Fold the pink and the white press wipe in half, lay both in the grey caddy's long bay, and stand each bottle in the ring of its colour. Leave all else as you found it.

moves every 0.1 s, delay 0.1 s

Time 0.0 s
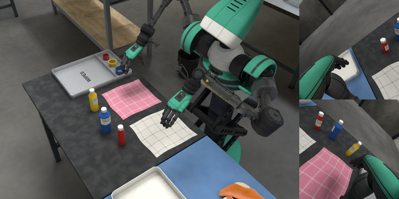C544 R485752572500600499421499439096t515488623i521606624m504606625r487607622l472604602e548674653 L532734462501600500579499561096t515512623i521394624m504394625r488393622l472396602e622717440

hold
B498498499
B493493497
B486485495
B479477493
B474470491
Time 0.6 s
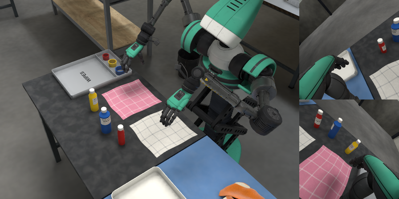C544 R486752577500600500421500439096t515488623i521606624m504606625r487607622l472604602e549674657 L531735467501600501580499560096t515512623i521394624m504394625r488393622l472396602e621717444

B469466488
R500500502 L500499502 B467463487
B465463487
B466463488
B468466488
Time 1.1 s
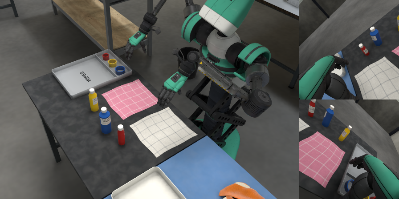C544 R488752607500600499418499443096t515488623i521606624m504606625r487607622l472604602e555674683 L529734496501600500582499557096t515512623i521394624m504394625r488393622l472396602e618717466

B472469490
B477475491
B484481494
B491489496
hold
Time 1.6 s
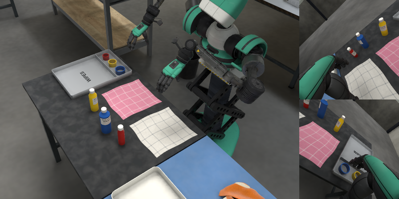C544 R491752630500600499416499445096t515488623i521606624m504606625r487607622l472604602e561674704 L529734517501600499584500555096t515512623i521394624m504394625r488393622l472396602e617717486

hold
hold
hold
hold
hold
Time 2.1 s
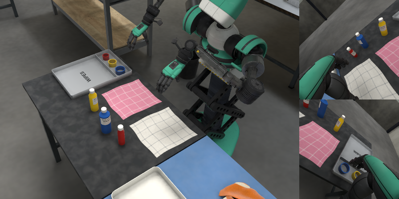C544 R491752629500600499416499445096t515488623i521606624m504606625r487607622l472604602e561674705 L529734516501600500584499554096t515512623i521394624m504394625r488393622l472396602e617717487

hold
hold
hold
R499499501
R496497502499501500500e499506505
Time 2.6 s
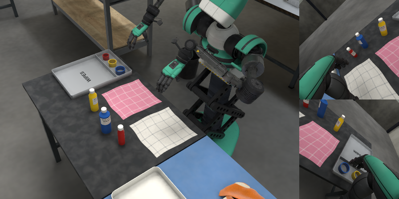C544 R491752630500600499416499445096t515488623i521606624m504606625r487607622l472604602e561674706 L529734516501600500584499554096t515512623i521394624m504394625r488393622l472396602e617717487

R491495504497502501500e498514510
R486493505496503501500e496522515
R482492507495503501500e493529517
R479492507495503500500e489536518
R477494505494502500500e485542517
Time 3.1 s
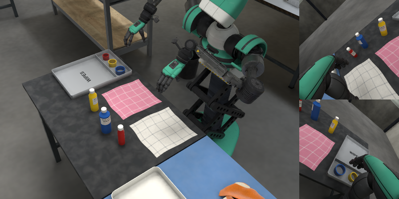C544 R485749632499600493414495449096t515488623i521606624m504606625r487607622l472604602e559682711 L529734516501600500584499554096t515512623i521394624m504394625r488393622l472396602e617717487

R476496501494502499500e479547513
R476497496495500499500e474548507
R477499490497498499500e468547499
R478499483499496499500e463543491
R480498476501495499500e460535484
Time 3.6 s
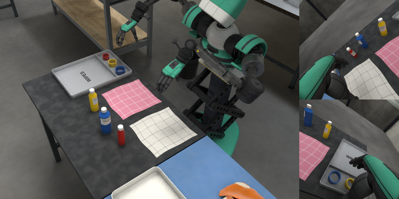C544 R473747630500599485414492449096t515488623i521606624m504606625r487607622l472604602e548705716 L529734517501600500584499554096t515512623i521394624m504394625r488393622l472396602e617717487

R482495471503494499500e459527479
R485492469505493500500
R488489469506493501500e462513471
R491487470507493502500e467506471
R493486473508494503500e472497473
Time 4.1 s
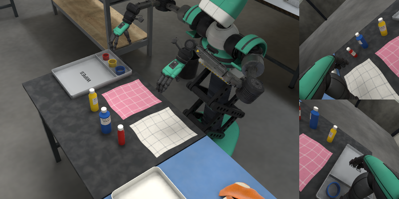C544 R465744616503600492421497439096t515488623i521606624m504606625r487607622l472604602e528718705 L529734516501600500584499554096t515512623i521394624m504394625r488393622l472396602e617717487

R495487478508495503500e477494474
R496487483506496503500e485494482
R497489488504497503500
R499494494
R500497498
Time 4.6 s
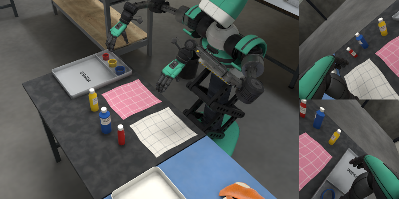C544 R462738607498600503426501433096t515488623i521606624m504606625r487607622l472604602e518716694 L529734516501600500584499554096t515512623i521394624m504394625r488393622l472396602e617717487

R500499500500500500500
hold
hold
R500500499 L498501500m500501500r500501500
R499503497t500506501i500494501m500494500r500494500l500496502 L486509502500501500500t500494501i500506501m500506500r500506500l500504502
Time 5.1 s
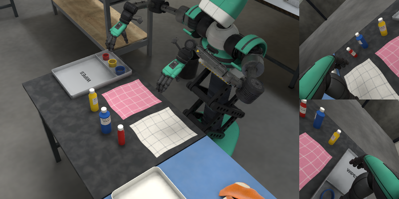C544 R462738607498600504426501433096t515488623i521606624m504606625r487607622l472604602e517716693 L529734516501600500584499554096t515512623i521394624m504394625r488393622l472396602e617717487

R497507492t500511501i500489501m500488500r500488500l500491504 L471519505500502500500t500489501i500511501m500512500r500512500l500509504
R494513486t500511501i500488501m500488500r500488500 L456529507499503499500t500488501i500512501m500512500r500512500l500508504
R490519478t500512500i500488500m500488500r500488500 L447535508499504500500t500487500i500512500m500512500r500512500
R485530467t500512500i500489500m500488500r500488500l501494503 L443539508499504500500t500488500i500511500m500512500r500512500l501506503
R482540456t500505500i500501500m500497500r500495500l501493503 L443540508499505500500t500496500i500499500m500503500r500506500l501507503
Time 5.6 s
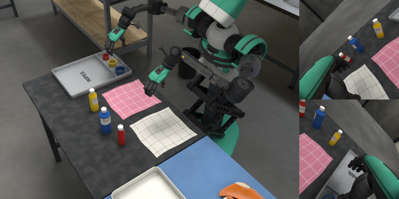C544 R459744600498600504426501433073t515503624i521589626m504591625r488591622l472595606e515717689 L510747519502600499586499550071t515496624i521411626m504410625r488409622l472404607e605721492

R480546452t500510500i500496500m500497500r500494500l501490502e482510460 L444541508499505500500t500490500i500504500m500503500r500506500l500510502e463511525
R480547452t500502500i500498500m500498500r500498500l500495501e484511458 L445543508499506501500t500498500i500502500m500502500r500502500l500502501e464511528
R481547455t500504500i500497500m500495500r500496500l500496500e487513458 L449543508499505501500t500496500i500503500m500505500r500503500l500502500
R484548459i500496500m500496500 L454544507499503501500i500504500m500504500l500502500
R486545467t500511499i500495500 L462541505499501501500t500489499i500505500l500505500
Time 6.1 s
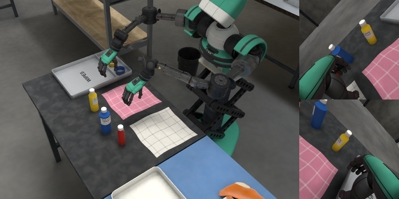C544 R449767577499600504426502433059t515511624i521585626m504584625r488583622l473585609e506722669 L483768524503600498590498543058t515489624i521415626m504416625r488417622l473413610e586727505

R490540475t500501500i500499500 L470537504t499500500i500501500l499496499
R493533484t500498500i500499500m500499500 L481531503t500502500i500501500l499498498
R497526491 L489526502l499498499
R499516496500500501500 L495515501l500499499
L499506500t500501500l500500499
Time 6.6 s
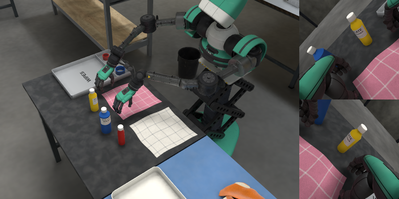C544 R444784567499600504426501433055t515512624i521582626m504582625r488582622l473584609e504730656 L472784525503600497591499542055t515488624i521418626m504418625r488417622l472416610e577733518

R500500500
hold
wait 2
R500501500 L500500501
R499506500 L500506501
R498512499 L501512502500501500500
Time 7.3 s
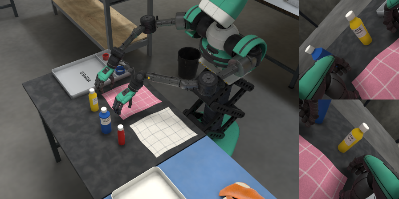C544 R444785567498600504426501433055t515512624i521582626m504582625r488582622l473584609e504731656 L472785525502600497591499542055t515488624i521418626m504418625r488417622l473416609e577734518

R497515499 L501516501
R497515499 L501515501
R498512499 L501512501
R499509499 L501508501
R500505500 L501506500
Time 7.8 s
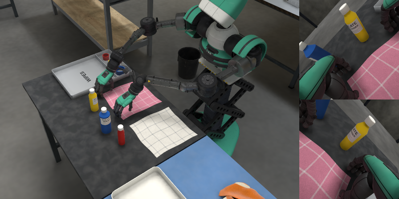C544 R443792566498600504426501433055t515512624i521582626m504582625r488582622l473584609e504734654 L472792526502600497591499542055t515488624i521418626m504418625r488417622l473416609e577737519

R501504501 L501504500
R501503500 L500503500
R500503500 L500503500
R500503500 L500503500
R500503501 L501503500
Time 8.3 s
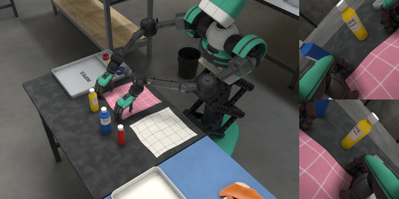C544 R443794566498600504426501433055t515512624i521582626m504582625r488582622l473584609e505735653 L472794526502600497591499542055t515488624i521418626m504418625r488417622l473416609e577738520

R500504501 L500503500
Ri500501500 L500504499
L500504499
R500504501 L500504499
hold
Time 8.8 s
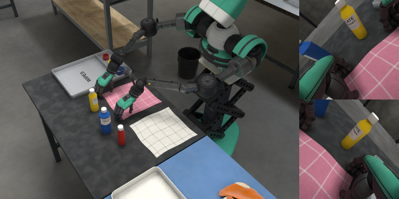C544 R443794566497600503426500433055t515512624i521581625m504582625r488582622l473584609e505735654 L472796526502600497591499542055t515488624i521418626m504418625r488417622l473416609e577739520

hold
hold
L500502500
L500503500
Li500499500
L500504500
Ri501502500 Li500499499
R500505500
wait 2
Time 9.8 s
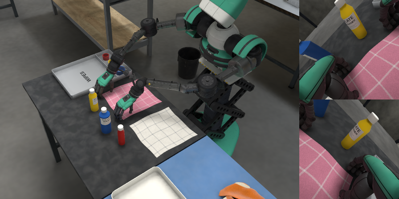C544 R443794566497600503426500433055t515512624i521581625m504582625r488582622l473584609e505735654 L473796526502600497591499542055t515488624i521418625m504418625r488417622l473416609e577739520

Rt500503500i500498500m500497500r500497500l500497500 L499504500499500499500t500497500i500503501m500503500r500503500l500504500
Rt500505500i500495500m500495500r500495500l500495500 L499504500499500498500t500495500i500505501m500505500r500505500l500506500
R500504501m500495500r500495500l500495500 L499504500498500496500r500505500l500506500
Rt500505500m500495500r500495500l500495500 Lt500495500i500505500m500505500r500505500l500506500
Rt500505500i500495500m500495500r500495500l500495500 Lt500496500i500505500m500505500r500505500l500506500
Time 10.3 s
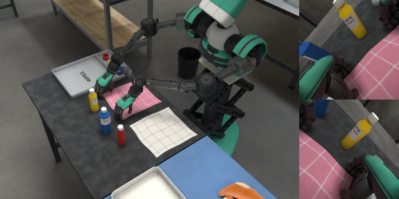C544 R443794566497600503426500433050t515514624i521581625m504577625r488577622l473579609e505735654 L472796526505600495591498542048t515484624i521419625m504422625r488422622l472422609e576739522

Rm500495500r500495500l500495500 Lt500496500m500505500r500505500l500506500
Rt500505500i500499500m500495500r500495500l500495500 Lt500496500i500505500m500505500r500505500l500506500
Rt500505500m500495500r500495500l500495500 L501504500t500496500m500505500r500505500l500505500
Rt500505500m500495500r500495500l500495500 Lt500496500m500505500r500505500l500505500
Rt500506500i500499500m500495500r500495500l500495500 Lt500496500m500505500r500505500l500505500
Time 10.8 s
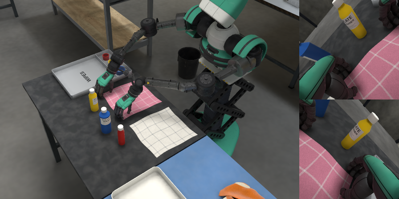C544 R443794566497600503426500433044t515517625i521582625m504569625r488570622l473571609e505735654 L472796526505600495591498542038t515478624i521420626m504430625r488430622l472431609e576738522

Rt500506500i500499500m500495500r500495500l500495500 Lt500496500m500505500r500505500l500505500
Rt500507500m500495500r500495500l500495500 Lt500496500m500505500r500505500l500505500
Rt500502499i500499500m500495500r500495500l500495500 Lt500496500m500505500r500505500l500505500
Rm500494500r500495500l500495500 Lt500496500i500501500m500505500r500505500l500504500
R499504500i500499500m500494500r500495500l500495500 Lt500496500i500501500m500505500r500505500l500505500
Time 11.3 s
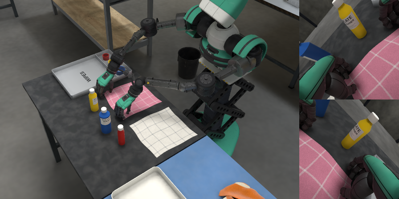C544 R443794566498600503426501433039t515518625i521582625m504562626r488562622l472563609e505735654 L472796526505600495591498542028t515472624i521420626m504438625r488438622l472439609e575738522

Rm500494500r500494500l500495500 Lt500496500i501500500m500505500r500505500l500505500
Rm500494499r500494500l500495500 Lt500496500i501500500m500505500r500505500l500505500
Rm500494499r500494500l500495500 Lt500496500m500505500r500505500l500505500
R500504501m500494499r500494500l500495500 Lt500496500m500505500r500505500l500505500
R500505501m500495500r500494500l500495500 Lt500496500m500506500r500506500l501505500
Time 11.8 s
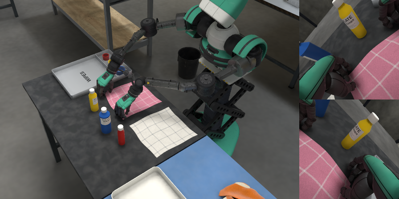C544 R443794566497600503426500433034t515518624i521581625m504553625r488553622l472555609e505735653 L472796526505600495591498542019t515466624i521419625m504445626r488446622l472447609e576738522

Rm500495500r500495500l500495500 Lt500495500m500506500r500506500
Rt500503500m500499499r500501500l500499500 Lt500495500m500506499r500505500
Rt501516498i500493500m500496498r500512499l501511500 Lt500495500m500503499l500501500
Rt502528494i500486499m501493496 Lt499495500m500501499
Rt503534489i500481497m501490495r500508500l500508500 Lt499495500
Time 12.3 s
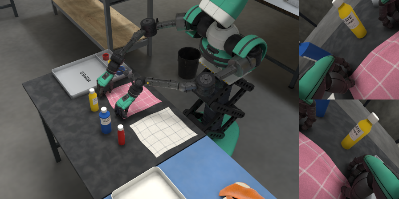C544 R443794566497600503426500433024t515526623i521581625m504549625r487555621l472557609e505735653 L472796526505600495591498542009t516460625i521419625m504452626r488453622l473451609e575738522

Rt503525490i500480496m501491496r500500501l500500499 Lt500495500
Rt501518493i500484497m500490497r500496500l500496500 Lt500495500
R500503501r500495500l500495500 Lt501488495i499507500m500504498r500488500l500488500
Rt497512495i499494499m498491496r500495500l500496500 Lt502474489i499515498m501510496r500490500l500490500
R501504500t497513494i499493498r500496500l500496500 Lt504467483i499521497m501512495
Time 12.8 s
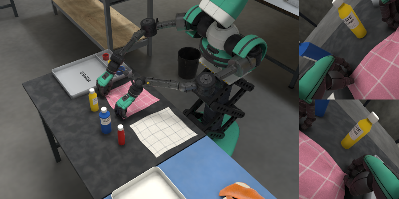C544 R443795566497600503426500433000t521547618i521562623m507545625r487555622l472557609e505735653 L472796526505600495591498542001t516451624i521419625m504451625r487447622l472446609e576738522

Rt498514494i499492498r500496500l500496500 Lt502477487
R500503501500500500500i500491498 Lt501489493
R500500500t498513494r500498500 L500500500500500500500
Rt498514493i500490497r500498500l500498500
hold
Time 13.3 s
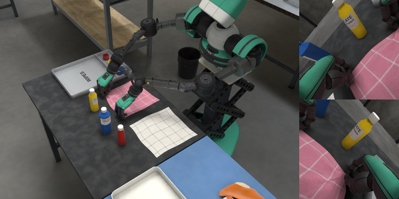C544 R443795566497600503426500433000t520549619i521563624m504541623r487551622l472552609e505735654 L472796526505600495591498542000t517434616i521428625m505461621r488443622l472441609e576738522

Ri500489497 Lt501491494r500501500l500501500
hold
R499499500r500499500 L500499500
R500495500 L500494500
R500494500i499489496 L500493500
R500495500l501499500 L500495500
hold
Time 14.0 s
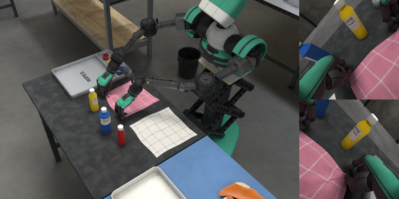C544 R443793566498600503426500433000t520550618i521563624m504540622r487549622l472551609e505734654 L472794525505600495591498542000t517434616i521428625m505461621r488444622l472442609e576738522

hold
Lt501496495i500510497m500496500
L500499500t500501498i500508499m499493502r500498500l500498500
Lt499520505i500500501m499485504r500491501l499489502
L500498500t497541509i500490502m499469506r500479500l499482502
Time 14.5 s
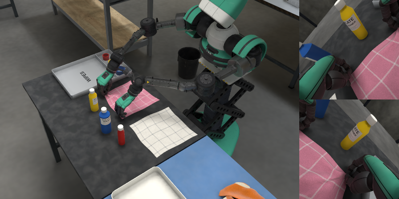C544 R443793566498600503426501433000t520551618i521563624m504541622r487549622l473550609e505734654 L472794525505600495591498542000t517437616i521430625m505457622r488443622l472441609e576738522

Lt497552508i500486501m499460505r500476499l500479500
L500498501t498538503m500472500r500483499l501485499
Lt500520500r500491499l501489498
L501498501t500506499i500499499m501497498
L501498500t500501500
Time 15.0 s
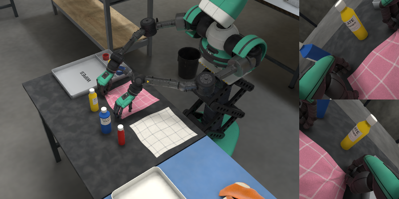C544 R443793566498600503426501433000t520551618i521563624m504541622r487549622l473550609e505734654 L472793526505600495591498542057t515489624i521417626m504418625r488417621l472416610e575737522

Lm500499500
L500498500
L500498500501500500500
hold
L500499500
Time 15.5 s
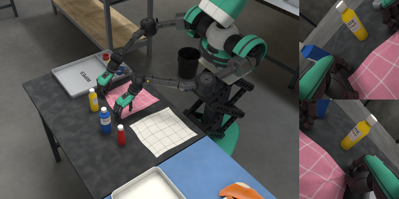C544 R443793566498600503426501433000t520551618i521563624m504541622r487549622l473550609e505734654 L472792526505600495591497542058t515489624i521417625m504417625r488416621l472414609e576737522

L500499500
L500498501
hold
L500498500
L500498500
hold
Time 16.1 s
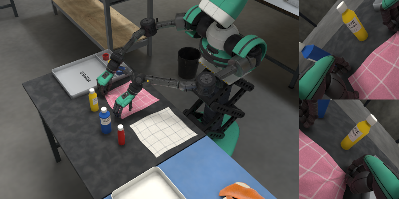C544 R443793566498600503426501433000t520551618i521563624m504541622r487549622l473550609e505734654 L472792526505600496591497542058t515489624i521417625m504417625r488416621l472414609e576737522

L501498501
hold
hold
hold
L500500500
L500503500
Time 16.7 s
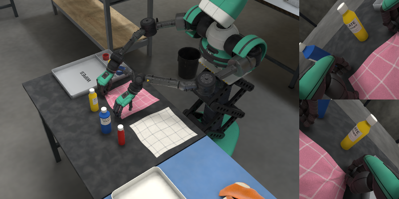C544 R443793566498600503426501433000t520551618i521563624m504541622r487549622l473550609e505734654 L472791526505600496591497542058t515489624i521417625m504417625r488416621l472414609e576737521

L500506500500500501500
L500509499
L500509499
L500507500501499500500
L500506500
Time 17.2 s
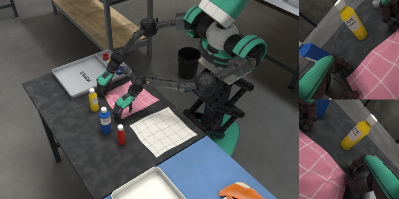C544 R443793566498600503426501433000t520551618i521563624m504541622r487549622l473550609e505734654 L472795526504600496591498542058t515489624i521417625m504417625r488416621l472414609e576738522

L500504500
L500504500
L500504500
hold
L501504500
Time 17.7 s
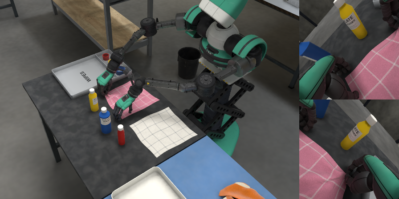C544 R443793566498600503426500433000t520551618i521563624m504541622r487549622l473550609e505734654 L471796526504600496591498542057t515489624i521417625m504417625r488416621l472414609e576739522

Li500499501
hold
L501504500500500499500i501499501
hold
L501505500500500499500
L501504500
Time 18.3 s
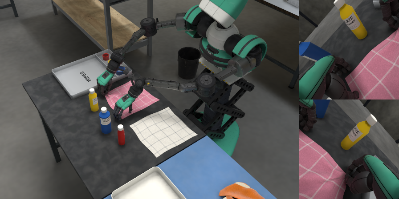C544 R443793566498600503426500433000t520551618i521563624m504541622r487549622l473550609e505734654 L472796526503600496591499542057t515489624i521418626m504417625r488416621l472414609e576739522

L501504500500500500500i501498500
hold
hold
hold
L500504500t500501500i500498500
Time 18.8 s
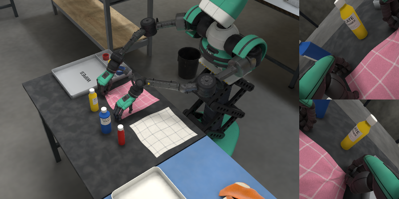C544 R443793566498600503426500433000t520551618i521563624m504541622r487549622l473550609e505734654 L472796526502600496591500543057t515489624i521417626m504417625r488416621l472414609e576739522

hold
L500504500500500498500
Lt501500501
Li500497500
hold
hold
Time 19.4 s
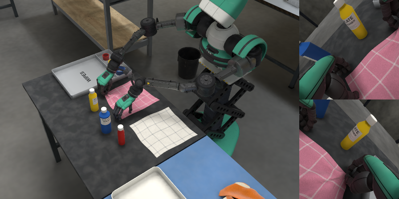C544 R443793566498600503426500433000t520551618i521563624m504541622r487549622l473550609e505734654 L472796526503600496591499542057t515489625i521417625m504417625r488416621l472414609e576739522

Lt500497499i500504500m500505500r500505500l500506500
Li500505500
Lt500496500m500505500r500505500l500505500
L501503500t500495500i500505500m500505500r500505500l500505500
Li500505500m500505500r500505500l500505500
Lt500496500m500505500r500505500l500505500
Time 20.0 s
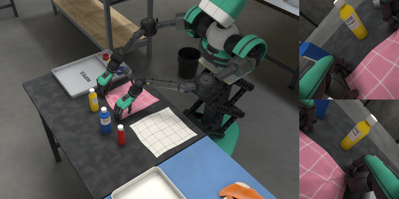C544 R443793566498600503426501433000t520551618i521563624m504541622r487549622l473550609e505734654 L471796526503600495591499543049t515485624i521419625m504424625r488423621l472422609e576739522

Lt500496500m500505500r500505500l500505500
Lt500496500m500505500r500505500l500505500
Lt500496500m500505500r500505500l500505500
Lt500495500m500505500r500504500l500505500
Li500501500m500505500r500504500l500505500
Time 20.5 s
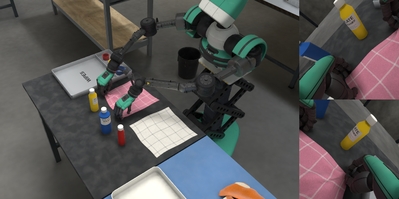C544 R443793566498600503426500433000t520551618i521563624m504540622r487549622l473550609e505734654 L471796526503600495591499543041t515481624i521419625m504432625r488431621l472430609e576739522

L502504500t500495500m500505500r500504500l500505500
Lt500495500i500501500m500505500r500504500l500505500
Lt500494500i500501500m500505500r500504500l500505500
Lt500493500i500501500m500505500r500504500l500505500
Lt500493499i500501500m500505500r500504500l500505500
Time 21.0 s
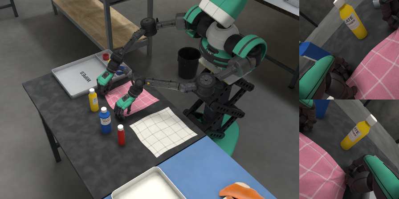C544 R443793566498600503426500433000t520551618i521563624m504541622r487549622l473550609e505734654 L472796526503600496591499543034t515478625i521417625m504439625r488437621l472438609e576739522

Lt500497499m500505500r500504500l500505500
Lt500498499i500501500m500505500r500505500l500505500
Lm500505500r500505500l501505500
Lm500505500r500505500l501505500
Lm500505500r500505500l500505500
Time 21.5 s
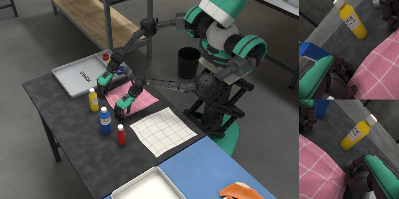C544 R443793566498600503426500433000t520551618i521563624m504541622r487549622l473550609e505734654 L472796526503600496591499542029t515476624i521418625m504446626r488444621l472446609e576739522

Lm500506500r500505500l500505500
Lt500494499i500502500m500501499r500497500l499499500
Lt502481496i500510500m500503498r500491500l500488500
Lt503470490i500516498m501506496
Lt503470488i500520497m501508496r500496500l501492500
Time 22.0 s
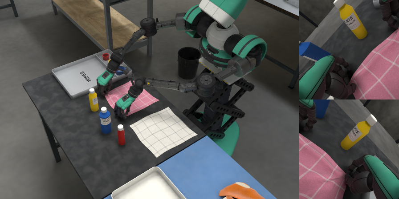C544 R443793566498600503426500433000t520551618i521563624m504540622r487549622l473550609e505734654 L471796526503600495591499542015t516465623i521419625m504452624r488442621l472443609e576739522

Lt502479491i499519497m501508497r500501500l501499500
R500499500 L502504501i499512498m500509497r500504500l500503500
Lt499492497i500509498m500508497r500504500l500504500
Lt499492497i500510498r500504500l500505500
Lt499492497i500511498m501502499r500504500
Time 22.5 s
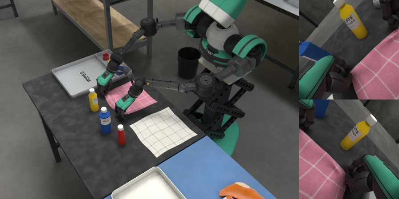C544 R443793566498600503426500433000t520551618i521563624m504540622r487549622l473550609e505734654 L471796526503600495590499543000t519445616i521432624m505460622r487444622l472442609e576739522

L501504500m500503498l500503500
Lt498492496i500512497r500502500
hold
Lr500501500l500501500
hold
hold
hold
hold
hold
hold
hold
L501504501
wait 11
R503494502498500501500 L506494504500501503500
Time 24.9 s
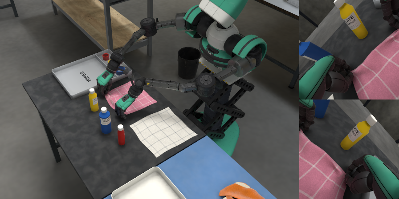C544 R443793566498600503426500433000t520551618i521563624m504540622r487549622l473550609e505734654 L471796525503600495590499543000t522445617i521433624m506458623r487448622l472446609e576739522

R508486506495500503500 L511484507500501506500
R516478512491500505500 L518474510499500510500
R525475518489500507500 L525472516499500512500
R532482524489500509500 L534481522497500513500
R536492526490500510500 L539491526495500512500e529508476
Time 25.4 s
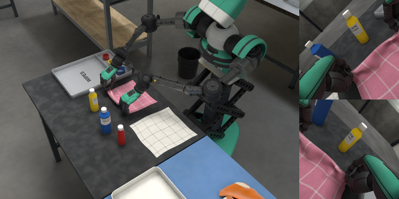C544 R448786570491599493426489434000t520551618i521563624m504540622r487549622l473550609e506733667 L477788529491599494590511542000t522445617i522433624m506458623r487448622l472446609e584740511

R537499526491500509500 L541500528495500511500e526510481
R537501525492500508500 L541502528495500511500e523511486
R536503524492500508500 L541504527495500510500
R535503523492500508500 L539503526494500510500
R532505522493499507500 L534506523495500509500
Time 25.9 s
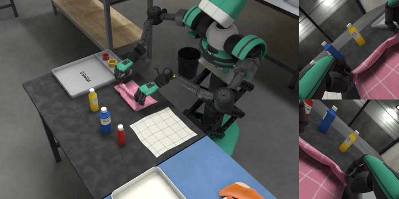C544 R466784582475594478430466437000t520551618i520563624m504540622r487549622l473550609e516733690 L497786542470594486586533540000t522445617i522433624m506458623r487448622l472446609e597746502

R527507519494499506500 L528508519496500507500e510511500
R522509515495500505500 L522509515497500506500e507509501
R517510511496500504500 L517509512497500505500e505508501
R510507507498500503500 L510507507
hold
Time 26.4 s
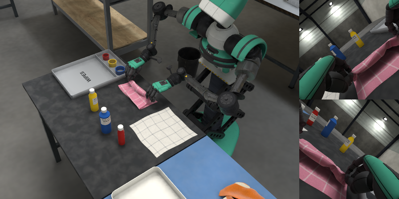C544 R479787590465588468434453441000t520551618i520563624m504540622r487549622l473550609e524730701 L510790551458589480580547537000t522445617i522433624m506458623r487448622l472446609e603752501

R500500500500500500500 L500500500
hold
hold
hold
Rt498508496i500491497m500502500r500503500l499503501 L500501500t496495498i499509498m499501499r500497500l500497500
R501501500t497490503i500502500m499517504r500510501l497513502 L501501500t494514505i499500500m498487503r500491501l498491501
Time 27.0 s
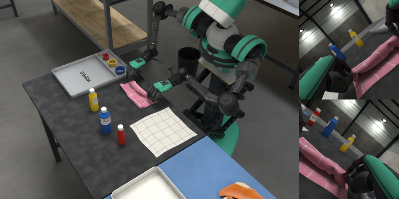C544 R480788591464588468435452441000t520551618i520563624m504541622r487549622l473550609e525730701 L511790552457588480580547537000t522445617i522433624m506458623r487448622l472446609e603752502

R501501501t495469506i500514501m499534504r499527501l498526501 L501501501t493535508i499489501m499467505r500475501l499475501
R502501501t495462506i500518501m500538504r500529500l500525500 L501501501t494540507i500485501m499462505r500473500
R501501501t497468503m501525500l501518499 L501501501t496535503m499474500l501484499
R502501501501500499500t499485500l501511498 L502501501501500499500t499517500m500487498l502491498
R505501504505500495500t500495500r500504499l501506499 L506500503503500494500t500506500
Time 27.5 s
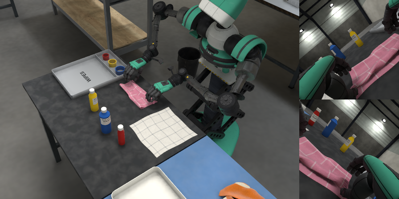C544 R481788591464588468435452441052t515513624i521581625m504580626r487580622l471579610e525730701 L512791552458588480580547537051t515486624i521419626m504421626r487419622l471420610e603753502

R509501506510500490500 L509500506506500488500
R513502508513500486500 L513499509508500484500t500499500
R515502509515500483500t500501500 L515500511510500481500e494494501
R517501511515500483500 L516500512510500480500e493494501
R518501511515500483500 L516501512509500480500e492496503
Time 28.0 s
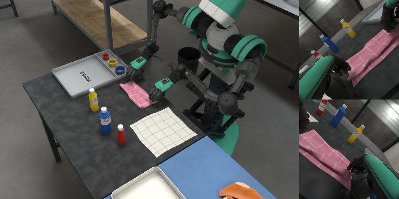C544 R487790595484598485427478435055t515512624i521582625m504582626r487582621l472584610e525728701 L518792556480598491588521542056t515488624i521418626m504418625r487418622l473416609e602752502

R518502511514500485500 L516502512509501482500e493499504
R515499508512500487500 L514499510508501484500
R507487502507500492500 L506487502
R499475492502500498500 L499475492
R496475472e482502476 L495475472499500501500
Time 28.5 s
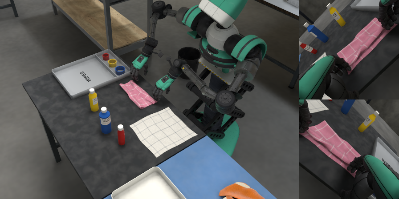C544 R494787599504600504426506433055t515512624i521582625m504582626r487582621l472584610e522728699 L525789560505600503591495542055t515488624i521418626m504418625r487418622l473416609e599750503

R497483452499500501500 L495482452
R497492437500500501500 L494492436499499501500
R497498432500500501500 L494498430499500501500e534487479
R498500431500500502500 L495501430498500501500
R498501433 L496500431
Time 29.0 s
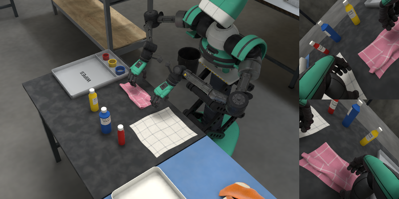C544 R491781573503600503426504433055t515512624i521582625m504582626r487582621l472584610e510733677 L521783533503600501591496542055t515488624i521418626m504418625r487418622l473416609e610744494

R499502433 L497501431499500500500
R498501432499500502500e497504433 L496501430499500500500
R498501432e503500433 L496501430
R498501432e509499434 L496500431498500501500
R498502435500500502500e515498435 L496500434
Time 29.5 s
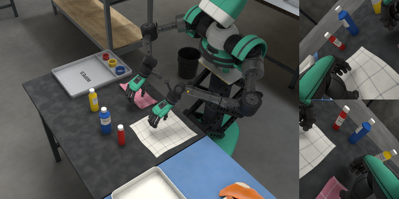C544 R490782539501600504426503433055t515512624i521582625m504582626r487582621l472584610e506737643 L519784498504600500591497542055t515488624i521418626m504418625r487418622l473416609e622739489

R498502438e519497438 L496501437
R498501446e522495446 L497500444
R498502454 L497501452
R498500462 L497499463498500501500
R498501471 L498500472
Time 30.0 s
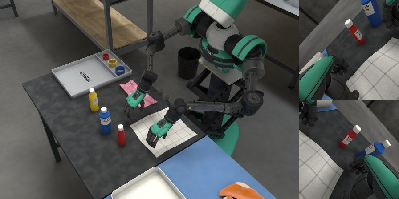C544 R489782511500600505426503433055t515512624i521582625m504582626r487582621l472584610e515735613 L516784469503600498591498542055t515488624i521418626m504418625r487418622l473416609e622737488

R498501484 L500499483
hold
R499500500499500501500
hold
hold
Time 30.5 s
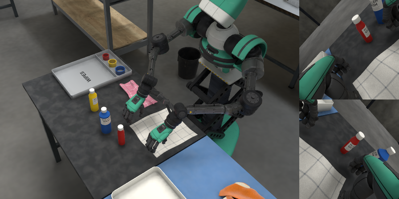C544 R488782505499600504426502433055t515512624i521582625m504582626r487582621l472584610e521734604 L516784463502600497591499542055t515488624i521418626m504418625r487418622l473416609e621737488

hold
R500501500 L500502500
R499509500 L500510500
R498519500500500501500 L501519501
R498524499 L501523501
R498523500 L501521500500499500500
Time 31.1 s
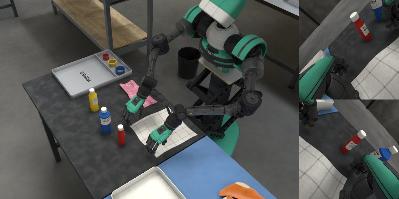C544 R488786505498600503426501433055t515512624i521582625m504582626r487582621l472584610e521735604 L516788464503600497591499542055t515488624i521418626m504418625r487418622l473416609e621738489

R499517500 L501517500
R500513501 L501512501
R501507500 L500508501
R500505500 L500505500
R500503500 L500503499
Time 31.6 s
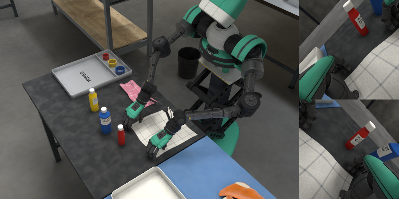C544 R487794505498600504426501433055t515512624i521582625m504582626r487582621l472584610e523739603 L516796464503600497591499542055t515488624i521418626m504418625r487418622l473416609e621741490

R500504500
Ri501501500 L500504499
R500504500
Rm499500500
hold
Lt500499500
Rt500505500i501495501m500495500r500495500l501496500 Lt500494500i500505500m500505500r500505500l500506500
L501503500500500499500t500495500
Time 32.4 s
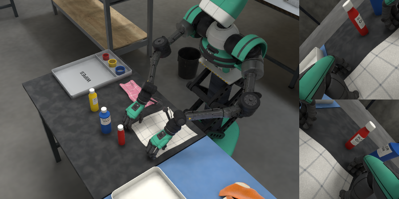C544 R487794505497600503426500433055t515512624i521582625m504582625r487582621l472584610e523739603 L516796464502600497591499542056t515489624i521419626m504418625r487418622l473416609e621742490

Ri500495500m500495500r500495500 Lm500505500r500505500l500505500
Rt500504500i500495500m500495500r500495500l500497500 L500504499t500495500m500505500r500505500l500505500
Rt500504500i500495500m500495500r500495500l500497500 Lt500495500m500505500r500505500l500505500
Rm500495500r500495500l500497500 Li500505500m500505500r500506500l500505500
Rt500504500m500495500r500495500l500497500 Li500505500m500505500r500506500l500505500
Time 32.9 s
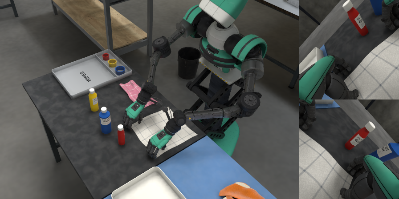C544 R487794504497600503426499433045t515517624i521580626m504573625r487574622l473578610e523739603 L516796464502600497591499543049t515486624i521420626m504426625r487426622l473425609e620742490

Rt500504500m500495500r500495500l500497500 Lt500494500m500505500r500506500l500505500
Rt500505500m500495500r500495500l500497500 Lm500505500r500506500l500505500
Rt500505500i501498500m500495500r500495500l500497500 Lt500494500i500506500m500505500r500506500l500505500
Rt500506500i501499500m500495500r500495500l500496500 Lt500493500m500505500r500506500l500505500
Rt500506500m500495500r500495500l500496500 L501504499i500501500m500505500r500506500l500505500
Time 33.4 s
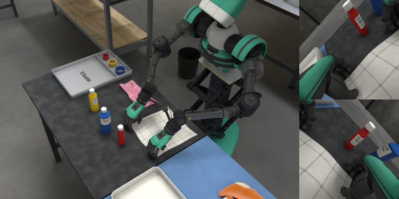C544 R487794504497600503426499433038t515520625i521580626m504566625r487567622l473574610e523739603 L516796464502600497591499543043t515484625i521420626m504433625r487435622l472433609e620742490

Rt500507500i500500499m500494500r500495500l500496500 Lt500493500m499505500r500506500l500505500
R500504500t500503500m500494500r500495500l500495500 Lt500492500m499505500r500506500l500505500
Rt501503499m500494500r500495500l500495500 Lt500491500m500505500r500506500l500505500
Rt501502499m500494499r500495500l500494500 Lt500496499m500506500r500506500l500505500
Rm500494499r500495500l500494500 Lt500497499m500506500r500506500l500505500
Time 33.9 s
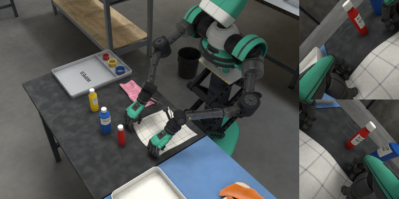C544 R488794505498600503426500433033t514522625i521581625m504558626r487559622l472567610e524739603 L517796464503600497590499543035t515481625i521420626m504441626r487444622l472440609e620742490

Rt501509499i500497501m500498499r500506500l500500499 Lm500506500r500506499l500505500
Rt502522495i500490500m501496498 L500504499m500506500r500505499l500505500
Rt503533489i500484498m501494497l500503500 Lt500496499i500501499m500501499r500499500l500502500
R500505501t503529488i500481496m501492496r500501500l500500501 Lt501484497i500508499m501504498r500489500l500492500
Rt502518492i500483496m500492497r500497500l500497500 Lt502473492i500515497m501507496
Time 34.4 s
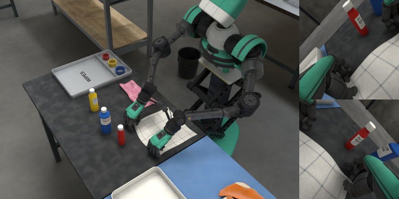C544 R487794504497600503426500433008t516541620i521576625m505552624r487563622l472565609e523739603 L516796464502600497591499542029t515478624i521422626m504447626r487452621l472448609e620742490

Ri500489498m500491497r500496500l500496500 Lt503467488i500519496m501509495
Rt499508497i500492499m500491497r500496500l500496500 Li500518496m500508496r500499500l501500500
Rt499508497i500491498m501492497r500496500l500496500 Lt501488495m500506498r500503500l500503500
R500500500500500500500t499509496i500490498m501492497r500496500l500496500 L500500500500500500500t500495499i500507499m500505500r500505500l500504500
Rt499510495i499489497m501492497 Lt500495499i499508498m500504500l500504500
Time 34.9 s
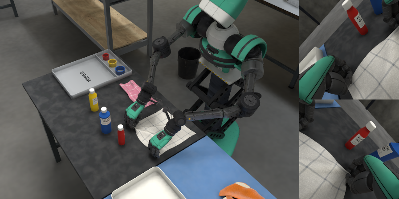C544 R487795504497600503426500433000t519553617i521566624m504548624r487558622l472560609e523739603 L516797464503600497591499542000t518446614i521438623m504457621r487442621l472441609e620742490

Rt499511495m500491496r500497500l500498500 L500500500t500494498i499509498m501504500r500504500l500504500
Ri499489497m500491496l501498500 Lt501492497i499510497r500504500l500504500
Ri500488497 Li500511497m500502499l500503500
Rt499512494r500498500l500498500
Ri500487496m501494497l500498500 Lt496519508i500495502m498493503
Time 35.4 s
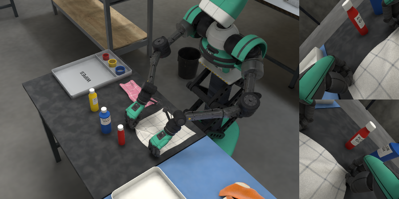C544 R487795504497600503426500433000t519553618i521566624m504544623r487554622l473556609e523739603 L516797464502600497591499542000t519446616i521439624m506460622r487449622l472447609e621742490

R500499500t499513493i499486496 L500499500t497514508i500500502m499493504r500504500l500504500
R500494500r500499500 L500494500t498511507
R500490500m501498499l500499500 L500490500i500502501
R500487500 L499487500t499499501i500506500
R500489500 L500489501t498497501i500506500
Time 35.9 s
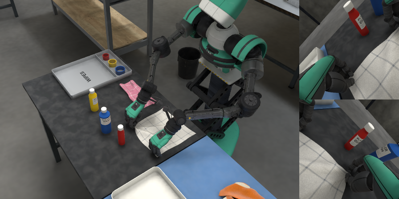C544 R487793504497600503426500433000t519554618i521566625m505540622r487552622l472554609e523738604 L516795463503600497591499542000t517457624i521439626m504454625r487453622l472451609e621741489

R500493500 Li500506499
Rt497513493 Lt499497500i500507499
L500500500t499502499i500504499m500496500r500496500l501496500
hold
hold
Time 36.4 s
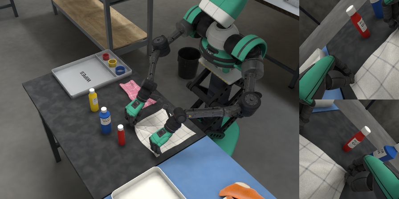C544 R487790504497600503426500433000t522554618i521566625m506543623r487552622l472553609e522737604 L516792464503600497591499542000t516455625i521444626m504453625r487453621l472450609e621740489

L500499500t499497499i500504499m500499500
L500498500t499504500i500496501m500493501r500492501l498493501
L500498500t499520501i500485501m500479501r500482502l497480502
L500497500t499532500i501474501m500467501r500471501l500472500
Lt500528499i500475499m500476499r501478499l501478500
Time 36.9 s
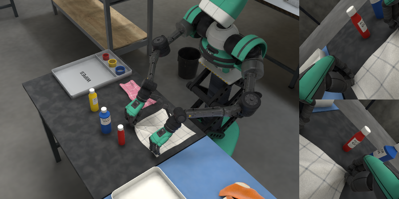C544 R487790504497600503426500433000t522554618i521566625m506543623r487552622l472553609e522737604 L516792464503600497591499542006t515462625i521441626m504442626r487442623l471440611e621740489

L500497500m500485499l501487499
Lm500495499r500492499l501492499
L500498500
L501498501
L501497500
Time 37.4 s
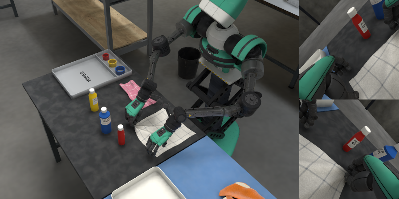C544 R487790504497600503426500433000t522554618i521566625m506543623r487552622l472553609e522737604 L516791463503600497591499542059t515490624i521416625m504416625r488416622l472414610e621740489

L500497500
L500498500
L500498501
L500498500
L500497500
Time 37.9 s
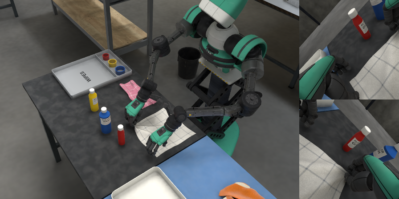C544 R487790504497600503426500433000t522554618i521566625m506543623r487552622l472553609e522737604 L516790464503600497591499542060t515491624i521416625m504416625r487415622l473413610e621739489

hold
L500498501
L500498501
L500497500
L500497500
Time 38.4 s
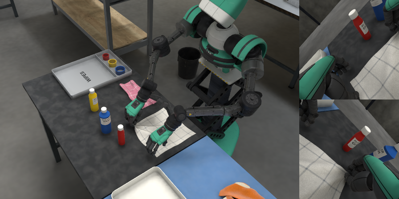C544 R487790504497600503426500433000t522554618i521566625m506543623r487552622l472553609e522737604 L516789464503600497591499542060t515491624i521416625m504416625r487415622l473413610e621739489

L500497500
hold
hold
hold
L501503501
L503509502
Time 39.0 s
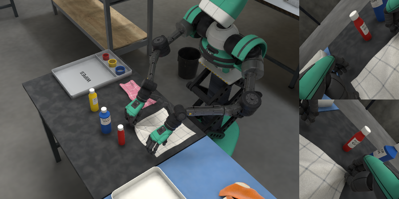C544 R487790504497600503426500433000t522554618i521566625m506543623r487552622l472553609e522737604 L516788463503600497591499542060t515491624i521416625m504416625r487415622l473413610e621739489

L504515502
L504516502
L503514502
L502511502
L501507501
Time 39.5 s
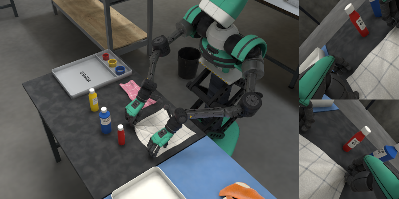C544 R487790504497600503426500433000t522554618i521566625m506543623r487552622l472553609e522737604 L518794464503600497591499542060t515491624i521416625m504416625r487415622l473413610e622741489

L501505501
L501504500
L500504500
hold
Li499499500
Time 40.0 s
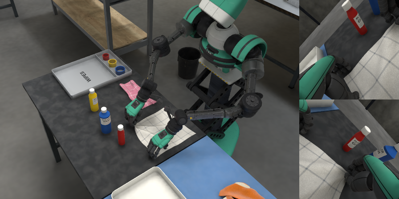C544 R487790504497600503426500433000t522554618i521566625m506543623r487552622l472553609e522737604 L518796465502600497591499542060t515491624i521417625m504416625r487415622l473413610e623742489

Lt500500501
hold
Li500498500
Li500499500
L501504500500500499500t501499500
hold
L501504500501500499500
hold
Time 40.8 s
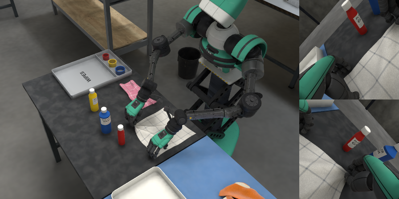C544 R487790505497600503426500433000t522554618i521566625m506543623r487552622l472553609e522737604 L518796465503600497591499542060t515491625i521415625m504415625r487415622l473413610e622742489

hold
L501504500500500499500t501498500i500503500m500503500r500503500l500501500
Lt500496500i500505500m500505500r500505500l500503500
Lr500505500l500503500
Li500505500m500505500r500505500l500503499
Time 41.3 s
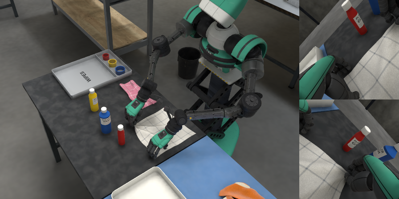C544 R487790504497600503426500433000t522554618i521566625m506543623r487552622l472553609e522737604 L518796465503600497591499542058t515490625i521416625m504418625r487419622l473415610e622742489

Li500505500m500505500r500505500l500503499
Lt500496500m500505500r500505500l500504500
Lt500501500i500501500m500505500r500505500l500506500
Lm500505500r500505500l500506500
L501504500m500505500r500506500
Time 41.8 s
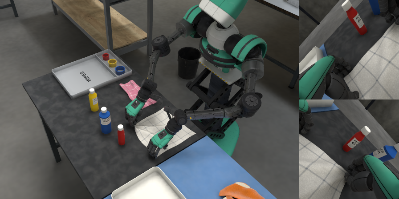C544 R487790504497600503426500433000t522554618i521566625m506543623r487552622l472553609e522737604 L518796465503600497591499542054t515490625i521416625m504426625r488426622l473422609e622742489

Lm500505500r500506500l500505500
Lm500505500r500506500l500505500
Lm500505500r500506500l500505500
Lm500505500r500506500l500505500
Lm500505500r500506500l500505500
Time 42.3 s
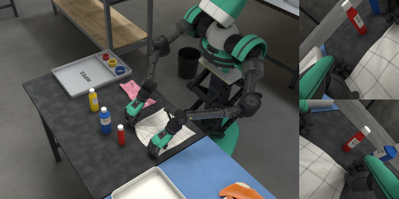C544 R487790504497600503426500433000t522554618i521566625m506543623r487552622l472553609e522737604 L518796465503600497591499542050t515490625i521416625m504433625r488436622l473430609e622742489

L501505500m500505500r500506500l500505500
Lm500505500r500506500l500505500
Lm500506500r500506500l500505500
Lm500506500r500506500l500505500
Lm500506500r500506500l500505500
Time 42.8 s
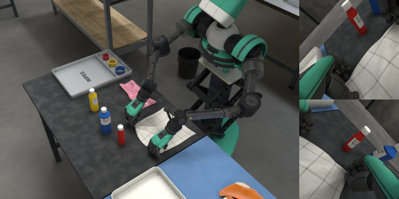C544 R487790505497600503426500433000t522554618i521566625m506543623r487552622l472553609e522737604 L517796465503600497591499542047t515491625i521417625m504440626r487445622l472438609e622742490

Lm500507499r500506499l500505500
Lm500507499r500505499l500505500
L503505501m501507499l500505500
Lm501506499r500502500l500505500
L502504500m500505500l500505500
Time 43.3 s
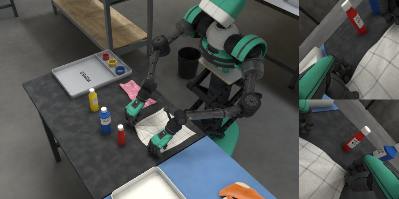C544 R487790504497600503426500433000t522554618i521566625m506543623r487552622l472553609e522737604 L517796465503600497591499542043t515490625i521415625m504447625r487452621l472446609e622742490

Li500501500m500505500l500505500
Lt501489499i500503500m500501499r500491501l500498500
L502505500t502475497i500511500m500503498r500486500l501487500
Lt503463492i500518499m501506496l501488500
Lt503464489i500522497m501508496r500495500l500493500
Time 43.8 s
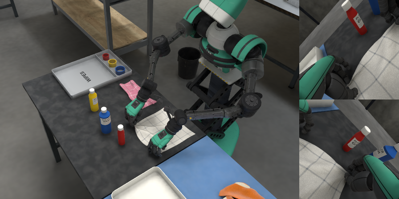C544 R487790505497600503426500433000t522554618i521566625m506543623r487552622l472553609e522737604 L518796465503600497591499542026t516476624i521417625m504453624r487443622l472442609e622742490

Lt502477491i500521497m501508497r500502500l500502500
Lt500485494i500516497r500506500l500505500
Li500511498r500506500l500506500
Lt498489496r500505500l500505500
Lt497488495i499507498r500504500l500504500
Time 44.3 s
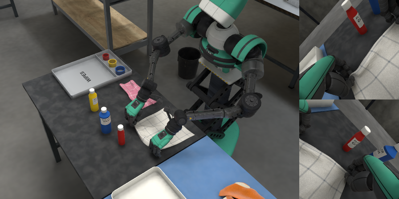C544 R487790504497600503426500433000t522554618i521566625m506543623r487552622l472553609e522737604 L518797464503600497591499542000t521454618i521437623m507454625r487446622l472444609e622742490

Li499508498
Lt497488495r500502500l500502500
Lr500502500l500502500
Lt497487495i499509498
L501505500
Lt497487494i499509497
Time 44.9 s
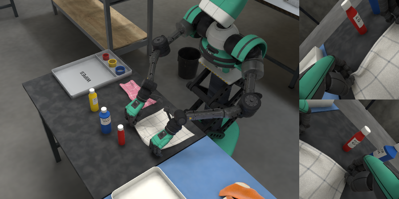C544 R487790504497600503426500433000t522554618i521566625m506543623r487552622l472553609e522737604 L518797464503600497591498542000t522453619i521437624m507454625r487450622l472448609e622742490

Li499509497r500501500l500501500
hold
L502504501
hold
hold
L502505500
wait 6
L502504500
hold
hold
hold
R501498501499500501500 L506495503500500503500
R504494503497500502500 L512484506499500506500
R514486510493500504500 L519473511498500510500
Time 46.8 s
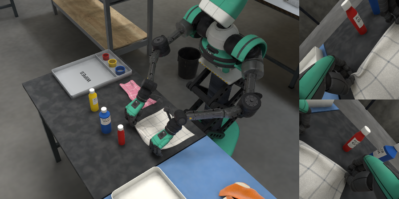C544 R487790504497600502426499433000t522554618i521566625m506543623r487552622l472553609e522737604 L518797465502600497591499542000t522453619i521438624m507455625r487451622l472449609e623742489

R526479518489500506500 L525471515497500512500
R535484526488500509500 L533481521496500513500
R540492529489500510500e483510537 L537491525495500512500
R543499529491500509500e489510530 L539500527495500511500
R543501528492500509500e494511525 L539502526495501511500
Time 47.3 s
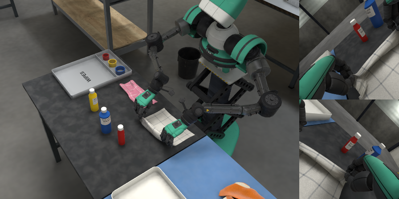C544 R500783513485598486427479435000t522554618i521566625m506543623r487552622l472553609e513741621 L531786473482598491589520542000t522453619i521438624m507455625r487451622l472449609e646738487

R542503528492500509500e498513520 L539502525495501511500
R540503527492500508500e500513516 L538503525495500510500
R535505525493500507500e501512511 L533506524496500509500
R530507521495500507500 L528508520497500508500
R523510516496500506500 L523510516497500507500
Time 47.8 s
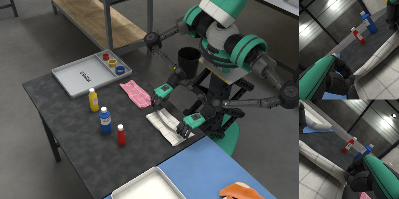C544 R520784526471592473432460439000t522554618i521566625m506543623r487552622l472553609e511747631 L549787485464592483583540539000t522453619i521438624m507455625r487451622l472449609e668728491

R518509511496500504500 L518509512498500505500
R511506506 L510506507499501503500
R505503503499500501500
hold
hold
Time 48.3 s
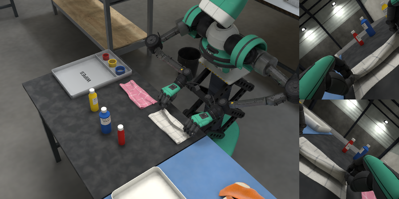C544 R528787531465588468435452441000t522554618i521566625m506543623r487552622l472553609e513751632 L557790490457588480580547537000t522453619i521438624m507455625r487451622l472449609e672723493

hold
Rt496509495i499487496m499497498r500501500l500502500 L501500500t496490495i500507498m498506496r500498500l500498500
R500500500t495493502i500494498m498509501r500509500l498509501 L501501501t495504501i500501500m497494500r499489501l499492501
R501501501t493474506i500503500m500522502r500517501l499515501 Lt494520505i500493502m498479502r499477502l500484501
Rt493468506i501506500m499526503r500519500l500517500 L501501501t494526505i500490501m499477502r500482500l500483500
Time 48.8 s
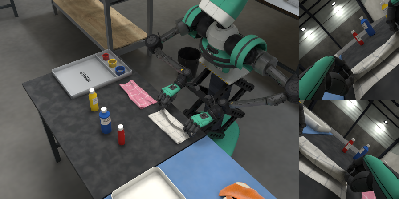C544 R528788531465588468435452441000t521551619i521565625m505545623r487557622l471559610e513752632 L557791490457588481580547537000t520454619i521438624m505454623r487445622l472444610e673723493

R501501501t494469504i500508501m499520501r500512500 Lt496524504i500491501m500482500r501491499
R502501501501500499500t498486501m499513500r500506499l501507499 L502501501500500499500t498511501m500489499r501495498l501493499
R505502503505500495500t500496500m500506500 L505500503502499494500m500493500l501494499
R510501506510500490500 L509499506505499488500
R513501509514500486500t500502500e499495496 L513498509508500483500l500497500
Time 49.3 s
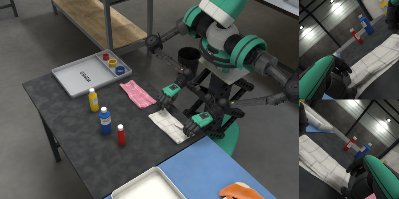C544 R529789532468590471433457439037t515520624i521572625m504572625r487573621l472574609e513752632 L559791491462591482582542538036t515479624i521428625m504428625r487428621l473427609e673722493

R516501510515500484500e499495494 L515499511509500481500
R517501511515500483500e500497494 L516500513510500480500
R518502511515500484500e502500494 L517502513510500480500
R516501510514500485500 L516501512509500482500
R514499508512500487500 L513499510508500485500
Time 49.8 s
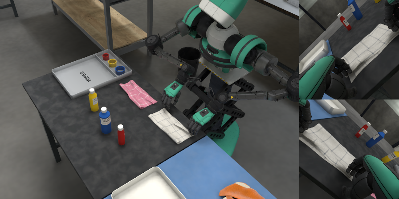C544 R539790538495600496426493433036t515522624i521572625m504572625r487573621l472574609e513751630 L568792497494600496590507542037t515479624i521428625m504427625r487428621l473425609e673719494

R505489503 L505489505505501491500
R494477496 L494477498
R478476483500498501500 L476475487500502500500
R465483472500496501500e496484491 L460483478499503500500
R457493465500495500500e498486490 L450493472499504500500e457541486
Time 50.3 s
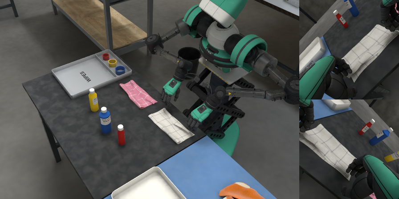C544 R536783536503600504427505432036t515522624i521572625m504572625r487573621l472574609e513748626 L565784496504600501591496540037t515479624i521428625m504427625r487428621l473425609e670722492

R456499464500496500500e500489488 L448499471500504500500e452537489
R461502468500496500500e503492487 L453501474500504500500
R467502473499496501500 L460502479499503500500
R473501478499497501500 L468501483499502500500
R479502484 L476502487
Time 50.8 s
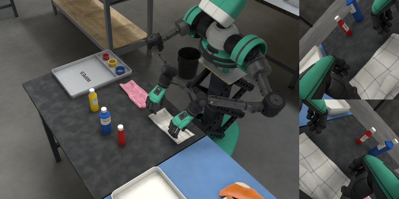C544 R516782520503600505432506427036t515522624i521572625m504572625r487573621l472574609e514743620 L541784484505600501594495534037t515479624i521428625m504427625r487428621l473425609e648739488

R488501490500499500500 L486501491499501501500
hold
hold
R501499501499500501500
hold
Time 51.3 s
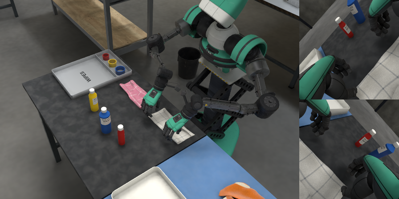C544 R512782517503600505433506426036t515522624i521572625m504572625r487573621l472574609e515742617 L536784481505600500594495533037t515479624i521428625m504427625r487428621l473425609e641742488

hold
R501506500500499500500 L502505501500499500500
R503515501500498500500 L505515502500497499500
R504523502500497500500 L507522504500496499500
R505524502500496500500 L507524504501496499500
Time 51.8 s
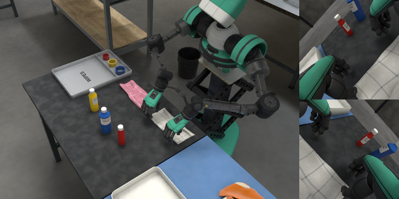C544 R513786517502600505434505425036t515522624i521572625m504572625r487573621l472574609e515743618 L537788481505600500593495535037t515479624i521428625m504427625r487428621l473425609e642742488

R504521502 L506520503
R502515501499498500500 L505516502500498500500
R501510501 L503510501
R500506501 L501506501
R500504501 L500503500
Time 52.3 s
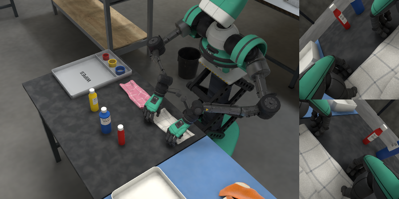C544 R514794517502600504438504422036t515522624i521572625m504572625r487573621l472574609e516748620 L540796482506600501592494539037t515479624i521428625m504427625r487428621l473425609e645744489

R500504501 L500504500
hold
Li500499501
Lt501499500
hold
hold
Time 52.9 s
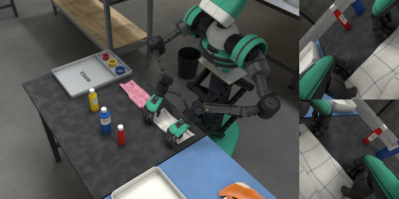C544 R514795517502600503438503422036t515522624i521572625m504572625r487573621l472574609e516748620 L539796482505600501592495539036t515479624i521429625m504427625r487428621l473425609e645745489

R500504501t500504500i500496500m500496500r500495500l500495500 L501504501t500495500i500504500m500504500r500504500l500505500
R501504502 L502504501i500505500
R502504503t500504500m500496500r500495500l500495500 L503504501m500504500r500504500l500505500
R502503504t500503500i500495500m500496500r500495500l501495500 L504504502t500496500i500506499m500504500r500504500l500505500
R503503504t500503500m500496500r500495500l501495500 L505504502i500507499m500504500r500504500l500505500
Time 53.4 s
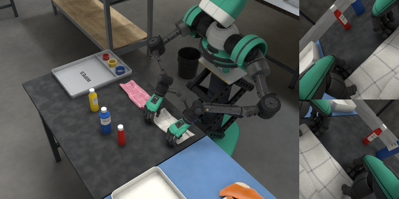C544 R514794518502600503437503422030t515526624i521573626m504568625r487568621l472569609e516748620 L540796482504600501592496539029t515474624i521429626m504431625r487432621l472430609e645744489

R503504504t500503500m500496500r500495500l500495500 L505504502t500497500m500504500r500504500l500505500
R503504504t500503500i500492499m500496500r500495500l500495500 L505503502t500496500m500504500r500504500l500505500
R503503504t500503500m500496500r500495500l500495500 L505503502m500504500r500504500l500505500
R503503504t500503500m500496500r500495500l500494500 L505503502t500497500i500506499m500504500r500504500l500506500
R503503504t500503500i500492499m500496500r500495500l500495500 L505503502t500497500m500504500r500504500l500506500
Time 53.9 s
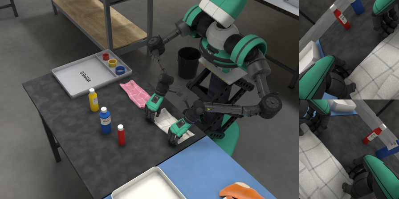C544 R515794519502600503437503422022t515530624i521572626m504562625r487560621l472561609e516748621 L541796483504600501592496539019t515469624i521432626m504438625r487438621l472439609e646744489

R503503504t500503500m500496500r500495500l500494500 L505503502t500497500i500506499m500504500r500504500l500506500
R503503504t500503500i500493499m500496500r500495500l500494500 L505503502t500497500i500506500m500505500r500504500l500506500
R503503504t500504500i500493499m500495500r500495500l500494500 L504503502t500497500m500505500r500504500l500506500
R503503504m500495500r500495500l500494500 L505503502t499496500i500506499m500506499r500504500l500506500
R503503504t500504500m500495500r501495500 L505504502t499496500i500509499m500506500r500504500
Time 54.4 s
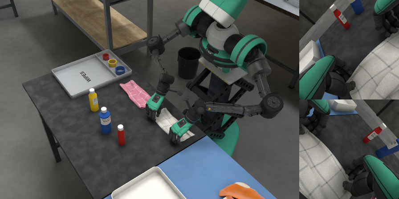C544 R516795520502600503437503422012t515535624i521567626m504556625r487552622l472552610e515749622 L542796484504600501592496539011t516465624i521433626m504443626r487444621l472448610e648743489

R503503504t500504500i500495500m500499500r501496500 L505504502t499496500m500506499r500504500
R503503504t500504500 L505503502t500496500i500507499m500506499r500505500
R503503504t500504500i500495500 L505504502t500495500i500509499m500508499r500505500
Rt500504500i499494499 L504504502t500494500i500508499m500503499r500504500
Rt500504500i499493499 L504504501t500493499i500507499
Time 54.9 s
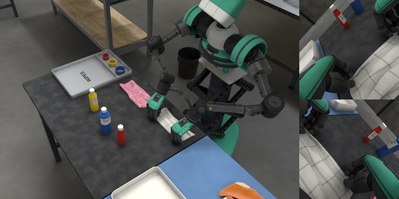C544 R517794521502600503438504422005t516540624i522562626m504557626r488547622l472548610e515749623 L544796484504600501592496539003t515462625i521442626m503446627r487451622l472451610e649743489

R501504502t499505500i500493499 Lt500496499i500508499
Rt499505500i500493499 Lt500490496i500507497m501507497
Rt500505500 Lt502478491i499514495m501511496
Rt501511495i499491497m500496498r500503500l501504500 Lt503466484i498519491m501513494
Rt503523490i499483494m500491497r500501500l501502500 Lt504465482i498521491m501514493
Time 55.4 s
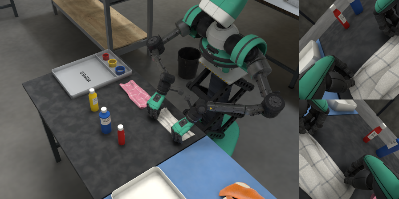C544 R517794521502600503438503422000t515546625i521559627m504556626r488547622l472549610e515749623 L544796484505600501592496539000t515460625i522442627m503446627r487453621l472451610e649743489

Rt504531483i498478491m500489495l500501500
R502502502t504528485m500490496 L503503501t505467483
R503492503t504526486 L504493503
R503478505 L506479504
R506459504 L507461504
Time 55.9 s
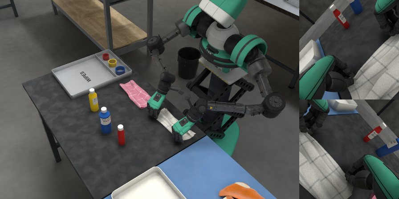C544 R518793522502600504437504422000t514552622i519559626m503552625r488548622l472550609e515749623 L545794485505600501592495539000t514455624i523445626m501447627r487453621l472451610e650742489

R508449505 L508450505
R509445505i501477491m502492496r500499500l500499500e493477495 L508446506
R508447505 L508447506
R506452505t502505497i501487496m501496499r500503500l500503500 L507452505
R506459504t501502498i498490497m500497499 L507459505
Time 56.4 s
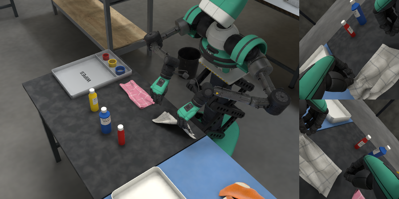C544 R522768524502600504437504422000t515553622i523556626m505552625r488548622l472549610e512740622 L549770487505600501592495539000t514455624i523446626m501447627r487453621l472451610e652735487

R505466503t504523485i497479491m500491496 L505467504
R505473503t503520489i497483493m500493497 L504474503
R503484502t502511494i501488495m500497498 L502484502
Rt502502498i504492498m500499500
Rt501496500i502496499m500501501 L500499500
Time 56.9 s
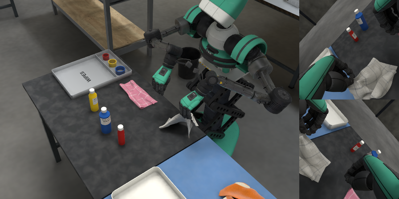C544 R524754526502600504438504422000t514550622i521556626m504551625r488551622l472553610e511734620 L551756489506600501592495539000t514455624i523446626m501447627r487453621l472451610e651732487

Rt500496500m499501501
hold
hold
Rm500501500
hold
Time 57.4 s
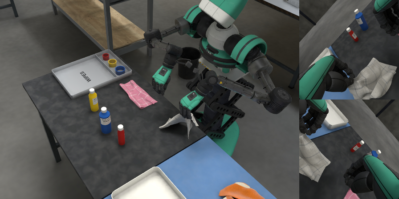C544 R524754526502600504438504422000t515545622i521555626m503551625r488551622l472553610e511734619 L551756489506600501592494539000t514455624i523446626m501447627r487453621l472451610e651732487

hold
R500502495 L503506495
R499505490t500497501i500501500m500502500r499503500l500503500 L505513489
R500510481501500500500t500486502i501512502m500508501r500508500l499509500 L508521482
R500514475t500477502i501515501m500516501r500518500l500517500 L509524479
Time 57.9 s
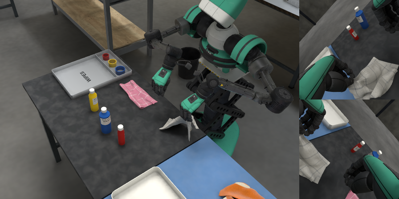C544 R523756523502600504438505422000t514544622i522555626m503553625r487553622l472555609e512734618 L552760486506600501592494539000t514455624i523446626m501447627r487453621l472451610e653731487

R501518471t500479501i500516500m501518500l501517500 L508527477
R501520471i499509498m501512499r500509500l501512500 L507527477
R503523471r500507500l501506499e514501480 L505526479
R503524472m500502500 L503524480
R504525473 L500525480
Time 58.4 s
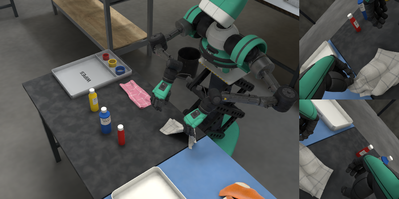C544 R524766509502600506438506422036t514521624i521573626m504571625r488571622l473574609e518735608 L555773475506600501592494538000t514455624i523446626m501447627r487453621l472451610e659731488

R505526474t501501500r500501500l500501500e515496482 L498527479
R505525476i500499500e512488483 L495527479
R504522480e511486485 L493524480e489509499
R504519485e510492488 L492521484e488509498
R503513489e509495491 L491516486
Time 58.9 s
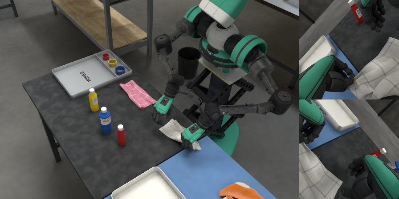C544 R526778497502600506438506422036t515521624i521572625m504572625r488573622l473575609e525732599 L553786465506600502592494538000t514455624i523446626m501447627r487453621l472451610e656735488

R502510493e507499494 L493514490
R502506495 L495510492
R502504497 L497506496
L499502498
R500500500
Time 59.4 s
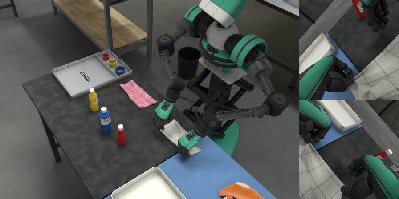C544 R527782494502600505437505422036t515521624i521572625m504572625r488573622l473575609e529731596 L550791460506600501592494539000t514455624i523446626m501447627r487453621l472451610e652738488

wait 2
R501505501
R502514503
R503522504499500500500
R503524504
R503521503
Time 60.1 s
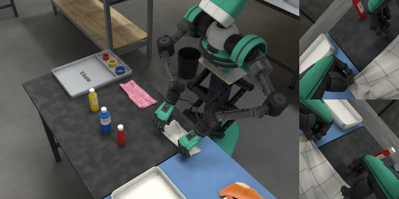C544 R527787494502600504437505422036t515521624i521572625m504572625r488573622l473575609e529733596 L550791460506600501592494539000t514455624i523446626m501447627r487453621l472451610e652738488

R502515502
R501510501499500501500
R500506501
R500504501
R500503500
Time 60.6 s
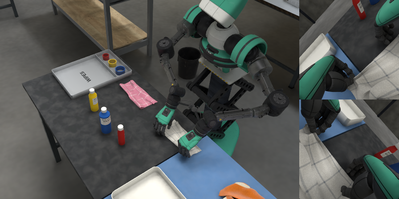C544 R528794495501600503437503422036t515521624i521572625m504572625r488573622l473575609e529737597 L550791460506600501592494539000t514455624i523446626m501447627r487453621l472451610e652738488

hold
R500503501i500501500
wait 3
Ri499502500
hold
R500503501
Ri500502501
R500503501
hold
hold
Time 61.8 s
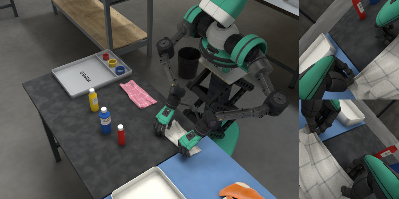C544 R528795495501600502438502422036t515521624i521572625m504572625r488573622l473575609e529738598 L550791460506600501592494539000t514455624i523446626m501447627r487453621l472451610e652738488

R500503501500501500500
hold
R500503501500500501500
hold
Rt500500501i500503501
hold
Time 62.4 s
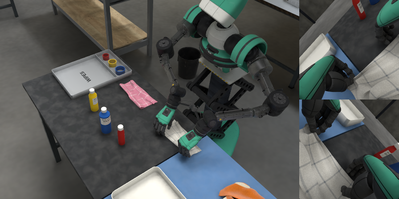C544 R528795495500600501437501422036t515522624i521572625m504572625r488573622l473575609e528738598 L550791460506600501592494539000t514455624i523446626m501447627r487453621l472451610e652738488

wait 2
Rt499499500
Rt500503500i500497500m500497500r500497500l500497500
R500504501t500505500i500494500m500495500r500495500l500495500
R501503502t500506500i500493500m500495500r500495500l500495500
R502503503t500507500i500492500m500495500r500495500l500495500
R502504504t500506500i500490499m500495500r500495500l500495500
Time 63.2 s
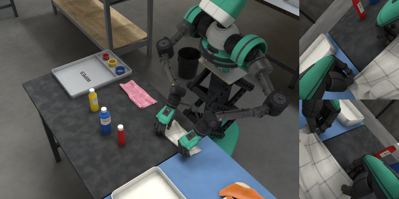C544 R528794495500600501437501422029t515526625i521572627m504567625r488568622l473570609e528738598 L550791460506600501592494539000t514455624i523446626m501447627r487453621l472451610e652738488

R503504504t500506500i500488499m500495500r500495500l500495500
R503503505501500499500t500506500i500487499m500495500r500495500l500495500
R503503504t500506500i500488499m500495500r500495500l500495500
R503504504t500506499i500488498m500494499r500495500l500495500
R503504504t500507499i500486498m500494500r500494500l500495500
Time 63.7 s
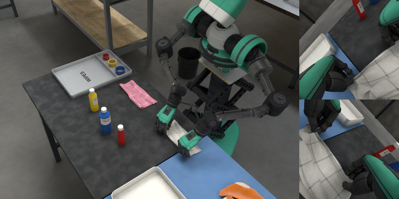C544 R529794496500600501437500422013t515534625i521564628m504560626r488560622l472562609e527738599 L550791460506600501592494539000t514455624i523446626m501447627r487453621l472451610e652738488

R503503504i500487498m500494500r500494500l500495500
R504503504t499504500i499486497m500495500r500494500l500495500
R504503504t499504500i499489497m500494499r500494500l500495500
R504503504t499504500m500498499r500494500l500495500
R503503504t500506500r500495500l500495500
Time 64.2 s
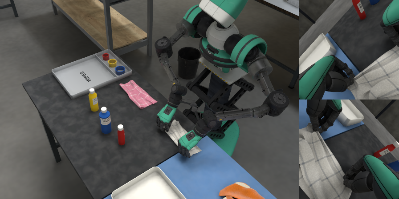C544 R530794498500600501437501422000t515540625i521550626m503556627r488551622l472554609e526738600 L550791460506600501592494539000t514455624i523446626m501447627r487453621l472451610e652738488

R503503504t500506500l501495500
R503503504i500498499m501497499
Rt502514494i499489496m501491497
R502504503t503527488i498483493m501488496
Rt505536482i497479490m501485494
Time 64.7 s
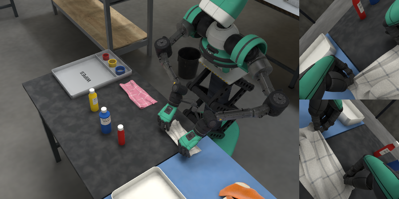C544 R531794499500600501437501422000t514544625i522550625m504555626r488547622l473549609e526738601 L550791460506600501592494539000t515455624i523446626m501447627r487453621l472451610e652738488

hold
Rt507532484
hold
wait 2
R499497501 L500498500
R499490501 L500495500
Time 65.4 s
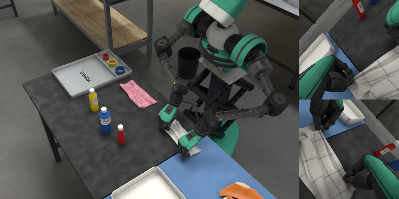C544 R531795499500600501437501422000t512548624i521549625m504552625r488547622l473549609e526739601 L550791460506600501592494539000t515455624i523446626m501447627r487453621l472451610e652738488

R499484500 L500492500
R501481500 L500491500
R501482500 L500490500
R500484500 L500490500
R499490500t503497501i500499500m500498500r500502500l500501500 L500493500
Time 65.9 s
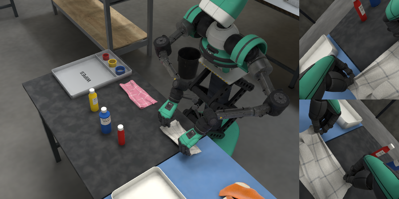C544 R531787499500600502437501422000t512548624i521549625m504552626r488547622l473549609e525736601 L550787460506600501592494539000t514455624i523446626m501447627r487453621l472451610e652737488

Rt503495501i500501500r500504500l500504500
hold
Rt502503499i499497499m500498499
Rt502504498
Rt501501499i500499499m500499499
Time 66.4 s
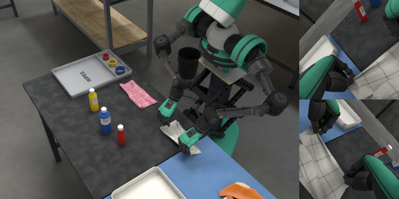C544 R531785499500600502437502422000t513544625i522551626m504551626r488551622l473552609e524735601 L550786460506600501592494539000t514455624i523446626m501447627r487453621l472451610e652737488

Rt501500499
Rt501502499
Rt502504499i500498500
Rt502503499i500499500l500501500 L500499501
R500499500t501494501i500506501m500507501r499507500l498508501 L500498501
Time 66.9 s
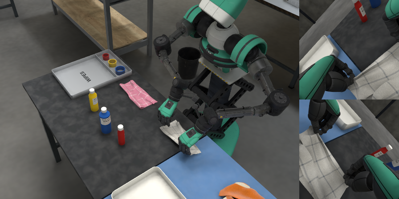C544 R531785499500600502437502422000t513544624i522551626m504551625r488551622l473552609e525735601 L550786460506600501592494539000t514455624i523446626m501447627r487453621l472451610e652737488

Rt501481501i501517501m499516501r500514500l498517501 L500495501
R499498499500499500500t501477501i501525501m499524500r500523500l499520501 L499493502
R499498498t501479499i500521499m501518499 L498491502
R499497497501499500500t500488499m501511499r500512499l501509499 L498490503
R499498498501498500500i499505499l501506499 L498488503
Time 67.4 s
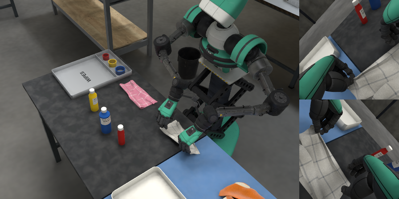C544 R531785498501600502438502422039t514520624i522574626m504574625r487574622l471574610e525735601 L550784461506600501592494539000t514455624i523446626m501447627r487453621l472451610e652737488

R498497498t501499500i499501499m500501500r500502500 L498488503
R498497498500499500500 L498488503
R498497497501499500500 L498489503
R499498497501498500500 L498489503
R499498498 L499490503
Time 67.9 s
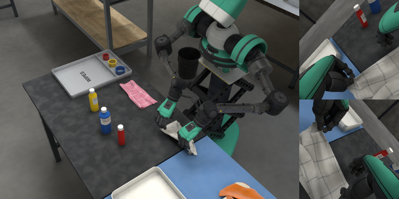C544 R530784497501600504440503420044t515517624i521576625m504576625r487577622l472578609e526734599 L549778462506600501592494539000t514455624i523446626m501447627r487453621l472451610e651736487

R499498499 L499492502
L499494501
R500499499 L499496501
hold
R500499500500499500500
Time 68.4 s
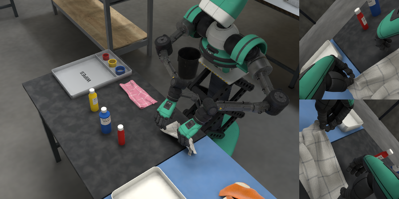C544 R529783496500600504441503419044t515517624i521576625m504576625r487577622l472578609e526734599 L548775463506600501592494539000t514455624i523446626m501447627r487453621l472451610e650735487

hold
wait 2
R500500500
hold
R499505499500501500500
R498513498500502500500
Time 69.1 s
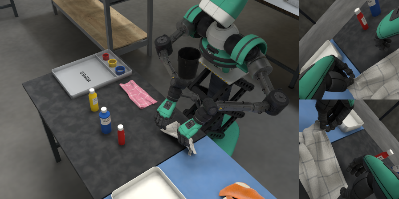C544 R529783496500600504442503419044t515517624i521576625m504576625r487577622l472578609e526733599 L548775463506600501592494539000t514455624i523446626m501447627r487453621l472451610e650735487

R498520497500502499500
R498522497499502499500
R499519498
R499514499
R500510500500501500500
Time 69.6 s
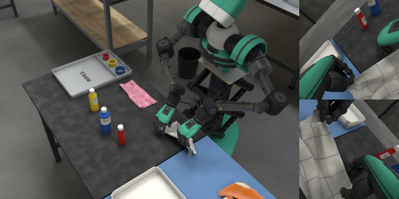C544 R528792495502600503439503421044t515518624i521576625m504576625r487577622l472578609e528738598 L548775463506600501592494539000t514455624i523446626m501447627r487453621l472451610e650735487

R500506500
R500504500
R500504501
R500504501
hold
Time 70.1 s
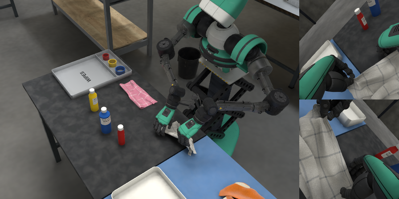C544 R528795495501600502439503421044t515517624i521576625m504576625r487577622l472578609e529739598 L548775463506600501592494539000t514455624i523446626m501447627r487453621l472451610e650735487

hold
Rt500505500i500496500m500495500r500495500l501496500
R501504502
R501504503r500495500l500496500
R502503504t500504500i500496500m500495500r500494500l500496500
Rm500495500r500495500l500496500
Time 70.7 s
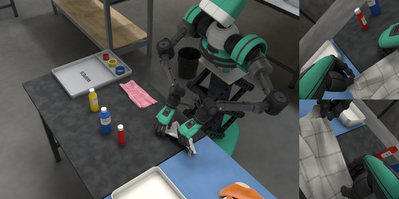C544 R528795495501600502439502421037t515521624i521576625m504571625r487572622l472574609e529739598 L548775463506600501592494539000t514455624i523446626m501447627r487453621l472451610e650735487

R502504504t500503500m500495500r500494500l500495500
R502504504t500504500m500495500r500494500l500495500
R503504504m500495500r500494500l500495500
R503504504t499504500i499494500m500495500r500494500l500494500
R503504504t499504500i500499500m500495500r500494500l500494500
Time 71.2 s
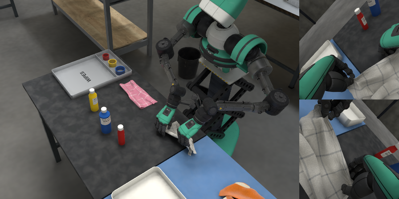C544 R529795496501600502438502421030t516526624i521578626m504563625r487562622l472567609e528739599 L548775463506600501592494539000t514455624i523446626m501447627r487453621l472451610e650735487

R502504504t500504500m500495500r500494500l500494500
R502504504t500504500m500495500r500494500l500494500
R502504504t500504500i500499500m500495500r500494500l500494500
R502504504502500499500t500504500i500500499m500494500r500494500l500494500
R502504504t500505500i500501500m500494500r500494500l500494500
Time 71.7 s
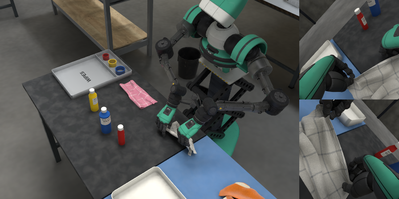C544 R530795497501600502439502421024t515531625i521582626m504557626r487553622l472557610e527740599 L548775463506600501592494539000t515455624i523446626m501447627r487453621l472451610e650735487

R502504503502500499500t499505500m500493499r500495499l501494500
R502504503t499505500m500493499l501495500
R502504504t500506500m500492499
R502504504t500507499i500501499m501492498
R502504504502500499500t500507499
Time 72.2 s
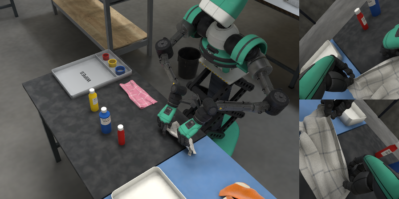C544 R530794498502600503439503421017t515536625i521584626m503552627r487547621l473549610e527740600 L548775463506600501592494539000t515455624i523446626m501447627r487453621l472451610e650735487

Rt500507499
R501504503501500499500t499508499i500501500m500496498
Rt500509497i500495500m500494497r500513500l499510500
Rt501521491i499488499m501490495l500513500
Rt503531484i499482498m502487493l500511499
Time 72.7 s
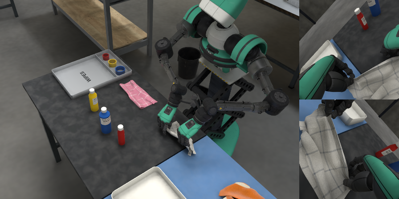C544 R531794498502600504439504421012t516540625i521582625m503552627r487553621l472554610e527740600 L548775463506600501592494539000t515455624i523446626m501447627r487453621l472451610e650735487

Rt503532483i499485498m502485493r500503500l500504500
R501504501t501528485i500491499
Rr500499500l500499500
Rt499517490i500492498r500498500l500498500
Rt499517491i500491499m501496498
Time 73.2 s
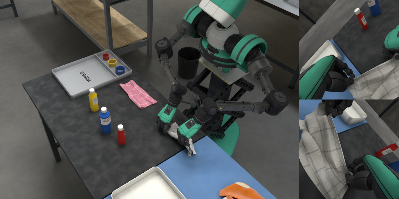C544 R531795499502600504439504421000t520556619i520572624m504542623r487559621l472561609e527740600 L548775463506600501592494539000t515455624i523446626m501447627r487453621l472451610e650735487

hold
Rm501497498
R500499499500500500500t499517490i500490498r500499500l500499500
R500496499
R500491500501500500500
R500484501
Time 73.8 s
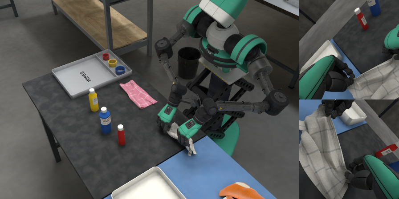C544 R531794498502600504439504421000t523558619i521573625m505544623r487557621l472558610e527740600 L548775463506600501592494539000t515455624i523446626m501447627r487453621l472451610e650735487

R500477501m500494497
R500474500
R500477500e496484499
R500487500e497487499
hold
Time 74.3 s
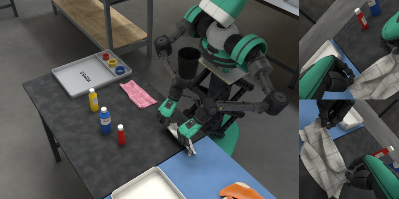C544 R531783499502600504439505421000t521559619i520574625m505539622r487557621l472558610e525735600 L548775463506600501592494539000t514455624i523446626m501447627r487453621l472451610e650735487

Rm500499499
hold
hold
hold
hold
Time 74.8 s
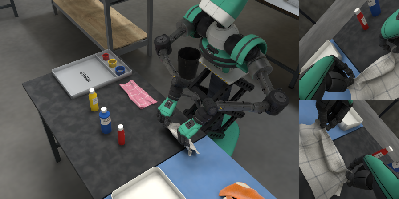C544 R531783499502600504439505421000t521560618i520574625m505539621r487557621l472558610e525733600 L548775463506600501592494539000t514455624i523446626m501447627r487453621l472451610e650735487

hold
hold
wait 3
R499486501500501500500e497491501 L501495501
R498472502499502500500e494479501 L503490502500501500500
R497458504499504500500e493472502 L505482503500502501500
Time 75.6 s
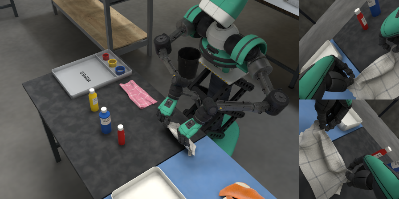C544 R531780499502600504438505422000t521560618i520574625m505539621r487557621l472558610e525732600 L548774463506600501592494539000t514455624i523446626m501447627r487453621l472451610e650735487

R497453506499504500500e493469504 L507476506500503501500
R496451514499504500500e489472510 L508468514500504502500
R494456524499504500500e484477518 L507463525500504502500
R491468535 L502470536500503501500
R490480541 L496480542
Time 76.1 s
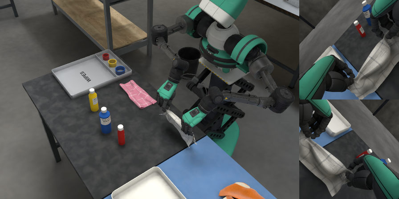C544 R529758506502600502433503426000t521560618i520575625m505539621r487557621l472558610e519719604 L551760470503600501594497533000t514455624i523446626m501447627r487453621l472451610e654731487

R491490541 L493491541
R492495536 L492494536
R494497529 L494497529501500500500
R496498522 L496497522
R498499513 L498498512
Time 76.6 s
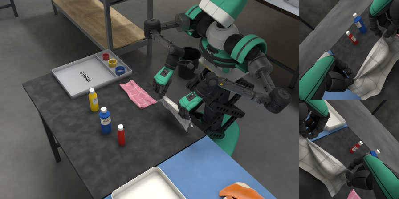C544 R525754524502600502433503426000t521560618i520575625m505539621r487557621l472558610e510718620 L549755488503600501594497533000t514455624i523446626m501447627r487453621l472451610e651731487

L499499505
hold
hold
hold
hold
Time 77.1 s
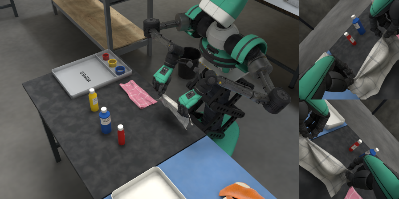C544 R525754526502600502433503426000t521560618i520575625m505539621r487557621l472558610e509718622 L548755490503600501594497533000t514455624i523446626m501447627r487453621l472451610e650732486

hold
hold
hold
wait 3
B503496498
B509490496
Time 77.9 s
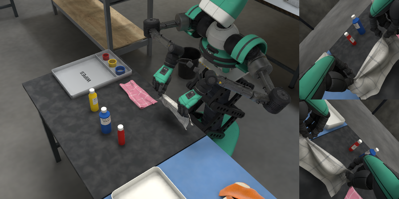C544 R525754526502600502433503426000t521560618i520575625m505539621r487557621l472558610e509718622 L548755490503600501594497533000t514455624i523446626m501447627r487453621l472451610e650732487

B516483493
B523477490
B528470487
B533465485
B536461483
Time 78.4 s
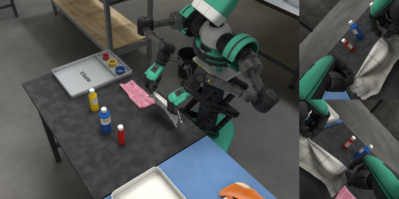C544 R511754531502600502431503428000t521560618i520575625m505539621r487557621l472558610e497718628 L533755495503600501595497530000t514455624i523446626m501447627r487453621l472451610e635732489

R499499502 B538459482
B539458482
B539459482
B537460483
B534463484
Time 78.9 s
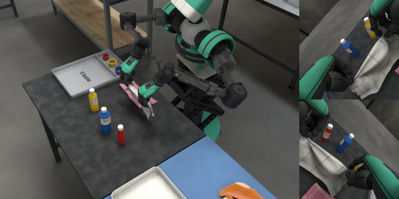C544 R478754546503600502427503432000t521560618i520575625m505539621r487557621l472558610e471718643 L499755508503600501597497524000t514455624i523446626m501447627r487453621l472451610e600732495

B530467486
B526473488
R502499499 B520479491
B514486493
B506493496
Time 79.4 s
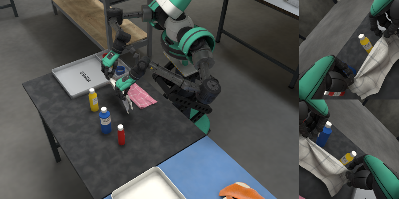C544 R454754558503600502423503436000t521560618i520575625m505539621r487557621l472558610e452718655 L473755519504600501598496520000t514455624i523446626m501447627r487453621l472451610e574732501

hold
hold
hold
hold
hold
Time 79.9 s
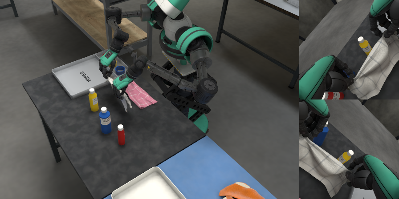C544 R453753559503600502423503436000t521560618i520575625m505539621r487557621l472558610e450718657 L471755520503600501598497519000t514455624i523446626m501447627r487453621l472451610e571732502

hold
hold
hold
hold
hold
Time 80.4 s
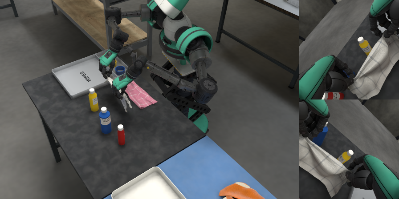C544 R452753559503600502423503436000t521560618i520575625m505539621r487557621l472558610e450718657 L471755520503600501598497519000t514455624i523446626m501447627r487453621l472451610e571732502

hold
hold
hold
hold
hold
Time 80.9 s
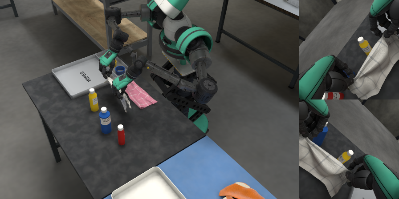C544 R452753559503600502423503436000t521560618i520575625m505539621r487557621l472558610e450718657 L471755520503600501598497519000t514455624i523446626m501447627r487453621l472451610e571732502

hold
hold
hold
hold
hold
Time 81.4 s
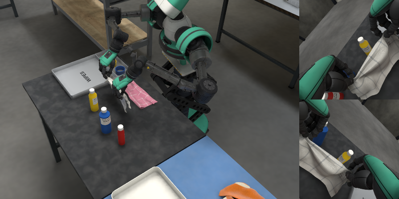C544 R452753559503600502423503436000t521560618i520575625m505539621r487557621l472558610e450718657 L471755520503600501598497519000t514455624i523446626m501447627r487453621l472451610e571732502

hold
hold
hold
hold
hold
R494500513500499500500 L495499513500499500500
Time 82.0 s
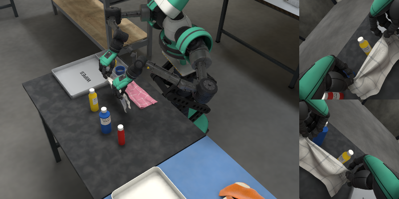C544 R452754559503600502423503436000t521560618i520575625m505539621r487557621l472558610e450718657 L471755520503600501598497519000t514455624i523446626m501447627r487453621l472451610e571732502

R488499526 L490500528
R481499541500498500500 L484500543500498500500
R478500548499497500500 L481499551499497501500
R475500553499496501500e499503558 L480499556500496501500
R475500554500496501500e503501560 L480499557500496501500
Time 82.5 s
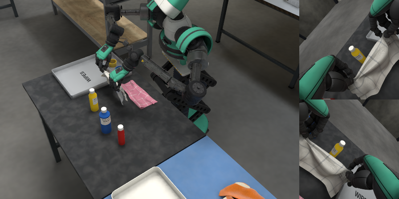C544 R445754576502600501425502434000t521560618i520575625m505539621r487557621l472558610e448720672 L464755538502600500597498522000t514455624i523446626m501447627r487453621l472451610e559736504

R475500555500497500500e508501559 L480499557500497500500
R475500555500497500500e513503557 L479500557500497500500
R474499555500497500500e518501556 L479499557500497501500
R475499555500496500500 L479500558500497501500
R476500555500496500500 L480500558500497501500
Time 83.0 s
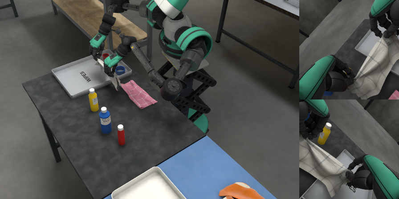C544 R432754603501600501429501429000t521560618i520575625m505539621r487557621l472558610e453721702 L454755567502600500596498528000t514455624i523446626m501447627r487453621l472451610e533740514

R475500554500497500500 L479500557500496501500
R475500554500497500500 L479500557500496501500e458494540
R473501553500496500500 L478502556500496501500e462490541
R470507549500496500500 L475507551500497501500e468481537
R465515539500497500500 L470515540500498501500e475476529
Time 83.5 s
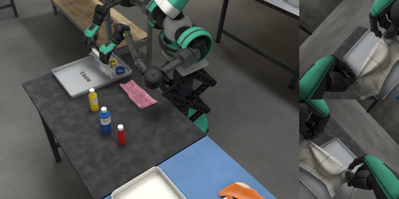C544 R420754631501600500434500425000t521560618i520575625m505539621r487557621l472558610e467721724 L444756595501600500594499534000t514455624i523446626m501447627r487453621l472451610e510738533

R463526514 L465525514e488486515
R463536488 L463535488501499500500e498503503
R463539472501500501500 L461539471e504511498
R462539469 L461539467e503512499
R461535469 L461535468
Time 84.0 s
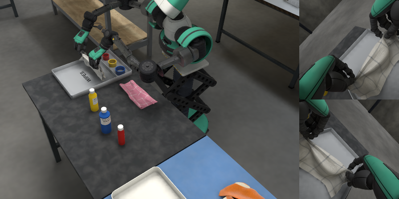C544 R401769631501600500436501423000t521560618i520575625m505539621r487557621l472558610e465725721 L426771597501600500593499536000t514455624i523446626m501447627r487453621l472451610e504734542

R462535470 L461535469
R462532470e479512456 L461533470
R464530471 L463530470
R467523472 L467524473
R472518476 L471519475
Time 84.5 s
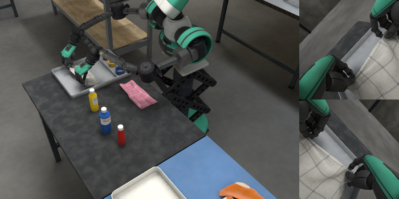C544 R381785618501600500436501424000t521560618i520575625m505539621r487557621l472558610e454731700 L406787583501600500593499536000t514455624i523446626m501447627r487453621l472451610e503738547

R477512480 L477514480
R483508484 L482510484e494493514
R490504490 L490505490
R497501496500500500500 L496501495
R500500499
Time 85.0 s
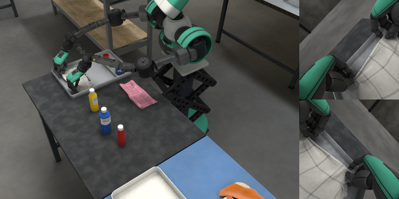C544 R371790611500600500435500424000t521560618i520575625m505539621r487557621l472558610e450735684 L396792575500600500593499536000t514455624i523446626m501447627r487453621l472451610e500737555

hold
hold
L500500499
Rt498510494m500502501r500501501l500501500 Lt504475487i497514494m503510495r500498501l500498500
R500498500t496491502i501492499m499513503r500507501l500507500 L500499500t502493496i498502498m503499498r499489501l498490501
Rt495473505i501496500m499527504r501509500l500511500 L500498500t501516500i499487499m502488499r500479501l499477501e499494499
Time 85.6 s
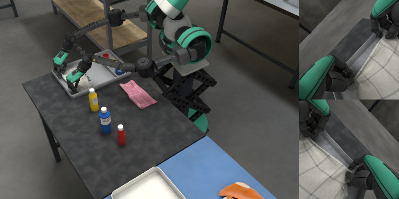C544 R372790610500600500435500424000t521559618i520574625m505540621r487558622l472559610e450735683 L396792575500600500593500536000t514455624i522445626m502447627r487452622l472450609e500737554

R500497500t495468506i501498501m499531505r501513500l499513500 L500497500t501524501i499486500m501485499r500478500l501478500e499492499
R501496500t494465504m501525502l501509500 L500496500t501526502i499483500m501486499e499493498
R501493500m501515500r500507500l501506500 L500493500t500513501i500491501m501490500l502494499
R500492500t499491500m500504499 L501491500i500496500r500498499
R500490500t500499500m500499500 L500489500
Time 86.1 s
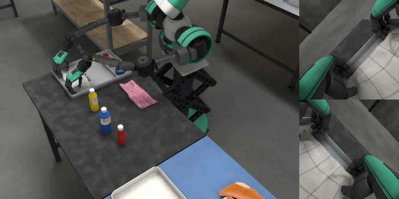C544 R372788610500600500435500424039t515520624i521572626m504575625r488572622l473574610e450734683 L396790575500600500593500536036t515480625i521427626m504429625r487428622l473426610e499734554

R500491500 L501491500i500501500
R500492500 L500492500
R500495500t500501500m500499500 L500495500t500499500
hold
hold
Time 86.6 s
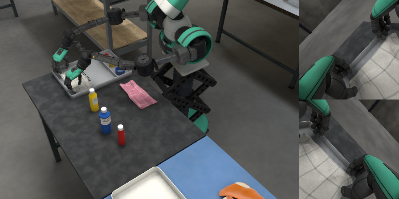C544 R371785610500600500435500424036t515521624i521572626m504572625r488573622l473575610e450733684 L396786575500600500593500536036t515479625i521428626m504428625r487428621l473426610e499733553

hold
R500487500 L501488500
R500476500 L501477500
R500470500 L501471500
R502476500 L501475501
R501484500 L500485500
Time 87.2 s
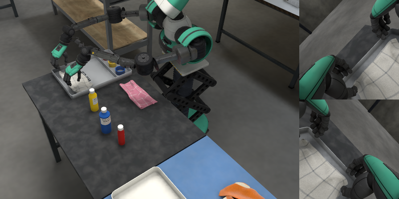C544 R371776610500600500435500424036t515521624i521572626m504572625r488573622l473575610e449730684 L397778575500600500593500536036t515478625i521428626m504428625r487428621l473426610e499730552

R500494500
hold
hold
hold
B496499500
B484498500
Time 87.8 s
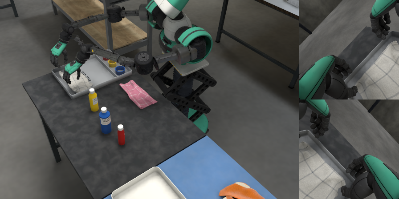C544 R372774610500600500435500424036t515521624i521572626m504572625r488573622l473575610e449729684 L396776575500600500593500536036t515478625i521428626m504428625r487428621l473426610e499728552

B467496501
L504496503 B453494502
L506493504499500501500 B448492502
R504495502499500501500 B452493501
R499501500 B464495501
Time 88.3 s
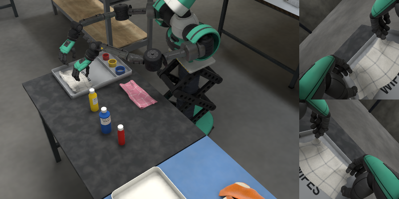C544 R386773619500600500436500423036t515521624i521572626m504572625r488573622l473575610e463729693 L411775584500600500593500537036t515478625i521428626m504428625r487428621l473426610e513728561

B481498501
hold
hold
hold
hold
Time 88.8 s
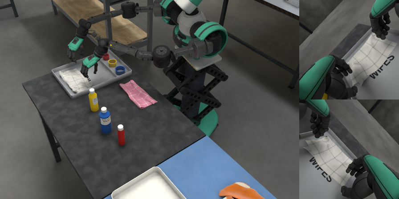C544 R394774623500600500436500423036t515521624i521572626m504572625r488573622l473575610e471729698 L419776588500600500593500537036t515478625i521428626m504428625r487428621l473426610e522728566

hold
hold
hold
hold
hold
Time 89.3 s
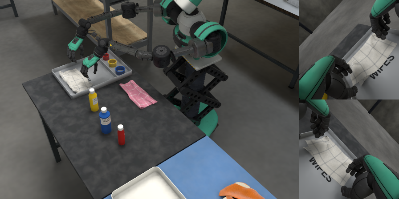C544 R394774624500600500436500423036t515521624i521572626m504572625r488573622l473575610e471729698 L419776589500600500593500537036t515478625i521428626m504428625r487428621l473426610e522728566

hold
R515499492 L514499491
R529500482 L529500481
R544501472501501500500 L543501470500501499500
R552501467 L551501466
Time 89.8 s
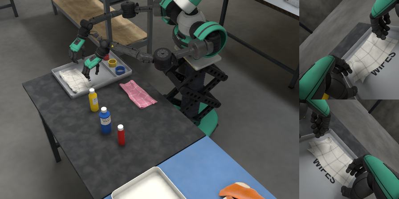C544 R399774620500600500436500423036t515521624i521572626m504572625r488573622l473575610e471729701 L424776586500600500593500537036t515478625i521428626m504427625r487428621l473426610e525730558

R557502465502501499500 L556502463e544503444
R558502465 L558502463501501498500
R558501464501501499500e498498489 L558502463
R558502464e498498485 L558503463500501498500
R558501464501501499500e498500480 L558503463500501498500
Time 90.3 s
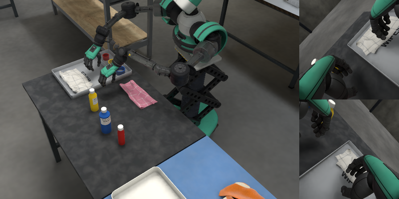C544 R427775603501600502435502424036t515521624i521572626m504572625r488573622l473575610e471730700 L450777568501600500594499535036t515478625i521428626m504427625r487428621l473426610e546732532

R558501464501501499500e498502474 L558503463
R555503466501501499500e499502470 L555504464500501497500
R551504468501501499500e500502469 L552506467500502497500
R545508472 L545509471
R537513477 L538513476
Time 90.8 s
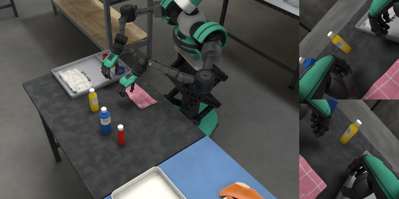C544 R454777585502600504433504426036t515521624i521572626m504572625r488573622l473575610e471730688 L478779550504600500594496533036t515478625i521428626m504427625r487428621l473426610e575730518

R526516484500500500500 L526516483
R516518491 L516517490
R507513496 L507512496
R502505499
L500500500
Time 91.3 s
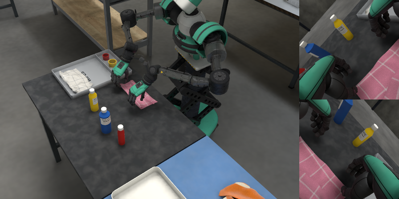C544 R466784578502600504433505426036t515521624i521572626m504572625r488573622l473575610e472734679 L490786542505600501594495533036t515478625i521428626m504427625r487428621l473426610e590730516

hold
hold
R501503501 L501504501
R504511504500499500500 L504512504500498500500
R506518506500498500500 L507518506
R506520506499498500500 L507519506501497499500
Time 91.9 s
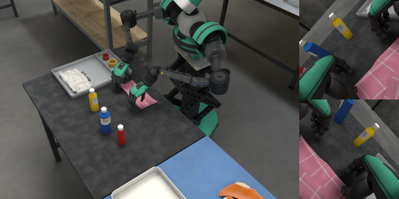C544 R467786578502600504433505426036t515521624i521572626m504572625r488573622l473575610e472735680 L491788542505600501594495533036t515478625i521428626m504427625r487428621l473426610e590730516

R504516504499498501500 L505516504
R503513503 L503513503
R502508501 L502509501
R501506501 L501506500
R500504501 L501504500
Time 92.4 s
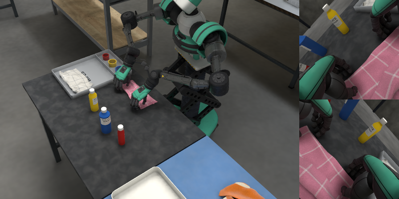C544 R469794580502600503435504424036t515521624i521572626m504572625r488573622l473575610e473739682 L493796544506600502593494536036t515478625i521428626m504427625r487428621l473426610e590733517

R500504500 L501504500500499500500
R500503500 Li500499500
L501504500
hold
hold
R501503501t500504500i500495500m500496500r500495500l500497500 Lt500494500i500504500m500505500r500505500l500503500
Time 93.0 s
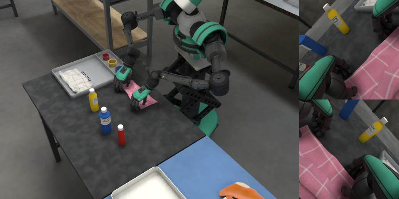C544 R469795580501600503435503424036t515521624i521571625m504572625r488573622l473575610e473740682 L493796544504600501593495537036t515478625i521428625m504427625r487428621l473426610e591733517

R501503502 L502504501
R502503502t500504500i500494500m500495500r500495500l500497500 L503503501m500505500l500503500
R502503503501500499500t500503500i500493499m500495500r500495500l500496500 L504503501t500494500i500505500m500505500r500505500l500504500
R503503504t500503500i500492499r500495500l500495500 L505504501t500495500m500505500l500504500
R503503504t500503500i500491499m500495500r500495500l500495500 L505504502t500495500i500507500m500505500r500505500l500505500
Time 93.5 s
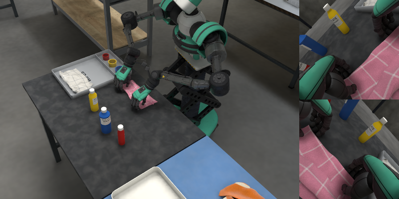C544 R469795580501600502435503424027t515526624i521571626m504566625r488566622l473570610e473740683 L493796544504600501593496537026t515472625i521428626m504434625r487434621l473430610e591733517

R503503503t500503500m500495500r500495500l500494500 L505504502t500494500i500508499m500505500r500505500l500506500
R503503503502500499500t500503500i500492499m500495500r500495500l500494500 L505504502t500494500i500510499m500505500r500505500l500506499
R503503503t500503500i500492499m500495500r500495500l500494500 L505504502501500497500t500494500i500511499m500505500r500505500l500506499
R503504504t500504500i500491499m500495500r500495500l500494500 L505503502t500494500m500506500r500505500l500506500
R503504504t500504500i500492499m500495500r500495500l500494499 L505504502t500494500i500511499m500506500r500505500
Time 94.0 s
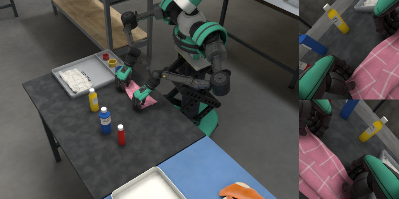C544 R470795581502600503435503424017t515530624i521565626m504559625r488558622l472561610e473740683 L495796545505600502593495537014t515464625i521429627m504441626r487442621l473439609e592733517

R503504504502500499500t500504500i499491499m500495500r500494500l500494499 L505504502t500494499i500511498m500506499r500505500l500505500
R503504504t500504500i499490499m500495500r500494500l500494500 L505504502t500492499i500511498m500507499r500505500l500506500
R503504504t500504500i499489499m500495500r500494500 L505503502501501497500i499511498m500507499r500505500
R503504505t499504500i500488498m500494499r500495500l500495500 L505503501m500502499r500505500l500505500
R503504505502500498500t499504500i500487497m500494499 L504503501t500499499i500506500r501504500l500504500
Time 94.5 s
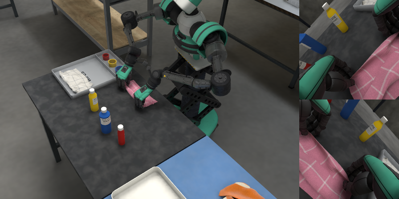C544 R471794582502600503435504424006t516536624i521562628m504552626r488550622l472552610e473740684 L496796545507600502593493536001t515459626i521441626m504445627r487450622l472447609e592732517

R503504504t500505500i500488497 L504503501i500506500
Rt500506500i499490498 L503503501i500507499
Rt499502499i499491498m500498499 Li500509498
Rt500511497m500495498 Li500510498
Rt501523491i499486494m501491496
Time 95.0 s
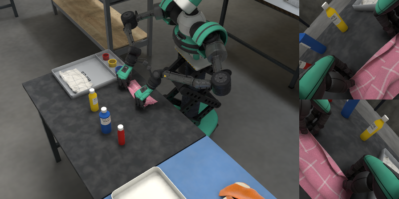C544 R472795583503600504435506424001t516536625i521553626m504551626r488547622l472549609e473740684 L497796545507600502593493536001t515461625i522444627m504445626r488453622l472451609e593732517

Rt503535484i498481491m501488494 Lt500497499i499507498m500502499
Rt504537482i497480491m501487494 Lt501484495i498511496m500506498
Ri497481491 Lt502472488i497516493m501509496
Lt504463482i497520491m501511495
R501499501 L502498500m501511494
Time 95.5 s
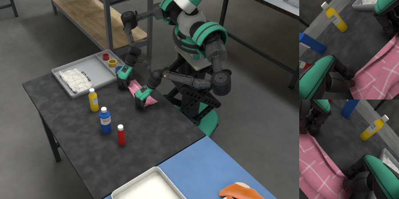C544 R472795583503600505435506424000t517538625i522552626m505551627r488547622l472549609e473740684 L497796546507600503593492536000t514461625i520447626m504446626r488453622l472451609e593732517

R501493501m500487493 L502493500
R500486500 L501486500
R500480500 L500480500
R500479500 L500479500
R500482501 L500481500
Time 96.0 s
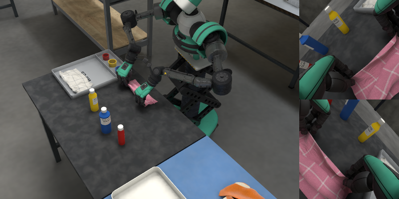C544 R472789583504600505435506424000t517539625i522552626m503551627r488547622l472549609e472738684 L497790546507600503593492536000t516459625i524446627m504446626r488453622l472451609e593731516

R499488500 L500488500
hold
hold
hold
hold
R503486502 L503487502
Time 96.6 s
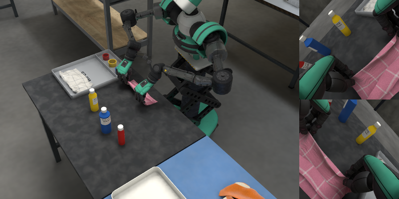C544 R472785583504600505435506424000t517539625i522552626m503551627r488547622l472549609e472736684 L497786546508600503593492536000t516459625i524446627m504446626r488453622l472451609e594730516

R506471504e497485502 L506472504
R509454506 L509456506
R509447509 L511449509
R506445518 L507446518
R499449528 L500449528
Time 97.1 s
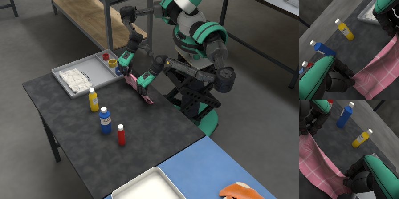C544 R475769585503600505435506424000t517539625i522552626m503551627r488547622l472549609e471729685 L500771548507600502593492536000t516459625i524446627m504446626r488453622l472451609e596725516

R489464541500499500500e499484539 L490464542500500500500e458494500
R479479551499499500500e504491554 L481480552500500501500e444497503
R473492557499500501500e510498562 L475492557499500501500
R472497557e516500563 L473497558499500502500
R472500557 L473499557
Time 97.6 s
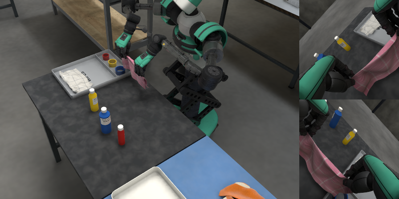C544 R469753606502600503436504424000t517539625i522552626m503551627r488547622l472549609e472723706 L495755569506600502593494536000t516459625i524446627m504446626r488453622l472451609e574723517

R473501557499500500500 L474501557500500502500
R472500557 L474500557
R472500557499500501500 L474500558500500502500
R472500557 L473500558500500502500e450496542
R472501556 L473501557499500502500e455494545
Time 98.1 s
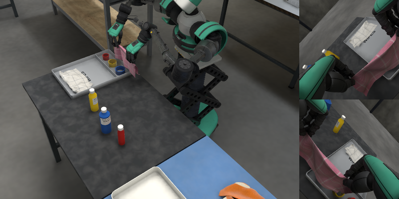C544 R455753635501600502435502424000t517539625i522552626m503551627r488547622l472549609e486722734 L481755598504600501593496537000t516459625i524446627m504446626r488453622l472451609e544724533

R469504554499500501500 L470504554499500502500e461495546
R466510547 L467510547500500502500
R462523523 L463522523
R460534497 L460534496
R460540477500499500500 L458540475
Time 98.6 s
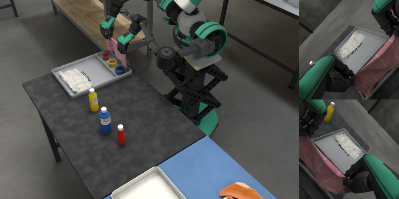C544 R439758658500600500435500424000t517539625i522552626m503551627r488547622l472549609e499720747 L466759622501600499593499537000t516459625i524446627m504446626r488453622l472451609e526723554

R460540470e469516469 L459540468e504515495
R460538468 L459538467e503513497
R460536468 L459537467e502512501
R461534469 L459534467
R462531469 L461532468
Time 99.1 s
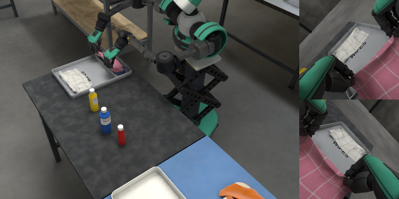C544 R419777646501600500436501423000t517539625i522552626m503551627r488547622l472549609e484728732 L445779609501600500593499537000t516459625i524446627m504446626r488453622l472451609e526730555

R466526472 L465527471
R469519475 L469521474
R475513479 L474514478
R482509483 L480510483
R490504490 L489506489
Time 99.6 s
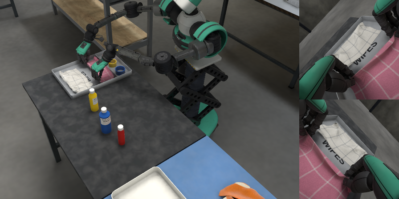C544 R401789633500600500436501423000t517539625i522552626m503551627r488547622l472549609e475735712 L428791597501600500593499537000t516459625i524446627m504446626r488453622l472451609e524735562

hold
R500499499 L500500497
hold
hold
R500500500
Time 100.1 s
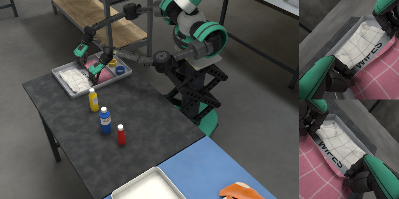C544 R399790631500600500436500423000t517539625i522552626m503551627r488547622l472549609e474736707 L425792594501600500593499537000t516459625i524446627m504446626r488453622l472451609e524735564

Rt503534483i497481491 Lt503466483i496521491r499500500
R500499500t501523490i498490496m502496496r499507501l499506501 L501499500t501483493i497506497m500498499r498489503l496490502
R500498500t499499498i499508500m501511499r499518501l498515502 L500498500t499517502i499479502m500478502r498470504l497472502
R500497500t498481500i499518500m501520499r499525500l500521501 Lt500540500i501461499m500459500r498456501l499460499
R500495500t498476501i499521499r500519499l501520499 L500496500t500544500i500464499m500464499r501463497l503465495
R500486500t499480501i500517499m500513499r501510499 L501485501t500532498m500479498r502479496l503480495
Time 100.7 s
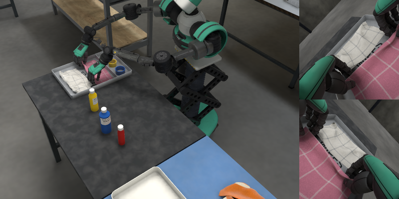C544 R398790631500600500436500423008t516537624i521559626m504561626r487563623l470563611e474736707 L425792594500600500593500537031t515473627i521427629m504425628r485425626l468424612e524735564

R501473501t500493500i500507499m500507499r501505499l501507499 L501471499t500514498i500490498m500491499r502491497l503492497e499485493
R507458507500501500500 L503455492t500505499i500495499m500497500r501496499l501494497e501478487
R514451517500502500500m500501500 L506446483e505475481
R525454531500505500500 L510444469e511476473
R535464543500508499500 L514449456l500500501e516479467
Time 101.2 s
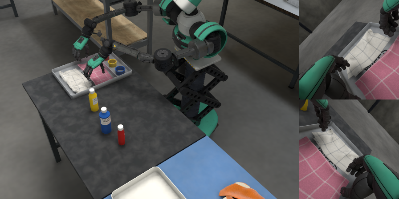C544 R401775634499600500435500424041t515519625i521574625m504575625r488575621l472576609e475731713 L426776591500600500593500537086t515504624i521403626m504403626r487402621l473403606e524727559

R541470549500509499500 L516455446500500500500e521483464
R542471550500508499500 L517460442l499500500e524486465
R542471550500508499500 L519468439500499500500l500499500e526489467
R542472550501508499500 L520477436500497500500e526493470
R541471550501508499500 L520484433500495500500e527496473
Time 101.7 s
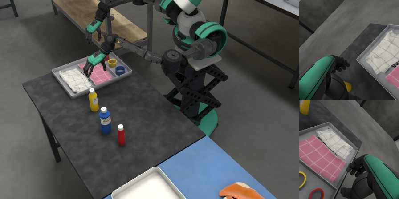C544 R421759657499600500425499434041t515519625i521574625m504574625r488575621l472576609e490723739 L433755565500600500593500537086t515504624i521403625m504403626r487402621l472404607e535719541

R542472550500508499500 L521491431500494500500e528498475
R542471551500508499500 L521496431500494500500
R542472550500508499500 L521497432499494500500
R540472548500508499500e557494521 L520498434499494500500
R538474546500508499500 L519499437500495500500
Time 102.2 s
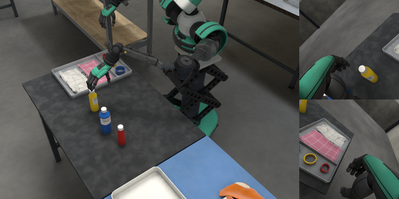C544 R442745681499600500416499445041t515519625i521574625m504574625r488575621l472576609e517715757 L443750530500600500589500546086t515504624i521403625m504403626r487402621l472402606e548719529

R534477541500507499500 L517499443500495500500
R529480536501506499500 L515499451500496500500e511497494
R524483529501504498500 L511499462500497500500
R519487523500503499500e522505500 L508499471499497500500
R510493513500502499500e511505500 L505500484499498500500
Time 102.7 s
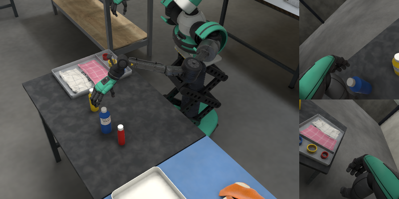C544 R458734700499600500411499455041t515519625i521574625m504574625r488575621l472576609e541714762 L451749503500600500585500552086t515504624i521403625m504403626r487402621l472402606e555718525

R503497505
hold
R500500500
L500500500
L498505499t500494500i500505500m500504500r500505500l500502501
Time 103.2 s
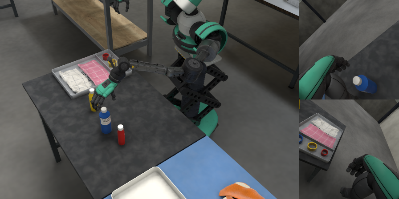C544 R461733704500600500410500457041t515519625i521574625m504574625r488575621l472576609e545716762 L452749499500600500584500554086t515504624i521403625m504403626r487402621l472402606e555718524

L495515498
L494527497t500494500i500504500m500504500r500505500
L495536497t500495500i500504500m500504500r500505500l500503501
L497538498t500495500i500504500m500505500r500505500l500504501
L499535500t500495500i500504500m500505500r500505500l500502501
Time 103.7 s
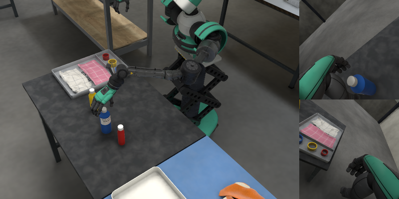C544 R461733704500600500410500457041t515519625i521574625m504574625r488575621l472576609e545716762 L450761498500600500584500554072t515496624i521409626m504408626r488409621l472406607e554722525

L500527501t500495500i500504500m500505500r500505500l500504502
L500518500t500495500i500505500m500505500r500505500l500509502e501504500
L500510500t500495500m500505500r500505500l500508501
Lt500496500i500505500m500505500r500505500
Lt500501500i500505500m500505500r500505500l500503500
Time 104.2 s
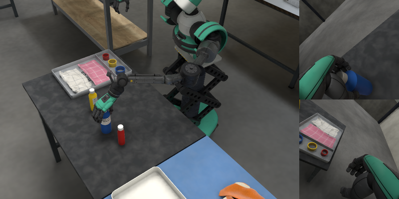C544 R461733704500600500410500457041t515519625i521574625m504574625r488575621l472576609e545716762 L450771498500600500584500554058t515489624i521416625m504416626r488417621l472416609e554726525

Li500505500m500505500r500505500l500505500
Li500505500m500506500r500505500l500505500
Li500505500m500506500r500505500l500504500
Li500505500m500506500r500505500l500505500
Li500505500m500500499r500505500l500505500
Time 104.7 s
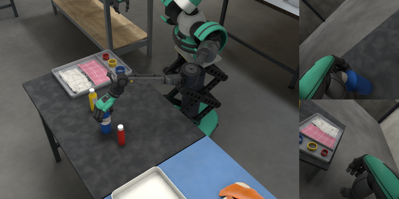C544 R461733704500600500410500457041t515519625i521574625m504574625r488575621l472576609e545716762 L450771498500600500584501554052t515491624i521424626m504424626r488425621l472421609e554726525

Li500505500r500505500l500505500
Lt500498500i500501500m500501500r500504500l500505500
Lt500490500i500503499m500504500r500503500
Lt501483498i500507498m500506499
Lt501479498i500511498m500506499
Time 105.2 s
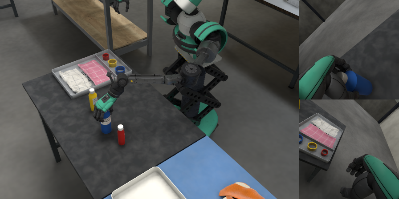C544 R461733704500600500410500457041t515519625i521574625m504574625r488575621l472576609e545716762 L450771498500600500584501554049t515489624i521426625m504425626r488431621l472429609e554726525

L500498500t501481498m500507498
L500486501t501481498i499513498m500509498r500502500l500502500
L501473503501501500500
L502462516501503500500t501481497l500502500
L503461531500506500500
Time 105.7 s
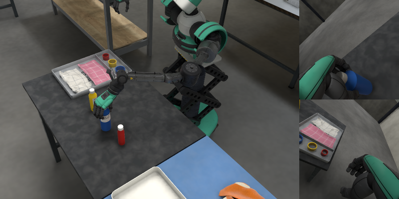C544 R461733703500600500410500457041t515519625i521574625m504574625r488575621l472576609e545716762 L450765499500600500585500553046t515488625i521427626m503426626r488433621l472431609e554725525

L504472549500511500500
L505487560500514500500e511496494
L505498566500515499500
L503499566500515500500
L501499567501516500500
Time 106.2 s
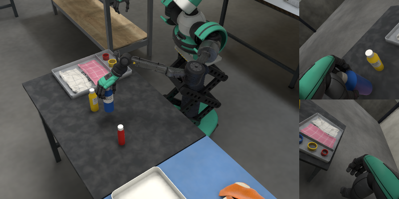C544 R461733703500600500410500457041t515519625i521574625m504574625r488575621l472576609e545716762 L452756525500600499594500535046t516488624i521427626m503427626r488434621l472432609e558722523

L498499568501516500500
L496499568501516499500e483500509
L495499568500516499500e481499511
L495499567500515500500e479499513
L495499567501515500500e477501515
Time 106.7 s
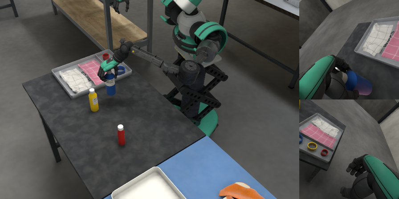C544 R461733704500600500410500457041t515519625i521574625m504574625r488575621l472576609e545716762 L451756559501600500600500508046t516488624i521427626m503427626r488434621l472432609e553723526

L494499567501515500500e475500517
L494499566500515500500e474500520
L495499566500515500500e473500523
L496498566500515500500t500480497m501508498e474500525
L501500561500515500500e478501523
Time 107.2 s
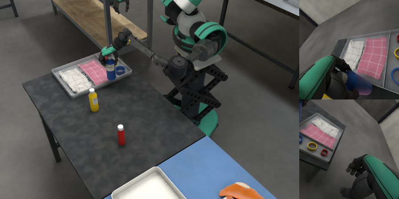C544 R461733704500600500410500457041t515519625i521574625m504574625r488575621l472576609e545716762 L449756593501600500598499482046t516488624i521427626m503427626r488434621l472432609e540723536

L508501554501513500500e484501518
L516503543
L522504535
L523503525500500501500
L521503518
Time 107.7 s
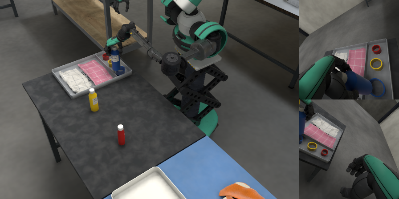C544 R461733704500600500410500457041t515519625i521574625m504574625r488575621l472576609e545716762 L455758616501600500595499468046t515488624i521427626m504426626r488434621l472432609e533724544

L513502509
hold
hold
hold
L500500502
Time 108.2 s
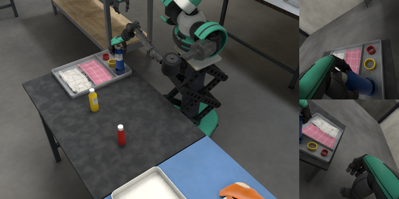C544 R461733704500600500410500457041t515519625i521574625m504574625r488575621l472576609e545716762 L460759619500600500595500468046t515488624i521427626m504426626r488434621l472432609e533725544

L499502503
L499505503
L499506501
L500507500
L500506500
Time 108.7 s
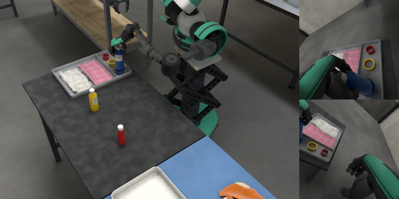C544 R461733704500600500410500457041t515519625i521574625m504574625r488575621l472576609e545716762 L459761620500600500595500468046t515488624i521427626m504426626r488434621l472432609e533726544

L501507500
L501509500
L500512500
L500513500e501503500
L500512500e501502499
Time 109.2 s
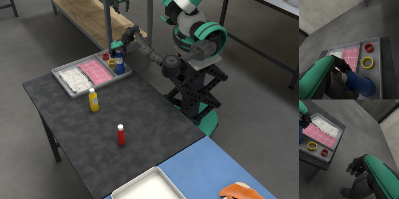C544 R461733704500600500410500457041t515519625i521574625m504574625r488575621l472576609e545716762 L459767620500600500595500468046t515488624i521427626m504426626r488434621l472432609e533728544

L500509500
L501505500
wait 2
L500499500
hold
L500500500t501490499i500506499m500504499
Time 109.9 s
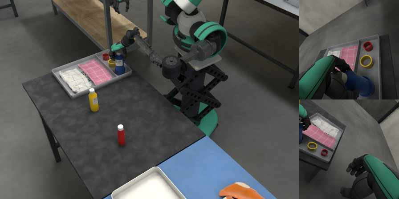C544 R461733704500600500410500457041t515519625i521574625m504574625r488575621l472576609e545716762 L459770620500600500595500468046t515488624i521427626m504426626r488434621l472432609e533729544

Lt499500500i500501500m500501500
Lt500501500i500499500m500499500r500499500l500499500
Lt500501500i500498500m500498500r500498500l500498500
L500494500t500501500i500498500m500497500r500497500l500497500
L500483500t500502500i500497500m500497500r500496500l500496500
L500467500t500506500i500489500m500490500r500489500l501489500
L501454500t500511499i500485499m500486499r500481500l499479499
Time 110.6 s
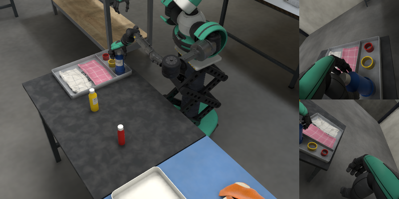C544 R461733704500600500410500457041t515519625i521574625m504574625r488575621l472576609e545716762 L459766620500600500595500468054t515492624i521423626m504422626r488430621l472428609e533728544

L492452493t500509499i500487499m500487499r500483501l500480498
L476459481t500503500r500486500
L465474466500499499500e497486503
L464489453500497499500e502492498
L471499443500493500500e507499491
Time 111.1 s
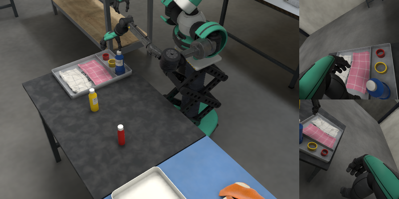C544 R461733704500600500410500457041t515519625i521574625m504574625r488575621l472576609e545716762 L449747611501600500595499468077t515500624i521408625m504408625r488408622l472406607e531719546

L479503437500488501500t500499500e512502485
L486506434500485501500e514503483
L489505434499485501500e514502484
L490505434499486500500e513501487
L490506435500486500500e510501489
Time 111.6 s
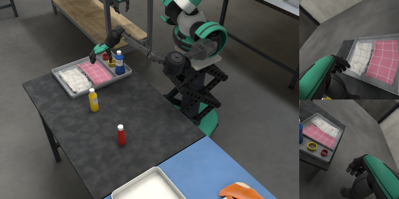C544 R461733704500600500410500457041t515519625i521574625m504574625r488575621l472576609e545716762 L440749580500600500599500489076t515499624i521408625m504408625r488407622l472406607e536719539

L489505436500486500500e509500492
L490506439500487500500
L491504445499488500500
L493504452499490500500
L494503461499492501500
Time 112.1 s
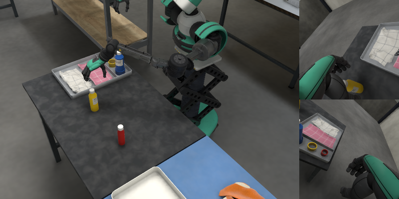C544 R461733704500600500410500457041t515519625i521574625m504574625r488575621l472576609e545716762 L434752549501600500599499512076t515499624i521408625m504408625r488407622l472406607e540720536

L495502469500493501500
L496501479500495500500
L498500490
hold
hold
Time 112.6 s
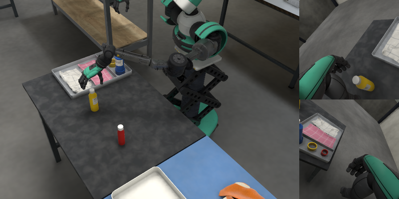C544 R461733704500600500410500457041t515519625i521574625m504574625r488575621l472576609e545716762 L432753538501600500598499520076t515499624i521408625m504408625r488407622l472406607e539720537

hold
hold
L497510499t500494500i500507500m500505500r500505500l500504502
L494521498499499501500
L493533498i500507500m500505500r500505500
L495537499t500495500i500506500m500505500r500505500l500506501e499513502
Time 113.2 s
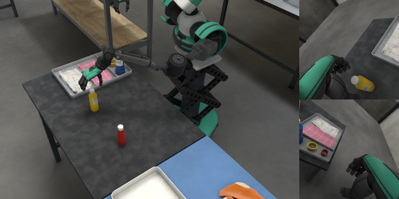C544 R461733704500600500410500457041t515519625i521574625m504574625r488575621l472576609e545716762 L431757537500600500598500520067t515495624i521413625m504411625r488411622l472409609e538722537

L497538499t500495500i500506500m500505500r500505500e501513501
L499532500t500495500i500506500m500505500r500505500l500505500
L500523500t500495500i500505500m500505500r500505500l500504500
L500513500t500496500i500505500m500505500r500505500l500504500
L501506500t500496500i500505500m500505500r500505500l500504500
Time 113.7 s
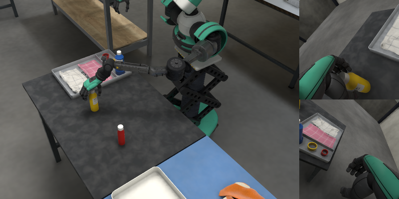C544 R461733704500600500410500457041t515519625i521574625m504574625r488575621l472576609e545716762 L429773537500600499598500521053t515488624i521422625m504419625r488418622l472417609e538728538

Lt500496500i500504500m500505500r500505500l500504500
L500500500t500496500i500504500m500505500r500505500l500504500
Lt500496500i500504500m500505500r500505500l500504500
Lt499500500i500504500m500505500r500505500l500504500
Lt500501500i500499500m500505500r500505500l500504500
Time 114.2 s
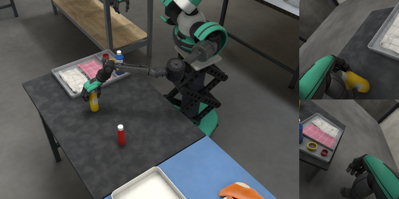C544 R461733704500600500410500457041t515519625i521574625m504574625r488575621l472576609e545716762 L429775537500600499598500521041t515483624i521428625m504426625r488426622l472423609e538729538

Lm500505500r500505500l500504500
Lt501495500i500501500m501500500r500505500l500506500
Lt501488498i500506499m500500499
Lt500487498m500501499
Lt500491499
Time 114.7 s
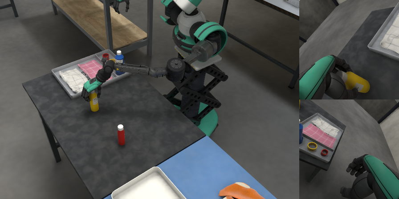C544 R461733704500600500410500457041t515519625i521574625m504574625r488575621l472576609e545716762 L430775537500600499598500521039t515483624i521429625m504429625r488434622l472431609e538729538

Lt500490499i499506499m500504499
Lt501489498i499507499m500505499
L500492501t501488498
L500478501t501486498i500509499m500506499r500501500l500502500
L500465511500502500500t501485497i500510498
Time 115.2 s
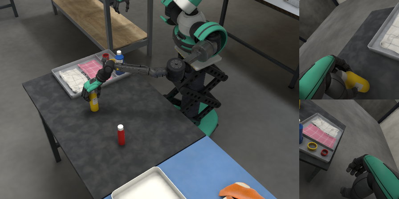C544 R461733704500600500410500457041t515519625i521574625m504574625r488575621l472576609e545716762 L430775537500600499598500521037t515481624i521429625m504429625r488434622l472431609e538729538

L501460526500504500500t501484497i500511498m501507498
L502469546500507500500t501482496r500501500
L502482560500510500500t501481496e495493505
L502495568500512500500e492497508
L501499570500512500500m500508497e490499512
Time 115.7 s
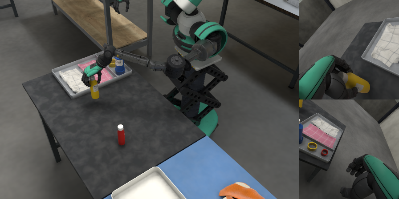C544 R461733704500600500410500457041t515519625i521574625m504574625r488575621l472576609e545716762 L430760553500600499599501512036t515481624i522430626m504429626r488436622l472433610e537723539

L502500570501512500500e487501515
L502499571501512500500e485501518
L502499570500512499500e483500522
L502499570500511499500e483500525
L502499570500511500500e482499528
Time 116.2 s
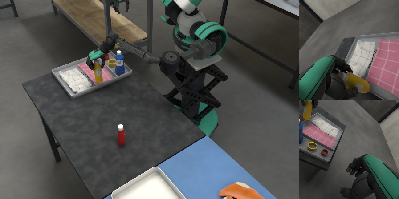C544 R461733704500600500410500457041t515519625i521574625m504574625r488575621l472576609e545716762 L431760588500600500600500491036t515481624i522430626m504429625r488436622l472433610e530723547

L502499571501512500500e483499531
L504500568501512500500e484499532
L508500564501511500500
L515502556500509500500
L522504546
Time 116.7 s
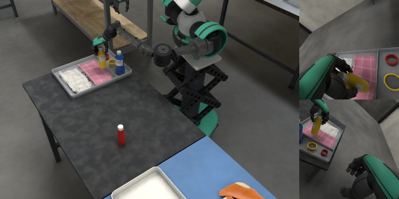C544 R461733704500600500410500457041t515519625i521574625m504574625r488575621l472576609e545716762 L434760623500600500596500471036t515481624i522430626m504429625r488436622l472433610e522723562

L525504534
L524504523
L518502514
L509501506
hold
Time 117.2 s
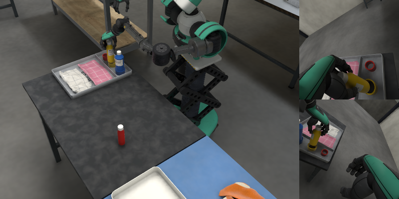C544 R461733704500600500410500457041t515519625i521574625m504574625r488575621l472576609e545716762 L445762639500600500595500467036t515481624i522430626m504429625r488436622l472433610e521725565

hold
hold
L500501501
L500503503
L499505503
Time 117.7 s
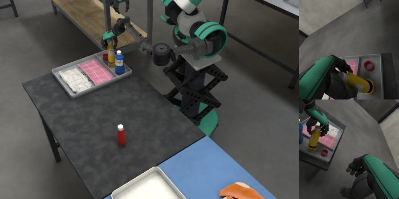C544 R461733704500600500410500457041t515519625i521574625m504574625r488575621l472576609e545716762 L445763640500600500595500468036t515481624i522430626m504429625r488436622l472433610e521725565

L499506502
L500507500e500500499
L501507500
L500508499t500482496i499510497m501508498
L500510500
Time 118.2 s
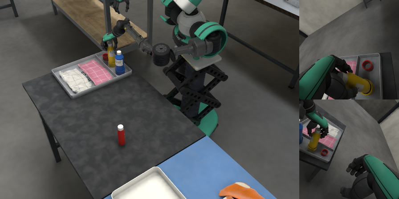C544 R461733704500600500410500457041t515519625i521574625m504574625r488575621l472576609e545716762 L445766640500600500595500467036t515481624i522430626m504429625r488436622l472433610e521726566

L500512500
L500513500
L500512500
L500510500
hold
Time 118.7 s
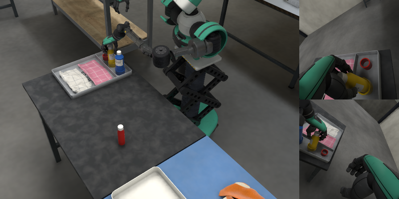C544 R461733704500600500410500457041t515519625i521574625m504574625r488575621l472576609e545716762 L445772641500600500595500467036t514481624i522431625m504429626r488436622l472433610e521729566

L500506499
hold
hold
hold
L499506498t500490499i499505499m500504499
Lt501500500i500501500m500501500
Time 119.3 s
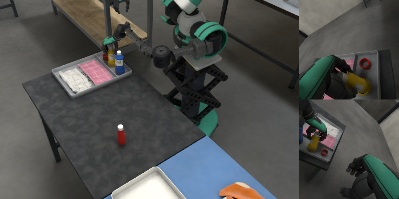C544 R461733704500600500410500457041t515519625i521574625m504574625r488575621l472576609e545716762 L445772641500600501595500467036t514481624i522431625m504429625r488436622l472433610e521729566

Lt500501500i500499500m500499500r500499500l500499500
L500503498t500501500i500498500m500498500r500498500l500498500
L500490499t499501500i500498500m500497500r500497500l500497500
L500475500t500502500i500497500m500497500r500496500l500496500
L500458501t500507500i500490500m500491500r500489500l500488500e498478501
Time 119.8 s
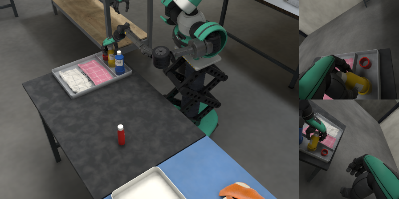C544 R461733704500600500410500457041t515519625i521574625m504574625r488575621l472576609e545716762 L445773640500600500595500468041t515484624i522428625m504427625r488434622l472432609e522729566

L497450498t500511500i500485500m500486500r500482500l500482500e498462501
L483454486t500508500l501486500e499461502
L469466471500499500500r500489500e500474503
L471480455500496500500i499498500l500497499
L483488443500493500500l500497499
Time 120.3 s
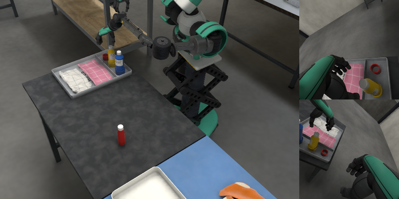C544 R461733704500600500410500457041t515519625i521574625m504574625r488575621l472576609e545716762 L438752635500600500595500468066t514494624i522413625m504413625r488415622l473413610e521715567

L500493435500489500500
L512493434500486500500l500499500e523497455
L519493434500485500500e527496454
L519492434500485500500e530496457
L519493435500486500500e531498461
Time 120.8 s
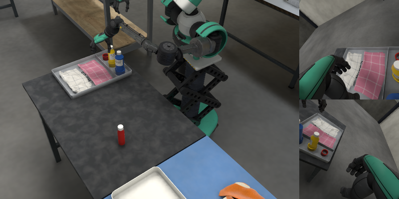C544 R461733703500600500410500457041t515519625i521574625m504574625r488575621l472576609e545716762 L438748604500600500599500486067t514494624i521413625m504413625r488413622l473410609e529713550

L519493435500486500500
L519493435500486499500
L519494434499486499500
L519497435499486499500e531499476
L519500435500485499500e532498478
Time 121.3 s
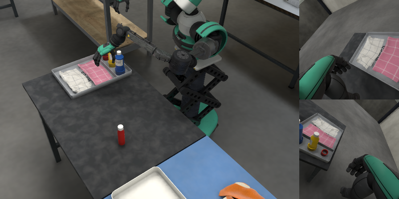C544 R461733704500600500410500457041t515519625i521574625m504574625r488575621l472576609e545716762 L447744571500600500599500511067t514494624i521413625m504413625r488413622l473410609e544713532

L519502435500485500500
L519505435500486500500
L519509435500486499500
L518511435500486499500
L518513436499486500500e524504490
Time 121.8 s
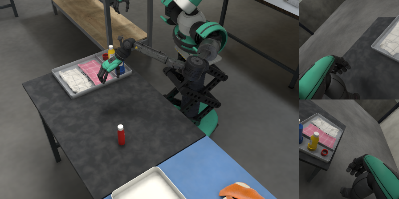C544 R461733704500600500410500457041t515519625i521574625m504574625r488575621l472576609e545716762 L456746538500600501593500536067t514494624i521413625m504413625r488413622l473410609e559715523

L519513436499486500500e521503492
L519513436499486500500e519504493
L519514436500486500500e515504495
L518515438500487500500
L517512442500487500500
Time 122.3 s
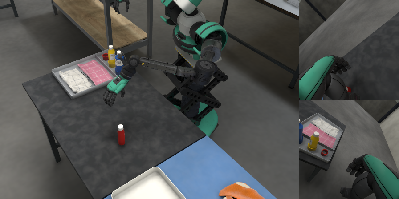C544 R461733704500600500410500457041t515519625i521574625m504574625r488575621l472576609e545716762 L465753506500600500582500557067t514494624i521413625m504413625r488413622l473410609e569717518

L515512450499489500500
L513509457499490500500
L510507466499492500500
L507505473500494500500
L504503485
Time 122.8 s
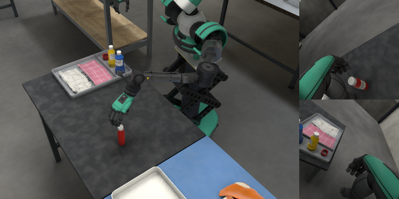C544 R461733704500600500410500457041t515519625i521574625m504574625r488575621l472576609e545716762 L472758481500600500570500572067t514494624i521413625m504413625r488413622l473410609e572719518

hold
hold
hold
hold
L498509499t501497500i500503500m500503500r500502500l500502500
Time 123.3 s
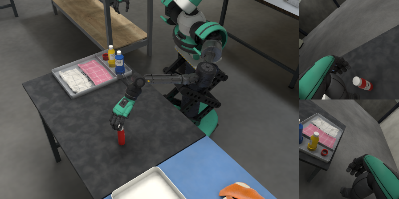C544 R461733704500600500410500457041t515519625i521574625m504574625r488575621l472576609e545716762 L473759477500600500568500573067t514494624i521413625m504413625r488413622l473410609e571720518

L496520499499499500500t501495500i500506500m500505500r500505500l500505500e498503501
L496531499t500495500m500505500
L497534499t500495500i500505500m500505500r500505500l500505500
L499535500t500495500i500505500m500505500r500505500l500505500
L500530500i500505500m500505500r500505500l500505500
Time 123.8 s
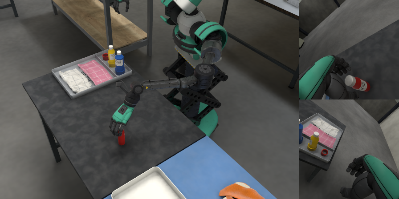C544 R461733704500600500410500457041t515519625i521574625m504574625r488575621l472576609e545716762 L471772477500600500567500574054t515488624i521419625m504419625r488418622l473417609e570722518

L500521500t500496500i500505500m500505500r500505500l500505500
L500513500t500496500i500505500m500505500r500505500l500505500
L500506501t500496500i500505500m500505500r500505500l500505500
L500502500t500496500i500505500m500505500r500506500l500505500
Lt500496500i500505500m500505500r500506500l500505500
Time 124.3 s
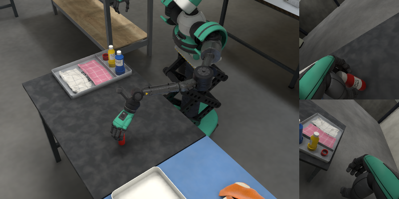C544 R461733704500600500410500457041t515519625i521574625m504574625r488575621l472576609e545716762 L471780477500600500567500574040t515482624i521427625m504427625r488426622l473425609e570726519

Lt500496500i500505500m500505500r500506500l500505500
Lt500496500i500505500m500505500r500506500l500505500
Lt500495500i500505500m500505500r500506500l500505500
Lt500495500i500505500m500505500r500506500l500505500
Lt500497500i500501500m500501500l500505500
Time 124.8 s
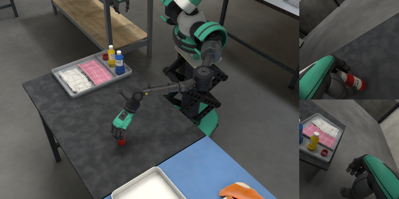C544 R461733704500600500410500457041t515519625i521574625m504574625r488575621l472576609e545716762 L471780477500600500567500574029t515478625i521434626m504434626r488436622l472433609e570726519

Lt500490498i500504499m500502499
Lt501482496i500507498m500503498
Lt501480495i500509497m500505498
Lt502480495i500512497m500508498
Lr500502500l500502500
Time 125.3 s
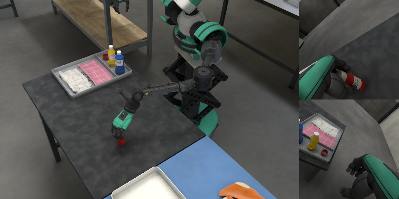C544 R461733704500600500410500457041t515519625i521574625m504574625r488575621l472576609e545716762 L471780477500600500567500574026t515475624i521434626m504433626r488439622l472437609e570726519

L500492500t501482495
L500478501m501508497
L497466509500502500500
L492462523500504500500
L485469540500508500500e497488500
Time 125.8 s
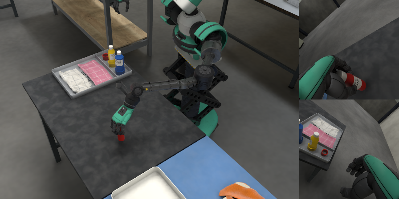C544 R461733703500600500410500457041t515519625i521574625m504574625r488575621l472576609e545716762 L470771479500600499568500573026t516475624i522435626m504434626r488441622l472439609e570724518

L478483554500512500500e494492502
L475495562500514500500e490497503
L474499565500514500500e486500505
L475500565500514500500e482501506
L475499566501514500500e479500508
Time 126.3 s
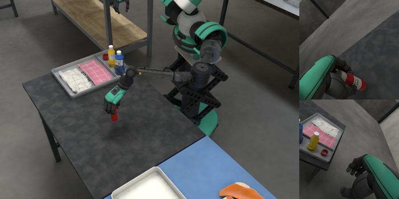C544 R461733704500600500410500457041t515519625i521574625m504574625r488575621l472576609e545716762 L460765507500600499582501557026t516475624i522435626m504434626r488441622l472439609e566721520

L475500566501514500500e475501510
L474499566501514500500e473500512
L474499565500514500500e471500515
L475499565500514500500e470500517
L475499565500514500500e469500520
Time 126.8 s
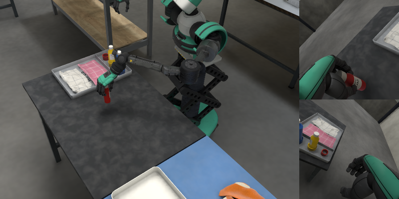C544 R461733704500600500410500457041t515519625i521574625m504574625r488575621l472576609e545716762 L447765541500600499593500535026t516475624i522435626m504434626r488441622l472439609e554721525

L475500566500514500500e468501523
L474499566500514500500e468501527
L475499565501514500500e468500530
L475500565501514500500e468500534
L475500565500514501500e469500538
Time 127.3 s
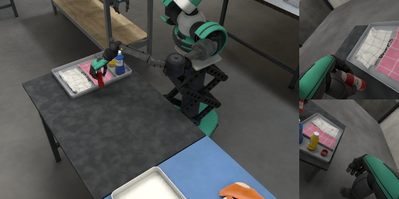C544 R461733704500600500410500457041t515519625i521574625m504574625r488575621l472576609e545716762 L435765574501600500599499512026t516475624i522435626m504434626r488441622l472439609e538721538

L475500565500514501500e470501542
L477499563500513501500e473500544
L479500558501512500500e476501545
L481499550500510500500e481500544
L484500541500509501500e485500540
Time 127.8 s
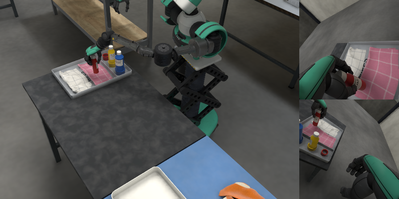C544 R461733704500600500410500457041t515519625i521574625m504574625r488575621l472576609e545716762 L423765605501600500599499489026t516475624i522435626m504434626r488441622l472439609e523721560

L487499534500507501500e490497535
L492499523500505501500e493496525
hold
L499499501
L500499499
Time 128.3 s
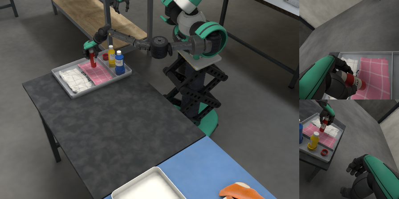C544 R461733704500600500410500457041t515519625i521574625m504574625r488575621l472576609e545716762 L419765618500600499598500480026t516475624i522435626m504434626r488441622l472439609e519720575

hold
Lt502482495i499512496
hold
hold
L500498500
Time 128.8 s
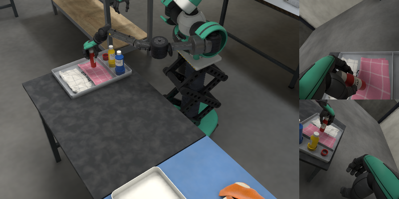C544 R461733704500600500410500457041t515519625i521574625m504574625r488575621l472576609e545716762 L419765617500600500598500480026t516476624i522435626m504434626r488441622l472439609e519720575

hold
hold
hold
B501500499
B506498491
B515496477
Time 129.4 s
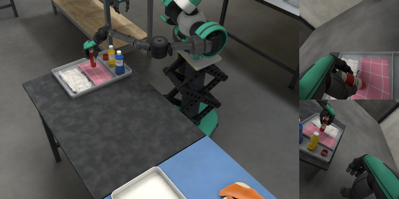C544 R461733704500600500410500457041t515519625i521574625m504574625r488575621l472576609e545716762 L418765618500600500598500479026t516476624i522435626m504434626r488441622l472439609e518720575

B523493464
B527492459
B524493464
B515496477
hold
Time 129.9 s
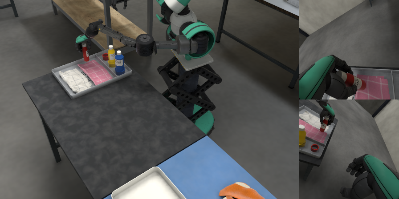C544 R456733716501600500405501468041t515519625i521574625m504574625r488575621l472576609e547716764 L404766635500600500595500468026t516476624i522435626m504434626r488441622l472439609e501720581

hold
hold
hold
hold
hold
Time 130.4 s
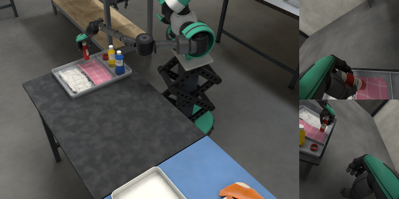C544 R458733716500600500405500468041t515519625i521574625m504574625r488575621l472576609e548716764 L405765636500600500595500468026t516476624i522435626m504434626r488441622l472439609e499720582

hold
hold
Lt500481495
L500500500
L502500501
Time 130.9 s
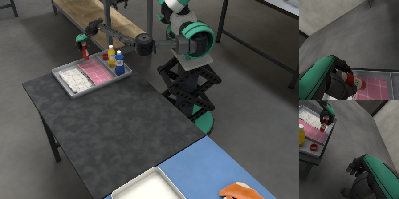C544 R457733716500600500405500468041t515519625i521574625m504574625r488575621l472576609e548716764 L405765636500600500595500468026t516476624i522435626m504434626r488441622l472439609e498720582

L512499509
L524499518
L536500528
L543502534
L543504534e501497493
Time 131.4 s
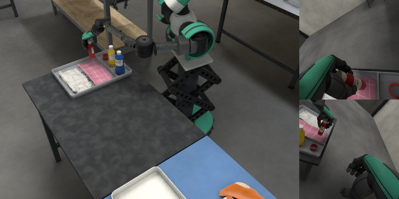C544 R457733716500600500405500468041t515519625i521574625m504574625r488575621l472576609e548716764 L415765644499600500595501468026t516476624i522435626m504434626r488441622l472439609e499720577

L539505530e501496496
L532504523
L525504518
L514502510
hold
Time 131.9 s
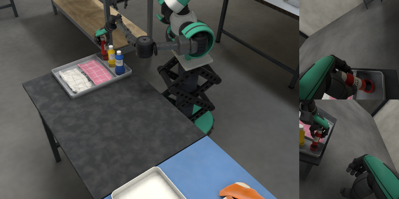C544 R457733716500600500405500468041t515519625i521574625m504574625r488575621l472576609e548716764 L432767657499600500595501468026t516476624i522435626m504434626r488441622l472439609e499719575

hold
hold
hold
L500501502
L500504503
L501506503
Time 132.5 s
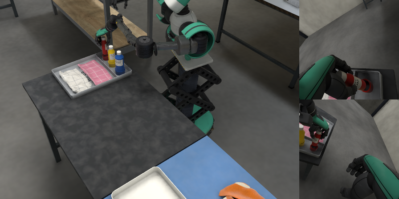C544 R457733716500600500405500468041t515519625i521574625m504574625r488575621l472576609e548716764 L432768657500600500595500468026t516476624i522435626m504434626r488441622l472439609e499720575

L500507501
L500507500
L500507500
L500508500
L500510500
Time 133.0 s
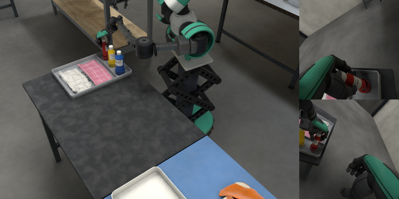C544 R457733716500600500405500468041t515519625i521574625m504574625r488575621l472576609e548716764 L432771658500600500595500468026t516476624i522435626m504434626r488441622l472439609e499722576

L500513500
L501513500
L501512500
L500510500
L500506499
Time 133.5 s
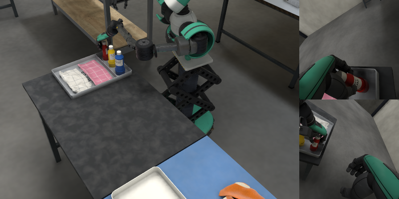C544 R457733716500600500405500468041t515519625i521574625m504574625r488575621l472576609e548716764 L433777658500600500595500468026t516476624i522435626m504434626r488441622l472439609e499725576

hold
hold
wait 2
L500501500t501486497i499509498m501506498
Lt500495499i499503499m500502499
Lt500501500i500499500m500499500r500499500l500499500
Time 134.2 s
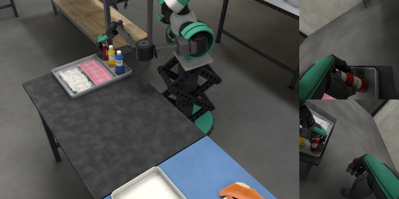C544 R457733716500600500405500468041t515519625i521574625m504574625r488575621l472576609e548716764 L433779658500600500595500468026t516476624i521435626m504434626r488441622l472439609e499726576

L500498500t500501500i500499500r500498500l500498500
L500489500t500501500i500498500m500498500r500497500l500497500e499491500
L500476500t500502500i500498500m500497500r500497500l500497500
L500460500t500505500i500493500m500493500r500493500l500493500
L500449499t500509500i500489500m500489500r500485500l500484500
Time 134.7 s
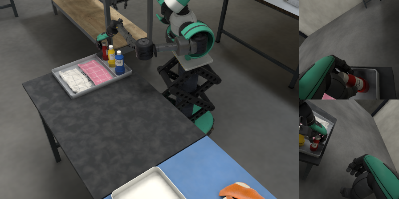C544 R457733716500600500405500468041t515519625i521574625m504574625r488575621l472576609e547716764 L432775658500600500595500468032t516479625i521432626m504432626r488438622l472436609e499723576

L497443497i500489500m500490500e501472501
L493444494r500489500l501489500e503464501
L490449493t500501500r500493500l500494500e503466504
L489457492e504472504
L490466493e504476505
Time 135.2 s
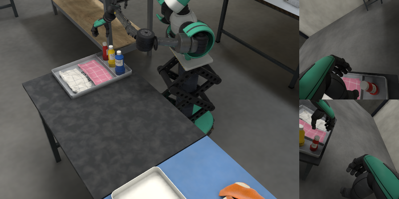C544 R457733716500600500405500468041t515519625i521574625m504574625r488575621l472576609e548716764 L430749656500600500595500468052t515487625i521420626m504420626r488421622l473418609e500708577

L492474494e503482505
L496486497e502492502
hold
hold
hold
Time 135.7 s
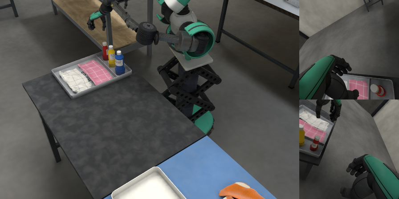C544 R457733716500600500405500468041t515519625i521574625m504574625r488575621l472576609e548716764 L427738654500600500595500468052t515487625i521420626m504420626r488419622l472417609e501701578

hold
hold
hold
hold
hold
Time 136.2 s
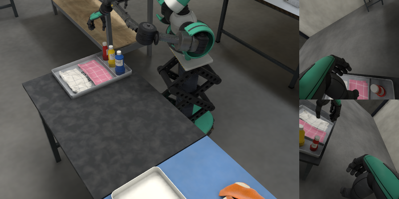C544 R457733716500600500405500468041t515519625i521574625m504574625r488575621l472576609e548716764 L426738654500600500595500468052t515487625i521420626m504420626r488419622l472417609e501701578

hold
hold
hold
hold
hold
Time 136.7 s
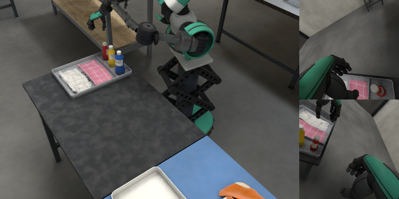C544 R457733716500600500405500468041t515519625i521574625m504574625r488575621l472576609e547716764 L426738654500600500595500468052t515487625i521420626m504420626r488419622l472417609e501701578

done
